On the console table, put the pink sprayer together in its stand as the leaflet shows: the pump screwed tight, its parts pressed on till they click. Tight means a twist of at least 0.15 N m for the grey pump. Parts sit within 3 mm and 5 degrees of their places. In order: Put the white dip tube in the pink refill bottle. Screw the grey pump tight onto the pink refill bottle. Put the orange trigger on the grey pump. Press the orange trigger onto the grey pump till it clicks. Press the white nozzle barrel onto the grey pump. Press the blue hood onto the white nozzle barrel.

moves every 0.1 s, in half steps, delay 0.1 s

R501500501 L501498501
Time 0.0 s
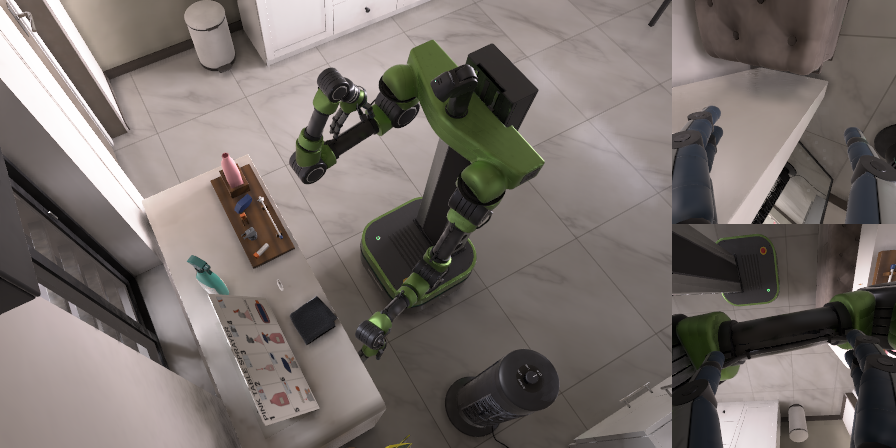C563 R510829509500600500414500449126t500425646i512574647m488574647e472854485 L521971340469588463579545542126t500575645i512426647m488426647e582927416

L523508502500496500500
L555520501500492500500
L589536505500486500500
R503498503 L617544511500482500500
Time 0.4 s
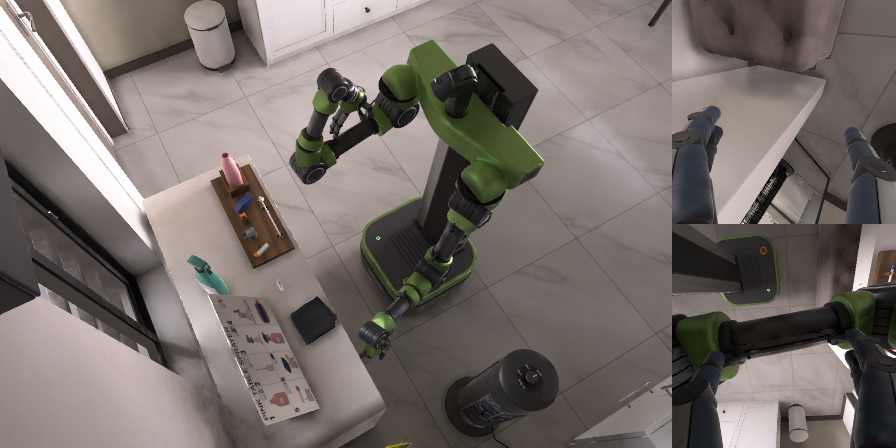C563 R510829508500600500414500449126t500425646i512574647m488574647e472854484 L528974340471588462577545545126t500575645i512426647m488426647e586928419

L623546516500480500500
L617542519499480499500
L586530518499486499500
L549516512
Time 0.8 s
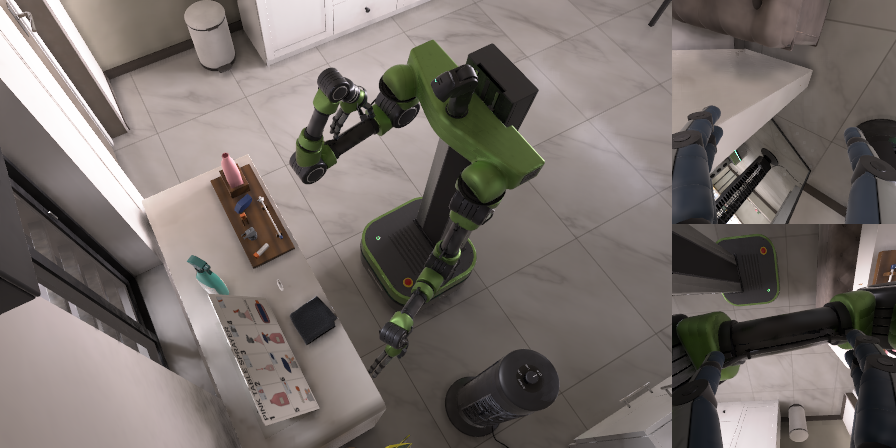C563 R510828509500600500414500449126t500425646i512574647m488574647e472854485 L547981342475588459572545553126t500575645i512426647m488426647e596931428

L522504506500496500500
hold
hold
hold
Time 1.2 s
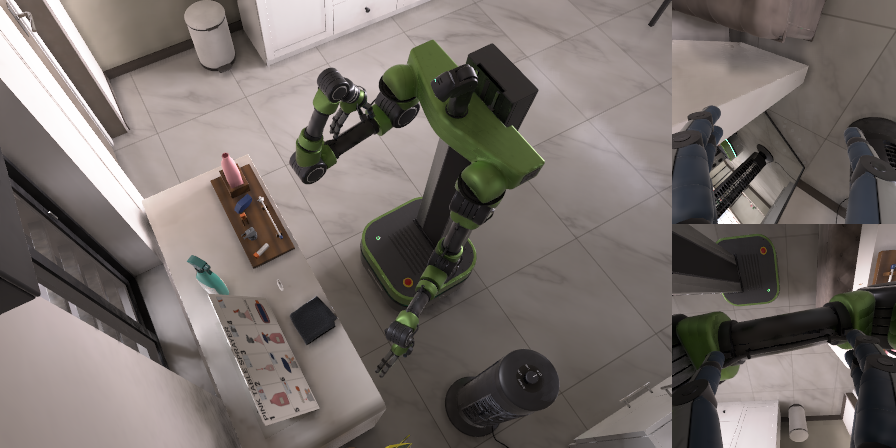C563 R510828509500600500414500449126t500425646i512574647m488574647e472854485 L550982343476588459571545554126t500575645i512426647m488426647e597932429

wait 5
R501496501 L501494501
R501490501e500492500 L501488501e499490499
R500482503e499484501 L501480501e499480499
R502472504e500476503 L500472500e499470499
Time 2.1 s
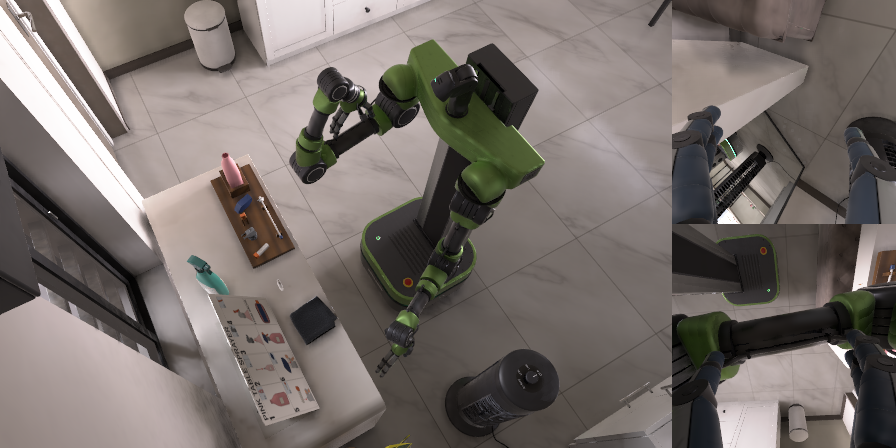C563 R510827508500600500414500449126t500425646i512574647m488574647e472852484 L550980343476588459571545554126t500575645i512426647m488426647e597931429

R502466504e499468501 L500464500e499464499
R501458501e500460500 L500456500e499456499
R501450501e500452500 L501448501e499450499
R501442501e500444500 L501440501e499446499
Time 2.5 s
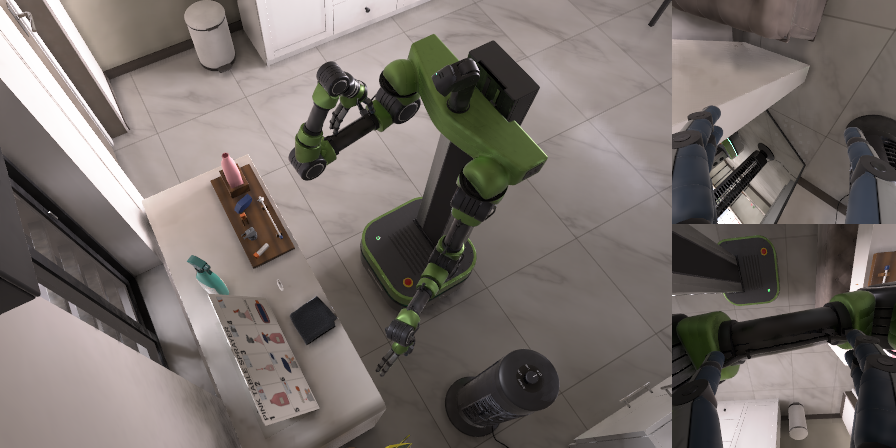C563 R510820509500600500414500449126t500425646i512574647m488574647e472846485 L550973343476588459571545554126t500575645i512426647m488426647e597924429

R503434503e499436499 L500434503e499446499
R503436503e499438499 L500436503e499446499
R501438501e500442500 L500438500e499446499
R501444501e500448500 L500442500e499446499
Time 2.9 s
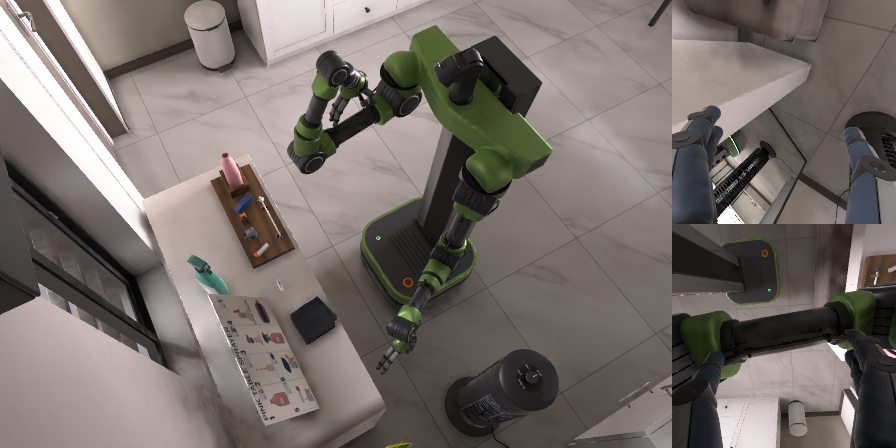C563 R510810509500600500414500449126t500425646i512574647m488574647e472835484 L550963343476588459571545554126t500575645i512426647m488426647e597915429

R500446503e499448501 L500444500e499446499
R500446503e499450501 L501446501e499446499
R502446504e499448501 L501444501e499446499
R503448503e500450500 L501446501e499446499
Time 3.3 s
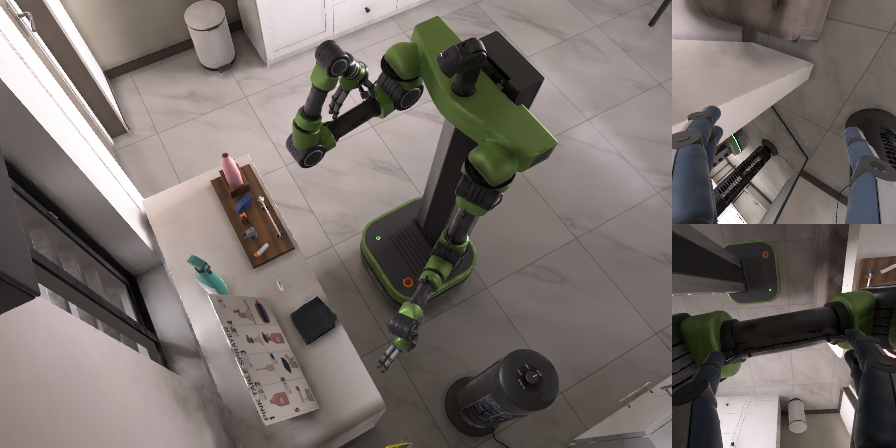C563 R510801509500600500414500449126t500425646i512574647m488574647e472826484 L550954343476588459571545554126t500575645i512426647m488426647e597906429

R503446503e500448500 L501444501e499446499
R501446501e500450500 L501446501e499446499
R501448501e500450500 L501448501e499446499
R501446501e500448500 L501446501e499446499
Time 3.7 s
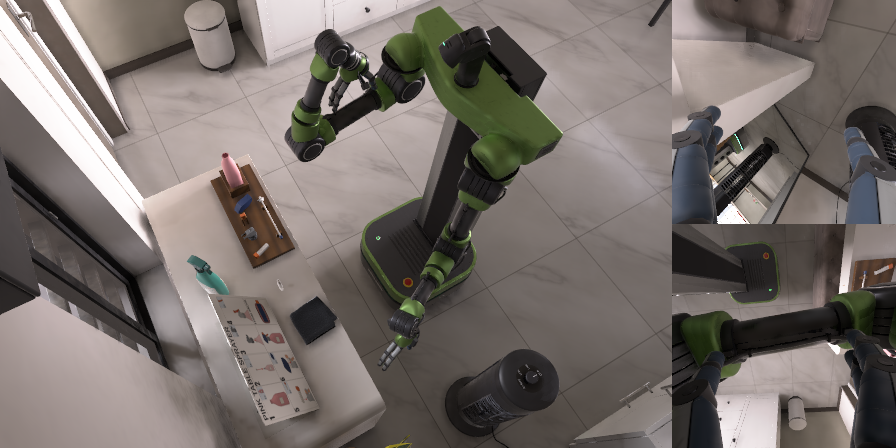C563 R510792509500600500414500449126t500425646i512574647m488574647e472817484 L550945343476588459571545554126t500575645i512426647m488426647e597897429

R501446501e500450500 L500444503e499446499
R503446503e500448500 L500444503e499446499
R502448504e499450501 L501446501e499446499
R502448504e499452501 L501448501e499446499
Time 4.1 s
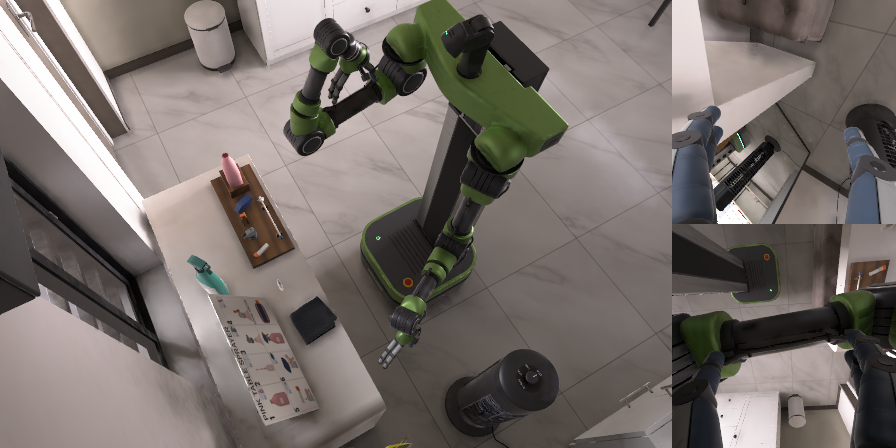C563 R510783508500600500414500449126t500425646i512574647m488574647e472808484 L550936343476588459571545554126t500575645i512426647m488426647e597888429

R500444503e499448501 L500444500e497446497
R501444501e500448500 L500444500e497446497
R501446501e500448500 L500444500e499446499
R503448503e500450500 L501446501e499446499
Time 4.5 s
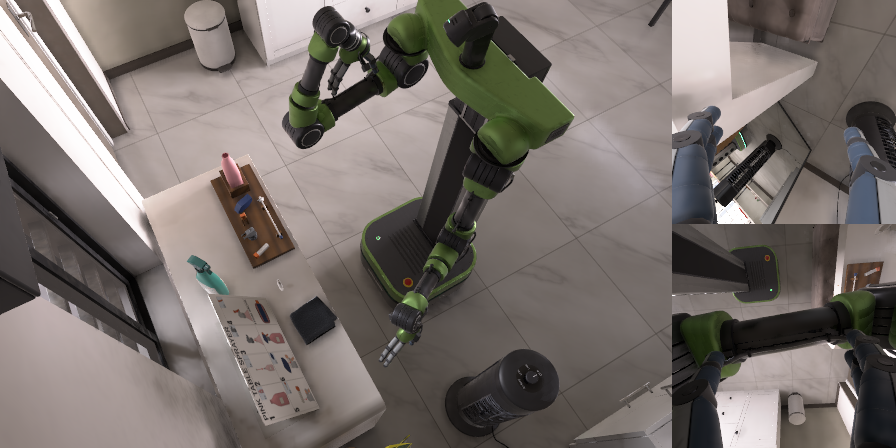C563 R510774508500600500414500449126t500425646i512574647m488574647e472799484 L550927343476588459571545554126t500575645i512426647m488426647e597879429

R503446503e500448500 L501444501e499446499
R503446503e500448500 L501444501e499446499
R501446501e500450500 L501446501e499446499
R500446503e500448500 L501444501e499446499
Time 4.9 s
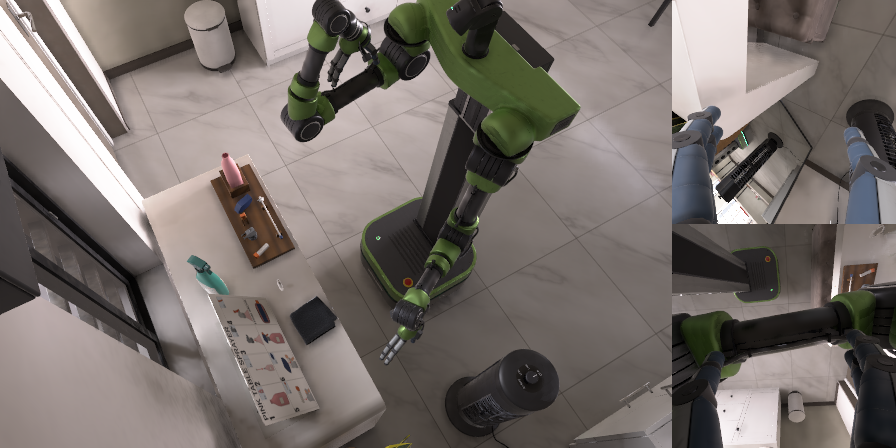C563 R510765508500600500414500449126t500425646i512574647m488574647e472790484 L550918343476588459571545554126t500575645i512426647m488426647e597870429

R500448503e499450501 L500446503e499446499
R502446504e499450501 L500446503e499446499
R503446503e500448500 L500446503e499446499
R503446503e500448500 L501444501e499446499
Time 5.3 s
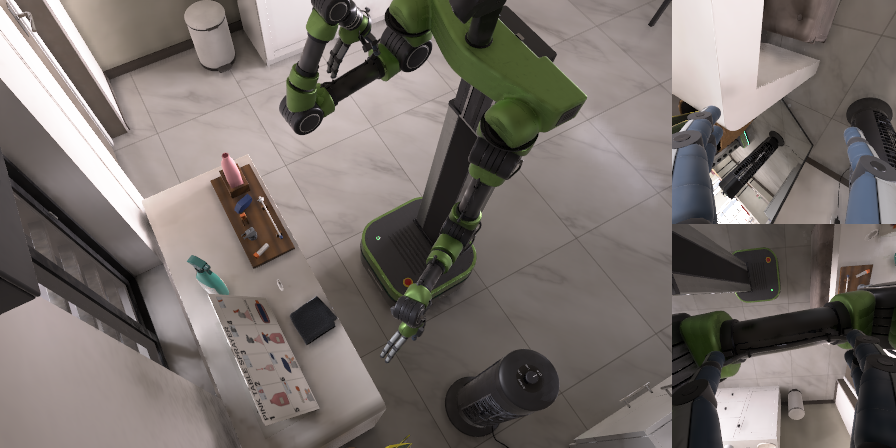C563 R510756509500600500414500449126t500425646i512574647m488574647e472781484 L550909343476588459571545554126t500575645i512426647m488426647e597861429

R503446503e500450500 L501444501e499446499
R503444503e500448500 L501444501e499446499
R503446503e500450500 L501446501e499446499
R500448503e500450500 L501446501e499446499
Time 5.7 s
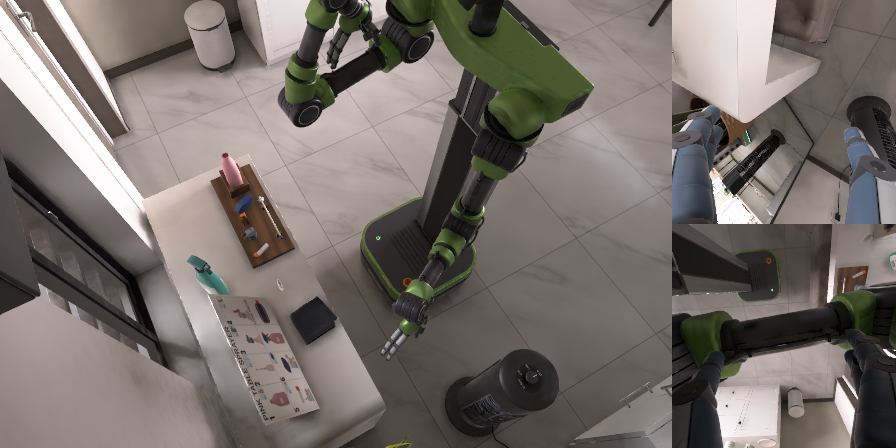C563 R510747508500600500414500449126t500425646i512574647m488574647e472772484 L550900343476588459571545554126t500575645i512426647m488426647e597852429

R500448503e500450500 L501446501e499446499
R500446503e499450501 L501446501e499446499
R503446503e500450500 L501446501e499446499
R503448503e500450500 L501446501e499446499
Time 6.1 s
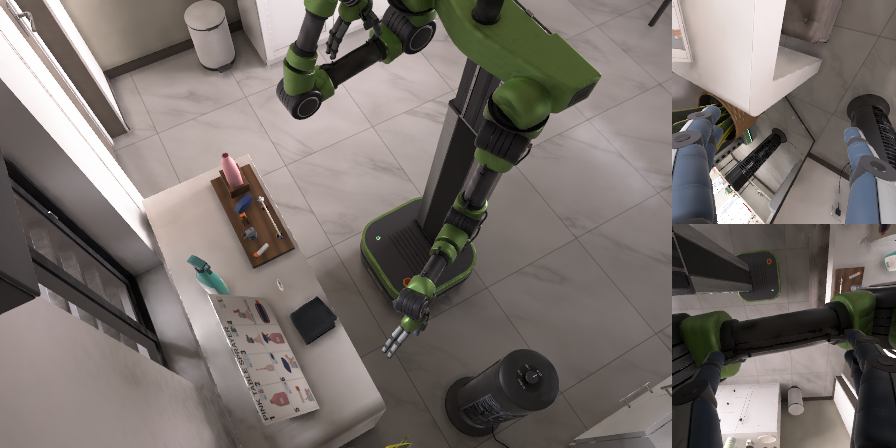C563 R509738508500600500414500449126t500425646i512574647m488574647e472764484 L550891343476588459571545554126t500575645i512426647m488426647e597843429

R503450503e501454501 L501450501e499446499
R503456503e501460501 L501454501e499446499
R503464503e501468501 L500462503e499454499
R502472504e501476501 L500472503e499466499
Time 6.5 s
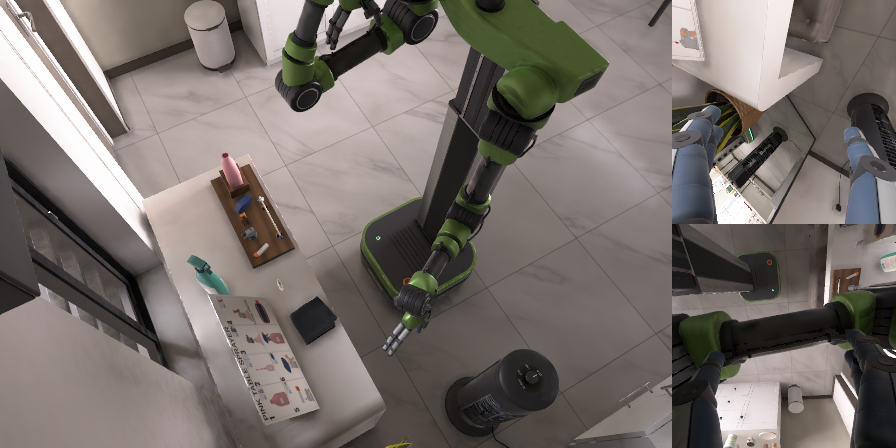C563 R510731508500600500414500449126t500425646i512574647m488574647e472756484 L550884343476588459571545554126t500575645i512426647m488426647e597834429

R500480503 L500480503e499478499
hold
hold
hold
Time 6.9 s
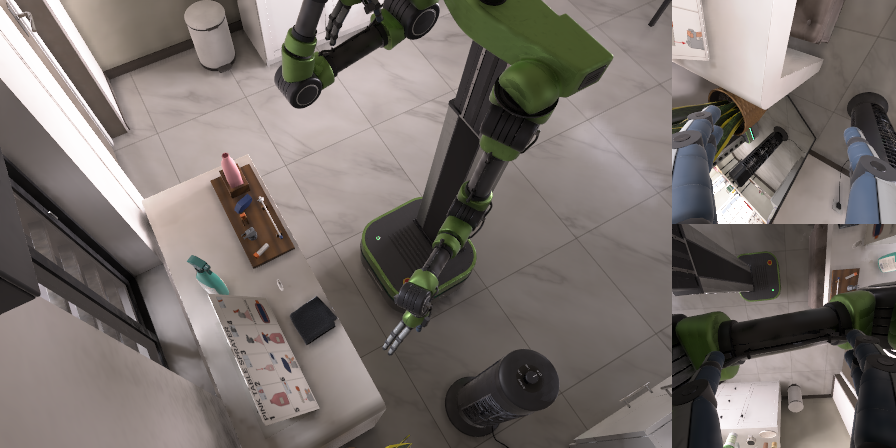C563 R509729508500600500414500449126t500425646i512574647m488574647e472754485 L550882343476588459571545554126t500575645i512426647m488426647e597832429

R503498503
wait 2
B502503500
B507512500
B513524500
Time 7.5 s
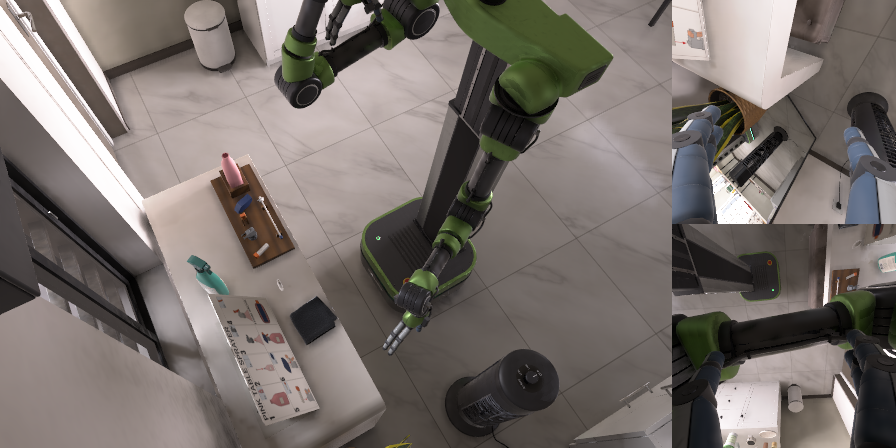C563 R510729508500600500414500449126t500425646i512574647m488574647e472754482 L550881342476588459571545554126t500575645i512426647m488426647e597832427

B519535500
B525544501
B529550501
B530552500
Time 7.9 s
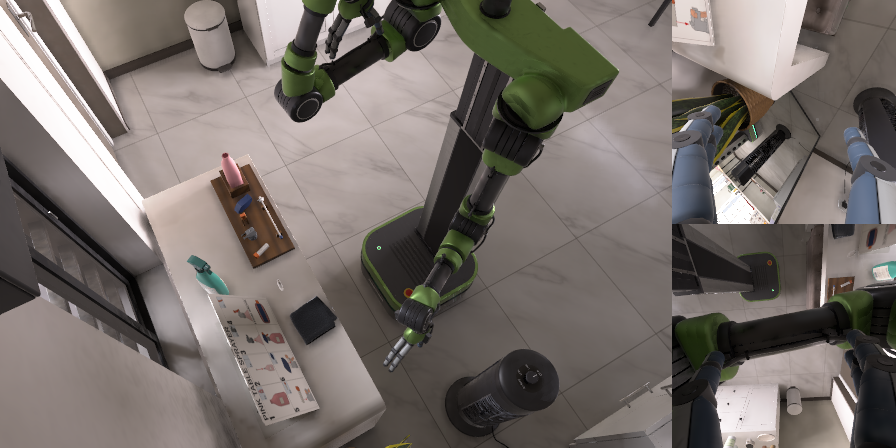C563 R510729489500600500414500449126t500425646i512574647m488574647e473754460 L550881323476588459571545554126t500575645i512426647m488426647e597832405

B528550500
B525546500
B521538500
B516528500
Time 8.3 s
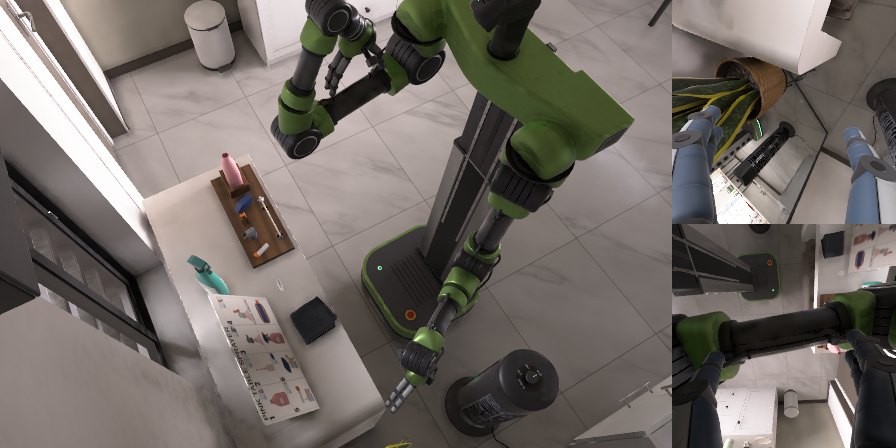C563 R510729462500600501414500449126t500425646i512574647m488574647e472754438 L551882297476588459571545554126t500575645i512426647m488426647e598832383

B510516501
hold
hold
hold
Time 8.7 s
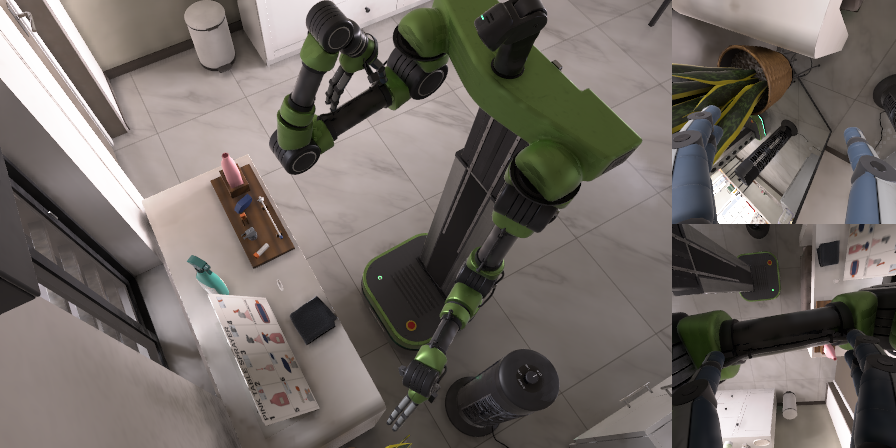C563 R510729456500600500414500449126t500425646i512574647m488574647e472754434 L551882291476588459571545554126t500575645i512426647m488426647e598832378

hold
hold
hold
hold
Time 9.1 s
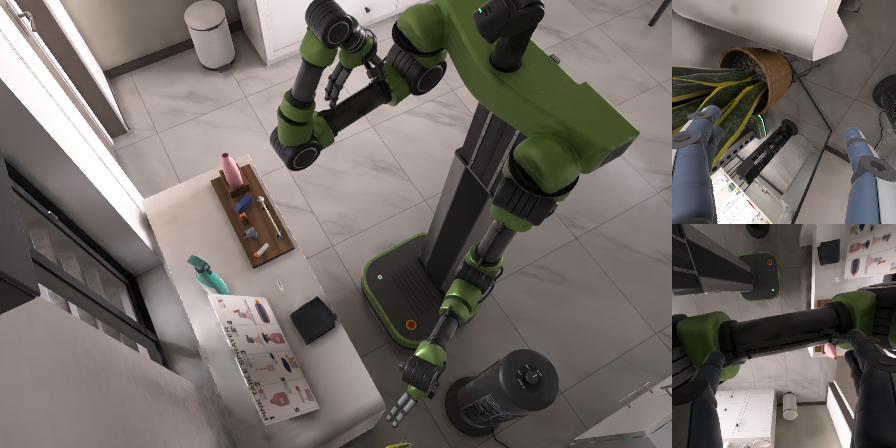C563 R510729457500600500414500449126t500425646i512574647m488574647e473754433 L551882292476588459571545554126t500575645i512426647m488426647e598832378

hold
hold
hold
hold
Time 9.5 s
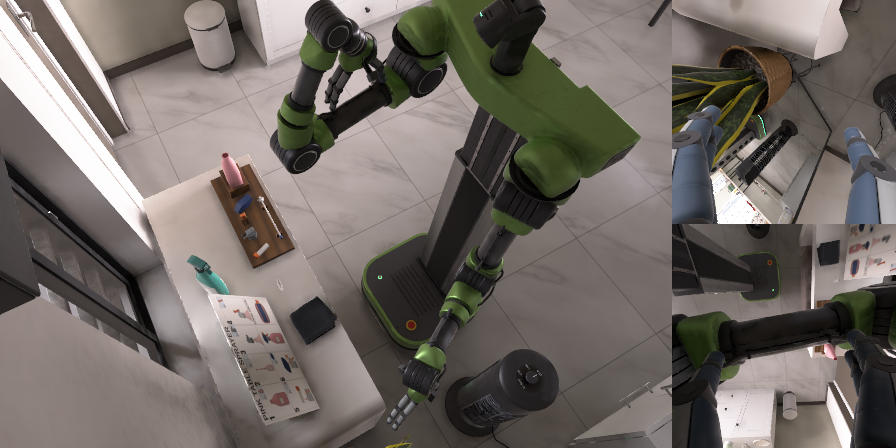C563 R510729457500600500414500449126t500425646i512574647m488574647e473754433 L551882291476588459571545554126t500575645i512426647m488426647e598832378

hold
hold
R490492502509502490500t500506500i500494500m500494500
R476486508523502478500t500512500i500488500m500488500
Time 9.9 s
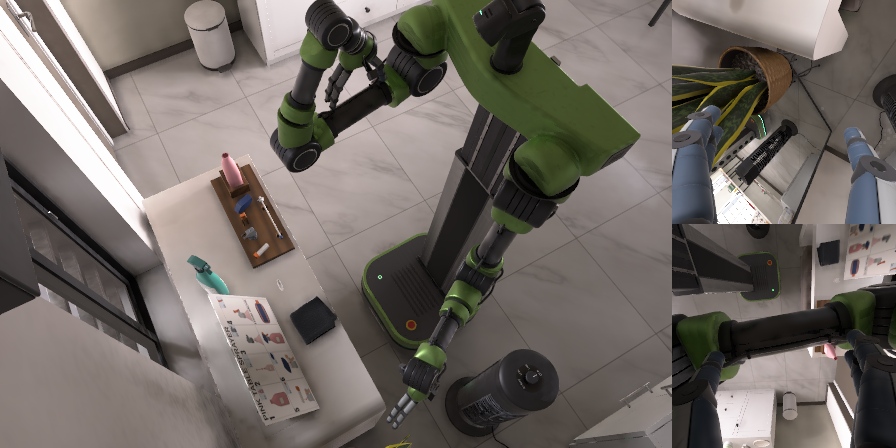C563 R510728457500600500414500449126t500425646i512573647m488573647e473754433 L551882291476588459571545554126t500575645i512426647m488426647e598832378

R448480528541502467500t500511500i500489500m500489500
R421478550558498466500t500511499i500490499m500490499
R397474579570488479500t500511499i500489499m500489499
R382470601575476497500t500511500i500489500m500489500
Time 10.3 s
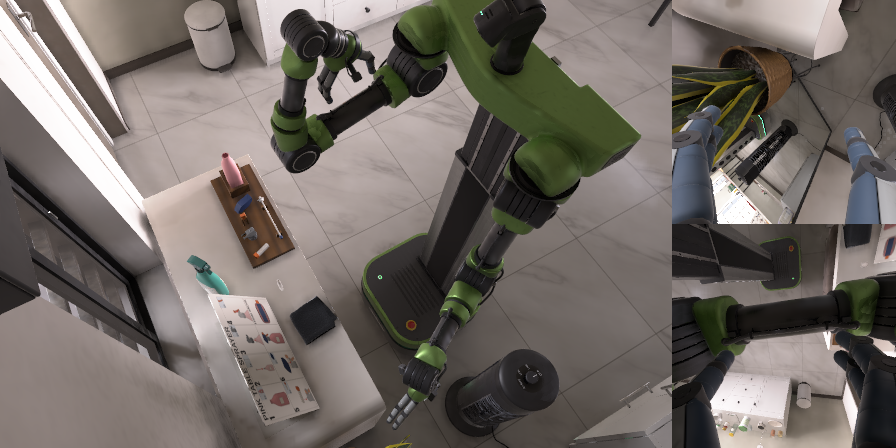C563 R501725462518595524416528453102t500440646i512559647m488559647e471764439 L551882291476588459571545554126t500575645i512426647m488426647e598832378

R369466610573464517500t500512500i500488500m500488500
R358462607570456530500t500513500i500487500m500487500
R346458590562450539500t500512500i500488500m500488500
R335456570555444547500t500512500i500488500m500488500
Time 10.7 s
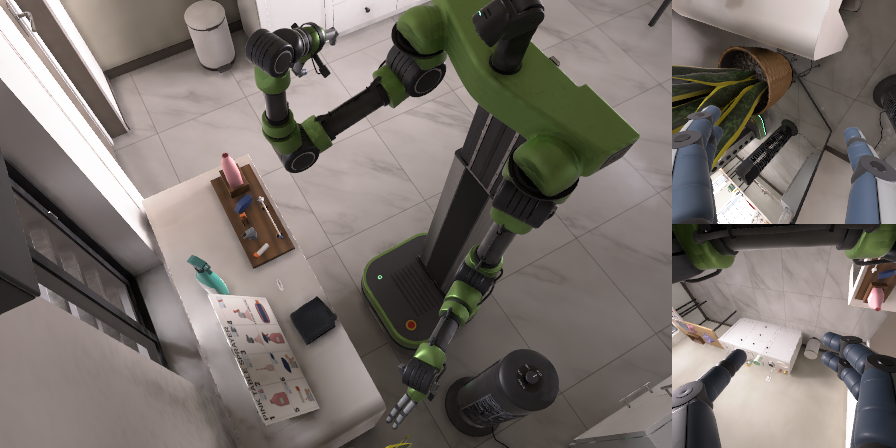C563 R479719481504578563423542452072t500455645i512544646m488544646e471769443 L551882291476588459571545554126t500575645i512426647m488426647e598832378

R324456546547442553500t500512500i500488500m500488500
R319458525540440555500t500512500i500488500m500488500
R318460508537440555500t500501500i500499500m500499500
R317462500540442555500t500509498i500493499m500493499
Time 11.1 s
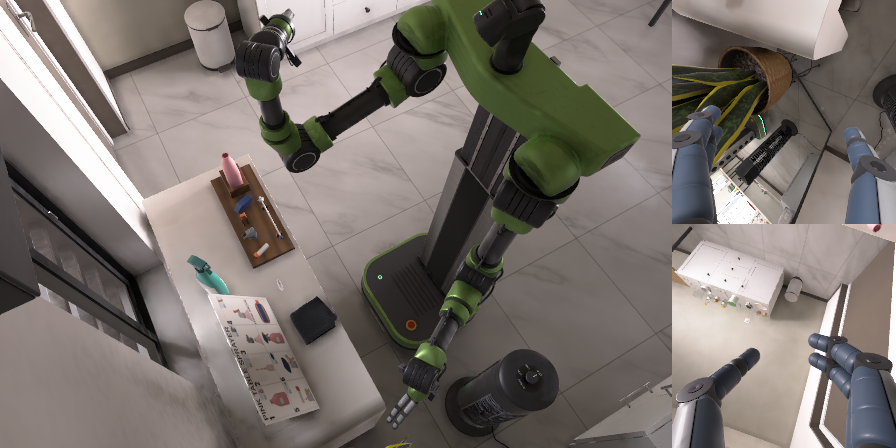C563 R449712490463554576429537440045t500469646i512531647m488531647e472773445 L551882291476588459571545554126t500575645i512426647m488426647e598832378

R319468498552448550500t500504500i500497500m500497500
R319478501566454546500i500495500m500495500
R320496500581456538500t500503500i500497500m500497500
R325520494594456533500t500516495i500487497m500487497
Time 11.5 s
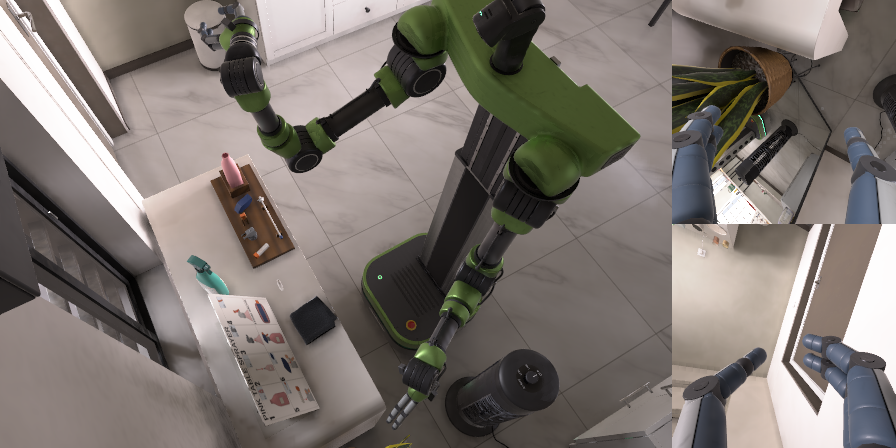C563 R418706490433517572438540433037t500473645i512527646m488527646e475786453 L551882291476588459571545554126t500575645i512426647m488426647e598832378

R340556480602452521500t500504499i500497499m500497499
R358592467604448507500t500497501i500501501m500501501
R382630458596448489500
R403658456584450473500
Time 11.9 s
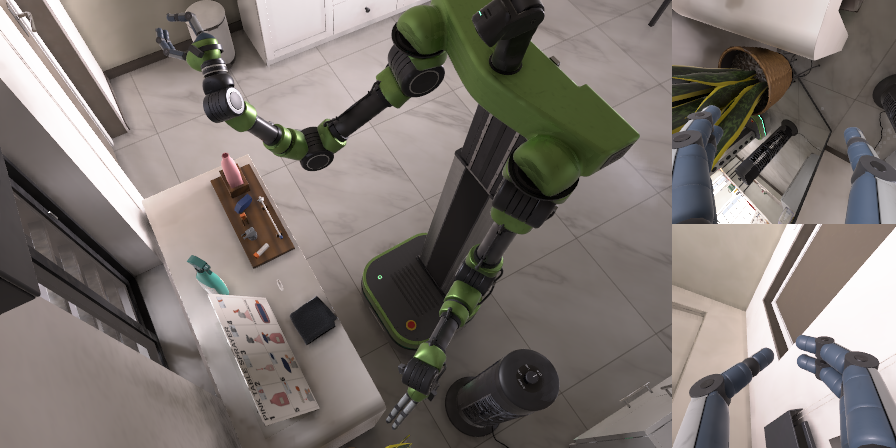C563 R391714487417474550448569450029t500477644i512523646m488523646e486806468 L551881292476588459571545554126t500575645i512426647m488426647e598832378

R424676462569456462500
R442684469556462456500
R459690480546466452500
R474692487540470450500
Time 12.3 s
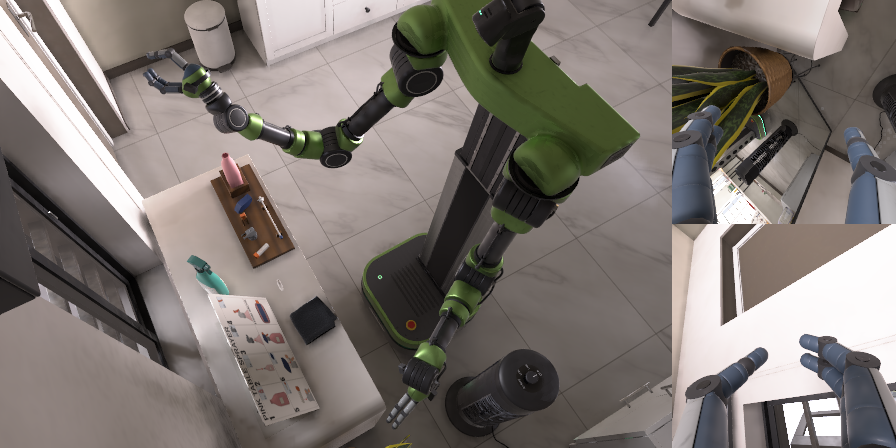C563 R377743480404480519475593472033t500474645i512525647m488525647e500818478 L551881292476588459571545554126t500575645i512426647m488426647e598832378

R488692492534474450500
R500690497530474449500
R514688499527476449500
R527686500524474449500
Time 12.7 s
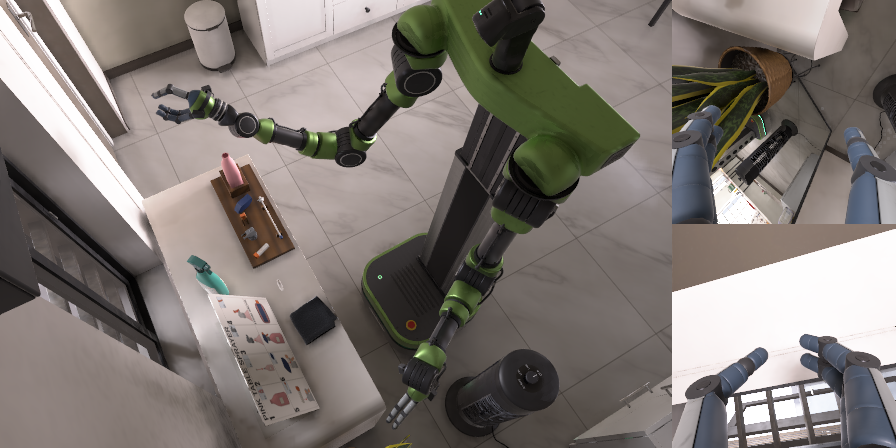C563 R374776479400507502507599489033t500474645i512525647m488525647e512825482 L551881292476588459571545554126t500575645i512426647m488426647e598832378

R540684501521474452500
R550682502519474452500
R561680504516476452500
R570678503514476451500
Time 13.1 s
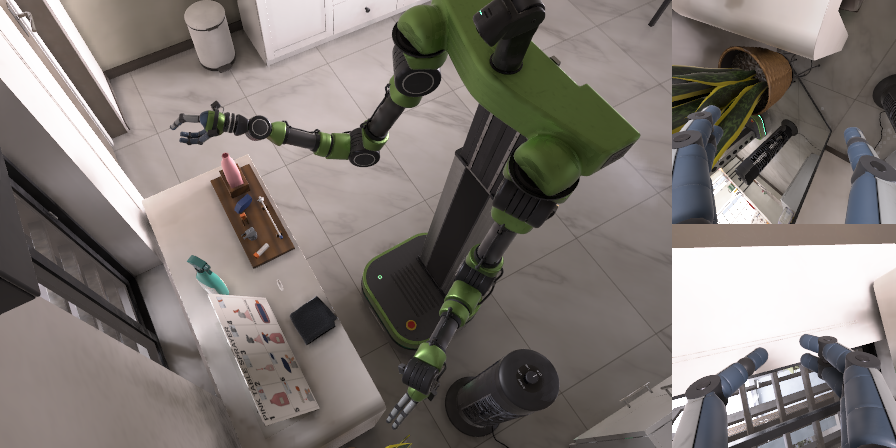C563 R380807478407535491535594504033t500474645i512525647m488525647e523829485 L551881292476588459571545554126t500575645i512426647m488426647e598832378

R582674504513476453500
R591668504512476451500
R599662506512478451500
R608656508510480450500
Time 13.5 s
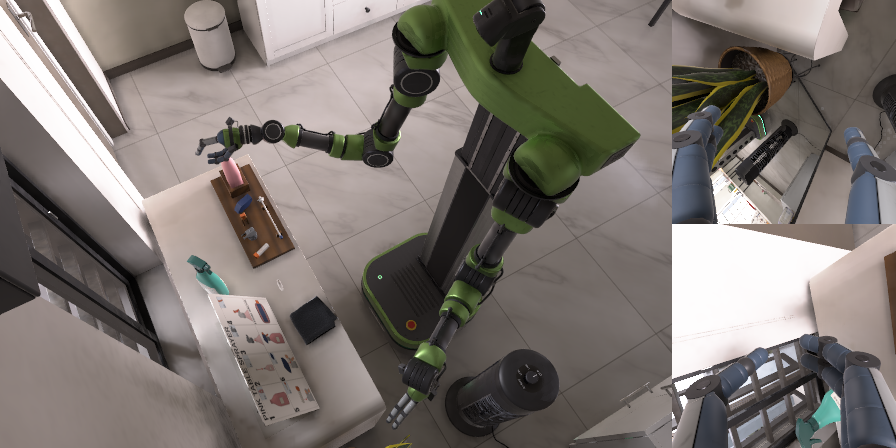C563 R394837478422560482558580517033t500474645i512525647m488525647e535832486 L551881292476588459571545554126t500575645i512426647m488426647e598832378

R614652514509484449500
R619646518509488449500
R619636523509492449500
R615626525510494450500
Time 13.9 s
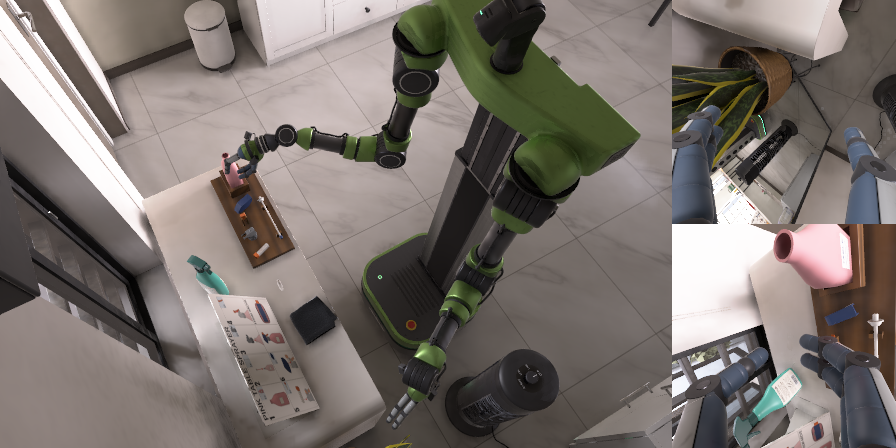C563 R413863480444580480576559526033t500474645i512525647m488525647e545833486 L551881292476588459571545554126t500575645i512426647m488426647e598832378

R598612523508496459500
R576598517507498468500
R547578510503500481500
R524558506501500490500
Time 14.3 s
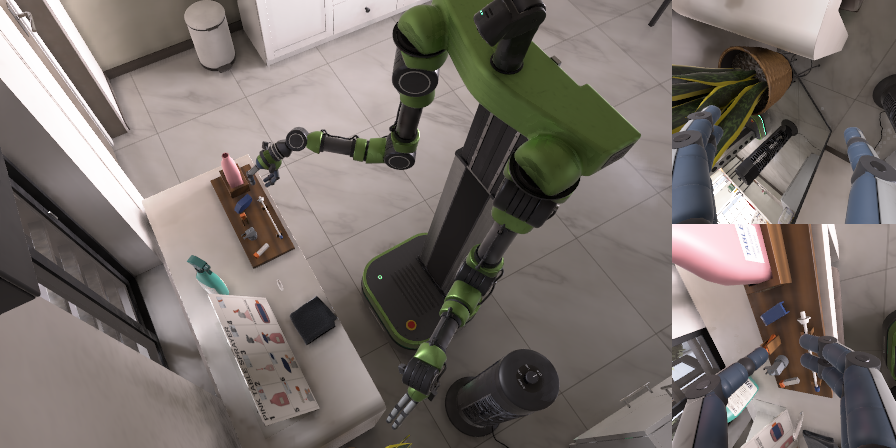C563 R429882483464592482587540530033t500474645i512525647m488525647e550833485 L551881292476588459571545554126t500575645i512426647m488426647e598832378

R511532502
R504514501
hold
R501500501
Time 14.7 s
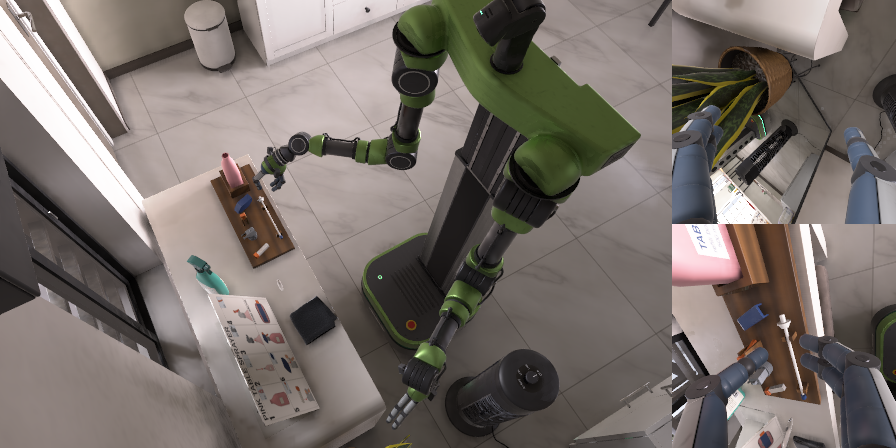C563 R431888483467593482588537530033t500474645i512525647m488525647e550833485 L551882292476588459571545554126t500575645i512426647m488426647e598832378

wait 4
R501498501
R503496503
hold
hold
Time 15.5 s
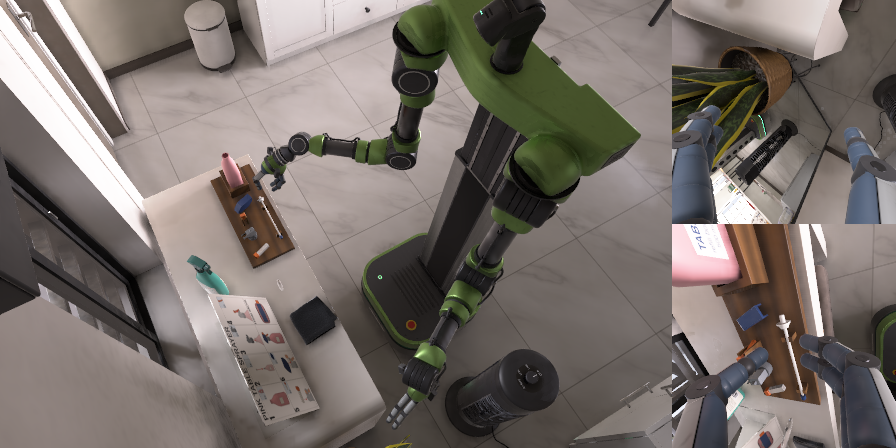C563 R431888483467593482588537530033t500474645i512525647m488525647e550833485 L551881292476588459571545554126t500575645i512426647m488426647e598832378

hold
R494514500
R484530499
R472554499501500499500
R465570500
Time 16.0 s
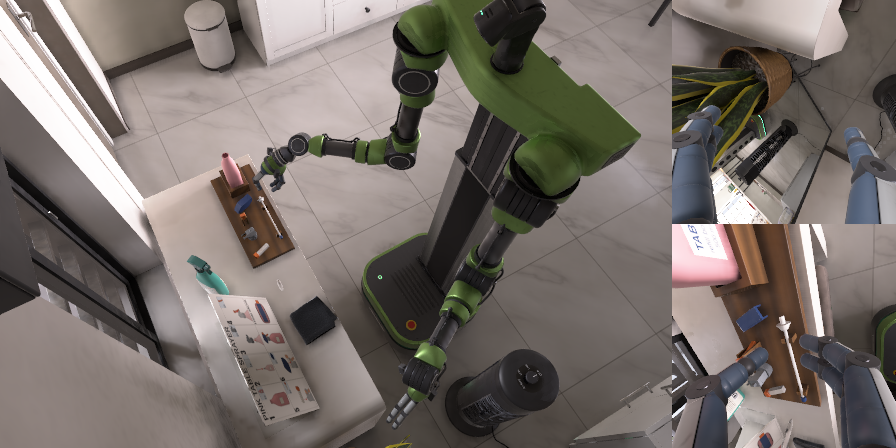C563 R430891483467593482588537530033t500474645i512525647m488525647e547833485 L551881292476588459571545554126t500575645i512426647m488426647e598832378

R465578500
R472576502
R485562502
R493546502
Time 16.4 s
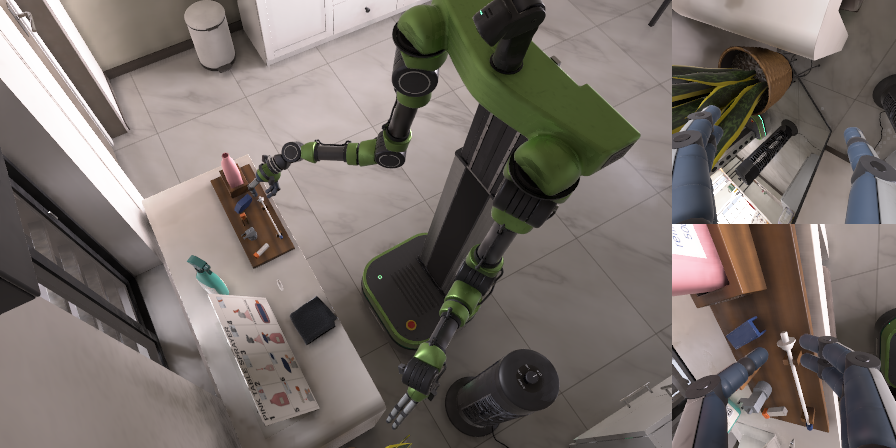C563 R424904483468593482588536530033t500474645i512525647m488525647e539832487 L551881292476588459571545554126t500575645i512426647m488426647e598832378

hold
R501512501
hold
hold
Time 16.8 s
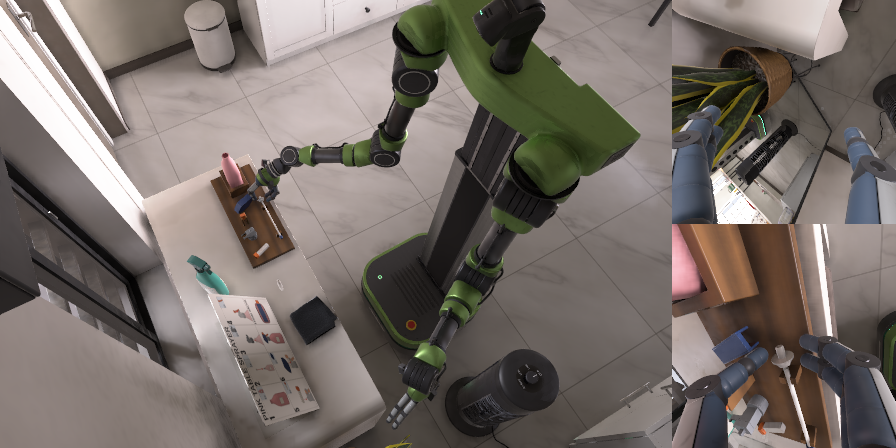C563 R423908483468593482588536530033t500474645i512525647m488525647e537832487 L551881292476588459571545554126t500575645i512426647m488426647e598832378

hold
hold
Rt500508500i500491500m500491500
Rt500511500i500487500m500487500
Rt500511500i500487500m500487500
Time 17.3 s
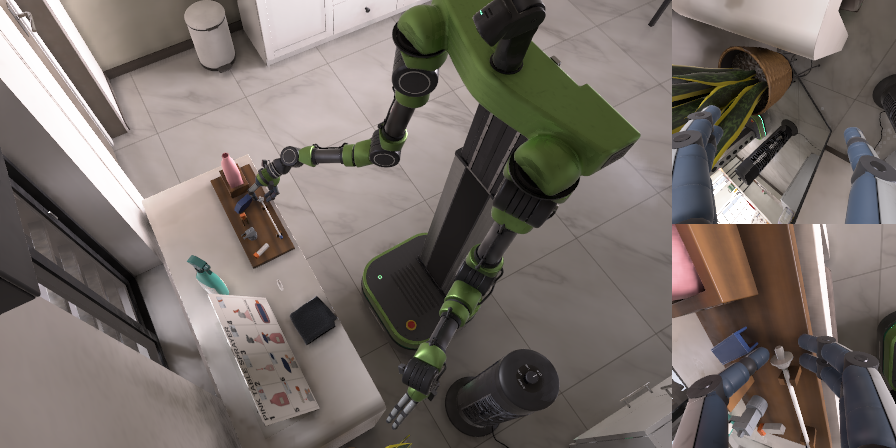C563 R423909483468593483588536530021t500480645i512519647m488519647e537832487 L551881292476588459571545554126t500575645i512426647m488426647e598832378

Rt500502499i500497499m500497499
Rt500508497i500494497m500494497
Rt500513494i500491496m500489495
Rt500516493i500489495m500487495
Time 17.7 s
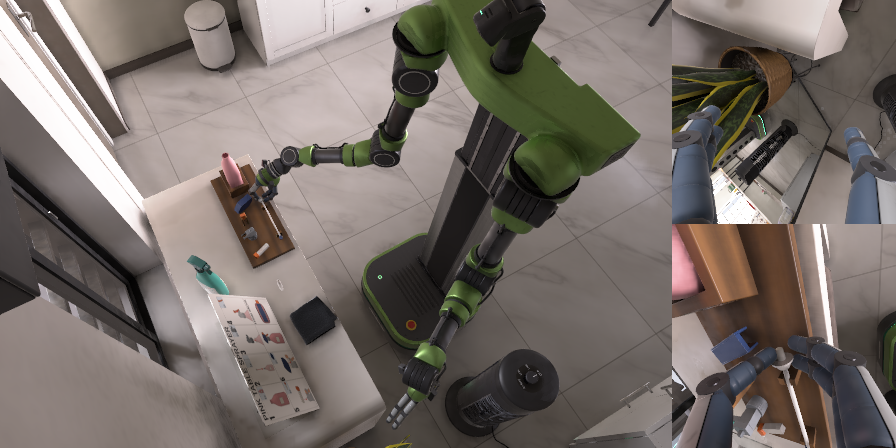C563 R423908483467593483588537530009t500485644i512510645m488514646e537832487 L551881292476588459571545554126t500575645i512426647m488426647e598832378

Rt500514494i500492497
R504492501m500486495
R507480501
R507456501501498501500
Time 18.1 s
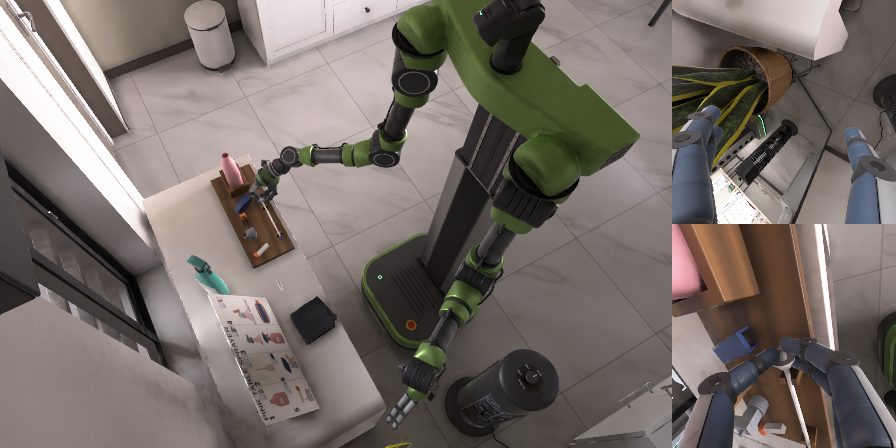C563 R423908483467593482588537530005t500487644i512504643m488514647e537832487 L551882292476588459571545554126t500575645i512426647m488426647e598832378

R509430502505496507500t500513495
R500404506514494515500t500510497i500499500m500487495
R491384510524492527500t500507498i500500501m500488495
R480372514536488538500t500508497i500499500
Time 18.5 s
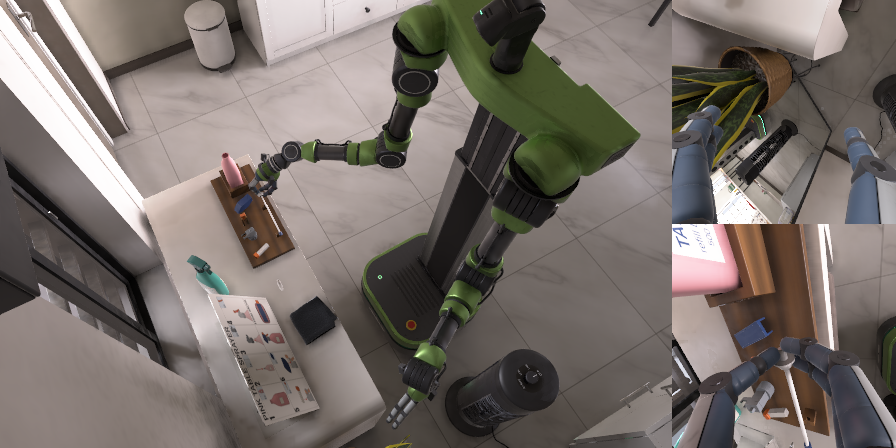C563 R423894484461591488584541536005t500487644i512505643m488514647e544833486 L551881292476588459571545554126t500575645i512426647m488426647e598832378

R473366516542486546500
R467362519549484550500t500510496i500497498m500486494
R466362520551484551500t500512495i500496498m500485494
R466360520552486550500i500495498
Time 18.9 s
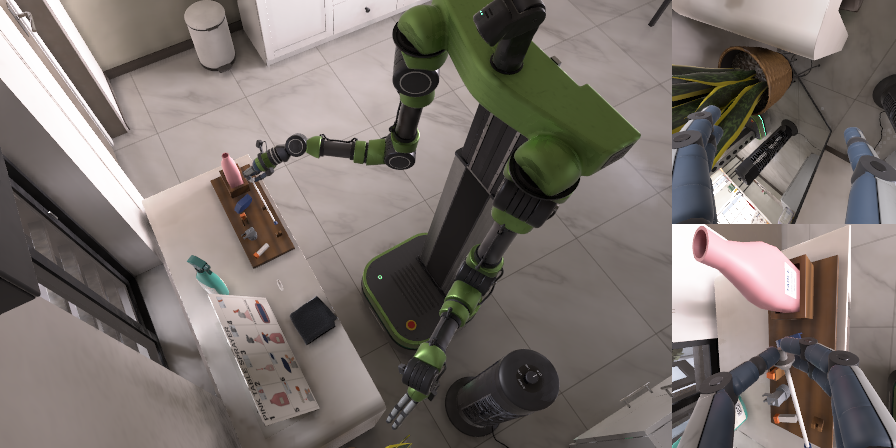C563 R417871488439579507568549555005t500487644i512505643m488514647e550833485 L551882291476588459571545554126t500575645i512426647m488426647e598832378

R466362520552488550500t500513494m500484493
R464362519552488550500t500513495
R464362519554490548500
R466362517554492548500
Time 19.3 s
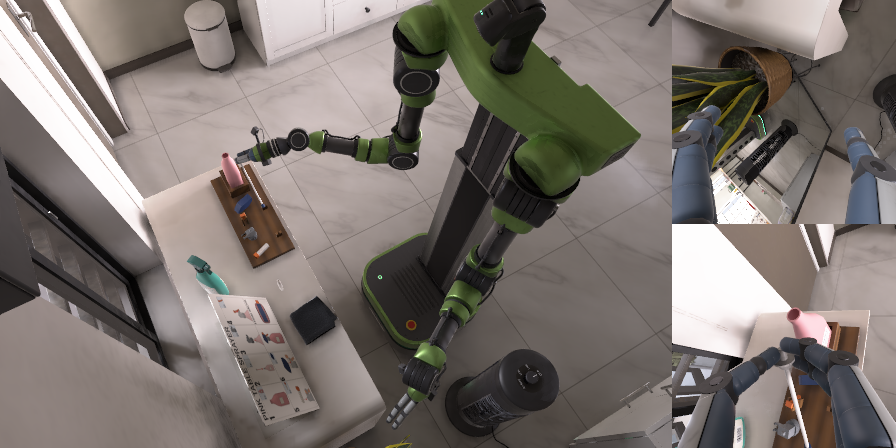C563 R411847491419554522551545574004t500488644i512504643m488514647e551833485 L551881292476588459571545554126t500575645i512426647m488426647e598832378

R466362517553492545500
R466364520553492545500
R464366522555494544500i500494497m500483493
R463386529550496540500
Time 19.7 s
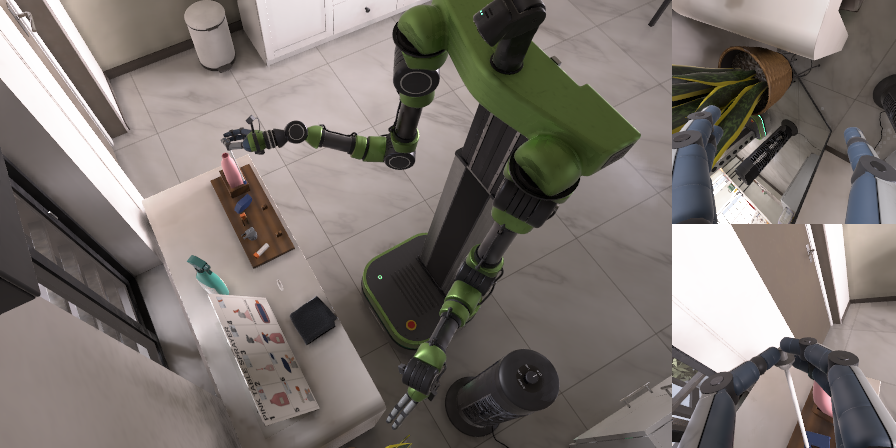C563 R404824494408523531537530588004t500488644i512504643m488514647e547833485 L551882291476588459571545554126t500575645i512426647m488426647e598832378

R464412535544498534500t500508497i500498499m500487495
R467446537532498524500
R475476534519500515500
R484492526509500508500
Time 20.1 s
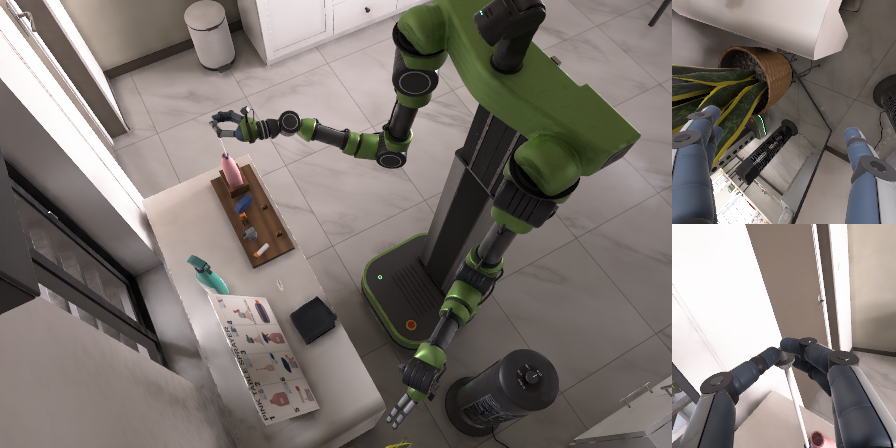C563 R398812500406502533533517593005t500487644i512505643m488514647e541832486 L551881292476588459571545554126t500575645i512426647m488426647e598832378

hold
hold
hold
hold
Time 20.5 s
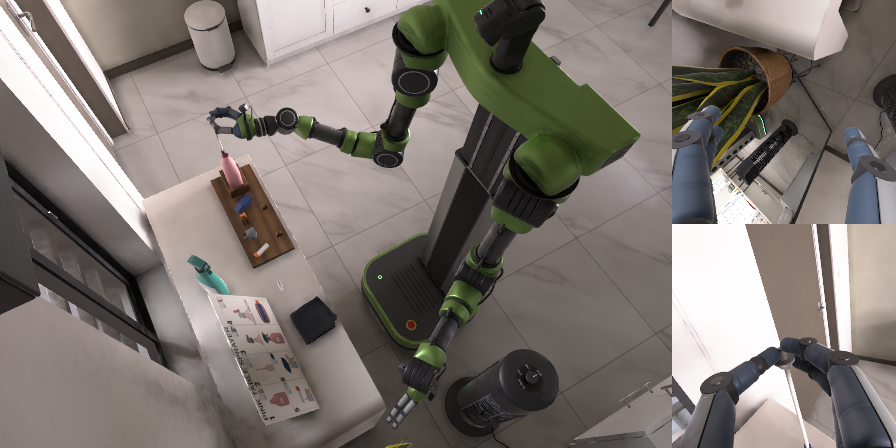C563 R397812502406500533532516593005t500487644i512505643m488514647e540832487 L551881292476588459571545554126t500575645i512426647m488426647e598832378

R501506501501500499500
R501514499504500498500
R501530499
R501544499504500498500
R503562500
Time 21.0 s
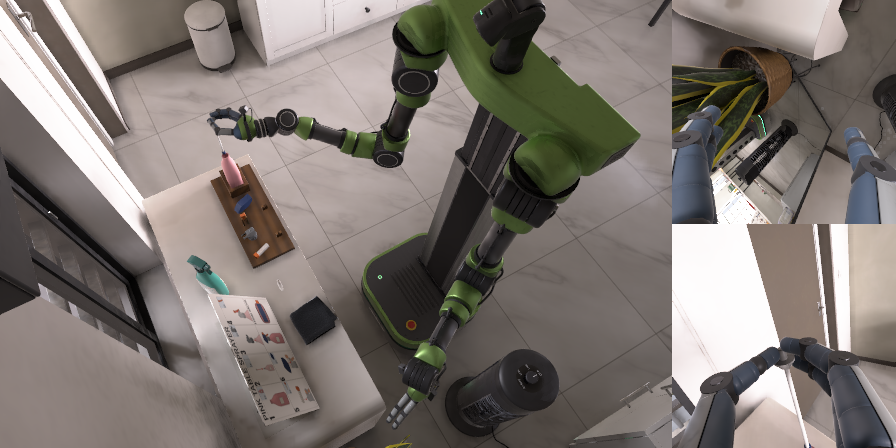C563 R397816502406500533533514594005t500487644i512505643m488514647e540832487 L551881292476588459571545554126t500575645i512426647m488426647e598832378

R501578501
R503600503
R503616503
R503630503
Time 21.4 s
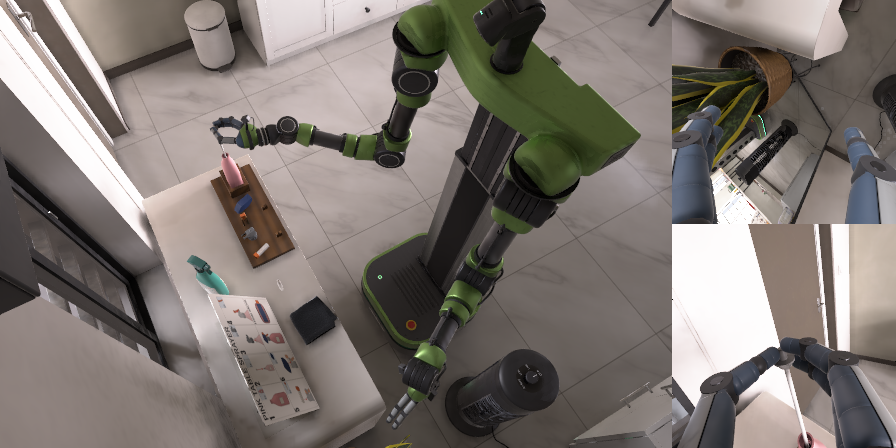C563 R397830502406500533533513594005t500487644i512505643m488514647e541832486 L551881292476588459571545554126t500575645i512426647m488426647e598832378

R503632503
R503624503
R504608504
R504580504
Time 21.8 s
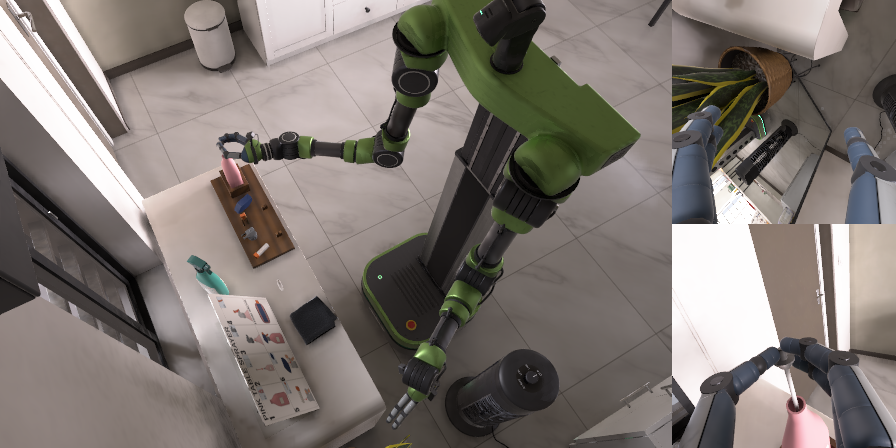C563 R397851502406501533533513594005t500487644i512505643m488514647e538832487 L551881292476588459571545554126t500575645i512426647m488426647e598832378

R503550503
R503526503t500508497i500497498
R501510501499500499500
hold
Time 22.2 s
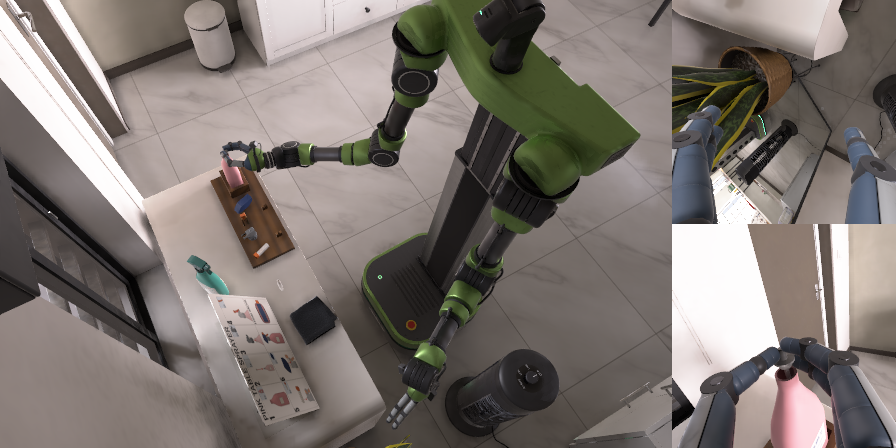C563 R397860502406500533533513594005t500487645i512505643m488514647e536832487 L551881292476588459571545554126t500575645i512426647m488426647e598832378

hold
R503498500
hold
Rt500504499i500498500m500493498
R503500500t500499500i500499500m500499500
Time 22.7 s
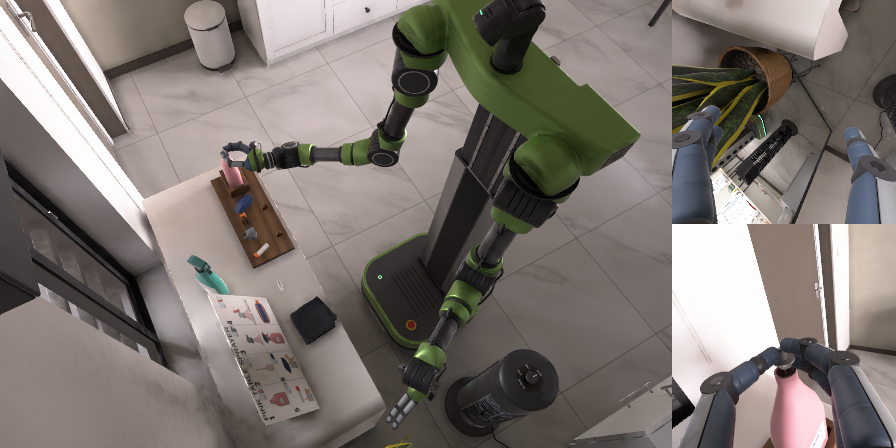C563 R398860502406501533533513594005t500487645i512505643m488514647e536832487 L551881292476588459571545554126t500575645i512426647m488426647e598832378

Rt500499500i500502500m500501500
Rt500498500i500503500m500503500
Rt500497500i500505500m500504500
hold
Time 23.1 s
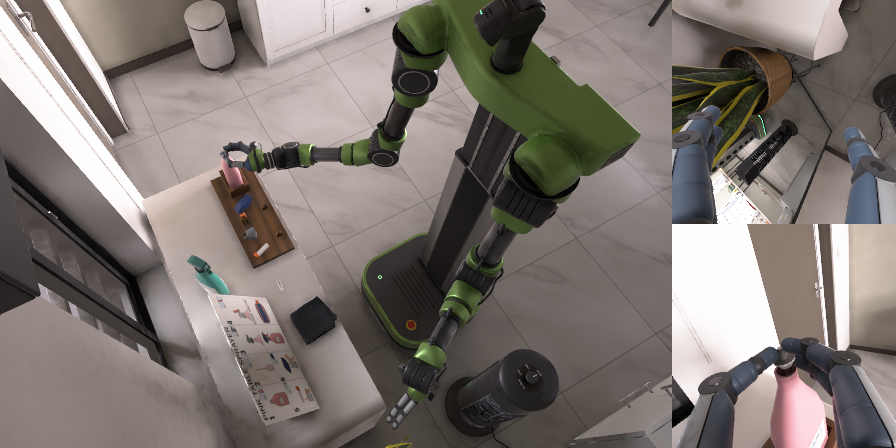C563 R398860502406501533533513594011t500484645i512507643m488517647e536832487 L551881292476588459571545554126t500575645i512426647m488426647e598832378

hold
hold
Rt500499500i500504501m500500499
Rt500498500i500506502
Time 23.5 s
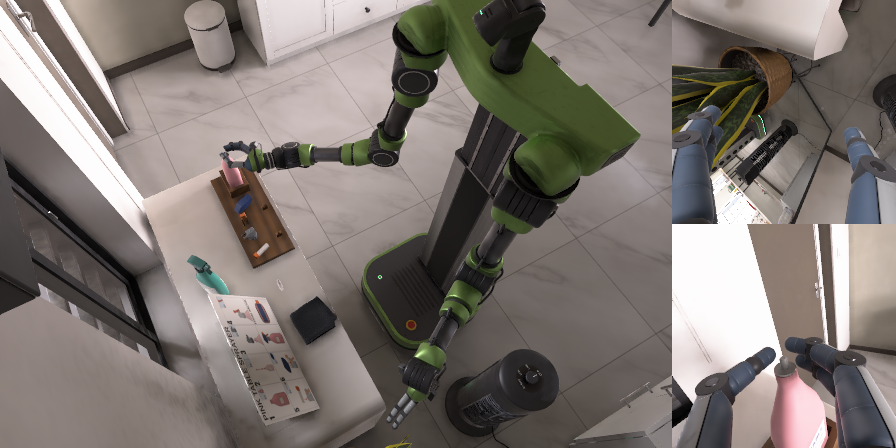C563 R398860502406501533533513594015t500482645i512510643m488519647e536832487 L551881292476588459571545554126t500575645i512426647m488426647e598832378

Ri500507502
Ri500506502
Rt500499500i500504502
hold
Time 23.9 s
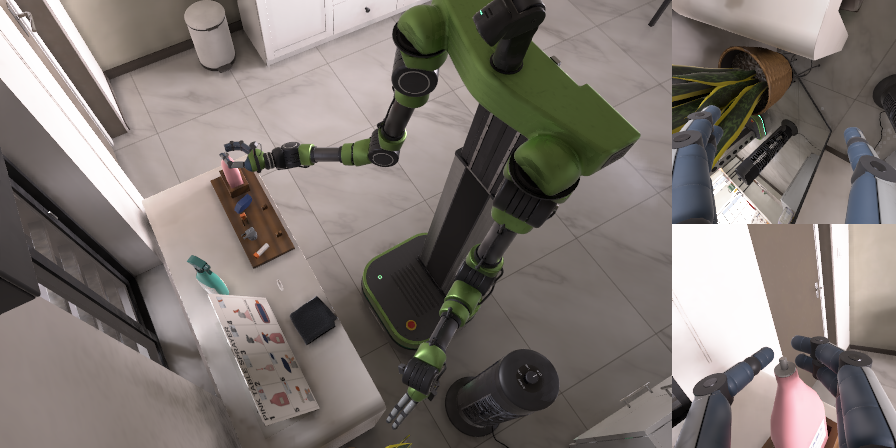C563 R398860502406501533533513594020t500481645i512517646m488519646e536832487 L551881292476588459571545554126t500575645i512426647m488426647e598832378

R503498500t500496500i500505501m500504500
R510494498t500488500i500513500m500512500
R521488492t500488500m500512500
R533490478501494493500
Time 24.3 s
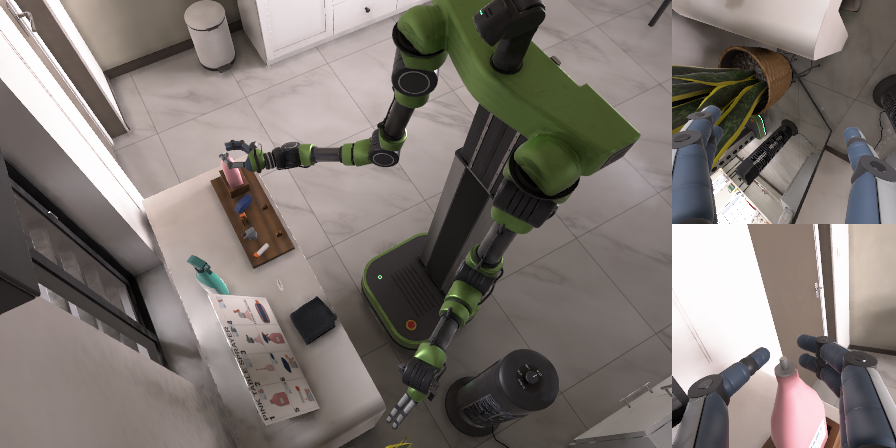C563 R399860502406501533533513594039t500471645i512527647m488528647e538832487 L551881292476588459571545554126t500575645i512426647m488426647e598832378

R542496462503488481500i500504500
R542510444505480467500
R537528429509474454500
R530544419511470440500
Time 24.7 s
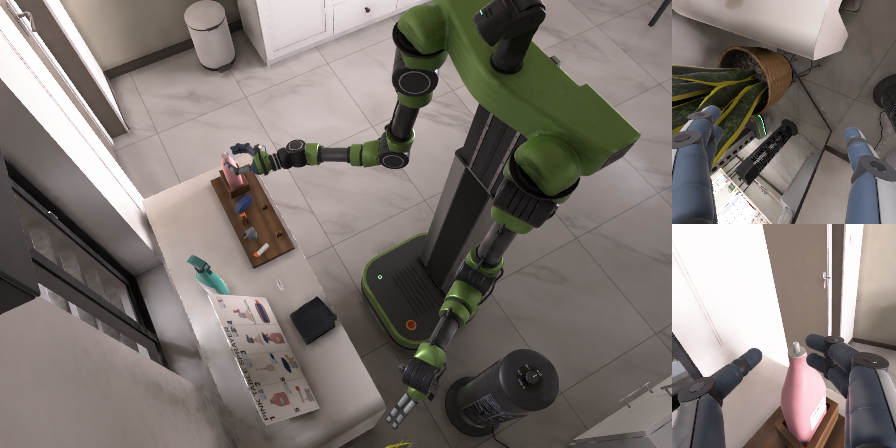C563 R405861492404515523525506597046t500468645i512531646m488531646e546833485 L551881292476588459571545554126t500575645i512426647m488426647e598832378

R522554415513468428500
R521560411514468419500
R520564405516466407500
R522562401519466398500
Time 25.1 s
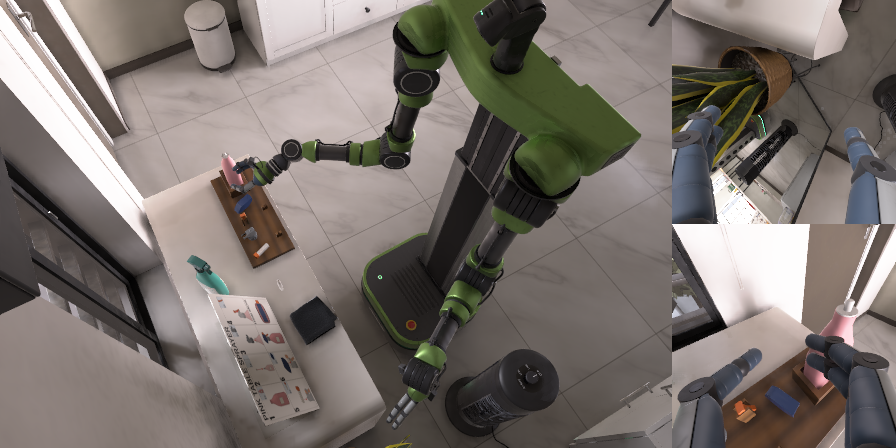C563 R408872476416554507504493600046t500468645i512531646m488531646e541832485 L551882291476588459571545554126t500575645i512426647m488426647e598832378

R524560395521464393500
R525556394521462393500
R527552390521462395500
R527550395518462406500
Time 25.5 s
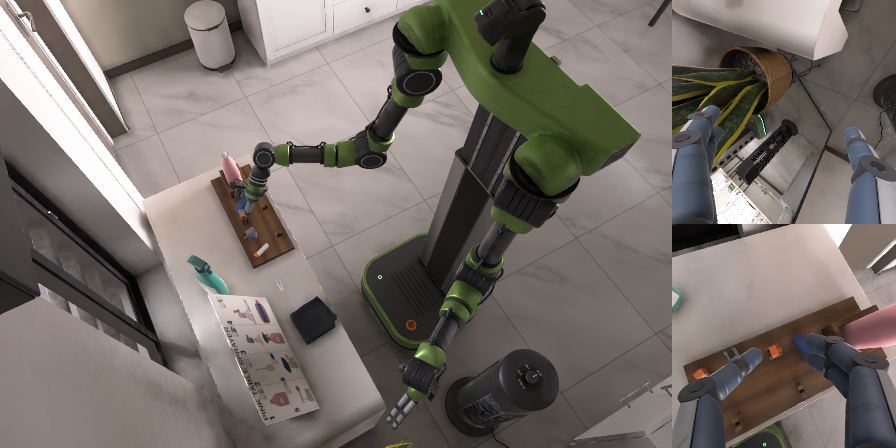C563 R412883458460592502477488596046t500468645i512531646m488531646e517827482 L551881292476588459571545554126t500575645i512426647m488426647e598832378

R525550409513468423500
R522546434508476443500
R519538461504486466500
R513528482
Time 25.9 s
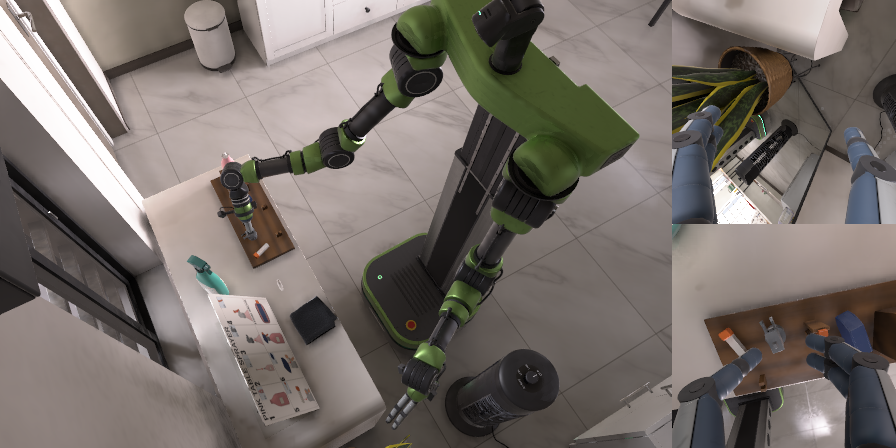C563 R416892445495600505459494591046t500468645i512531646m488531646e494814475 L551882291476588459571545554126t500575645i512426647m488426647e598832378

R508516494
R503506500499498499500
hold
hold
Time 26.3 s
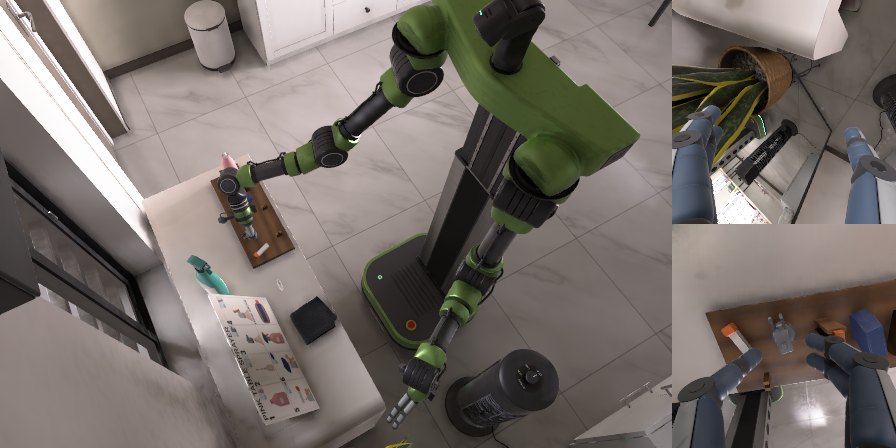C563 R417894444498600504457495590046t500468645i512531646m488531646e492812474 L551881292476588459571545554126t500575645i512426647m488426647e598832378

hold
R499522499499502499500t500502500i500498500m500498500
R497542497499504499500t500510500i500489500m500489500
R499550499t500511500i500488500m500488500
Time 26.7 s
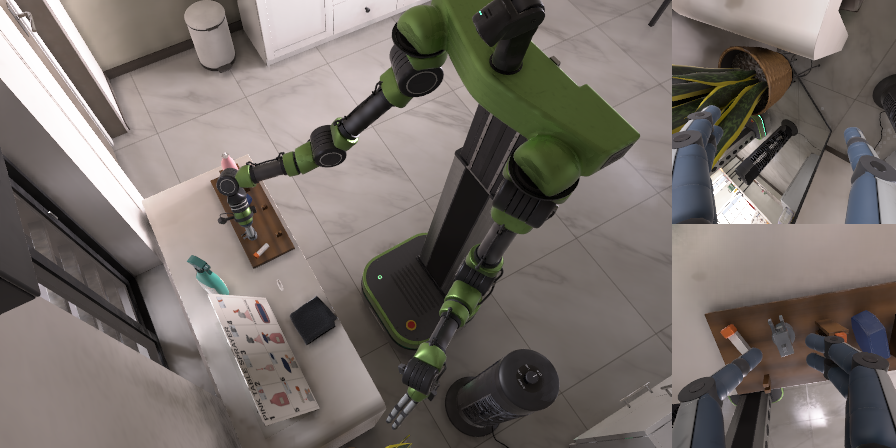C563 R416897444499600504458496591041t500470645i512528647m488529647e489810473 L551881292476588459571545554126t500575645i512426647m488426647e598832378

R500542500t500512500i500488500m500488500
R501526501t500511500i500488500m500488500
Rt500502499i500498499m500498499
R504502501t500510496i500491497m500491497
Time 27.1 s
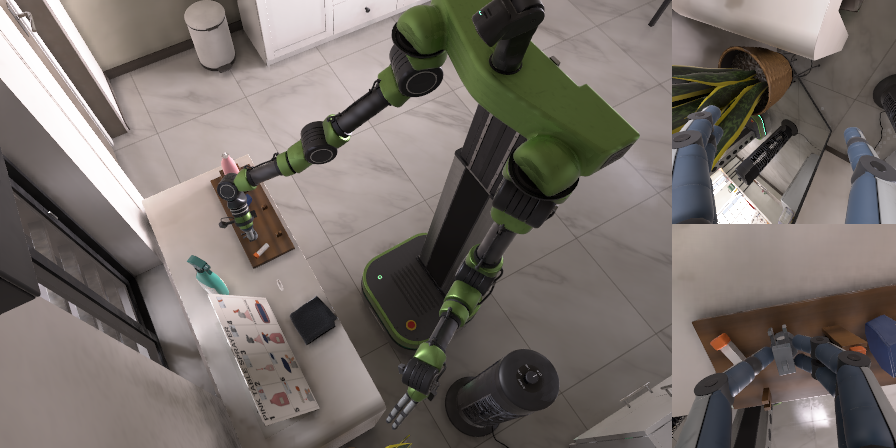C563 R416903444499600504459496591016t500483645i512515647m488516647e484805472 L551882292476588459571545554126t500575645i512426647m488426647e598832378

Rt500519491i500485494m500485494
Rt500524488i500481492m500481492
R504494501t500522489
R503484503
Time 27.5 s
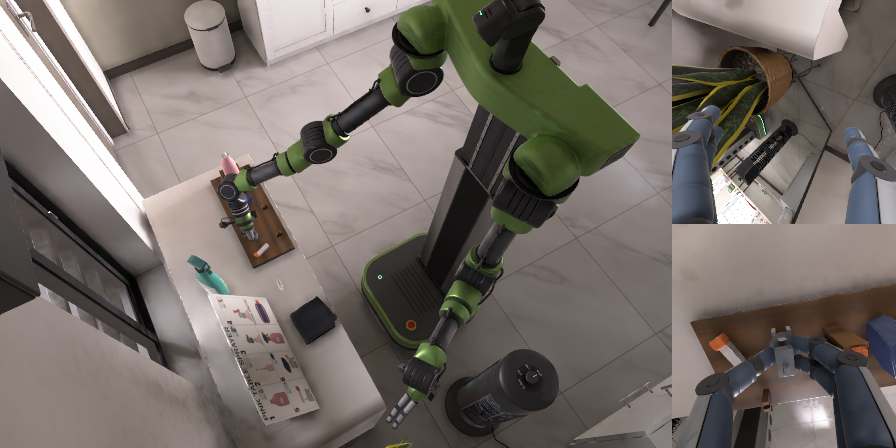C563 R416903444499600504459496591012t500486643i512514646m488515646e484805472 L551881292476588459571545554126t500575645i512426647m488426647e598832378

R502470504500502500500t500521490i500481492
R498442511500508503500
R496420526502518504500
R490400547503532505500
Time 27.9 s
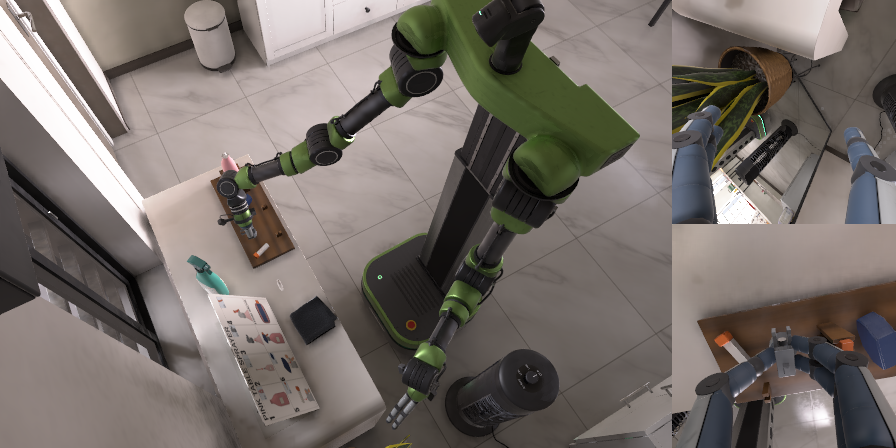C563 R415896445498600504463496593012t500485643i512514646m488515646e491811474 L551882291476588459571545554126t500575645i512426647m488426647e598832378

R484392569503544508500
R478392588503554511500
R476396599505560512500
R473398605504564514500
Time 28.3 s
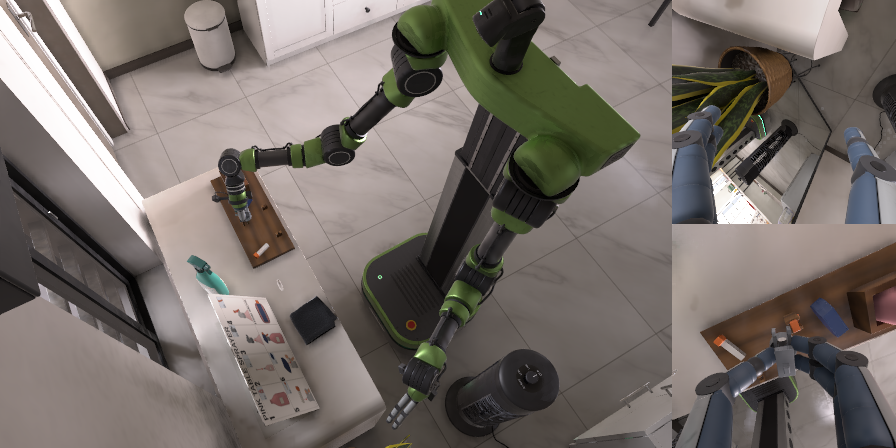C563 R412878458494600507490492599012t500485643i512514646m488515646e500818480 L551881292476588459571545554126t500575645i512426647m488426647e598832378

R473400608505564515500
R472400609504564517500
R473400608504564517500
R473400608502564518500
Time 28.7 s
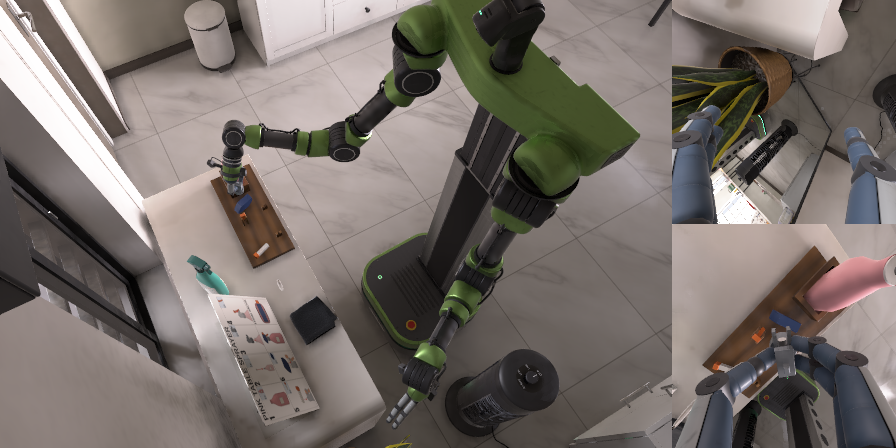C563 R407862477488599513527491596012t500485643i512514646m488515646e503821486 L551881292476588459571545554126t500575645i512426647m488426647e598832378

R476404605502562518500
R475422596501556517500
R476442583501546514500
R479470559501530511500
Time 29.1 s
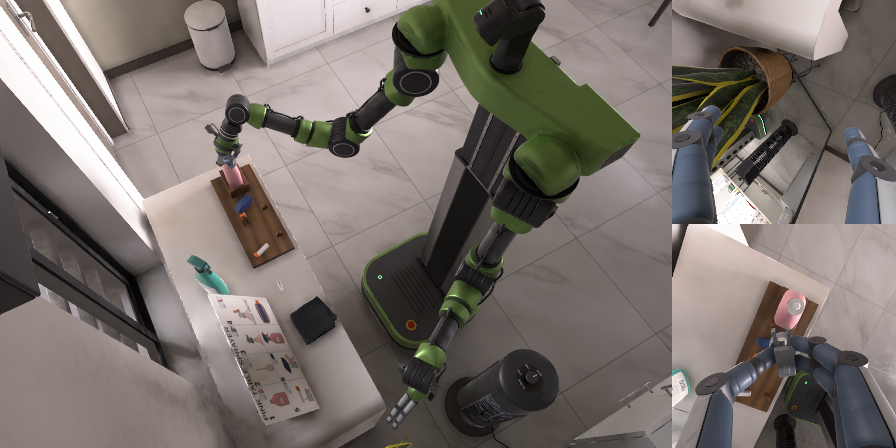C563 R403848493484597517558495581012t500485643i512514646m488515646e503820490 L551881292476588459571545554126t500575645i512426647m488426647e598832378

R485492538502518507500t500520491i500481491m500482492
R491502519
hold
hold
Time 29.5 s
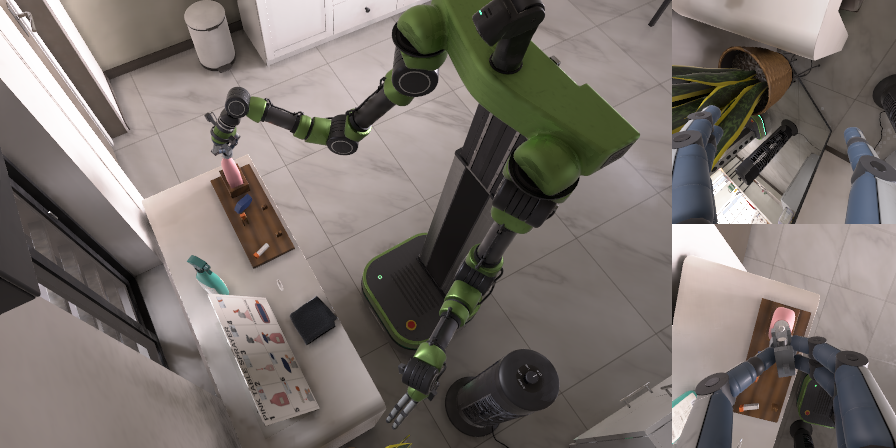C563 R400848498483597519564496577012t500485643i512514645m488515646e503820491 L551881292476588459571545554126t500575645i512426647m488426647e598832378

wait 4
R503496500
hold
hold
R503498500
hold
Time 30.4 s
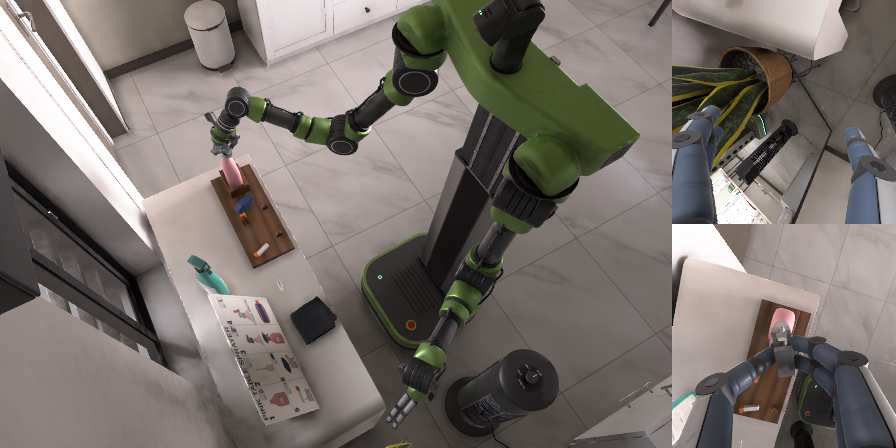C563 R400847498483597520564496577012t500485643i512514645m488515645e503820491 L551881292476588459571545554126t500575645i512426647m488426647e598832378

hold
R493504505503504500500
R485512511506506500500
R485520511507506504500
R490524508507502507500
R499526504
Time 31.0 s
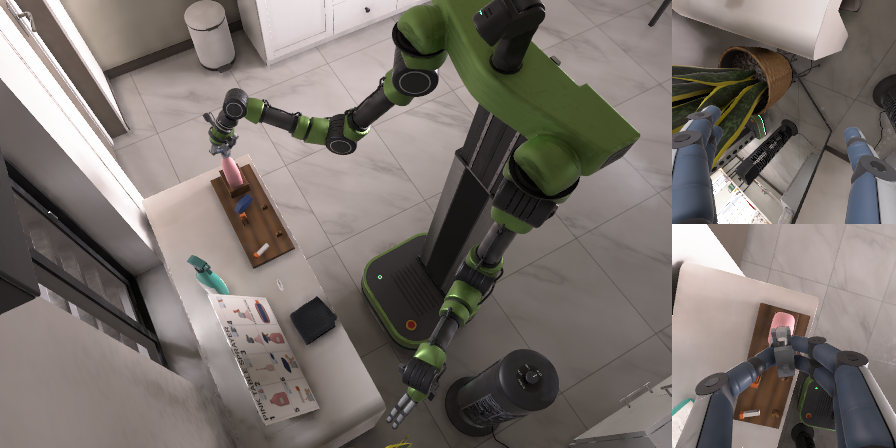C563 R398850499483596523566494575012t500485643i512514645m488515645e502820490 L551881292476588459571545554126t500575645i512426647m488426647e598832378

R501522501
R503514500i500480490
R503508500
R500504503
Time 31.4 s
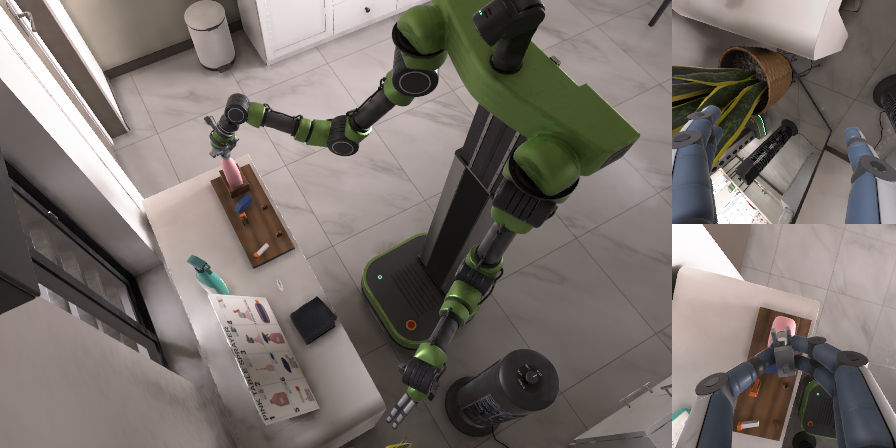C563 R398853500481595524566494575012t500485643i512514645m488515645e503821490 L551881292476588459571545554126t500575645i512426647m488426647e598832378

R497502506
R493500507497500497500
R492498509492500490500
R488500511485500481500
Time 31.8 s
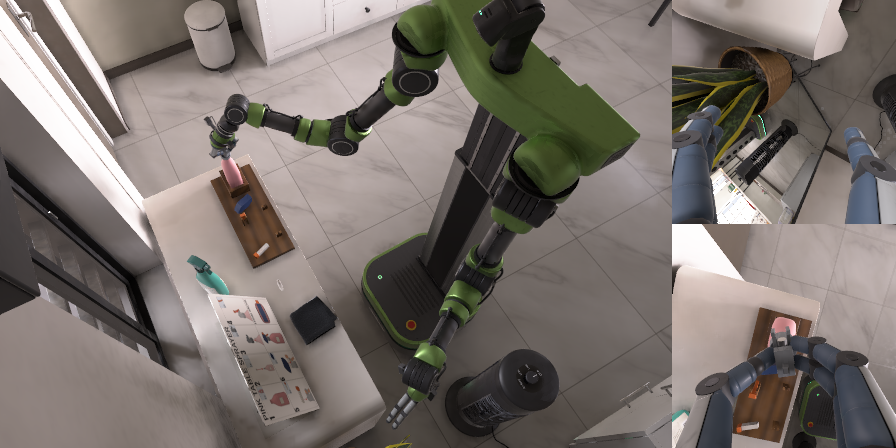C563 R397854500482595524566494575012t500485643i512514645m488515645e502819491 L551881292476588459571545554126t500575645i512426647m488426647e598832378

R485500514477500471500
R485504514473500465500
R488506513473500465500
R495510509480500474500
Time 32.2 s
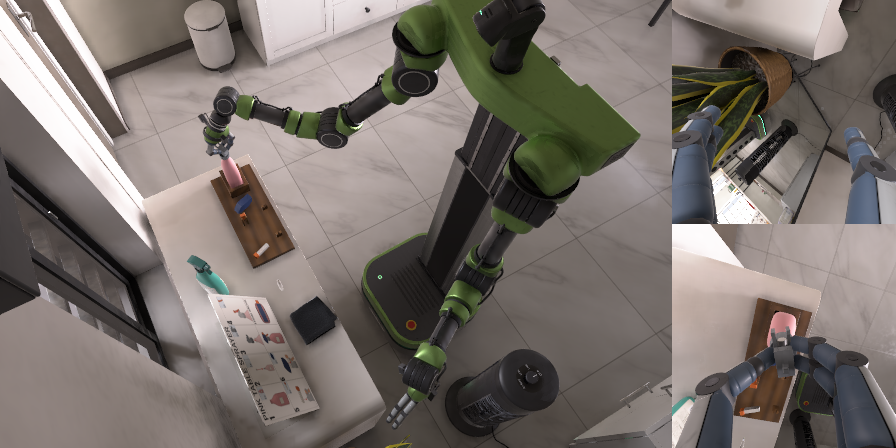C563 R394854502498599511565493576012t500485643i512514645m488514645e490811496 L551881292476588459571545554126t500575645i512426647m488426647e598832378

R500512503
R506514500
hold
hold
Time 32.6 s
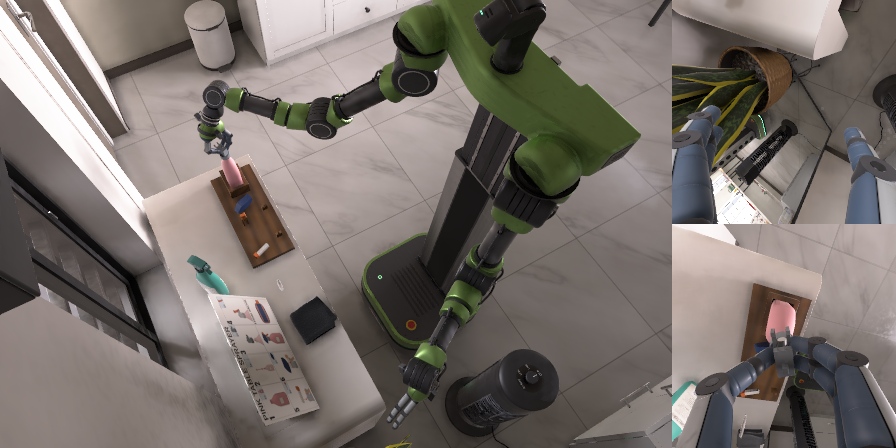C563 R394856503506600505565493576012t500485644i512513645m488514645e487808497 L551882292476588459571545554126t500575645i512426647m488426647e598832378

R503500500
R503500500500500500500
hold
hold
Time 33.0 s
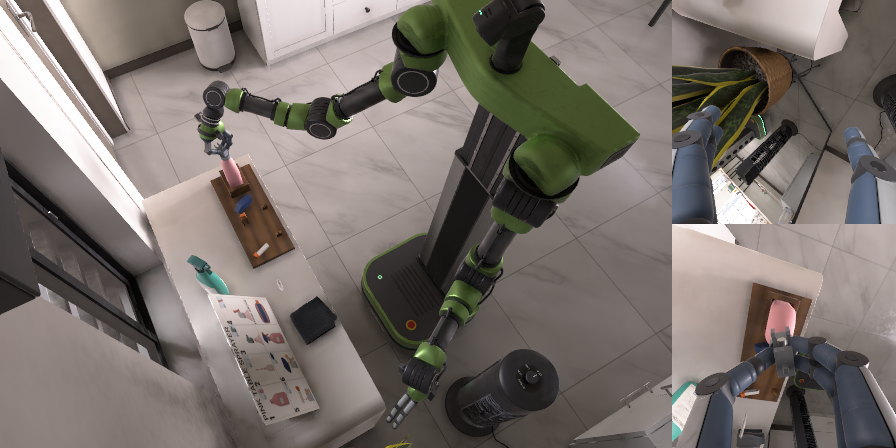C563 R394856503506600504565493576012t500485644i512513645m488514645e487808497 L551881292476588459571545554126t500575645i512426647m488426647e598832378

hold
R504498498t500510496i500490496m500491497
R503498503t500499500i500499500m500499500
R496496513t500498500i500501500m500501500
R490496529500498500500t500498500i500502500m500503500
R491494546t500497500i500504500m500504500
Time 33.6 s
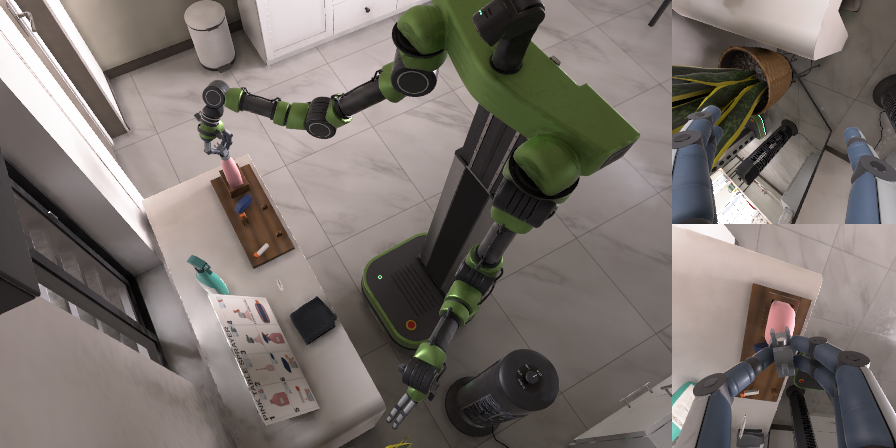C563 R393856504506600504564493576016t500482644i512515645m488516646e486807498 L551881292476588459571545554126t500575645i512426647m488426647e598832378

R500496559t500492500i500509500m500509500
R519494563499498501500t500484501i500516501m500515501
R537496557t500485501
R555498541500496503500t500488501
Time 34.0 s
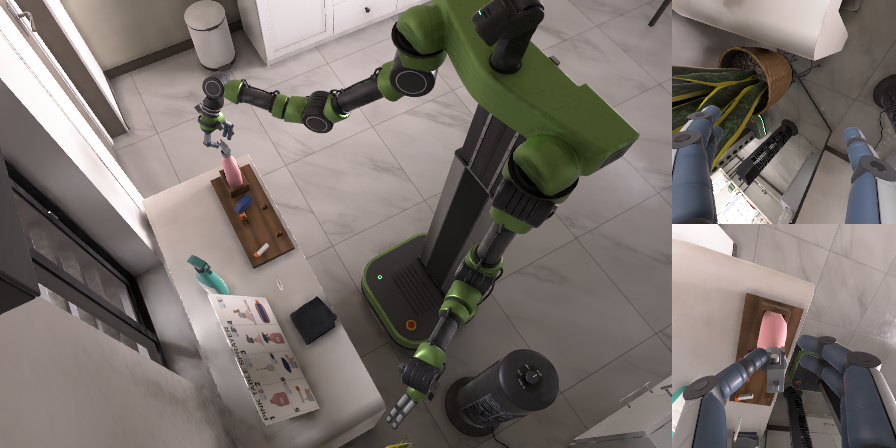C563 R395856514506600504563493577044t500468645i512528646m488529646e486806503 L551881292476588459571545554126t500575645i512426647m488426647e598832378

R566498522t500493500i500504500m500504500
R569500498500496500500t500496500
R567500477t500499500
R553500459t500502501
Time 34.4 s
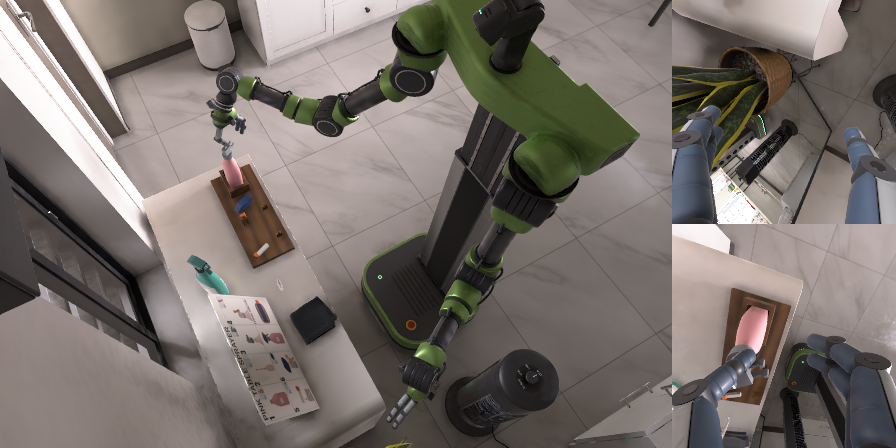C563 R405856515505600504562494578055t500460645i512532646m488533647e495814502 L551881292476588459571545554126t500575645i512426647m488426647e598832378

R538500443500498500500t500504500i500501500
R518500432500496500500
R495500431t500502500
R473498441500496500500t500502500
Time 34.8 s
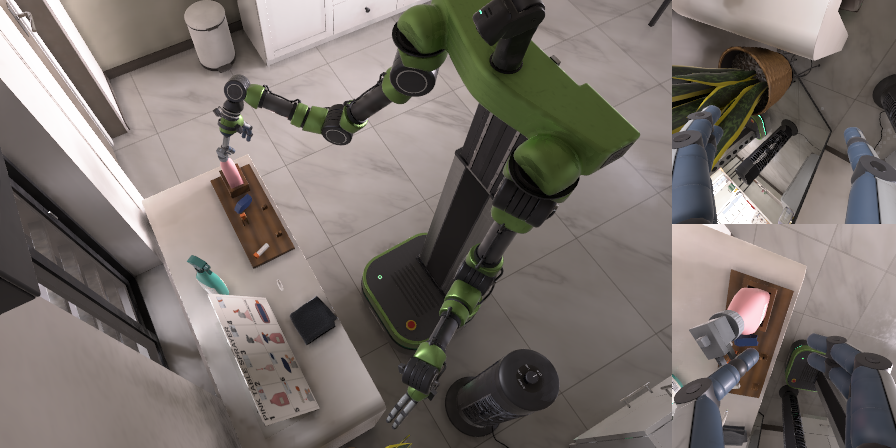C563 R409856506505600504561494579051t500465645i512533646m488533647e499817497 L551881292476588459571545554126t500575645i512426647m488426647e598832378

R455498451
R442498472
R436500491500498500500
R438500515499496501500
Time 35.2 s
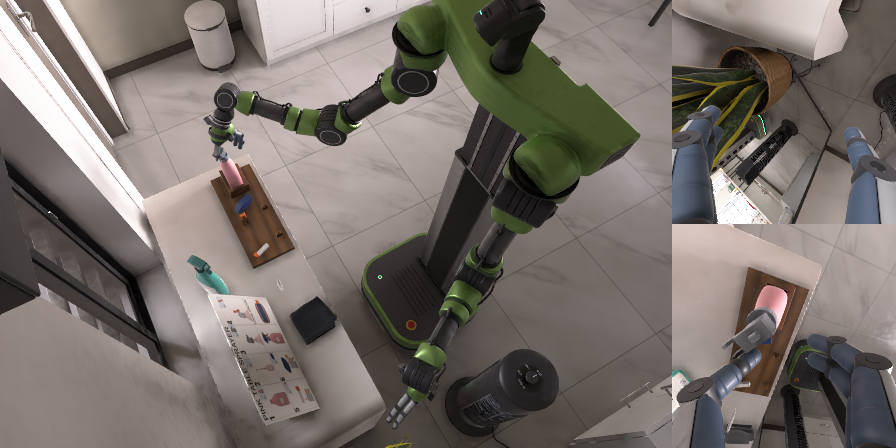C563 R400856500505600504560494580049t500467645i512533646m488533647e492812496 L551881292476588459571545554126t500575645i512426647m488426647e598832378

R445498534t500499501
R460498553
R478498564500498503500
R502498569
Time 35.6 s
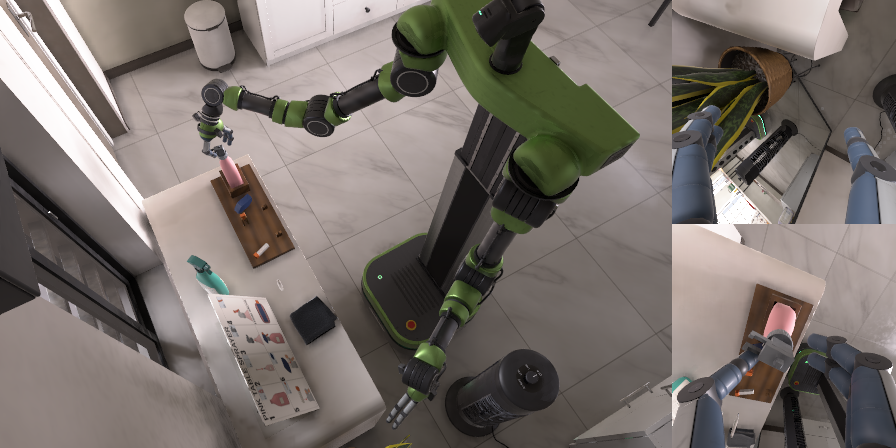C563 R392856507505600504559494581051t500465646i512533646m488533647e484805500 L551881292476588459571545554126t500575645i512426647m488426647e598832378

R522498565501496501500
R544500553t500501499
R559500536500496500500
R569500516t500502499
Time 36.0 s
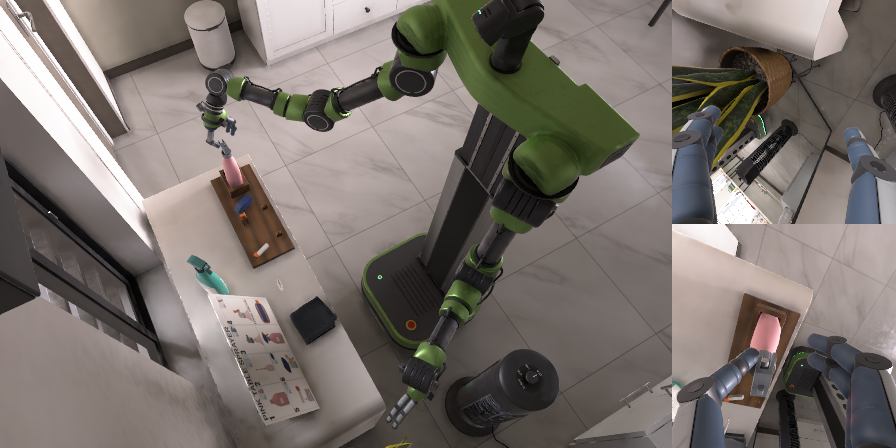C563 R397857516504600504557494582051t500465646i512533646m488533647e488807504 L551881292476588459571545554126t500575645i512426647m488426647e598832378

R569498495
R564498474500498500500
R551498455
R534500442500496500500
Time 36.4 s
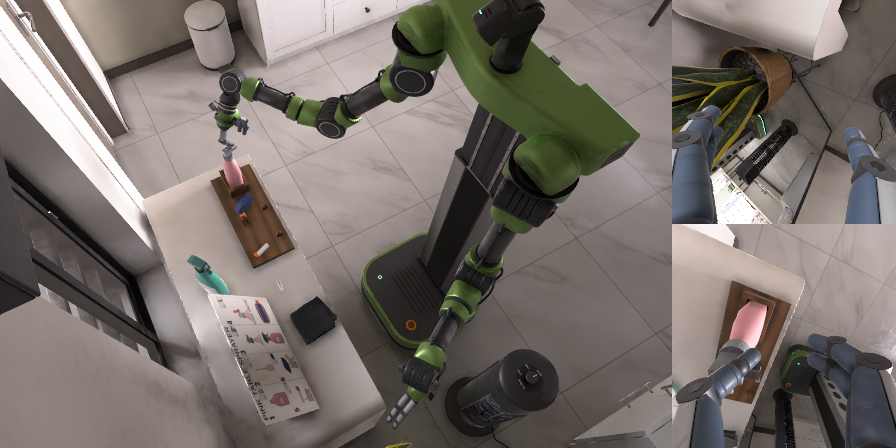C563 R407857514503600504556495583048t500467645i512533646m488533647e497815501 L551881292476588459571545554126t500575645i512426647m488426647e598832378

R515500433
R489500434500496500500
R470498441
R451498456t500499500
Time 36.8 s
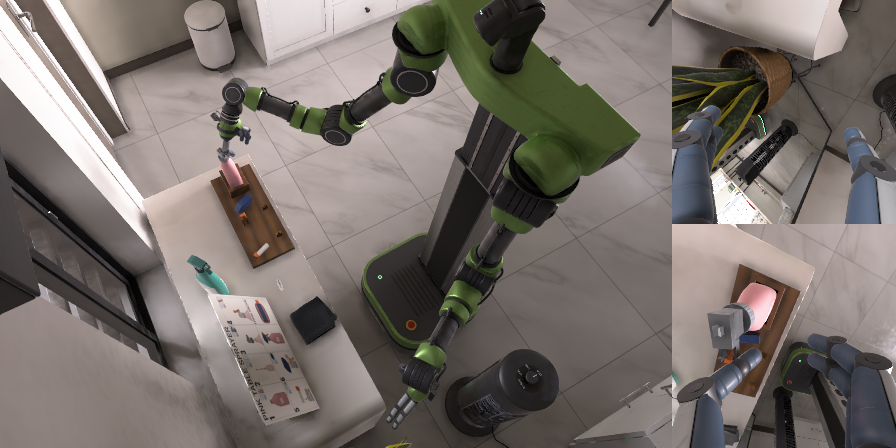C563 R407857503503600504555495584049t500467645i512533646m488533647e497816497 L551881292476588459571545554126t500575645i512426647m488426647e598832378

R440498473499498501500
R435498498499496501500t500498501
R439498517
R449498532
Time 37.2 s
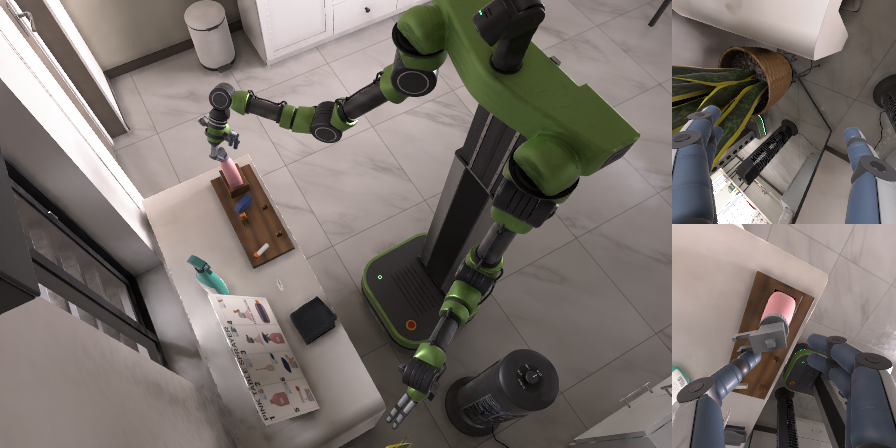C563 R395857502503600504553495585050t500466646i512533646m488533647e488809497 L551881292476588459571545554126t500575645i512426647m488426647e598832378

R463498542499498501500
R478498542
R489498539500498503500
R499498526
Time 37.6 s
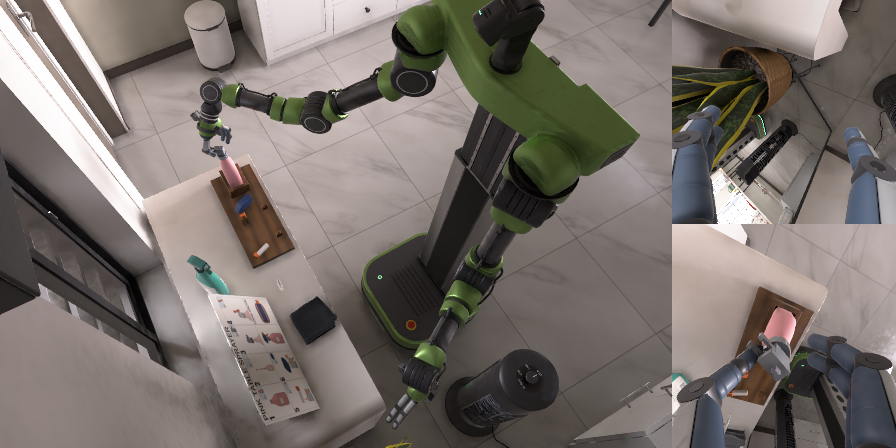C563 R391857508503600503552496585051t500465646i512533646m488533647e483803501 L551881292476588459571545554126t500575645i512426647m488426647e598832378

Rt500501499
hold
R503498500
hold
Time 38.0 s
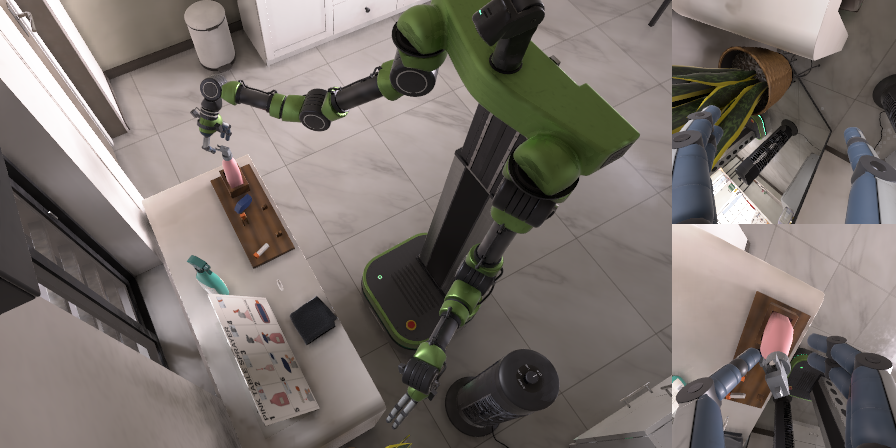C563 R391857509502600503552496585050t500466645i512533646m488533647e483803502 L551881292476588459571545554126t500575645i512426647m488426647e598832378

hold
R515498486500488500500t500508500i500492500m500492500
R526498475500476500500t500512500i500489500m500488500
R533498463500468500500t500508500i500489500m500488500
R533496463500468500500t500496500i500489500m500488500
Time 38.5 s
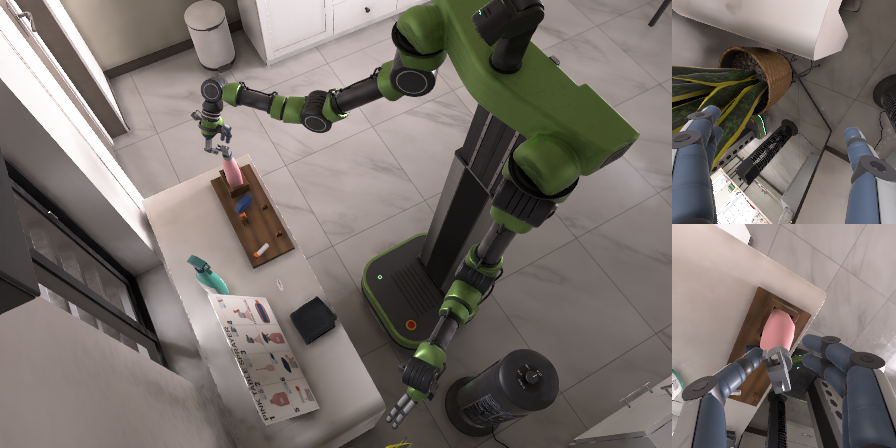C563 R393857506502600504543496590032t500474645i512524646m488523647e484805500 L551881292476588459571545554126t500575645i512426647m488426647e598832378

R525498472500476500500i500489500m500488500
R515498484t500497500m500496500
Rt500512498i500498499m500498498
R504498498t500503500i500498500m500496500
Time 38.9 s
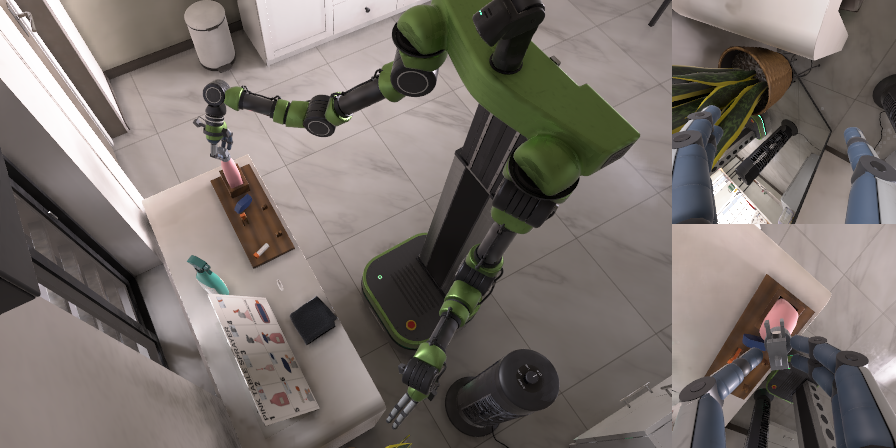C563 R396857502501600504533496594026t500471645i512514646m488515646e486807499 L551881292476588459571545554126t500575645i512426647m488426647e598832378

Rt500509500i500496500
R503498500500504500500t500510501i500497501m500497501
R504498501500524500500i500497500m500498500
R504500501500548500500t500503499i500498499m500496499
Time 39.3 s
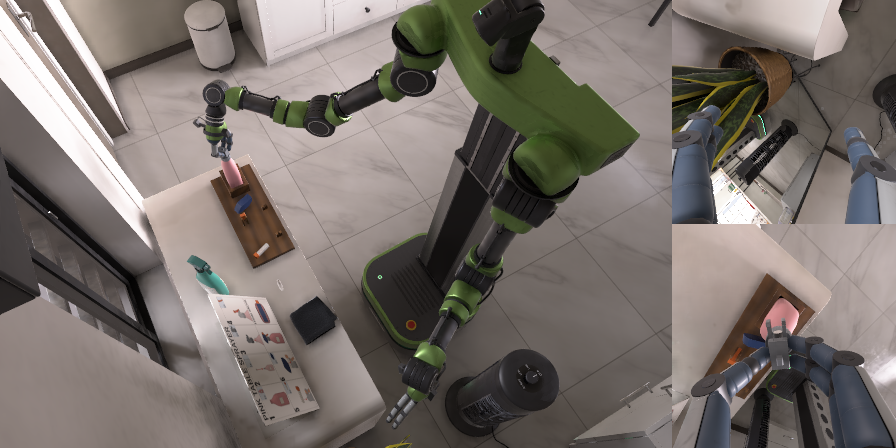C563 R396857502502600504537496593015t500481646i512513647m488513647e486807499 L551881292476588459571545554126t500575645i512426647m488426647e598832378

R503502503500566500500t500511494i500488495m500485494
R503502503500574500500t500521488i500480490m500477489
R503500503500578500500t500526486i500478489m500476487
R503498503501576501500t500527486m500476488
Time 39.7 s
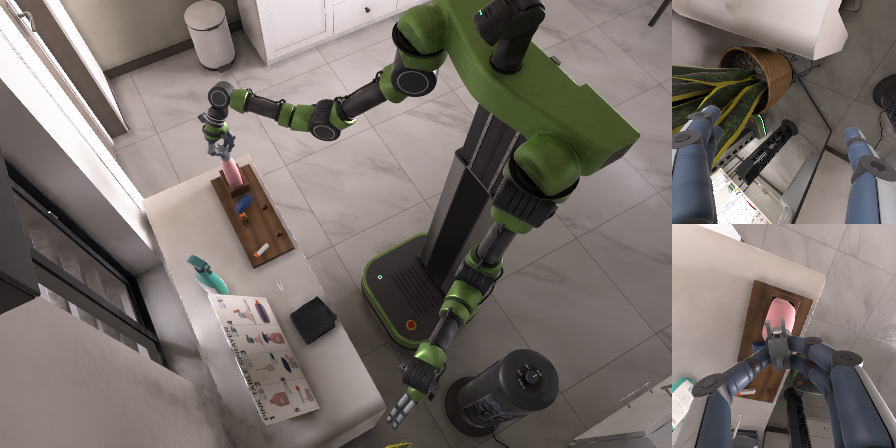C563 R397858503504600503570495571012t500481644i512510645m488510646e491811497 L551881292476588459571545554126t500575645i512426647m488426647e598832378

R504498501501568501500t500527486i500479489m500476487
R504498501500556503500
R503498500500544503500m500475487
R503498503501534501500
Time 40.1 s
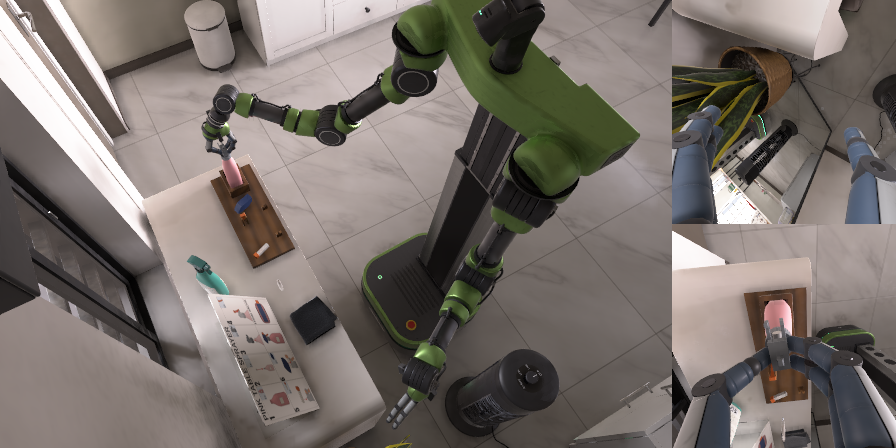C563 R397858503504600502590496543011t500481644i512509645m488510646e495814495 L551881292476588459571545554126t500575645i512426647m488426647e598832378

R504498501500526500500
R503498503500518500500
R504498501500512500500
Ri500481491
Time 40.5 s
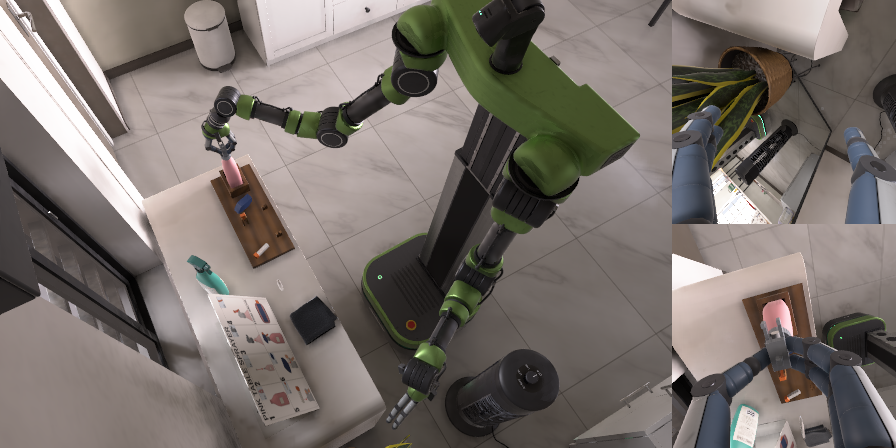C563 R397858503505600501594495532011t500481644i512508645m488511646e495815494 L551881292476588459571545554126t500575645i512426647m488426647e598832378

hold
R501498501
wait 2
R503498500501510501500
R503498500501516501500
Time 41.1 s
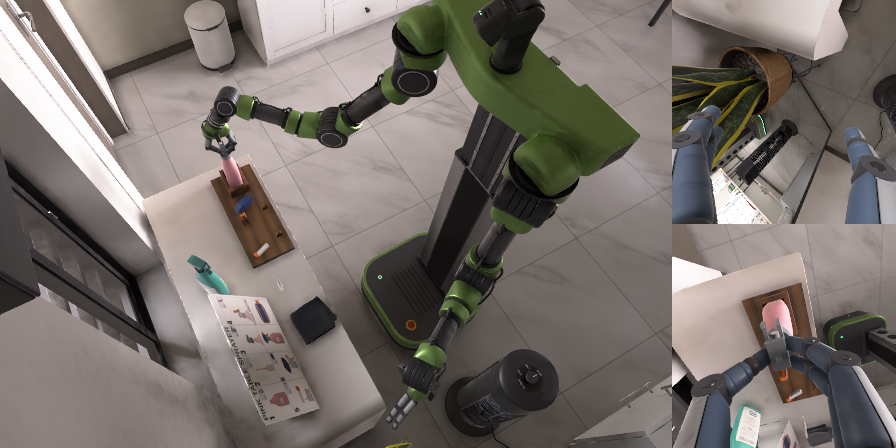C563 R397858503505600501595495531011t500481644i512508645m488511646e495815494 L551881292476588459571545554126t500575645i512426647m488426647e598832378

R503498500500516500500
hold
hold
hold
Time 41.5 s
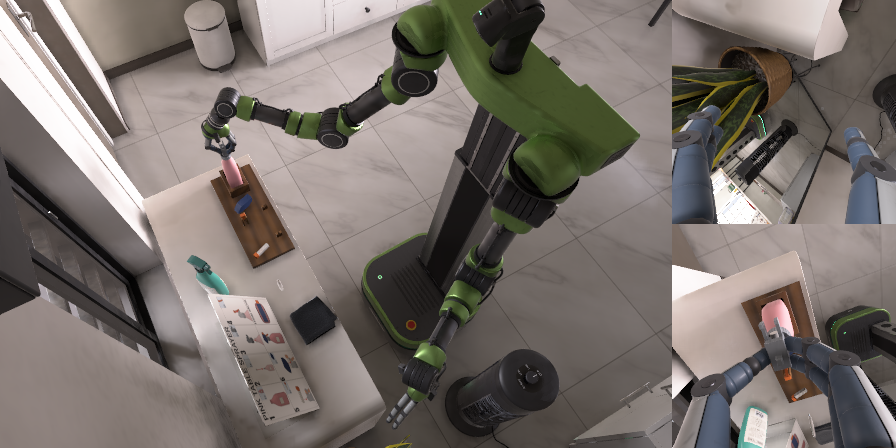C563 R397858503505600501597495525011t500481644i512508645m488511646e496815494 L551881292476588459571545554126t500575645i512426647m488426647e598832378

hold
Rt500515494i500491496m500486494
R503494503t500499500i500499500m500499500
R504484501t500499500i500501500m500501500
R504474498t500498500i500503500m500503500
R506470487500494503500t500498500i500504500m500504500
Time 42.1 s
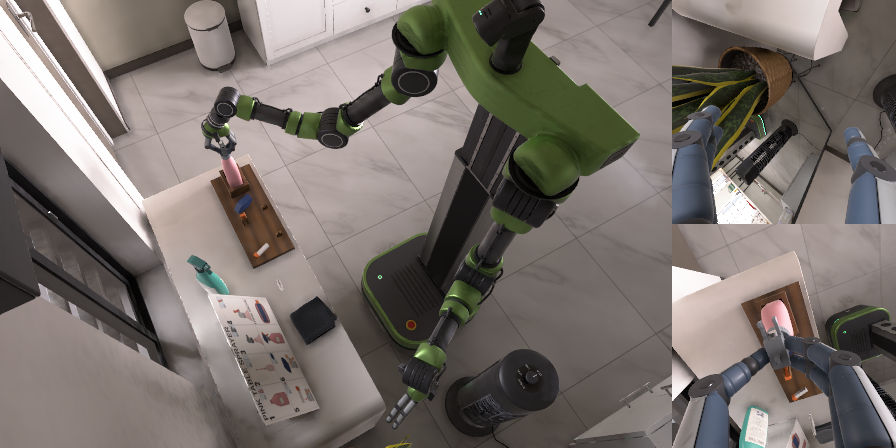C563 R397856503505600501597495524016t500478644i512510646m488513647e496815494 L551881292476588459571545554126t500575645i512426647m488426647e598832378

R510476471500488503500t500493500i500513500m500512500
R517506445499476501500t500492501i500514501
R520538424499466501500t500495501m500509500
R525566407499458501500t500500501
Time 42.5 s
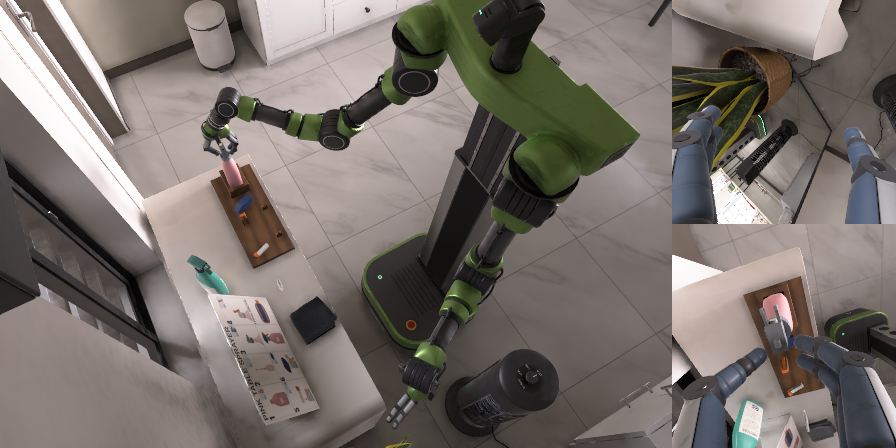C563 R399856496504600501593496535035t500471645i512523646m488523647e497817491 L551881292476588459571545554126t500575645i512426647m488426647e598832378

R528582396497456503500t500503500
R531588394497454503500
R531592394499454504500
R533592395497454506500
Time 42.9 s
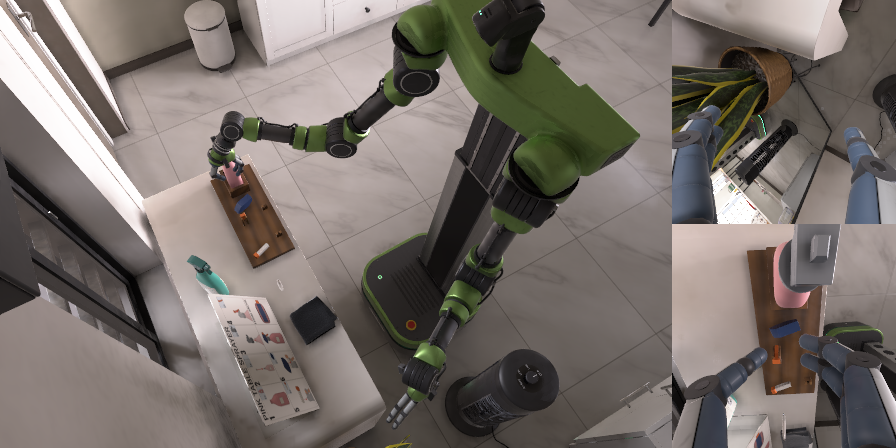C563 R402870478502600501581498559034t500474645i512525647m488525647e502820486 L551881292476588459571545554126t500575645i512426647m488426647e598832378

R530592398497456506500
R526590414497462503500
R520584432497472503500
R513566458497482503500
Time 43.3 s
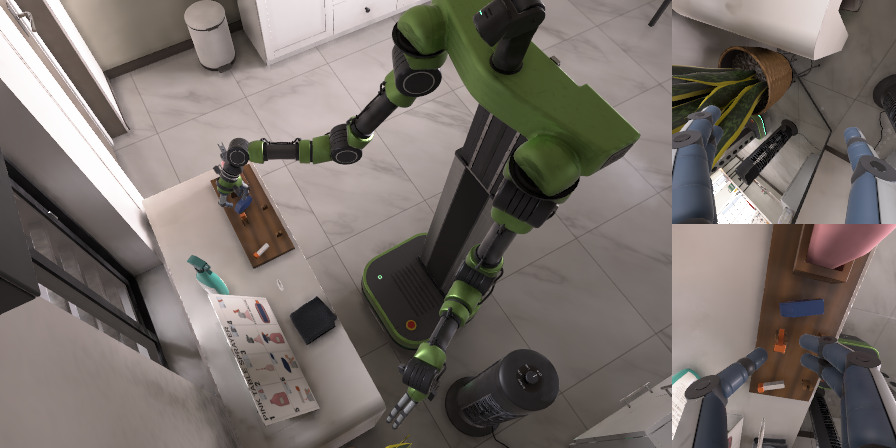C563 R406886463500600501566500575034t500474645i512525647m488525647e504821482 L551881292476588459571545554126t500575645i512426647m488426647e598832378

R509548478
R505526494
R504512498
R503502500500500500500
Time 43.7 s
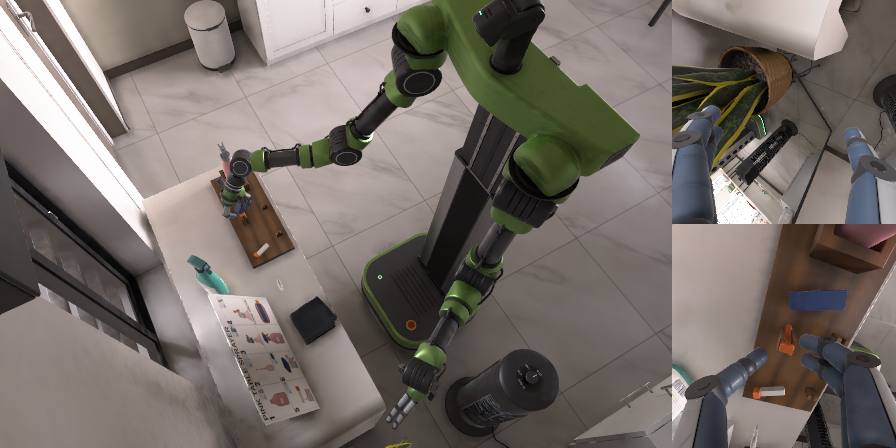C563 R407892460499600500563501578034t500474645i512525647m488525647e504821481 L551881292476588459571545554126t500575645i512426647m488426647e598832378

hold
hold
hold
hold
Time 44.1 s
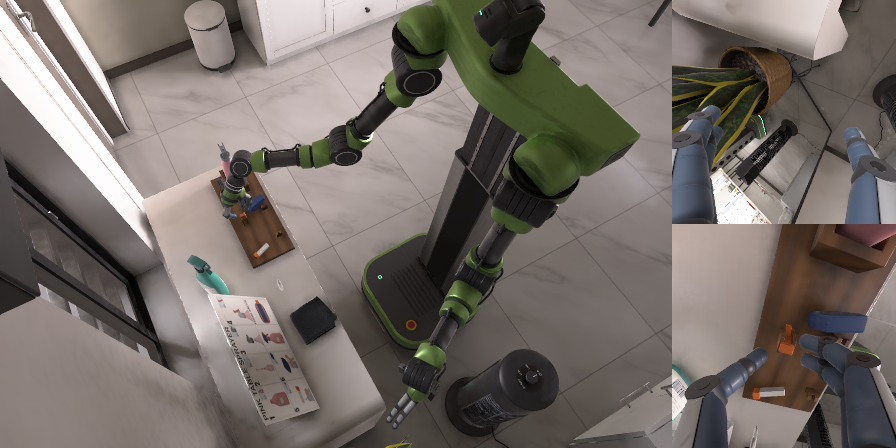C563 R407892460499600500563501578034t500474645i512525647m488525647e504821481 L551882292476588459571545554126t500575645i512426647m488426647e598832378

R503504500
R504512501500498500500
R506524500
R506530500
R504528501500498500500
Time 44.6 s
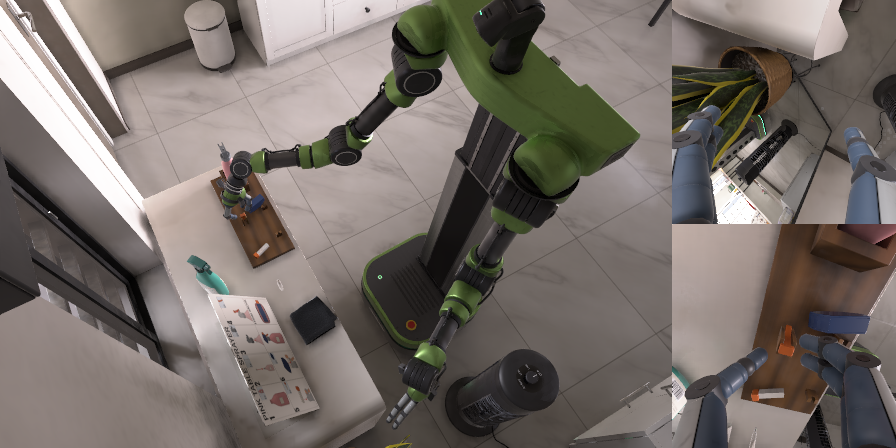C563 R407895460499600500562500578034t500474645i512525647m488525647e503821481 L551881292476588459571545554126t500575645i512426647m488426647e598832378

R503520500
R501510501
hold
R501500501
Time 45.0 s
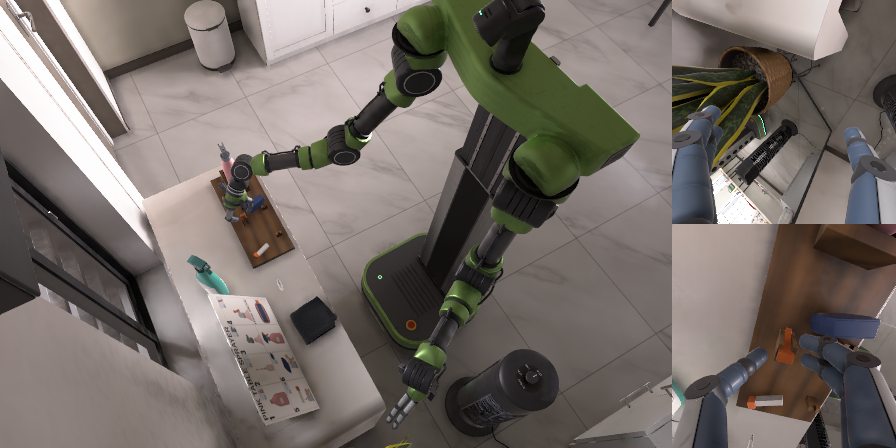C563 R408898460499600500562500579034t500474645i512525647m488525647e503820481 L551881292476588459571545554126t500575645i512426647m488426647e598832378

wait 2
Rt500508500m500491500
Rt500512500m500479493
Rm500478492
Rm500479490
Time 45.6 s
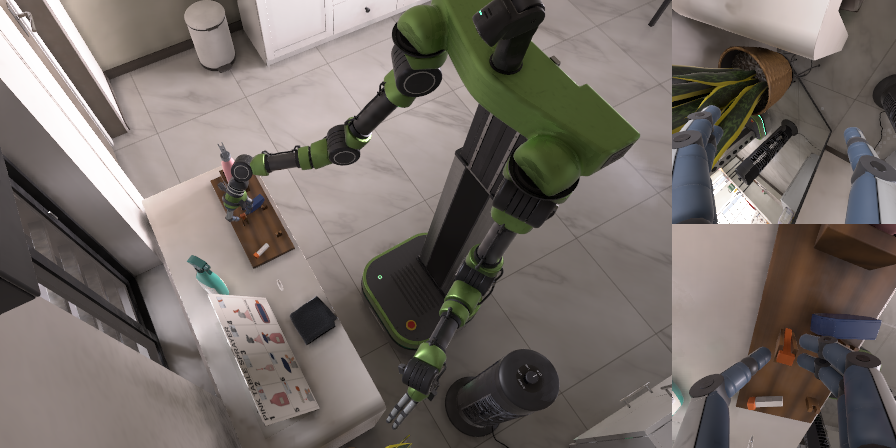C563 R408898460499600500562500579020t500482645i512525647m488514645e503820481 L551881292476588459571545554126t500575645i512426647m488426647e598832378

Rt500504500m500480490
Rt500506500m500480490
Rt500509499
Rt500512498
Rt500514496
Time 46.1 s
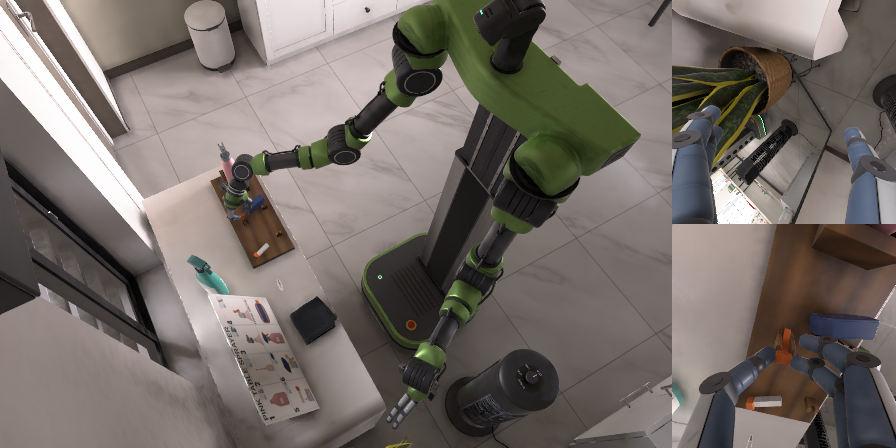C563 R408898460499600500562500579018t500484647i512525647m488513644e503820481 L551881292476588459571545554126t500575645i512426647m488426647e598832378

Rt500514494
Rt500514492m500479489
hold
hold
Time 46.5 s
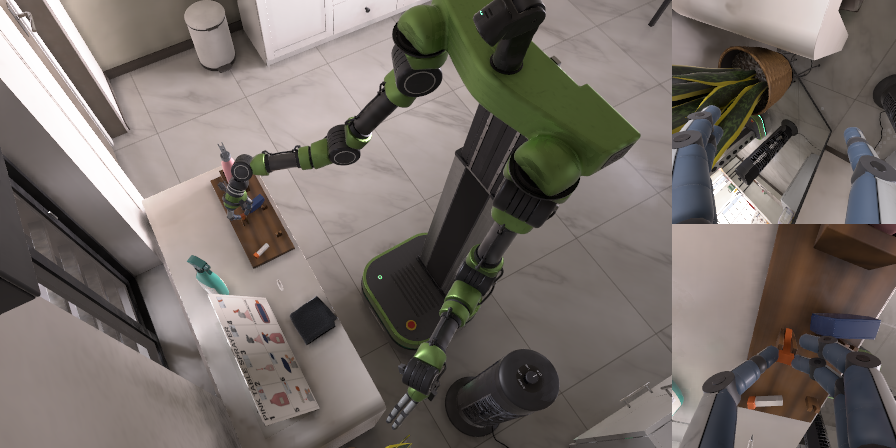C563 R408898460499600500562500579015t500487645i512525647m488514645e502820481 L551881291476588459571545554126t500575645i512426647m488426647e598832378

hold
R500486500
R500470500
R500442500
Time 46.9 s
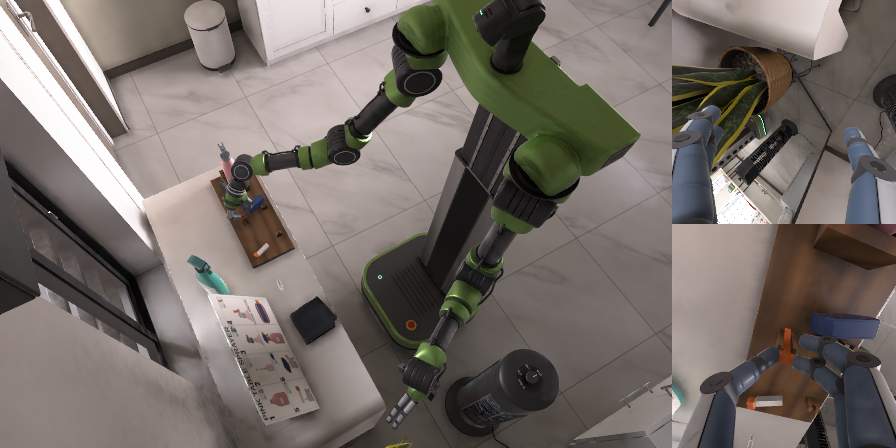C563 R408898460499600500562500579015t500487644i512525647m488514644e503820481 L551881292476588459571545554126t500575645i512426647m488426647e598832378

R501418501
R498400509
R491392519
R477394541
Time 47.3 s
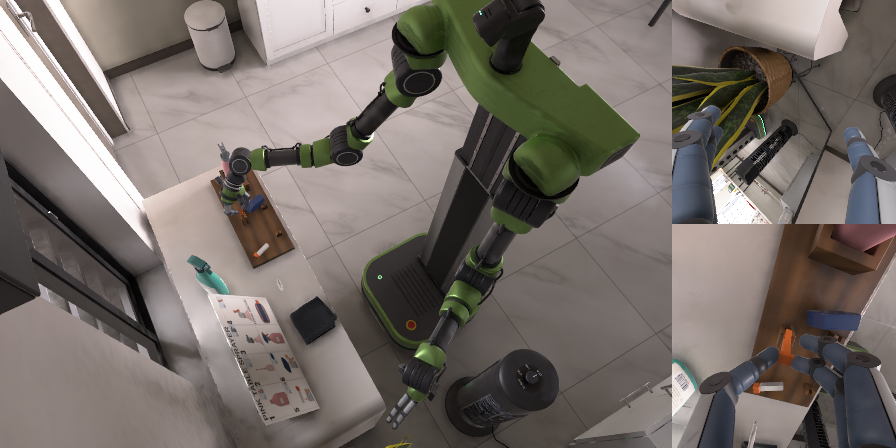C563 R407884460499600500561501579015t500486645i512525647m488513644e505821482 L551881292476588459571545554126t500575645i512426647m488426647e598832378

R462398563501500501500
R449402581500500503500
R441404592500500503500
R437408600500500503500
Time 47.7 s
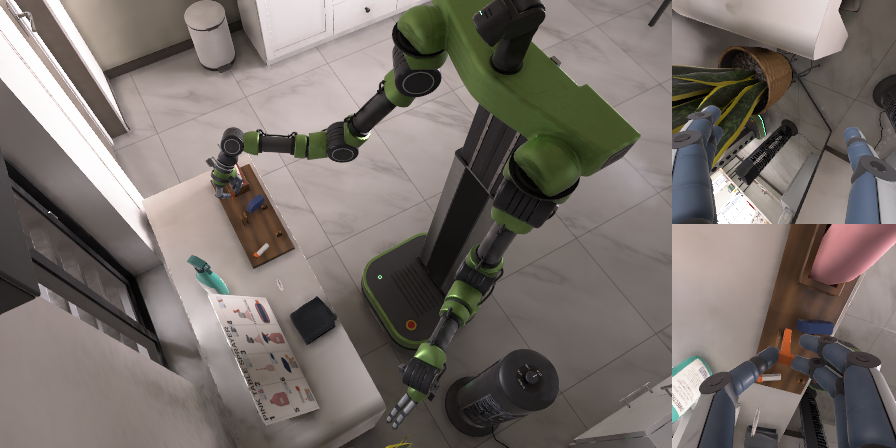C563 R401867471498600500561501579015t500486645i512525647m488513644e498817486 L551882292476588459571545554126t500575645i512426647m488426647e598832378

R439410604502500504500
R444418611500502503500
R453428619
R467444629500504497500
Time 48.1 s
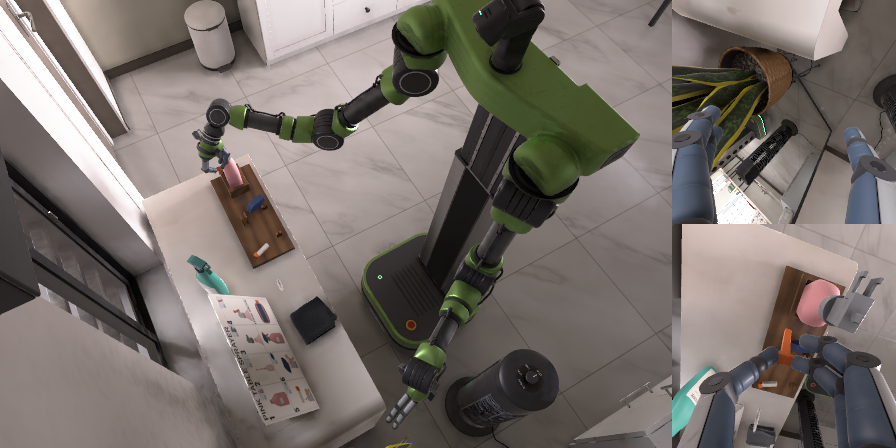C563 R390853488496600500562502578015t500486645i512525647m488513644e488809493 L551881292476588459571545554126t500575645i512426647m488426647e598832378

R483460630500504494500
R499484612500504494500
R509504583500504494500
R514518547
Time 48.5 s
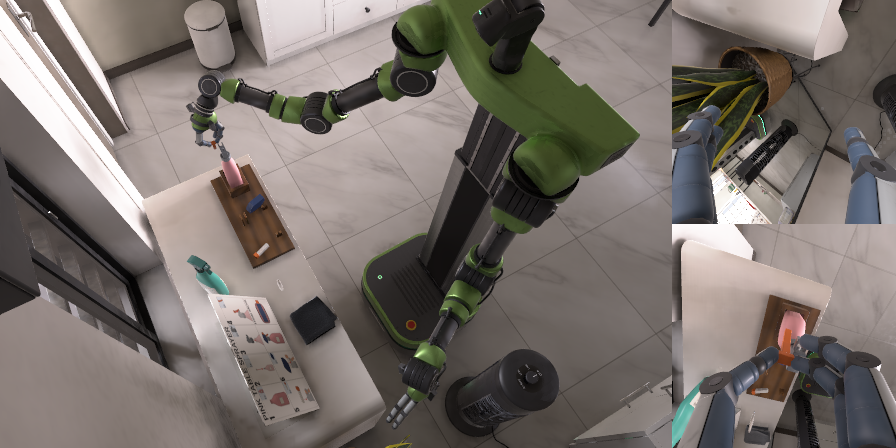C563 R388848509499600500564501577015t500486645i512525647m488513644e483803502 L551881292476588459571545554126t500575645i512426647m488426647e598832378

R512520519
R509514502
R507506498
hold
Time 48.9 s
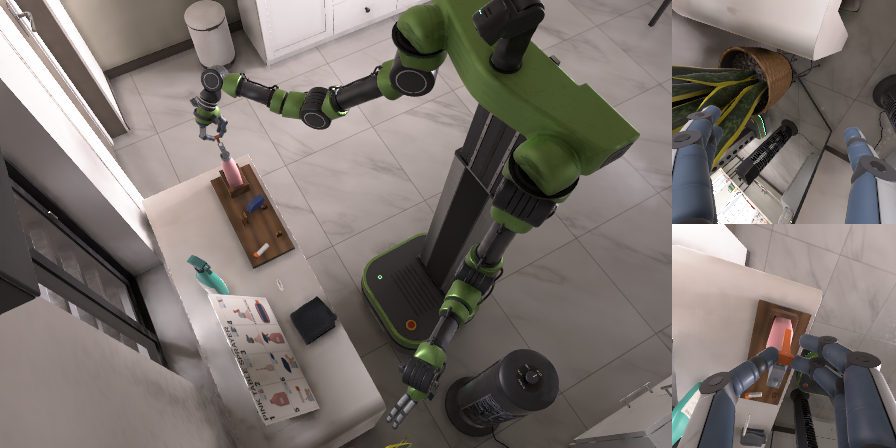C563 R389851513500600500564500577015t500486645i512525647m488513644e484803503 L551881292476588459571545554126t500575645i512426647m488426647e598832378

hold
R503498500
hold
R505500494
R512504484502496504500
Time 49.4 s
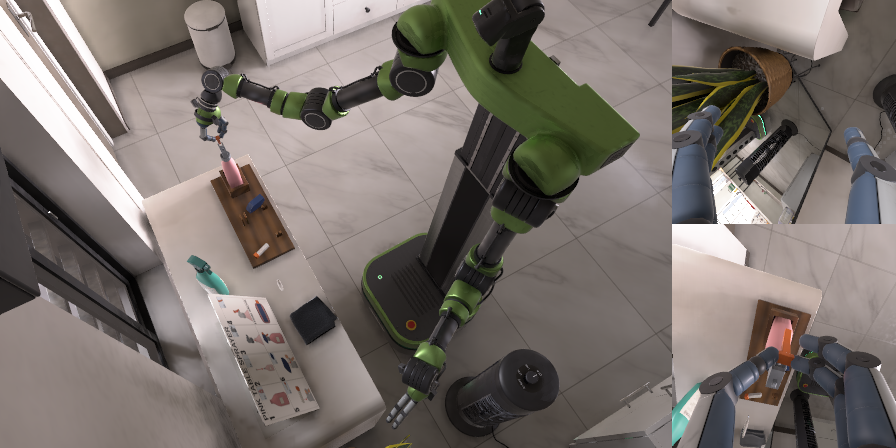C563 R389851513500600500564500577015t500486645i512525647m488513644e484804503 L551881292476588459571545554126t500575645i512426647m488426647e598832378

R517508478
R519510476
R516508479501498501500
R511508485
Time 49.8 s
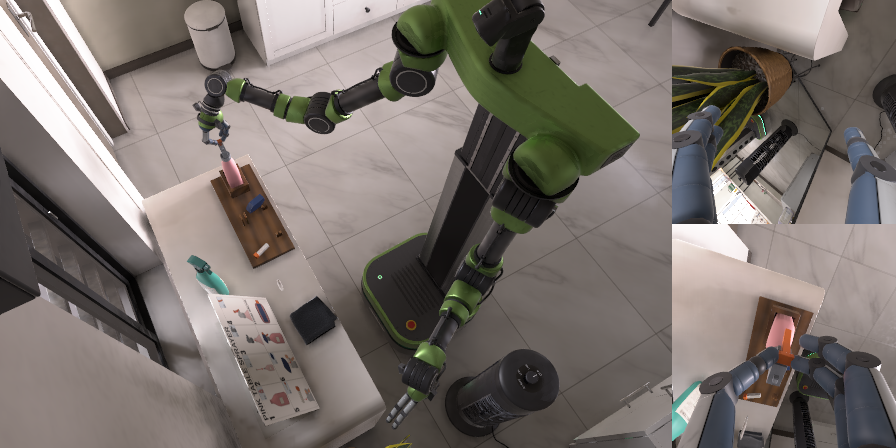C563 R391853509498600501563501578015t500486645i512525647m488513644e487807501 L551881292476588459571545554126t500575645i512426647m488426647e598832378

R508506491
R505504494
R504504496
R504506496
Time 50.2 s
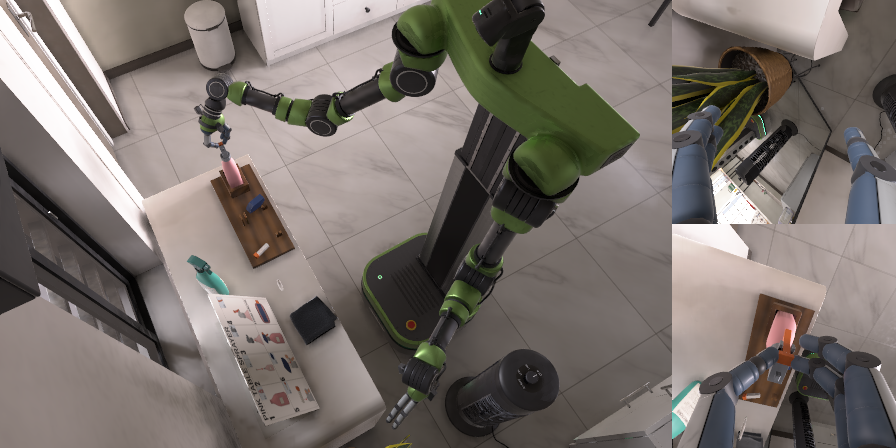C563 R392854508498600501563500578015t500486645i512525647m488513644e488808500 L551881292476588459571545554126t500575645i512426647m488426647e598832378

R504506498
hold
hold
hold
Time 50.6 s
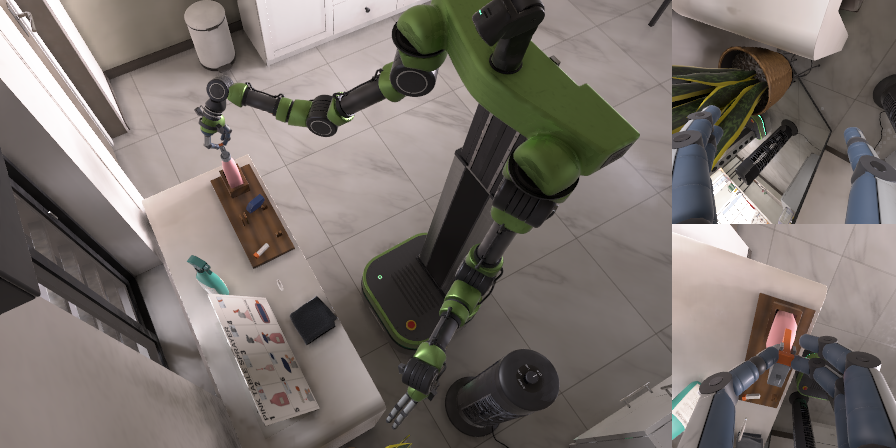C563 R392855508498600501563500578015t500486645i512525647m488513644e488808500 L551881292476588459571545554126t500575645i512426647m488426647e598832378

Rt500500501m500484493
R503494500t500500501m500494498
R503482500t500500499i500501500m500501500
R506472503t500501499i500503500m500504501
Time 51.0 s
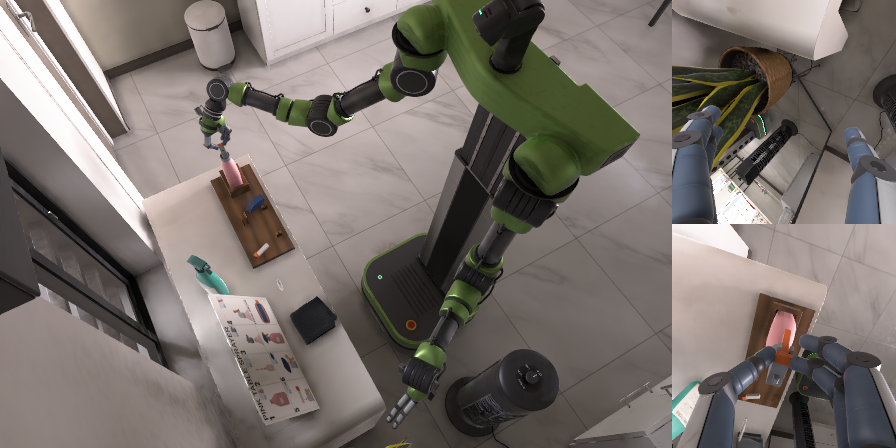C563 R392855508498600501563500578018t500483646i512525647m488513644e488808500 L551881292476588459571545554126t500575645i512426647m488426647e598832378

R515470511t500499498i500504500m500504500
R525476523t500497499i500505500m500504500
R533486529t500488500i500505500m500509501
R533494529t500490501i500501500m500509502
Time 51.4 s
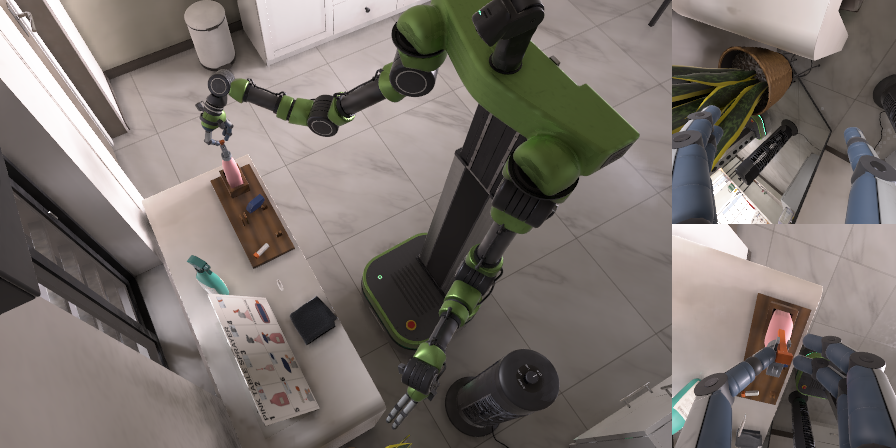C563 R395851510498600501563500578027t500480645i512530647m488519644e490810501 L551881292476588459571545554126t500575645i512426647m488426647e598832378

R525500520i500498500
R515506511t500497500i500496500m500504501
R507514504m500502501
R504522501t500503500
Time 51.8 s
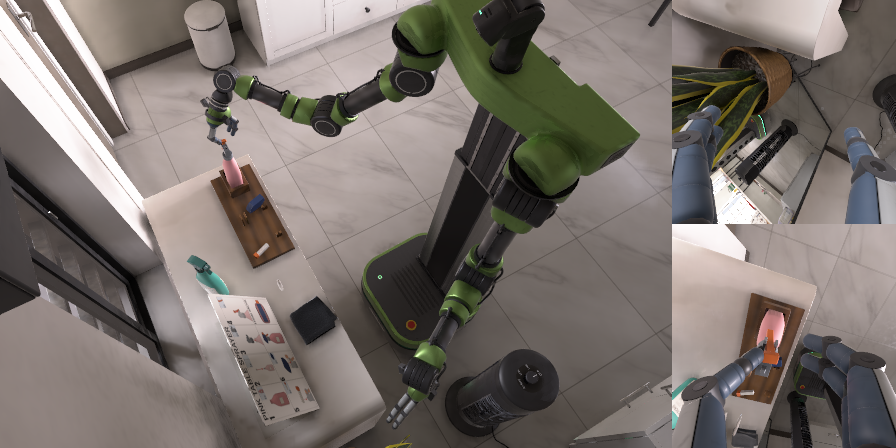C563 R397851513497600501563501578040t500469646i512527647m488526646e492811502 L551881292476588459571545554126t500575645i512426647m488426647e598832378

R506524500
R506520500t500505500
R506514500
R506512500t500505499
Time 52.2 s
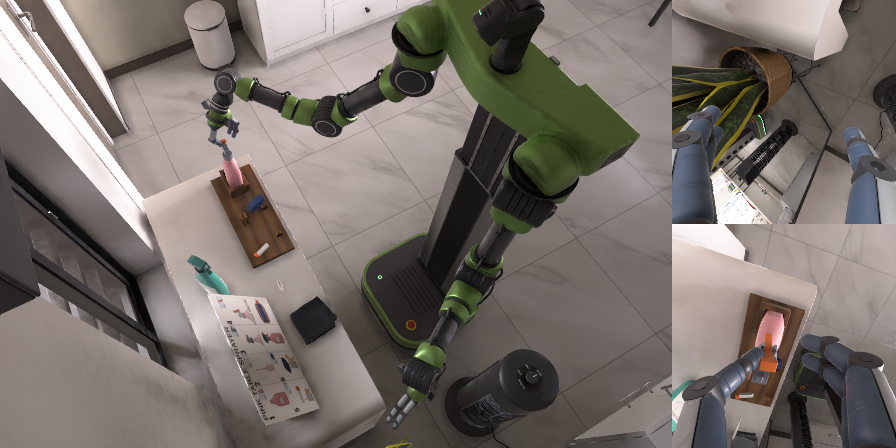C563 R397854513497600501563501578039t500470646i512527647m488526647e492811502 L551881292476588459571545554126t500575645i512426647m488426647e598832378

R506512500
hold
Rt500504500
Rt500504500
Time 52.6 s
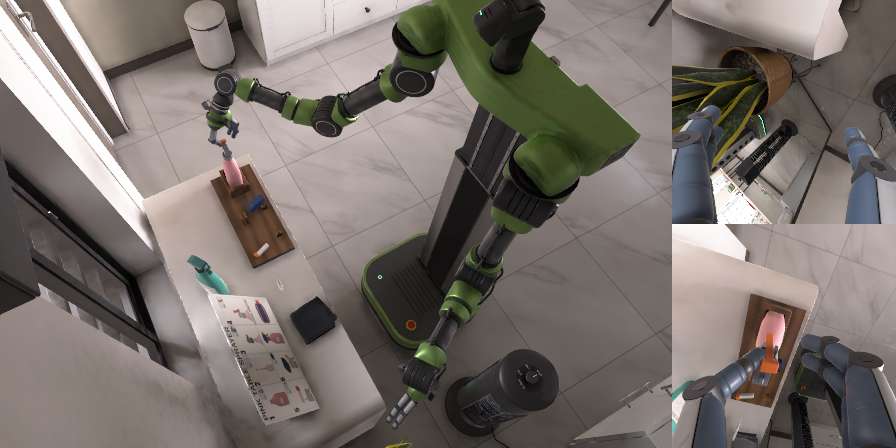C563 R397854513497600501563501578037t500472645i512527647m488526647e492811502 L551882292476588459571545554126t500575645i512426647m488426647e598832378

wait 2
R506508500
R501510499t500504500
R498508496
R494508495t500504500
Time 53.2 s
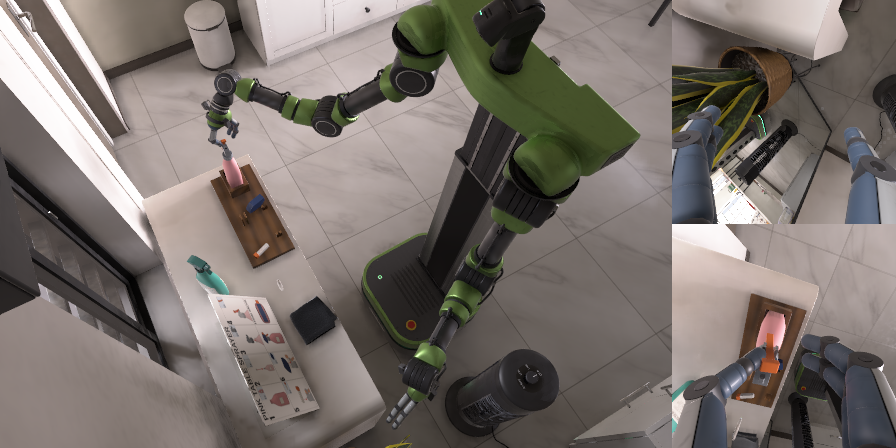C563 R397855513497600501563501578036t500473645i512527647m488526647e492811502 L551882292476588459571545554126t500575645i512426647m488426647e598832378

R493506493
R490506493t500501500
R490506493
R490506493t500498501
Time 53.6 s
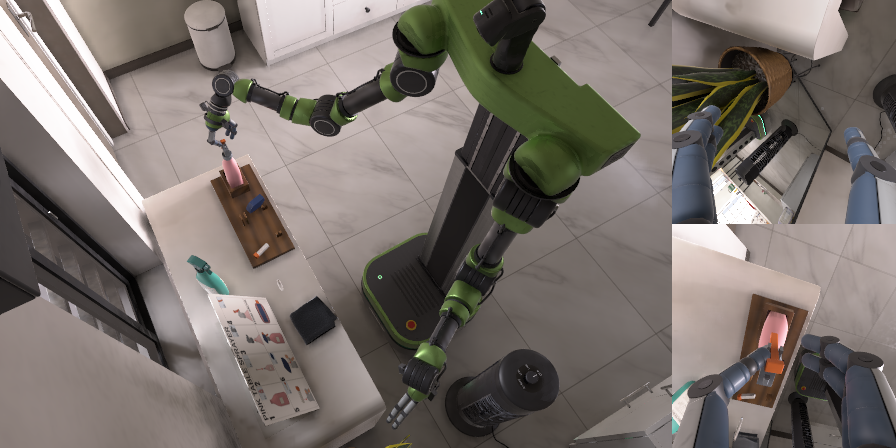C563 R395855512498600501563501578032t500477645i512527647m488526647e490809502 L551881292476588459571545554126t500575645i512426647m488426647e598832378

R490504493t500497501
R493504493t500496501
R496504496t500496501
hold
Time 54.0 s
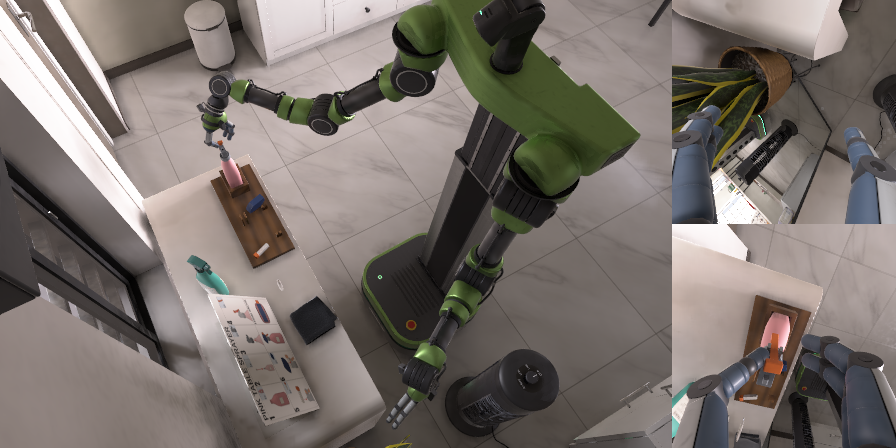C563 R393855511498600501563501578035t500474646i512527647m488526647e488808502 L551881292476588459571545554126t500575645i512426647m488426647e598832378

Rt500499500
hold
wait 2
R501494499
R499488499
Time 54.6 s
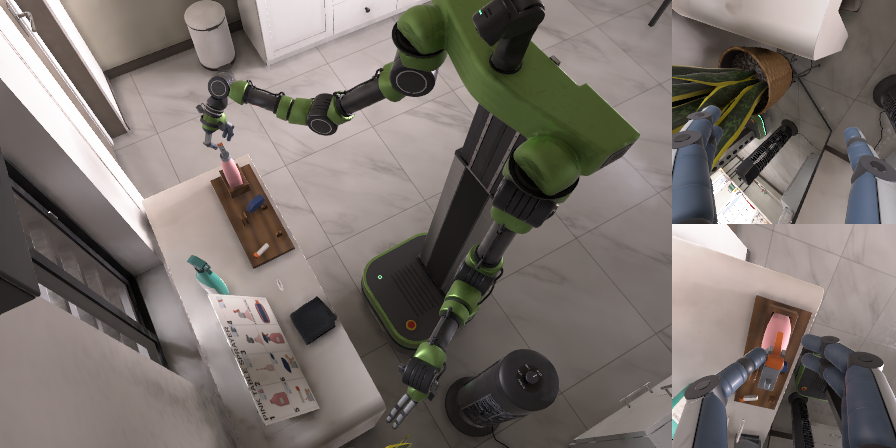C563 R393856510498600501563500578037t500472646i512527647m488526647e488808502 L551881292476588459571545554126t500575645i512426647m488426647e598832378

R499480499
R503472500
R513472504
R522476509
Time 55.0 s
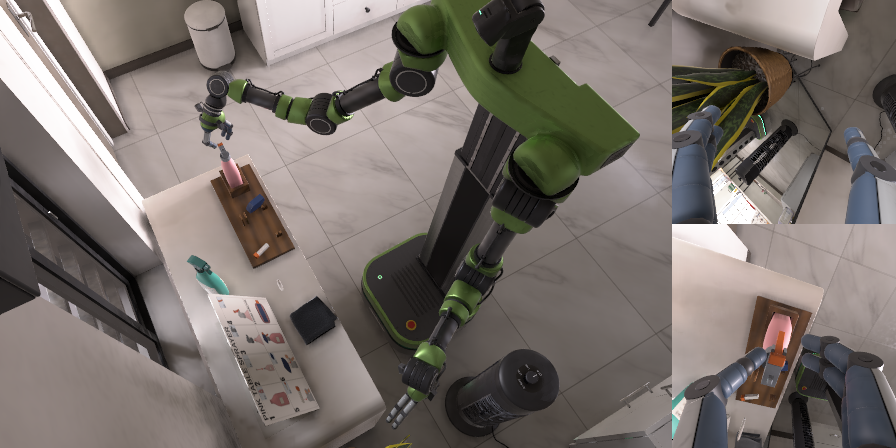C563 R392853510498600501563500578037t500472646i512527647m488526647e488808502 L551881292476588459571545554126t500575645i512426647m488426647e598832378

R528484514
R529492515
R523500510
R514506505
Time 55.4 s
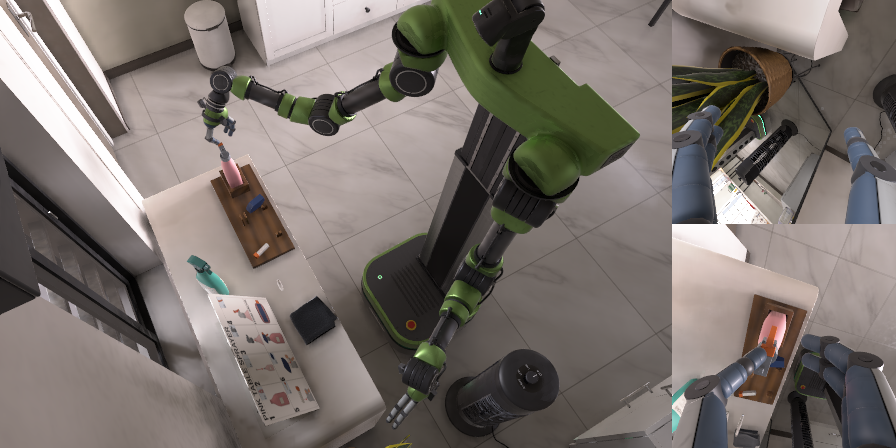C563 R396850512498600501563500578037t500472646i512527647m488526647e491810502 L551881292476588459571545554126t500575645i512426647m488426647e598832378

R507512501
R503518500
R503518500
R503520500
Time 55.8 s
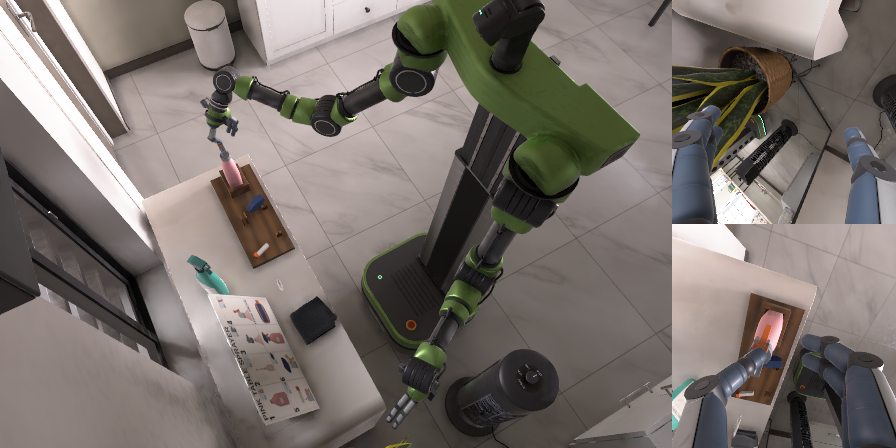C563 R397852513497600501563501578036t500473645i512527647m488526647e491810502 L551881292476588459571545554126t500575645i512426647m488426647e598832378

R504524501
R504524501
R504524501t500498501
Rt500497501
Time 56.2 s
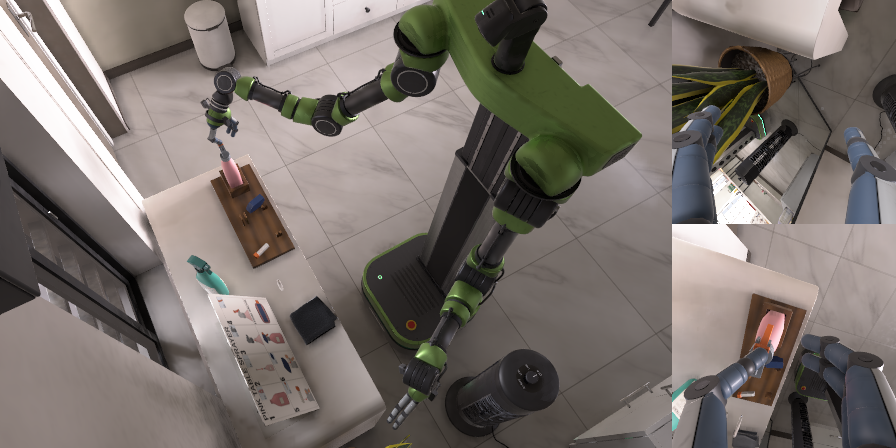C563 R397853513496600500563502578035t500474644i512527647m488526647e491811502 L551882291476588459571545554126t500575645i512426647m488426647e598832378

Rt500496502
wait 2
R506510503t500492502i500503500m500503500
R506498503t500491502
R506488500t500491502
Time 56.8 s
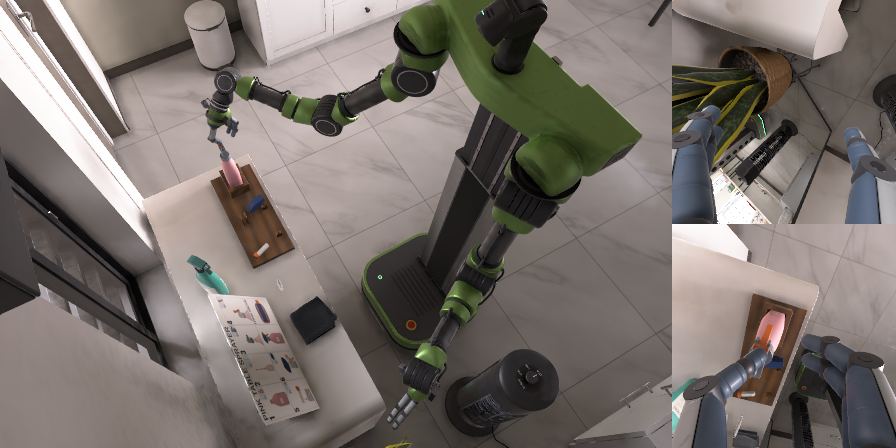C563 R397852513497600500563502578040t500471645i512528647m488528647e492811502 L551882291476588459571545554126t500575645i512426647m488426647e598832378

R505480491503498497500
R513474471501490499500t500495501
R525476448500480500500t500502500
R540500420500466500500t500504499
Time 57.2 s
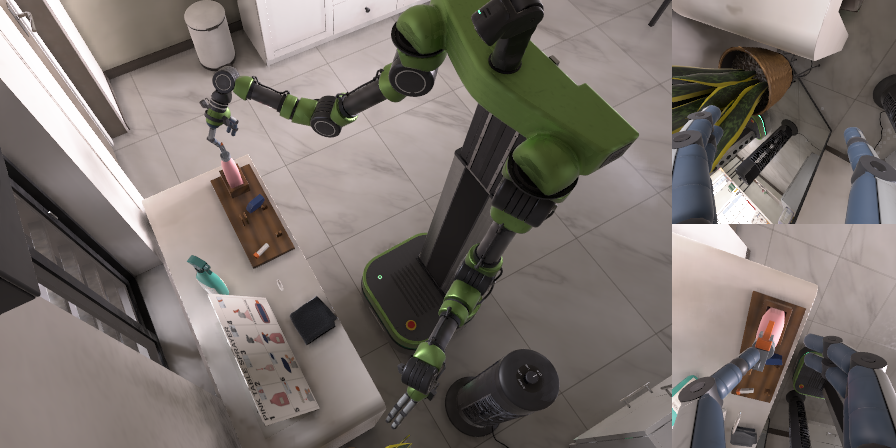C563 R398849509498600501559501581047t500465647i512529647m488529647e492811501 L551881292476588459571545554126t500575645i512426647m488426647e598832378

R547528400500458500500
R549554385501450499500t500503499
R549570383501448499500
R549578383501446499500
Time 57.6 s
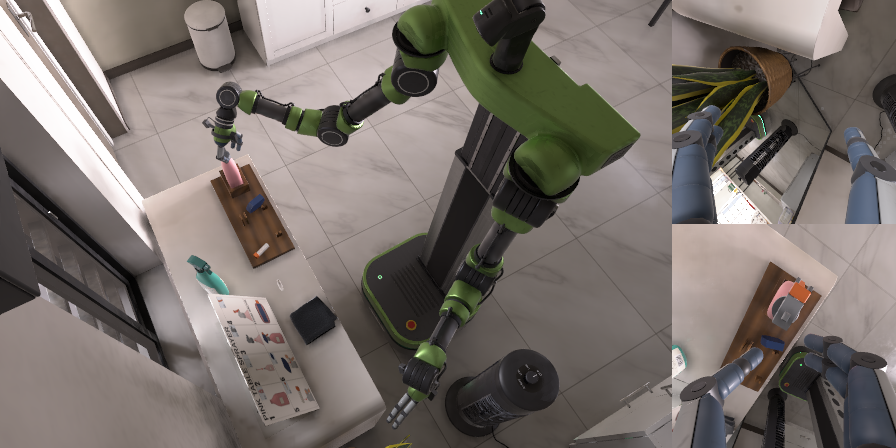C563 R405856491498600501536500593043t500469646i512529647m488529647e497816494 L551881292476588459571545554126t500575645i512426647m488426647e598832378

R550580384500446497500
R549580385500444497500
R549580385500444497500
R549580383499444499500
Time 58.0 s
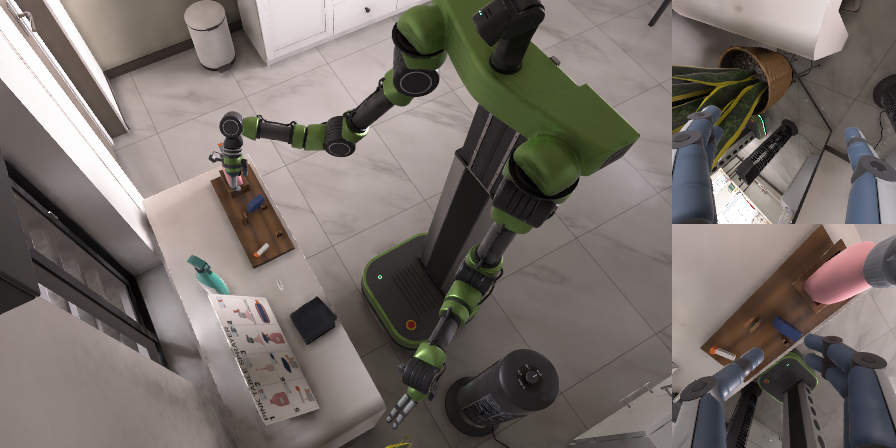C563 R413870472499600501504499600043t500469645i512529647m488529647e501819486 L551881292476588459571545554126t500575645i512426647m488426647e598832378

R550580384499444499500
R550580384499444499500
R552580385499444499500
R552580385499444499500
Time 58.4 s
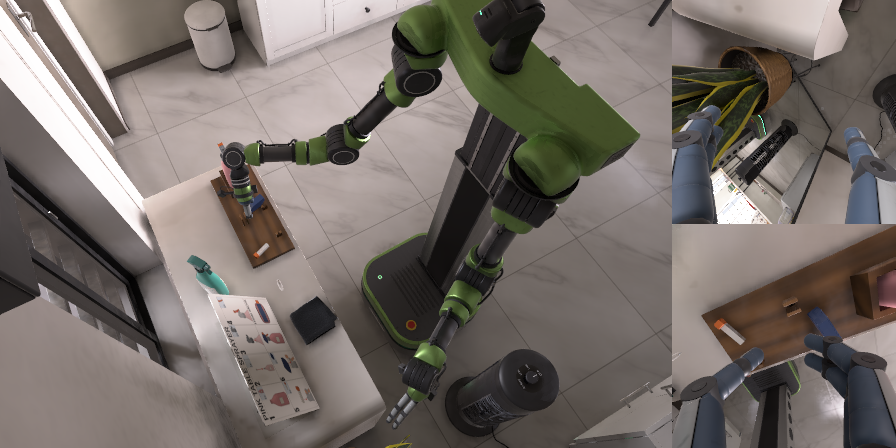C563 R421884452500600501472499596043t500469645i512529647m488529647e501819479 L551881292476588459571545554126t500575645i512426647m488426647e598832378

R552580391499446499500
R544578406499454499500
R536574427497464500500
R524562455499478501500
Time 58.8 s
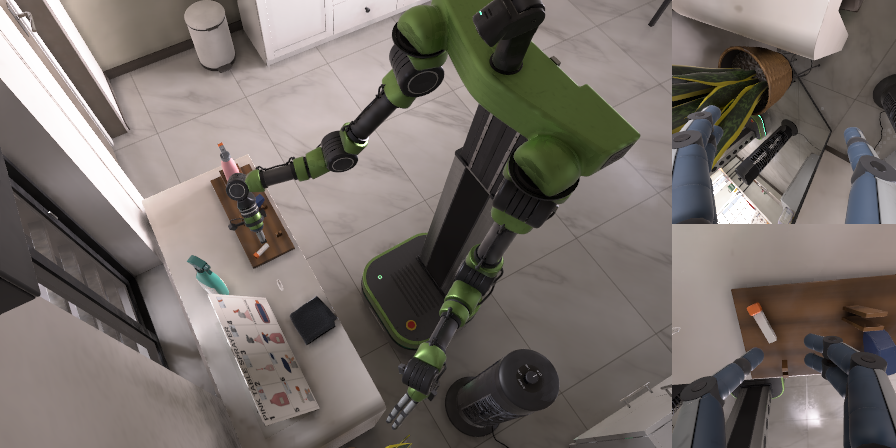C563 R428898435500600501447500585043t500469645i512529647m488529647e498816471 L551882291476588459571545554126t500575645i512426647m488426647e598832378

R513546477499488501500
R507526493
hold
hold
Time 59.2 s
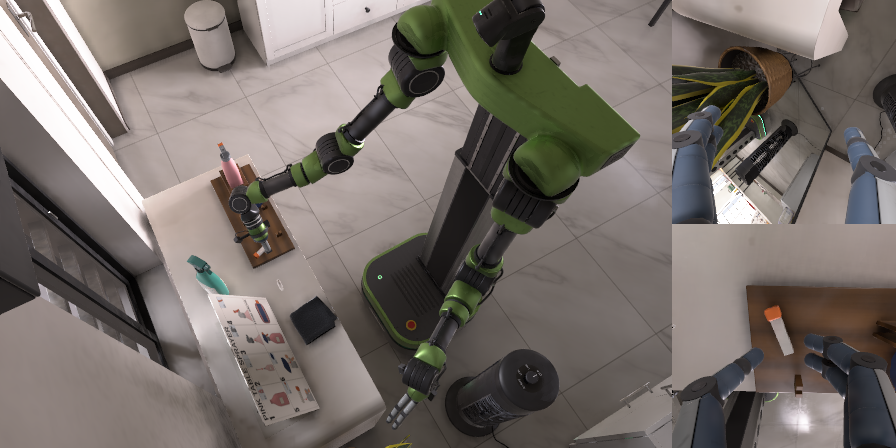C563 R429904432500600500442500582043t500469645i512529647m488529647e496814469 L551881292476588459571545554126t500575645i512426647m488426647e598832378

hold
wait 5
R504516504t500505500i500495500m500495500
R503534505500498500500
R503540505t500505500i500495500m500495500
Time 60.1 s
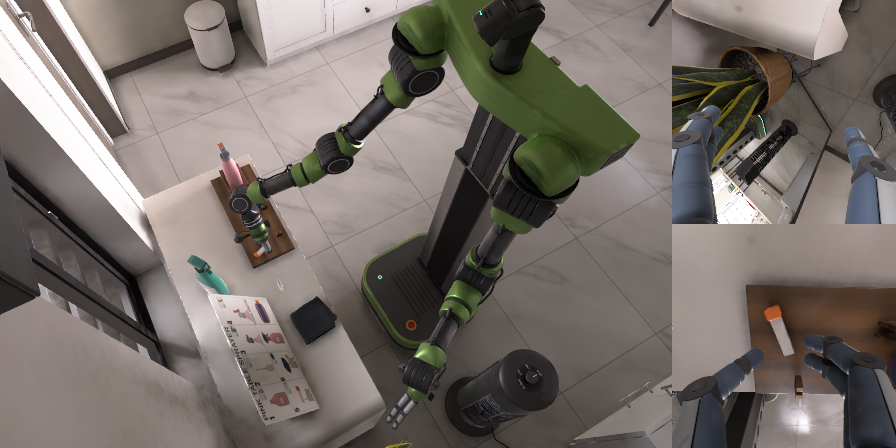C563 R429905432500600500442500582038t500472645i512527647m488527647e494813469 L551881292476588459571545554126t500575645i512426647m488426647e598832378

R500532503t500505500i500495500m500495500
R503520503t500505500i500495500m500495500
Rt500505500i500495500m500495500
Rt500505500i500495500m500495500
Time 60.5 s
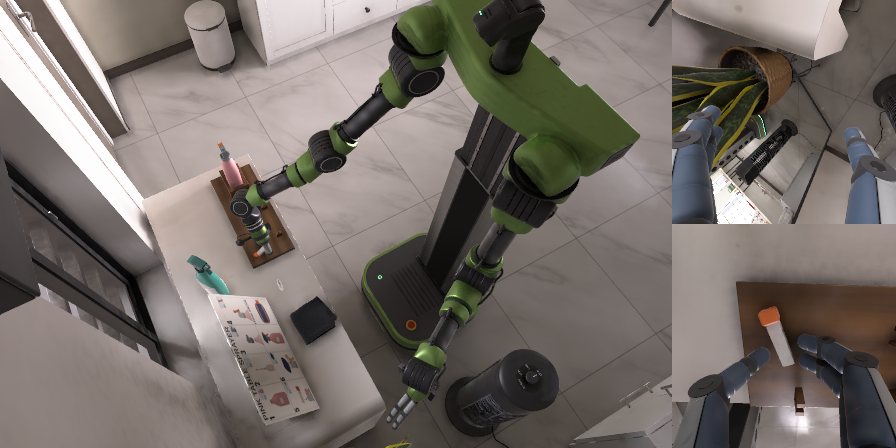C563 R429911433500600500441500581026t500478645i512522647m488521647e490809468 L551882291476588459571545554126t500575645i512426647m488426647e598832378

Rt500505500i500495500m500495500
Rt500505500i500495500m500495500
R501496501t500505500i500495500m500495500
R501486501t500505500i500495500m500495500
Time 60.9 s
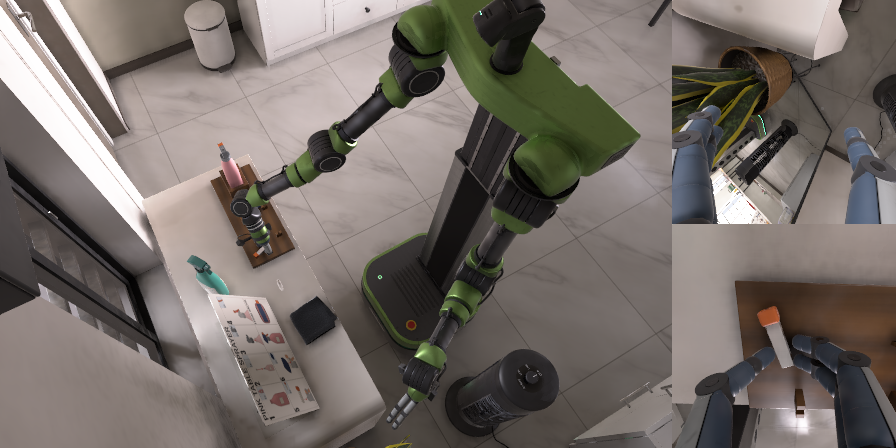C563 R429911433500600500441500581016t500483646i512516647m488516647e490809468 L551881292476588459571545554126t500575645i512426647m488426647e598832378

R500470503500502500500t500505500i500495500m500494500
R495446514500510500500t500505498i500496498m500495498
R488424532501520499500t500517491i500487494m500487494
R476408557501538499500t500526485i500480490m500480490
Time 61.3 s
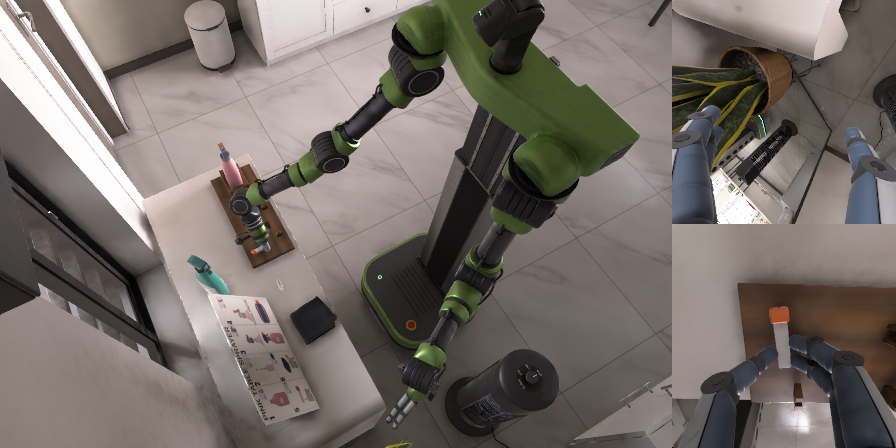C563 R428905434500600500444500583010t500486646i512513647m488513647e496815470 L551882291476588459571545554126t500575645i512426647m488426647e598832378

R464400576501552499500t500524486i500481491
R458398591501564499500t500524486i500479490m500479489
R454398599501570499500t500525486i500477489m500477489
R456398603500574500500t500526485i500476488m500476488
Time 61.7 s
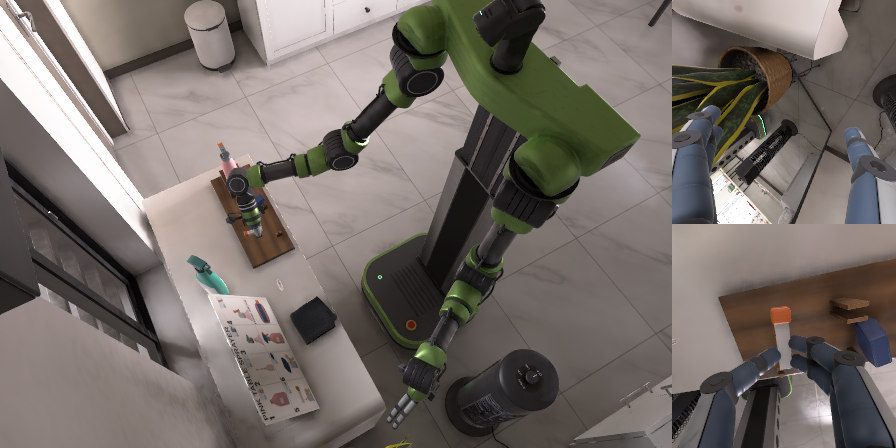C563 R423889446501600501470500596007t500488644i512513646m488513646e502819478 L551881292476588459571545554126t500575645i512426647m488426647e598832378

R456396603500574500500t500527484m500475487
R456396603501574501500
R456396603501572501500
R459396603501572501500
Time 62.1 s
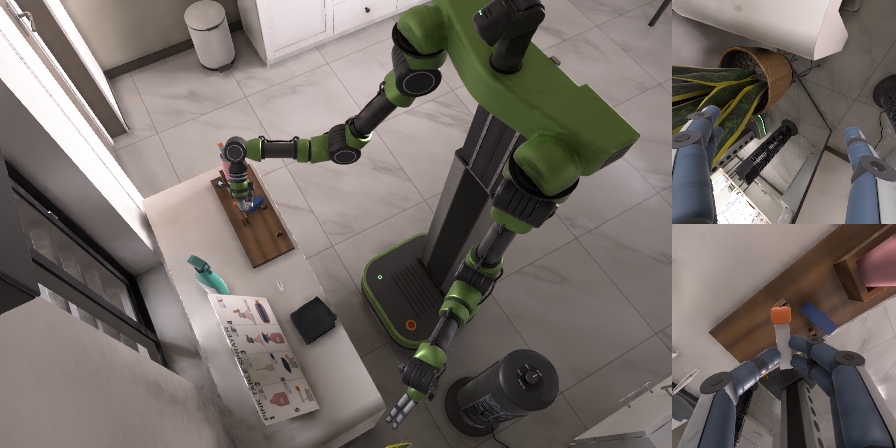C563 R415872463501600500513499599007t500488644i512513646m488513646e503821484 L551881292476588459571545554126t500575645i512426647m488426647e598832378

R460396604501572501500
R460400604501572501500
R459404608503574503500
R458414613501574501500
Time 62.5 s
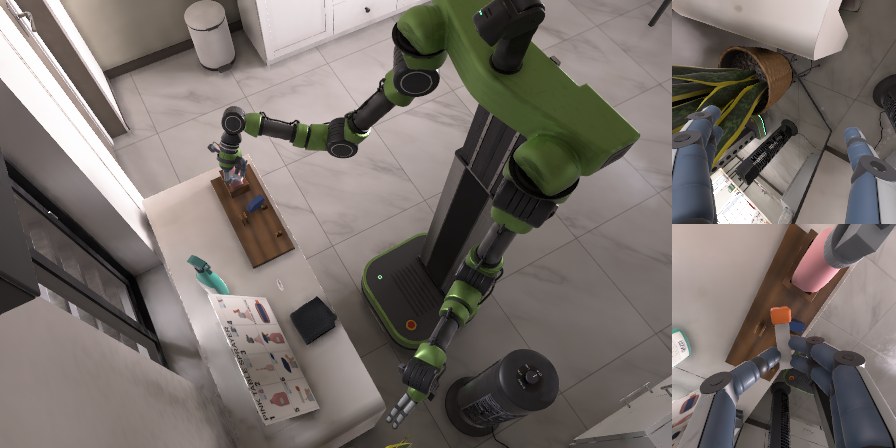C563 R408855481501600500552499585007t500488644i512513646m488513646e500819490 L551881292476588459571545554126t500575645i512426647m488426647e598832378

R458428616501574501500
R457454604499566501500i500475487
R461480586499554501500
R472502555499534501500
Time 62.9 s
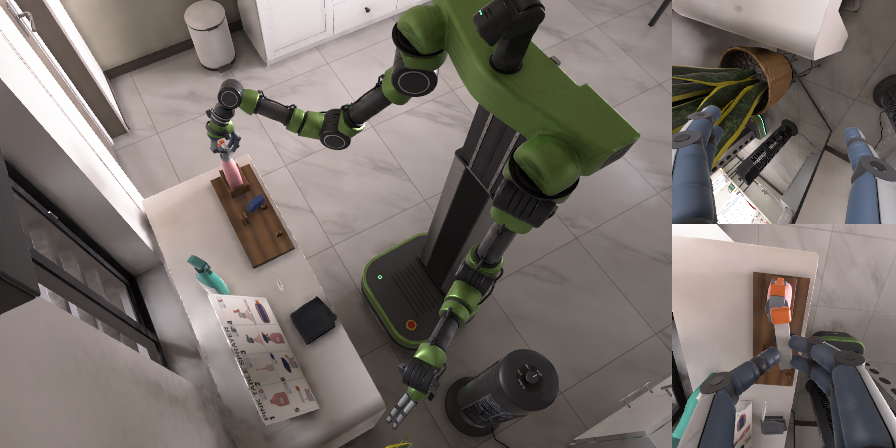C563 R401845499501600500582500557007t500488644i512513646m488513646e496815495 L551881292476588459571545554126t500575645i512426647m488426647e598832378

R482512529501520501500
R491512510
R497506503
hold
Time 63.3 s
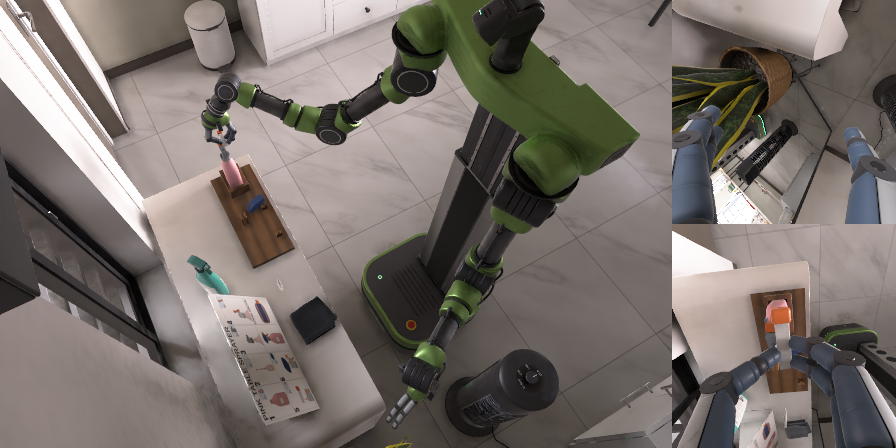C563 R397847505501600500588500547007t500488644i512513646m488513646e494814496 L551881292476588459571545554126t500575645i512426647m488426647e598832378

hold
R494504492505500497500t500526485m500475486
R485512487511500494500
R484516485511500494500
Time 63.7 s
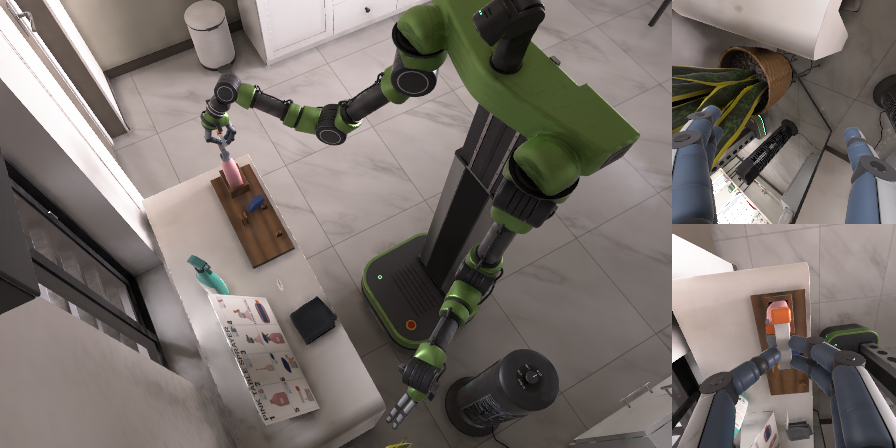C563 R397847504501600502588498547007t500488644i512513646m488512646e493813496 L551881292476588459571545554126t500575645i512426647m488426647e598832378

R488516489
R497512495
R501508499
R503508500
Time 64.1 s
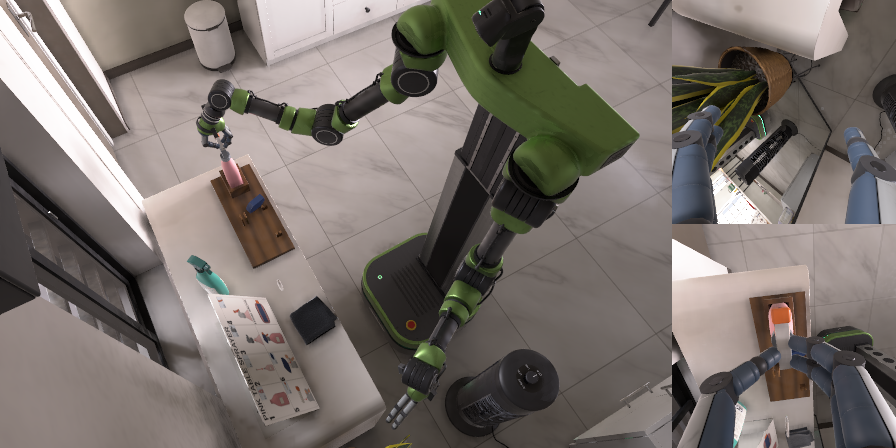C563 R394850503504600505588494547007t500488644i512513646m488512646e492812495 L551881292476588459571545554126t500575645i512426647m488426647e598832378

R503508500
R503514500
R503520500
R503524500
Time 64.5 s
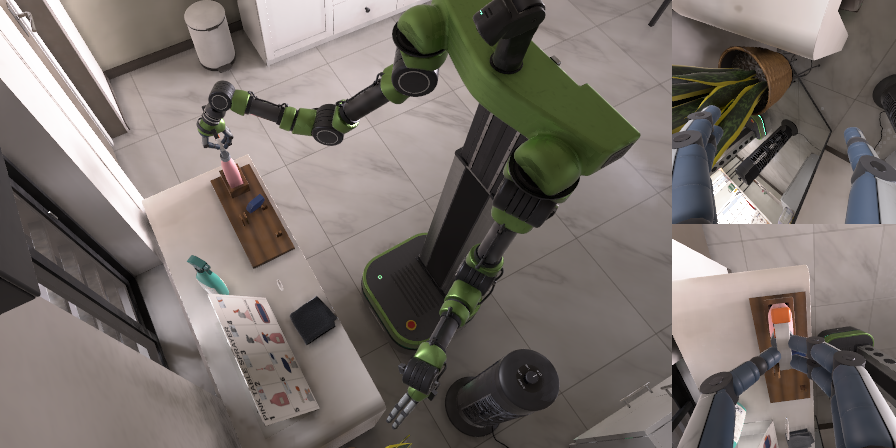C563 R394851503503600505588494547007t500488644i512513646m488512646e492812494 L551881292476588459571545554126t500575645i512426647m488426647e598832378

R503528500
R503532500
R503532500
Rt500527484i500476488m500476489
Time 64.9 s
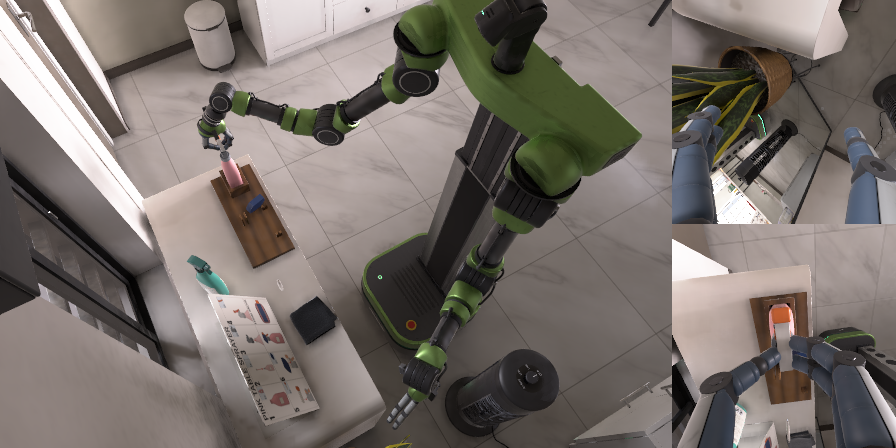C563 R394853503503600506588495546007t500489643i512513646m488513645e492812494 L551882291476588459571545554126t500575645i512426647m488426647e598832378

R504526501
hold
hold
R504516501t500514493i500487495m500487495
R504506501t500499500i500499500m500499500
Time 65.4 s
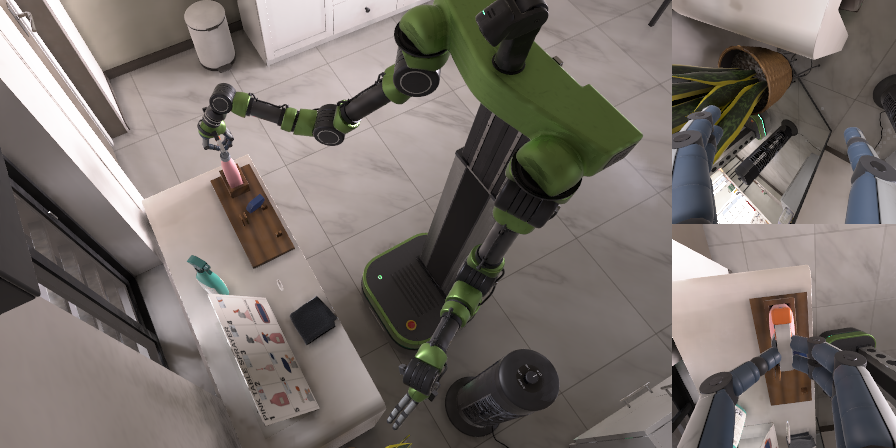C563 R394853503503600506588495546007t500489643i512513646m488513645e492812494 L551882291476588459571545554126t500575645i512426647m488426647e598832378

R504502501t500499500i500501500m500501500
R504500501t500498500i500502500m500502500
R504496501t500497500i500503500m500503500
R504492501t500491501i500509500m500508500
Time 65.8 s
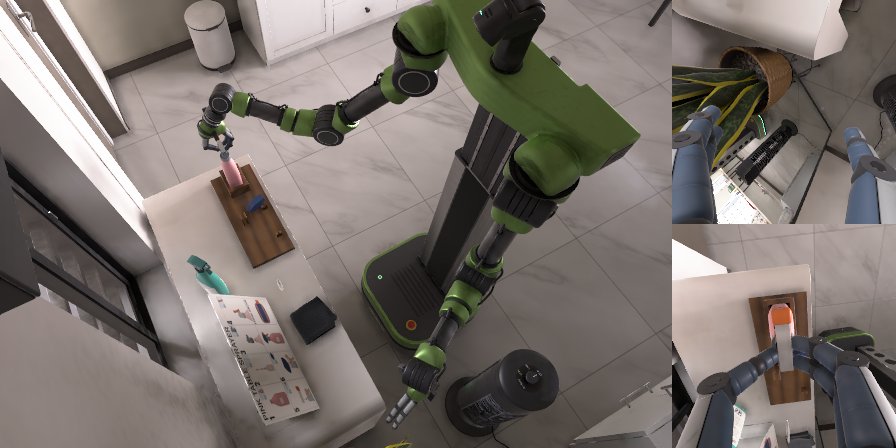C563 R394853503504600506588494547012t500486643i512516646m488516646e492813494 L551881292476588459571545554126t500575645i512426647m488426647e598832378

R504480501t500480502i500518501m500518501
R504468498500498500500t500481502i500517501m500517501
R509456490500488500500i500512500
R517452478500472497500
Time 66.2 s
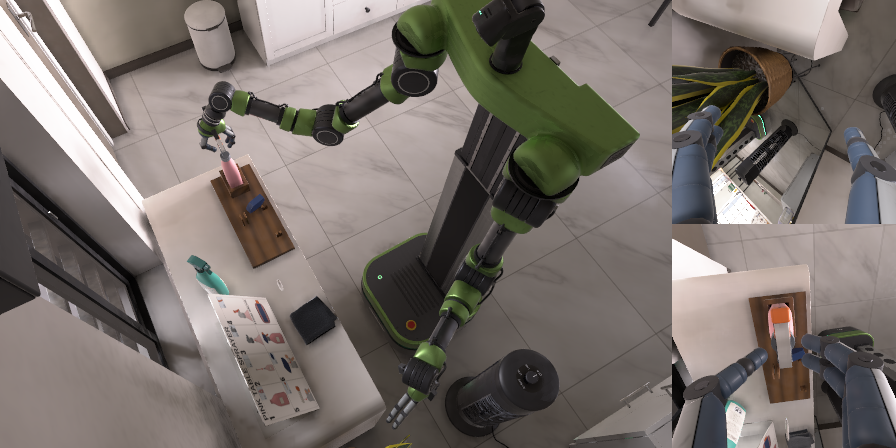C563 R395850503504600506588494547046t500468645i512532647m488531647e492812494 L551881292476588459571545554126t500575645i512426647m488426647e598832378

R532468456498442493500
R543490437495416490500t500499500
R547516424494392489500
R540536423494380489500
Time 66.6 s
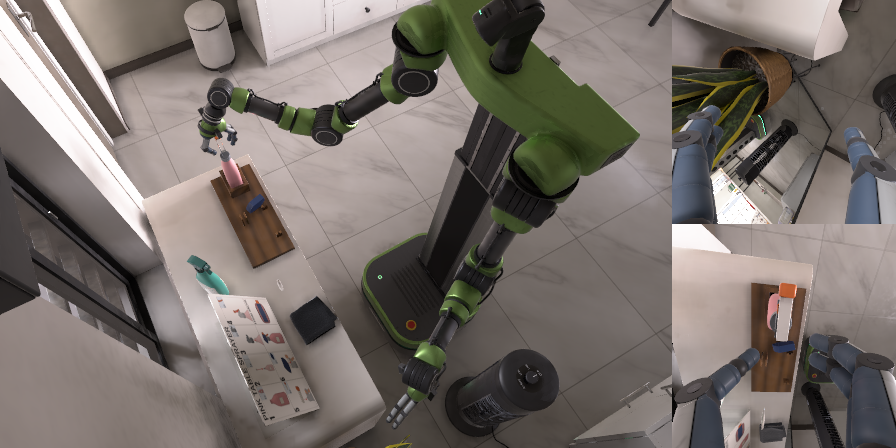C563 R400846495505600506567492574053t500465645i512535646m488534647e491812493 L551881292476588459571545554126t500575645i512426647m488426647e598832378

R526552426493374493500
R512562436491370495500
R503572449490370499500
R496576459489370501500
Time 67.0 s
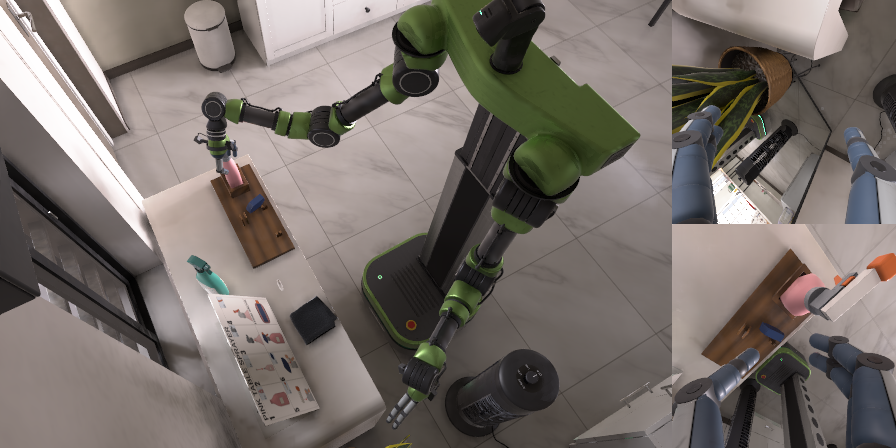C563 R403855483505600507500493600053t500464645i512535646m488534647e485807490 L551881292476588459571545554126t500575645i512426647m488426647e598832378

R498580469488372505500
R501576474486372506500
R509570484489372509500
R516560488489370512500
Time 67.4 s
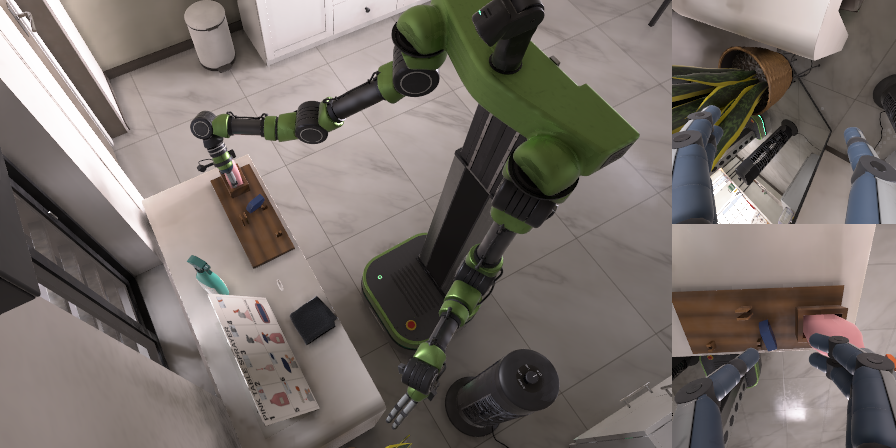C563 R402869478498600502432497574053t500464645i512535646m488534647e476797487 L551881292476588459571545554126t500575645i512426647m488426647e598832378

R522552490489370512500
R528542493489370509500
R529536494490370508500
R531532495490370505500
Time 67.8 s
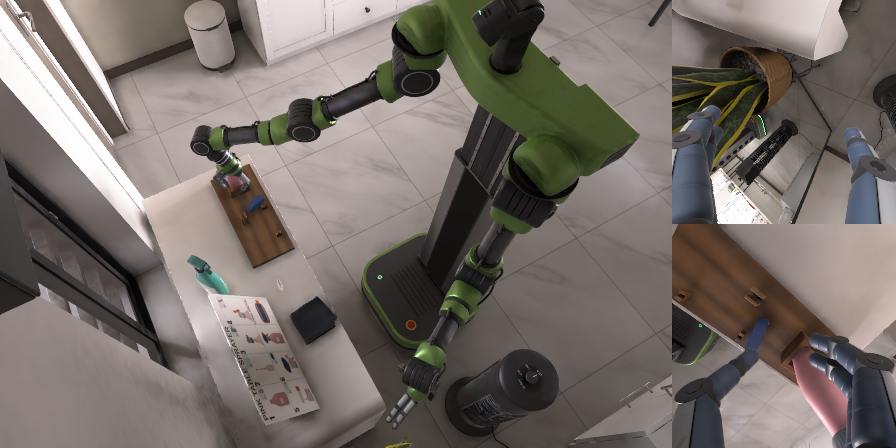C563 R405878477493599493401494508053t500464645i512535646m488534647e474794483 L551881292476588459571545554126t500575645i512426647m488426647e598832378

R531530495490370505500
R528530496492370506500
R527530497490370508500
R527530497490370508500
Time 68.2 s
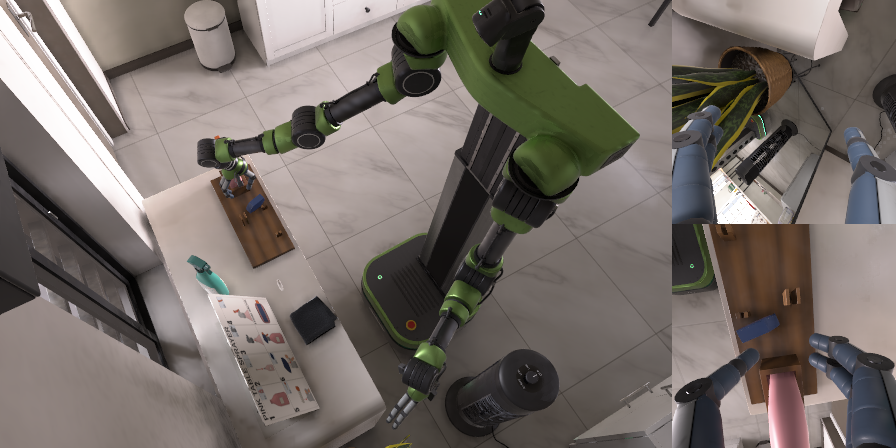C563 R409883476498599483422488439053t500464645i512535646m488534647e480802480 L551881292476588459571545554126t500575645i512426647m488426647e598832378

R525530499491372510500
R527530500491372513500
R526530501489372515500
R524530503491376516500
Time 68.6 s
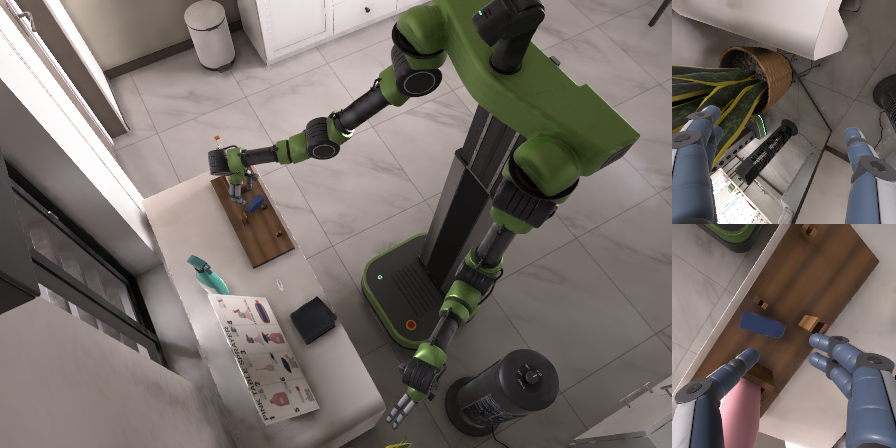C563 R413889475507597479485480403053t500464645i512535646m488534647e492813479 L551881292476588459571545554126t500575645i512426647m488426647e598832378

R520536505492394515500
R516542506494416513500
R510542507496446510500
R507538504497472506500
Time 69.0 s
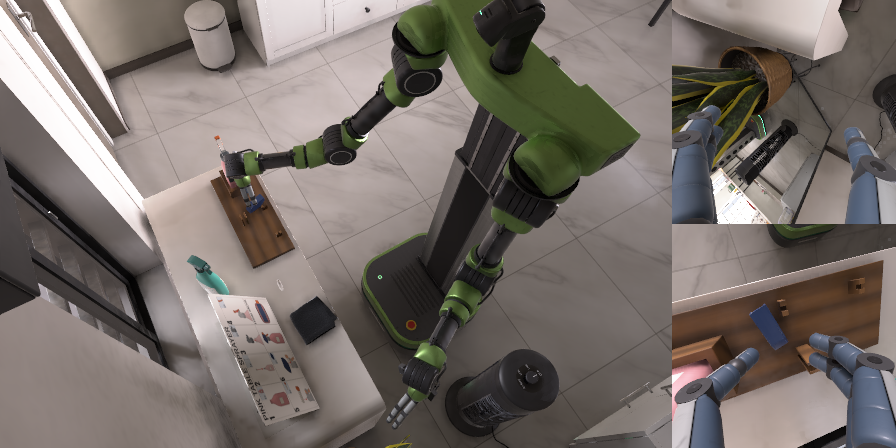C563 R416895476512597480543477413053t500464645i512535646m488534647e501819480 L551881292476588459571545554126t500575645i512426647m488426647e598832378

R504524501499488504500
hold
hold
hold
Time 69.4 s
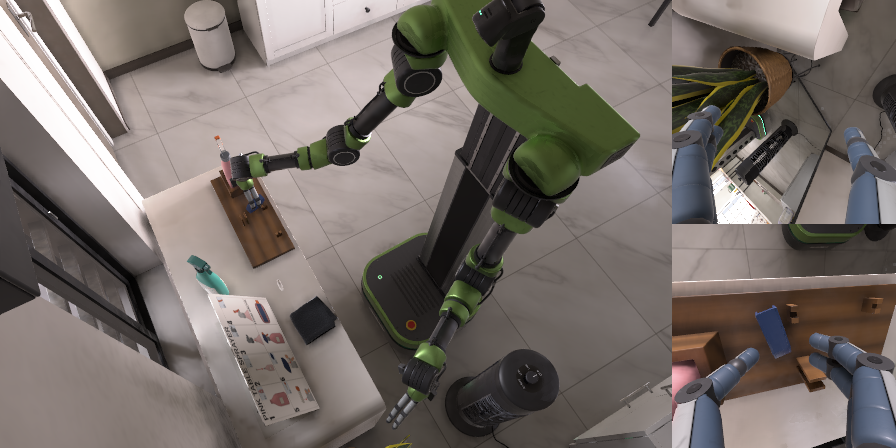C563 R416899476511597480550477417053t500464645i512535646m488534647e502820480 L551881292476588459571545554126t500575645i512426647m488426647e598832378

hold
R501518501500502500500t500508500i500492500m500492500
R500536503501502499500t500512500i500488500m500488500
R500542503t500512500i500488500m500488500
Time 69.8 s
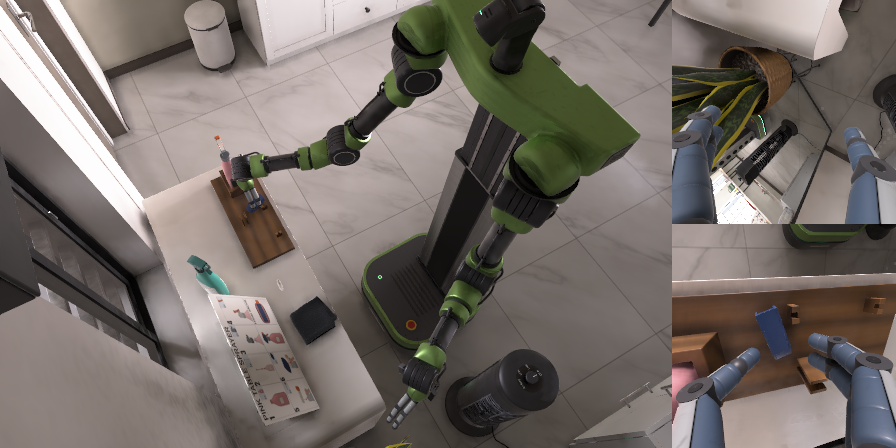C563 R416902476511597480550477416041t500470645i512529647m488529647e501819480 L551881292476588459571545554126t500575645i512426647m488426647e598832378

R501536501t500512500i500488500m500488500
R501522501t500512500i500488500m500488500
Rt500508500i500492500m500492500
Rt500508496i500495497m500491496
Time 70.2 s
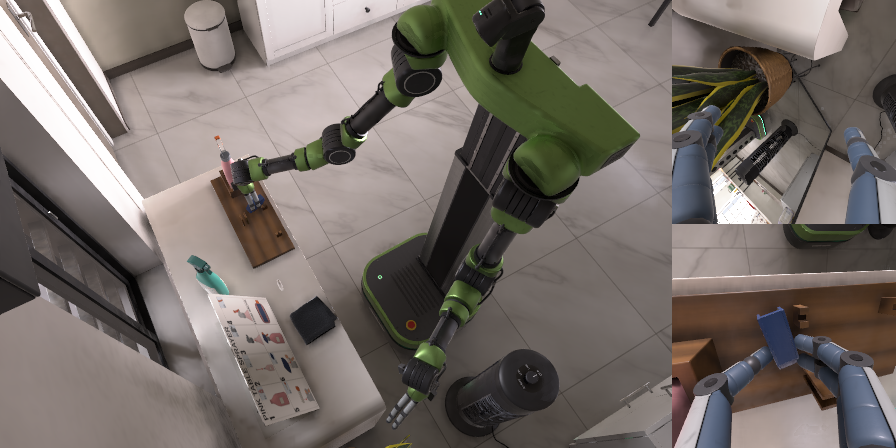C563 R415906476512597481550478416022t500481646i512518647m488521648e499818480 L551881292476588459571545554126t500575645i512426647m488426647e598832378

Rt500519490i500487494m500481492
R504506501t500530482i500478489m500473487
R504502501t500529484i500479491
R504490501i500477490m500472488
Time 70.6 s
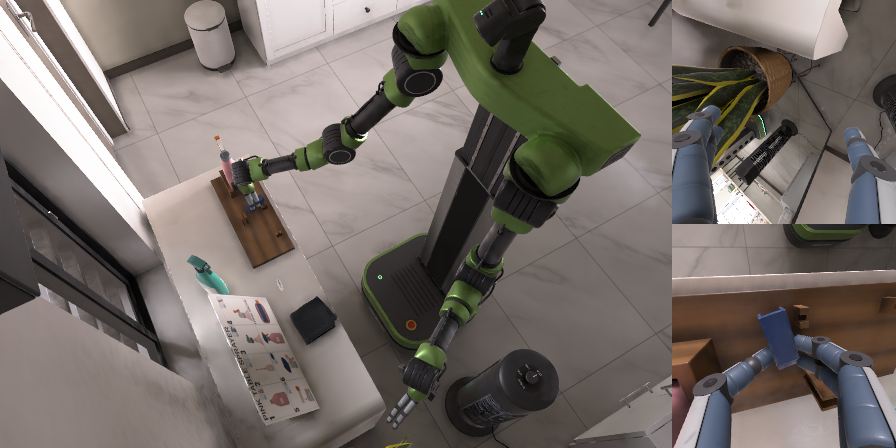C563 R415906476512597481550477416019t500483644i512518646m488521646e499818480 L551882291476588459571545554126t500575645i512426647m488426647e598832378

R504476501500504500500t500528485
R504458501500518500500
R504446504499536499500i500476489m500476490
R503446505499564499500
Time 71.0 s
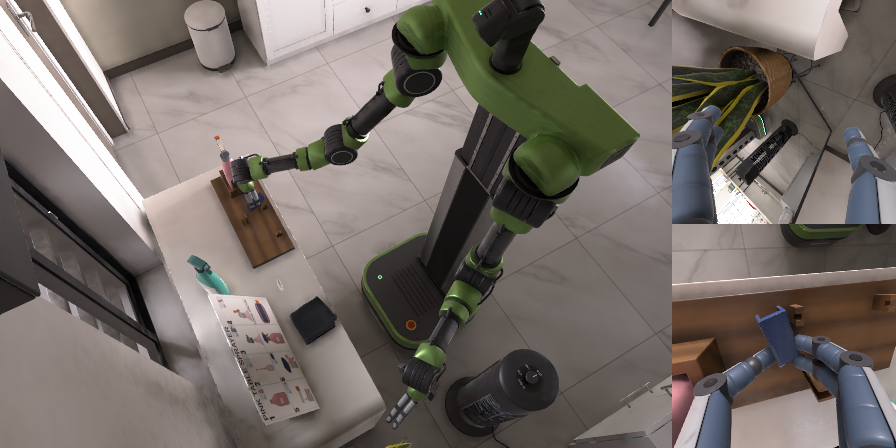C563 R416901476510597479542477412017t500483643i512518646m488518645e501819480 L551881292476588459571545554126t500575645i512426647m488426647e598832378

R503454508498590496500
R500464508497610497500
R496470510496620496500
R495474512494624497500
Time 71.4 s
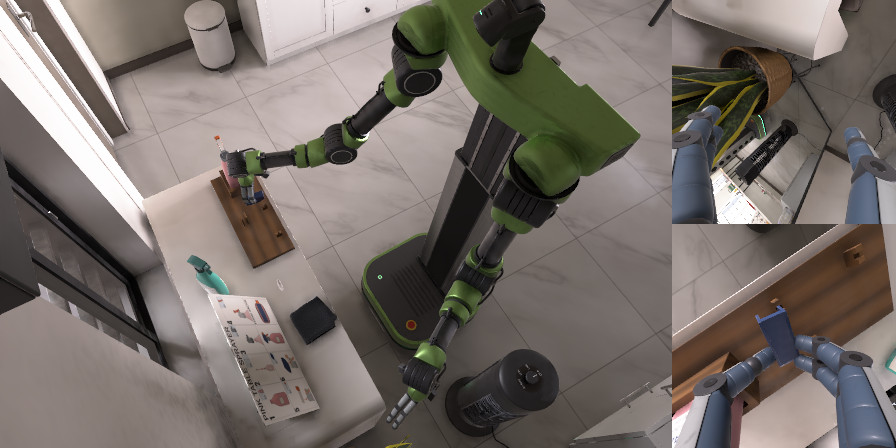C563 R415895477498597475488475404017t500483643i512518646m488518646e499818481 L551881292476588459571545554126t500575645i512426647m488426647e598832378

R493476510493626499500
R493478510490628499500
R490478508489628501500
R488478508486626501500
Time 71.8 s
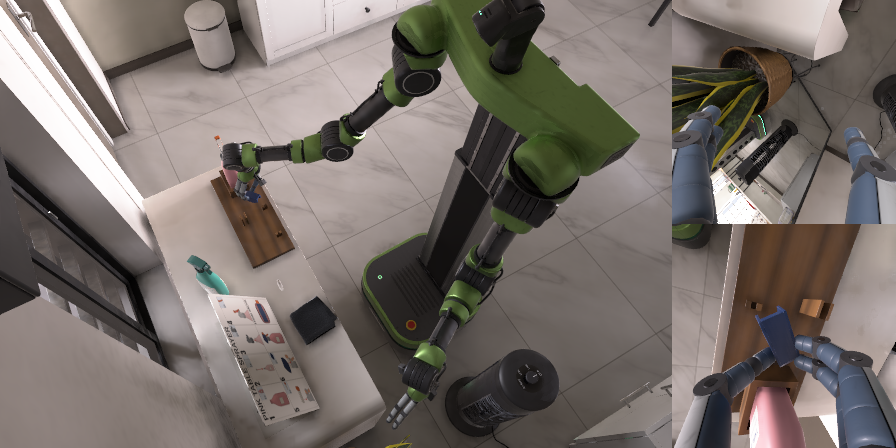C563 R413891479479595478427470439017t500483643i512518646m488518646e497817483 L551881292476588459571545554126t500575645i512426647m488426647e598832378

R488476508486626501500
R488470508484626499500
R488464508483626498500
R489456509483626492500
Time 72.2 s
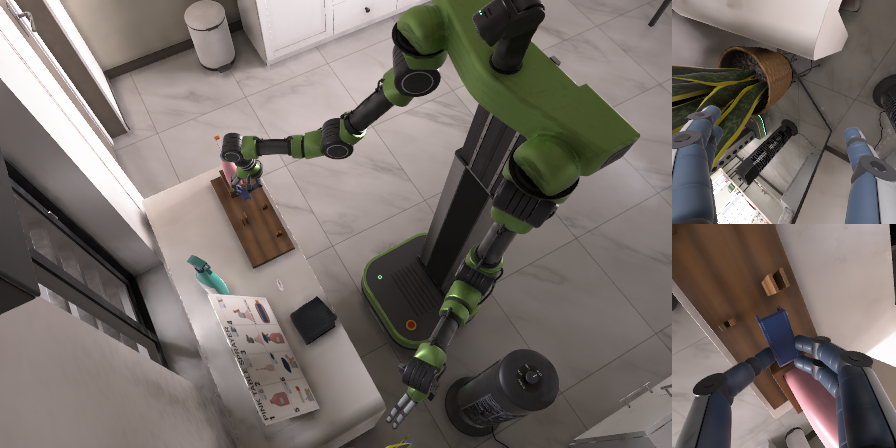C563 R410886480467594491406467506017t500483643i512518646m488518646e498818486 L551881292476588459571545554126t500575645i512426647m488426647e598832378

R492448509481626488500t500527486i500475488
R493436510479626484500
R495426512479624481500
R494414516479624478500
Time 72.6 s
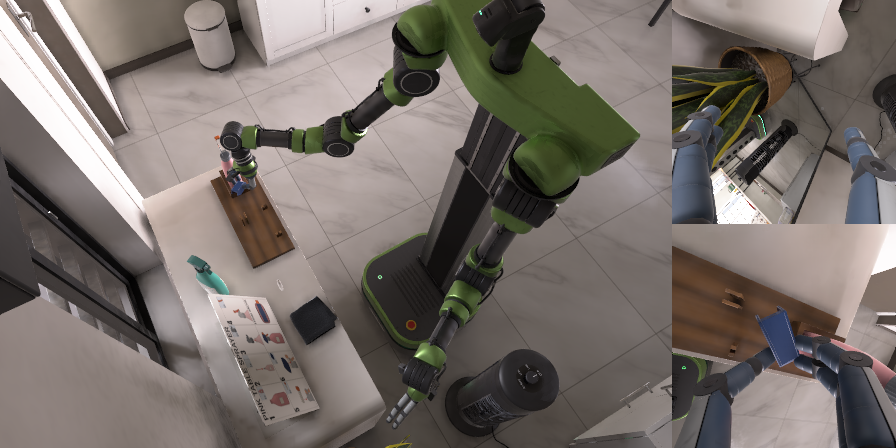C563 R409877482472596503433478571017t500483643i512518646m488518646e499818488 L551881292476588459571545554126t500575645i512426647m488426647e598832378

R494404519480624477500
R493392520482624478500
R491382525483624480500
R489380533486626482500
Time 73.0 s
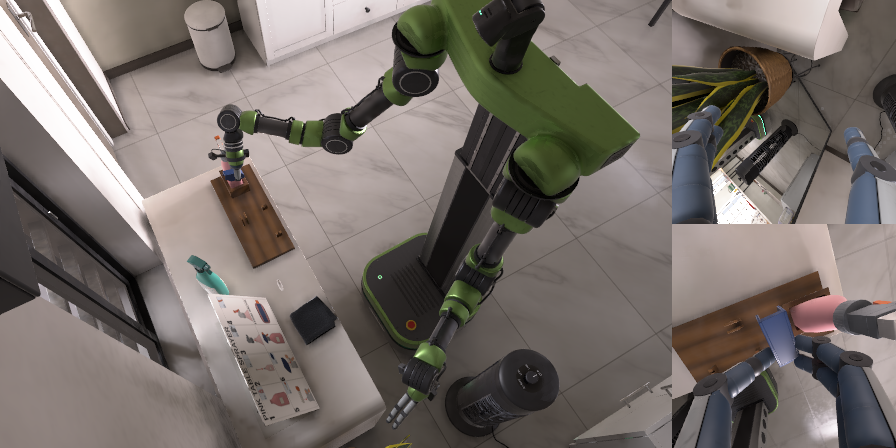C563 R407860486488599508495492600017t500483643i512518646m488518646e498817490 L551881292476588459571545554126t500575645i512426647m488426647e598832378

R484384542489626485500
R477398555492626488500
R471418565495622490500
R467448564497608492500
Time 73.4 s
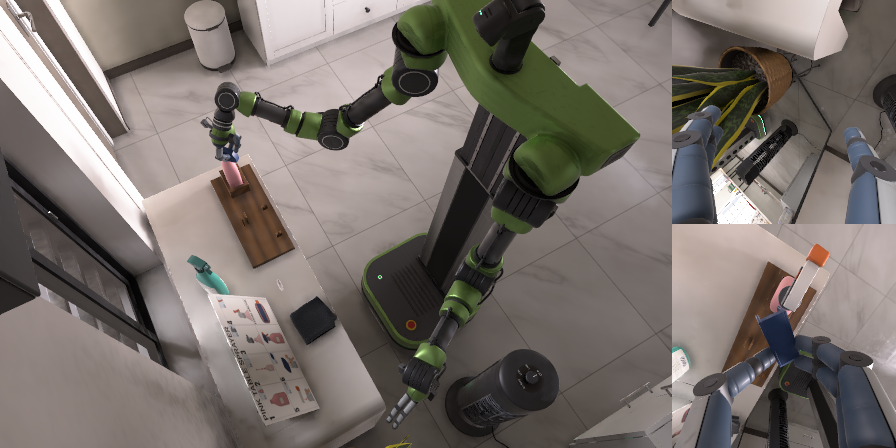C563 R404843494502600506562494579017t500483643i512518646m488518646e495815493 L551881292476588459571545554126t500575645i512426647m488426647e598832378

R468474557498588496500
R474498538500558497500
R483510519500534500500
R492512506t500526487
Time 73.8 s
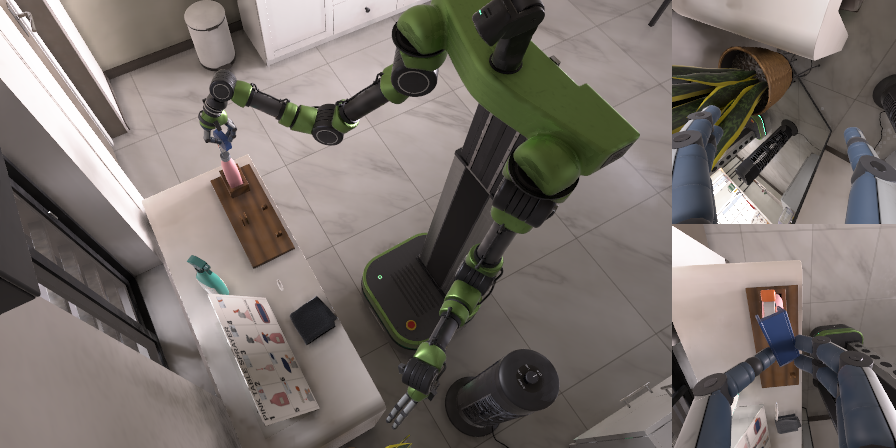C563 R399841502507600503588493548017t500483643i512518646m488518646e491812495 L551881292476588459571545554126t500575645i512426647m488426647e598832378

hold
hold
hold
hold
hold
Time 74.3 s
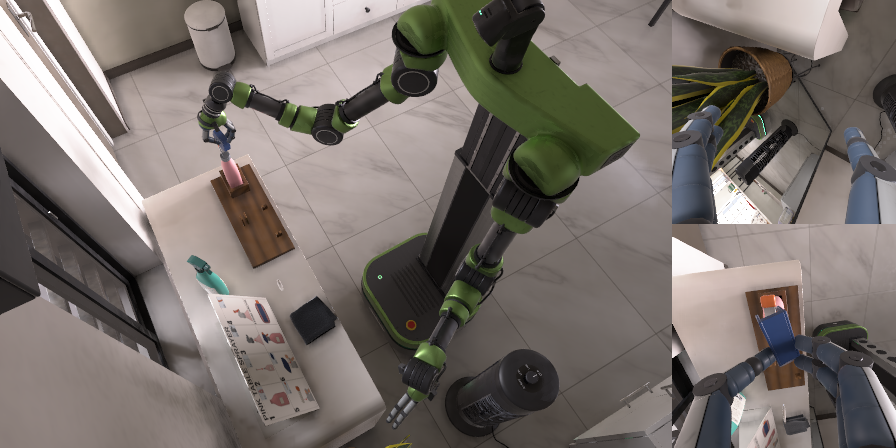C563 R398842502506600503589493546017t500483643i512518646m488518646e492812495 L551881292476588459571545554126t500575645i512426647m488426647e598832378

R500496500497508495500
R500496500494516486500
R499496499491524484500i500474487
R499496499489526482500
R499496499488526481500
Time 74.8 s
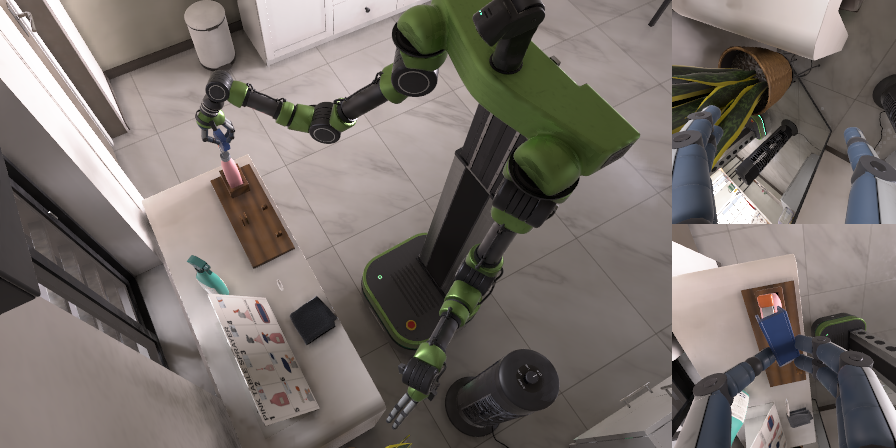C563 R398841502513599498592488538017t500483643i512518646m488518646e488809496 L551881292476588459571545554126t500575645i512426647m488426647e598832378

R499494499489526482500
R500496500494518486500
hold
hold
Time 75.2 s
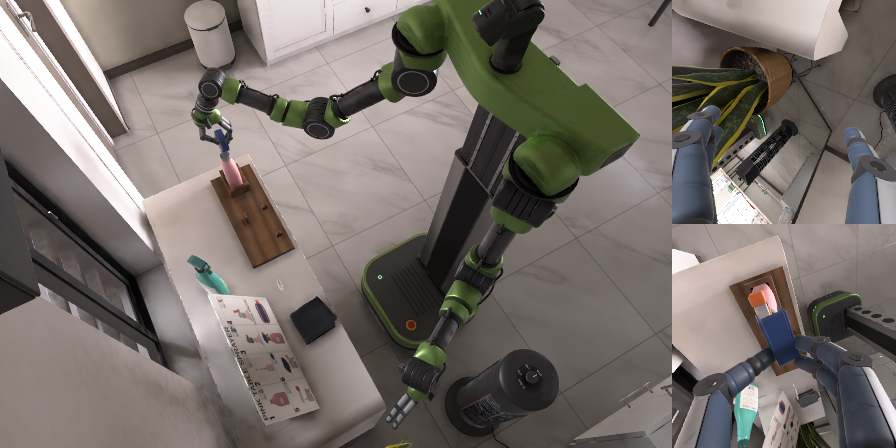C563 R398841501522597491595481526017t500483643i512518646m488518646e484806497 L551881292476588459571545554126t500575645i512426647m488426647e598832378

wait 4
R504496498
hold
hold
R504498498
hold
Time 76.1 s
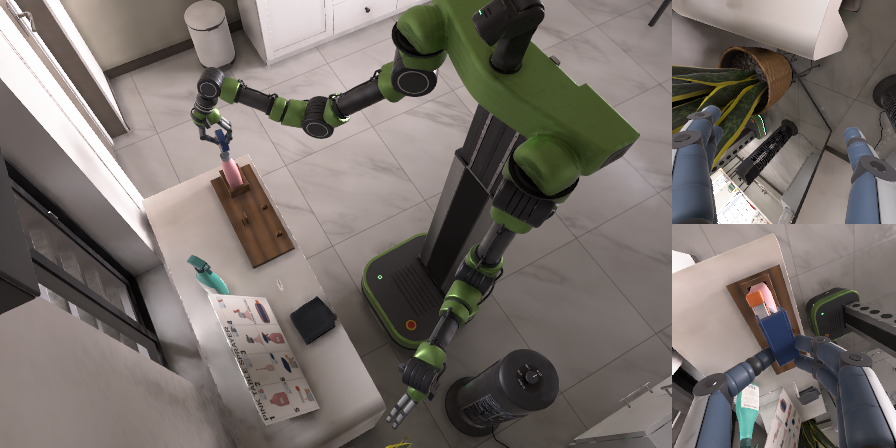C563 R398841501522597490595481526017t500483643i512518646m488518646e484806497 L551881292476588459571545554126t500575645i512426647m488426647e598832378

hold
R500504497497500500500
R496508496494500500500
R494516495
R496520496t500525488i500473486
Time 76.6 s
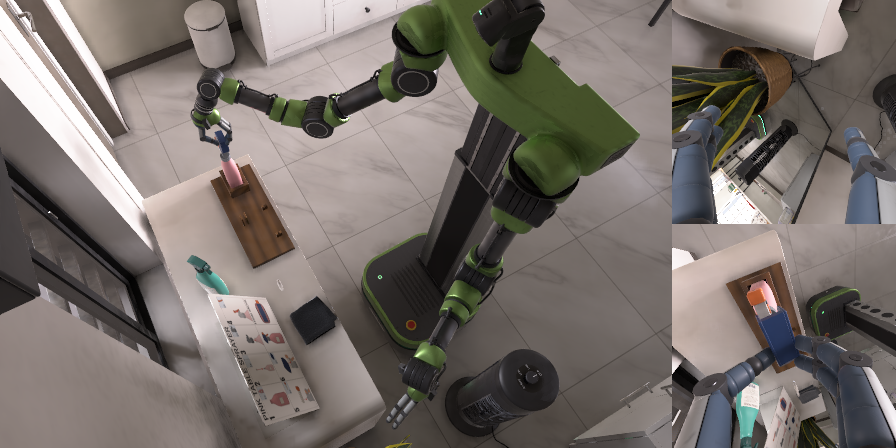C563 R397842500522597488595481526017t500483643i512518646m488518646e484805497 L551881292476588459571545554126t500575645i512426647m488426647e598832378

R501524499
R503522500
R504516501
R503510500
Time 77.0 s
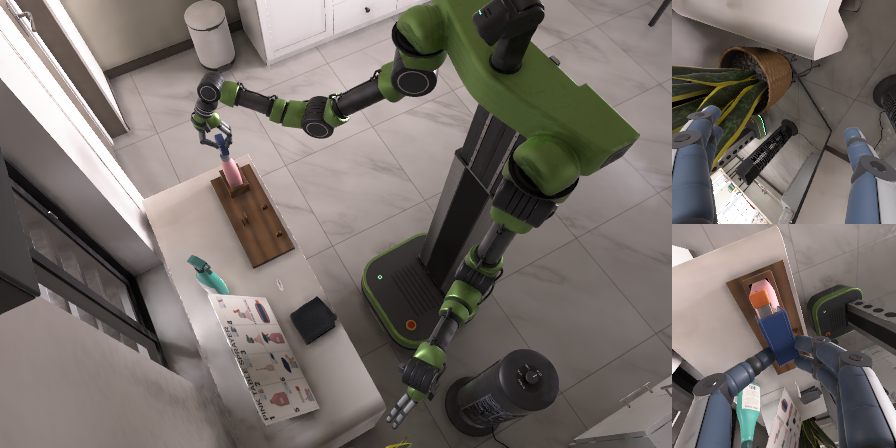C563 R397846500522597488595481526017t500483644i512518646m488518646e485806497 L551881292476588459571545554126t500575645i512426647m488426647e598832378

R501504499
R500502497
R497502497504500496500
R496502496507500490500
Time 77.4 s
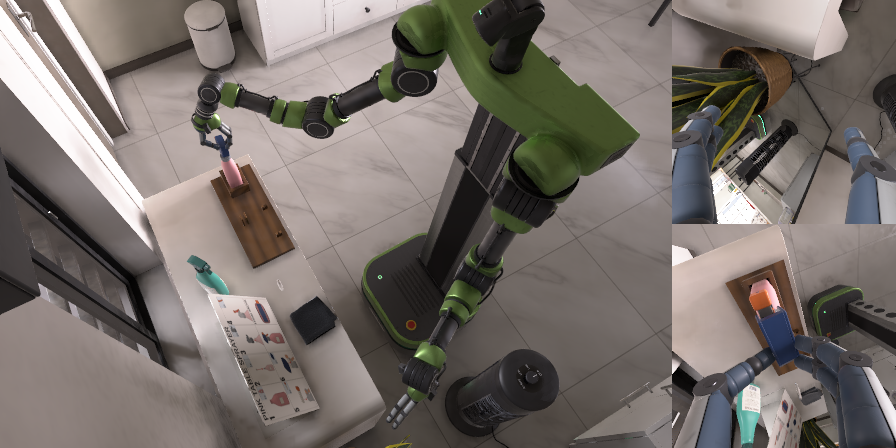C563 R396848500524597489594480526017t500483644i512518646m488518646e484805497 L551881292476588459571545554126t500575645i512426647m488426647e598832378

R496504496509500484500
R497506495510500482500
R498504496508500485500
hold
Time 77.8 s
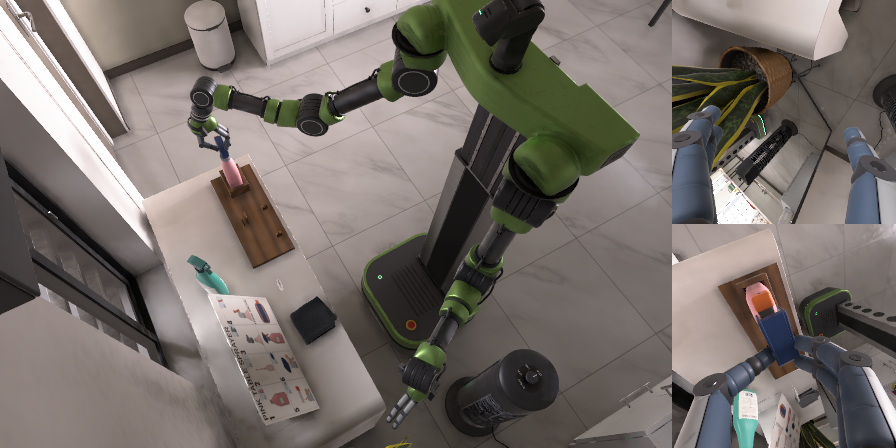C563 R395849499532594493592471525017t500483644i512518646m488518646e479800495 L551881292476588459571545554126t500575645i512426647m488426647e598832378

hold
hold
hold
hold
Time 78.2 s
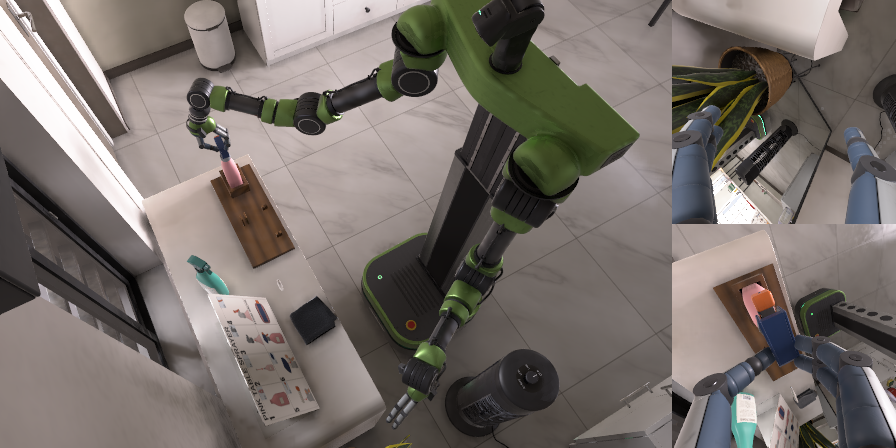C563 R395849499534594494592469525017t500483644i512518646m488518646e478799495 L551881292476588459571545554126t500575645i512426647m488426647e598832378

R501506501500500500500
R501514501500500497500
R503520503
R503520503
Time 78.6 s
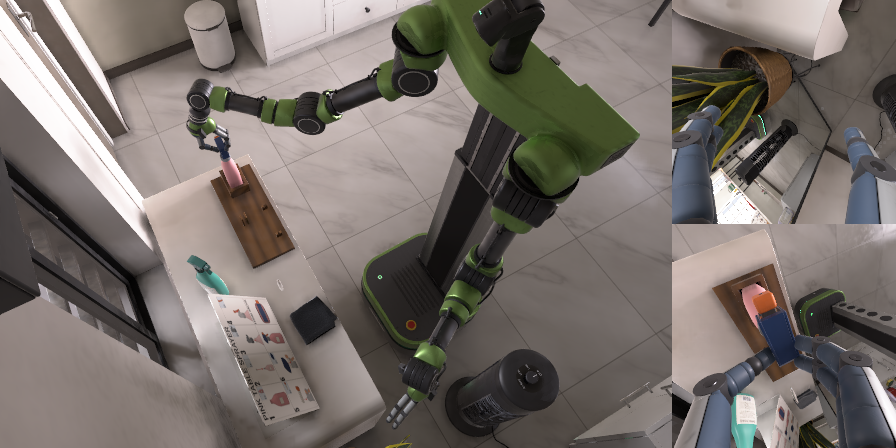C563 R395851500535594494591468525017t500483644i512518646m488518646e478799495 L551881292476588459571545554126t500575645i512426647m488426647e598832378

R501520501
R503522500
R504528501
R504532501
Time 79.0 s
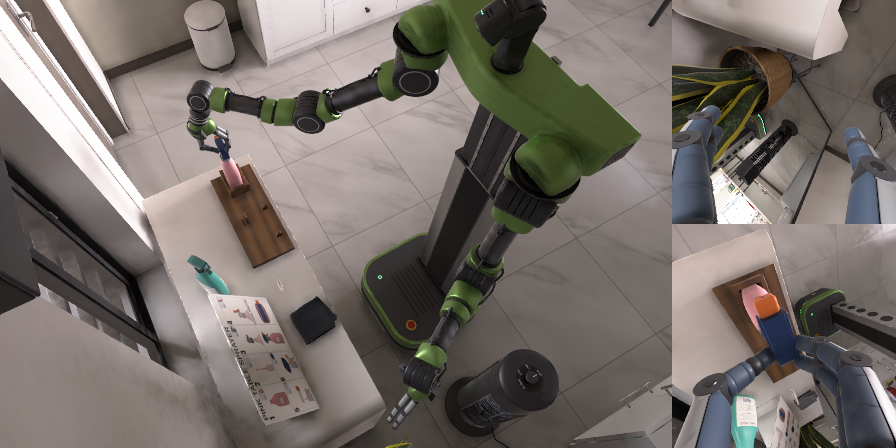C563 R395852500534594494592468525017t500484643i512518646m488518646e477798496 L551881291476588459571545554126t500575645i512426647m488426647e598832378

Rt500528485i500477490
hold
R504528501
hold
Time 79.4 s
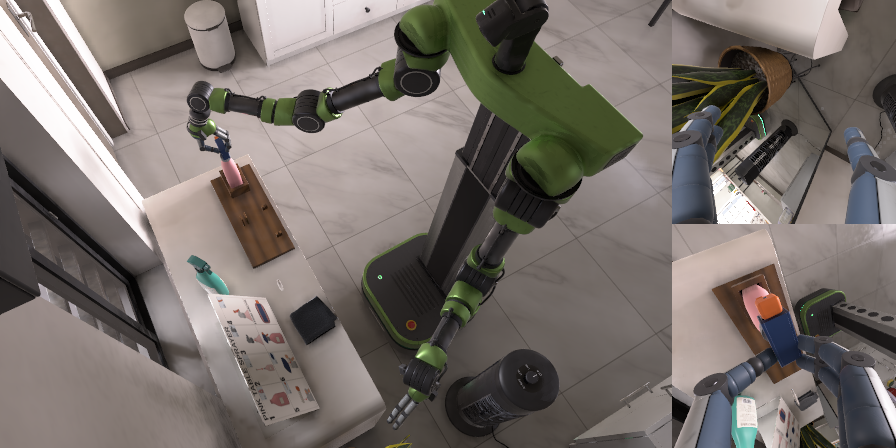C563 R395852500535594494591468525017t500486642i512520646m488520646e476797496 L551882291476588459571545554126t500575645i512426647m488426647e598832378

hold
R507516501t500519491i500480493m500479493
R507506501t500507497i500493498m500493498
R507502501t500499500i500501500m500501500
R504500501t500498500i500502500m500502500
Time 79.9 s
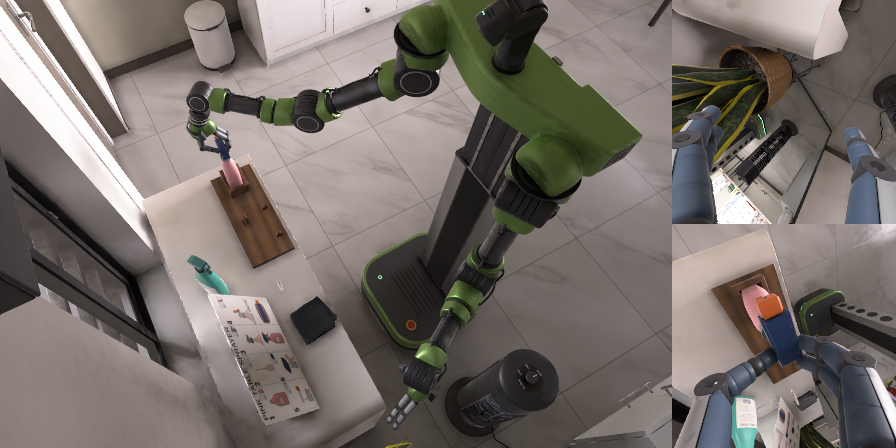C563 R395852500535593494591467525018t500486642i512522646m488521646e477798495 L551882291476588459571545554126t500575645i512426647m488426647e598832378

R507498501t500497500i500502500m500503500
R507494501t500496500i500503500m500504500
R507484501t500486502i500509500m500511501
R506470500t500486503i500510500m500513501
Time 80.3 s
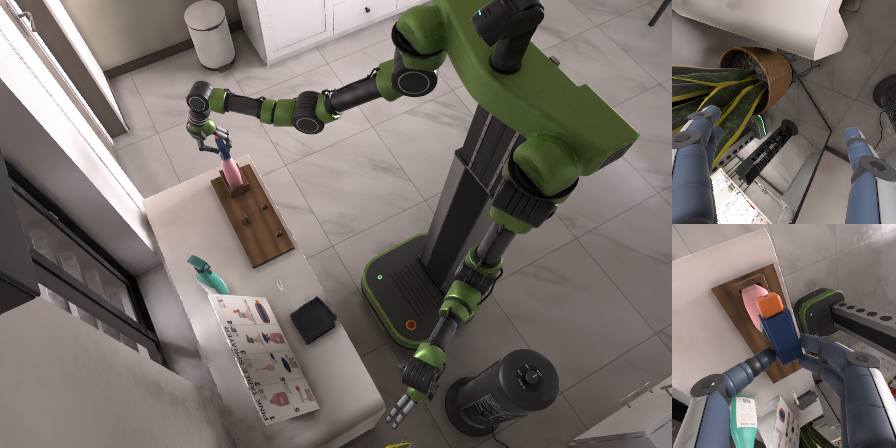C563 R395852500535593494591468525026t500482642i512525646m488524646e478799496 L551881292476588459571545554126t500575645i512426647m488426647e598832378

R513450498i500506500m500508501
R527436494t500494501m500502500
R556436486m500499500
R584444478m500498500
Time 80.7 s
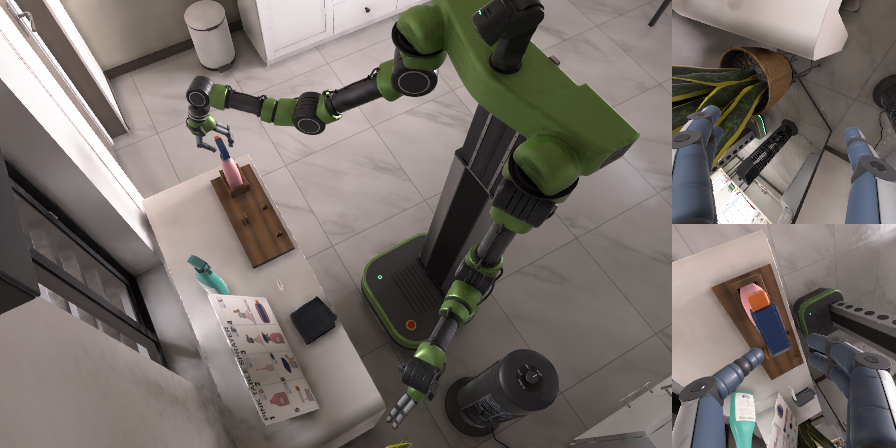C563 R397844499534594494591468525048t500468645i512533646m488534647e480801495 L551881292476588459571545554126t500575645i512426647m488426647e598832378

R610458473
R620468471
R605478473
R581484479
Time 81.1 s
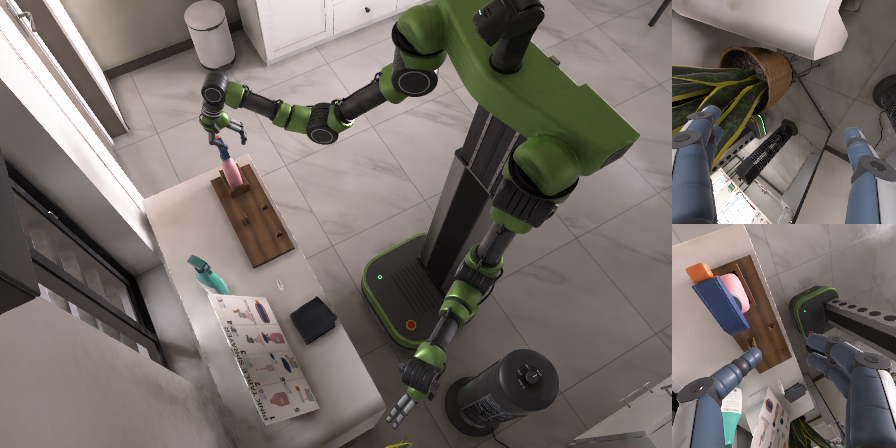C563 R414837495534594494592469525048t500467645i512533646m488532647e492813492 L551881292476588459571545554126t500575645i512426647m488426647e598832378

R547490486
R524496494
hold
hold
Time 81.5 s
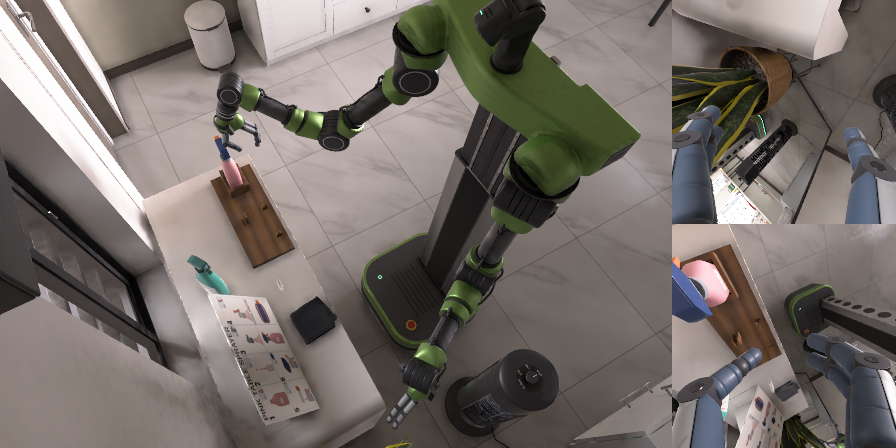C563 R422836493534594494592468525048t500467645i512533646m488532647e496816491 L551881292476588459571545554126t500575645i512426647m488426647e598832378

hold
hold
hold
hold
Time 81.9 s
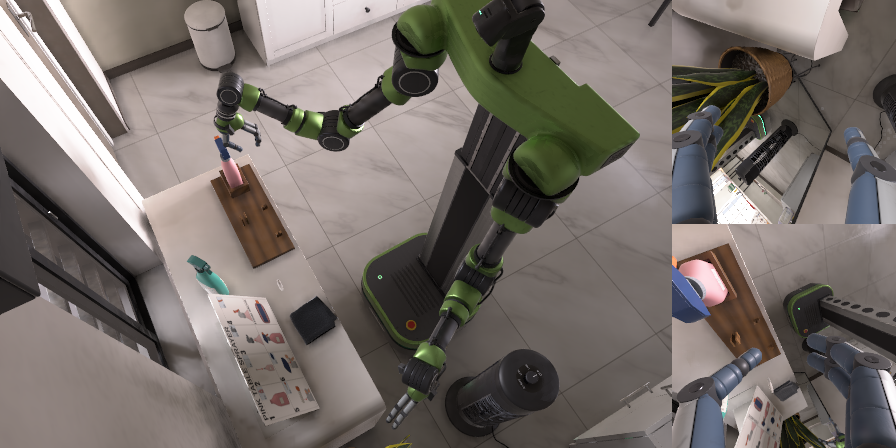C563 R422836493535594494591468525048t500467645i512533646m488532647e496816492 L551881292476588459571545554126t500575645i512426647m488426647e598832378

hold
hold
hold
hold
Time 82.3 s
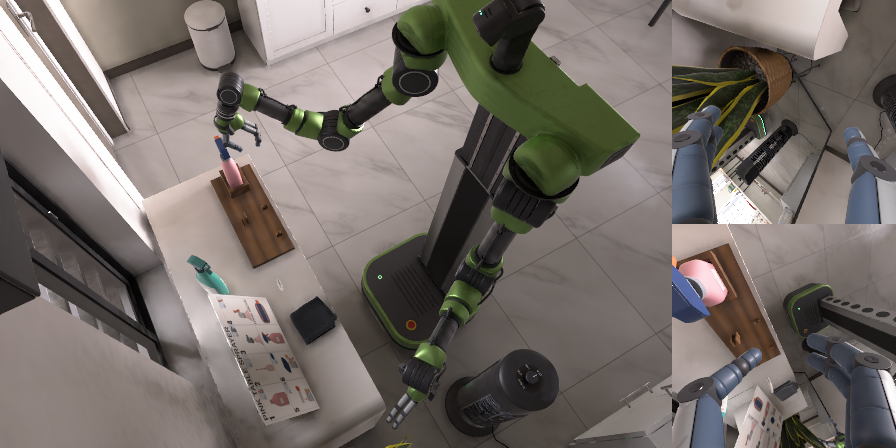C563 R422836493535594494591468525048t500467645i512533646m488532647e496816492 L551881292476588459571545554126t500575645i512426647m488426647e598832378

hold
hold
hold
hold
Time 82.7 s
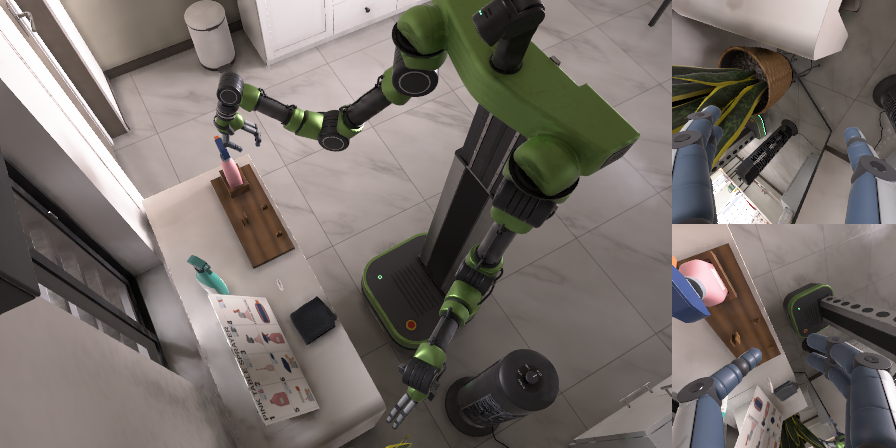C563 R422836493535594494591468525048t500467645i512533646m488532647e496816492 L551881292476588459571545554126t500575645i512426647m488426647e598832378

done
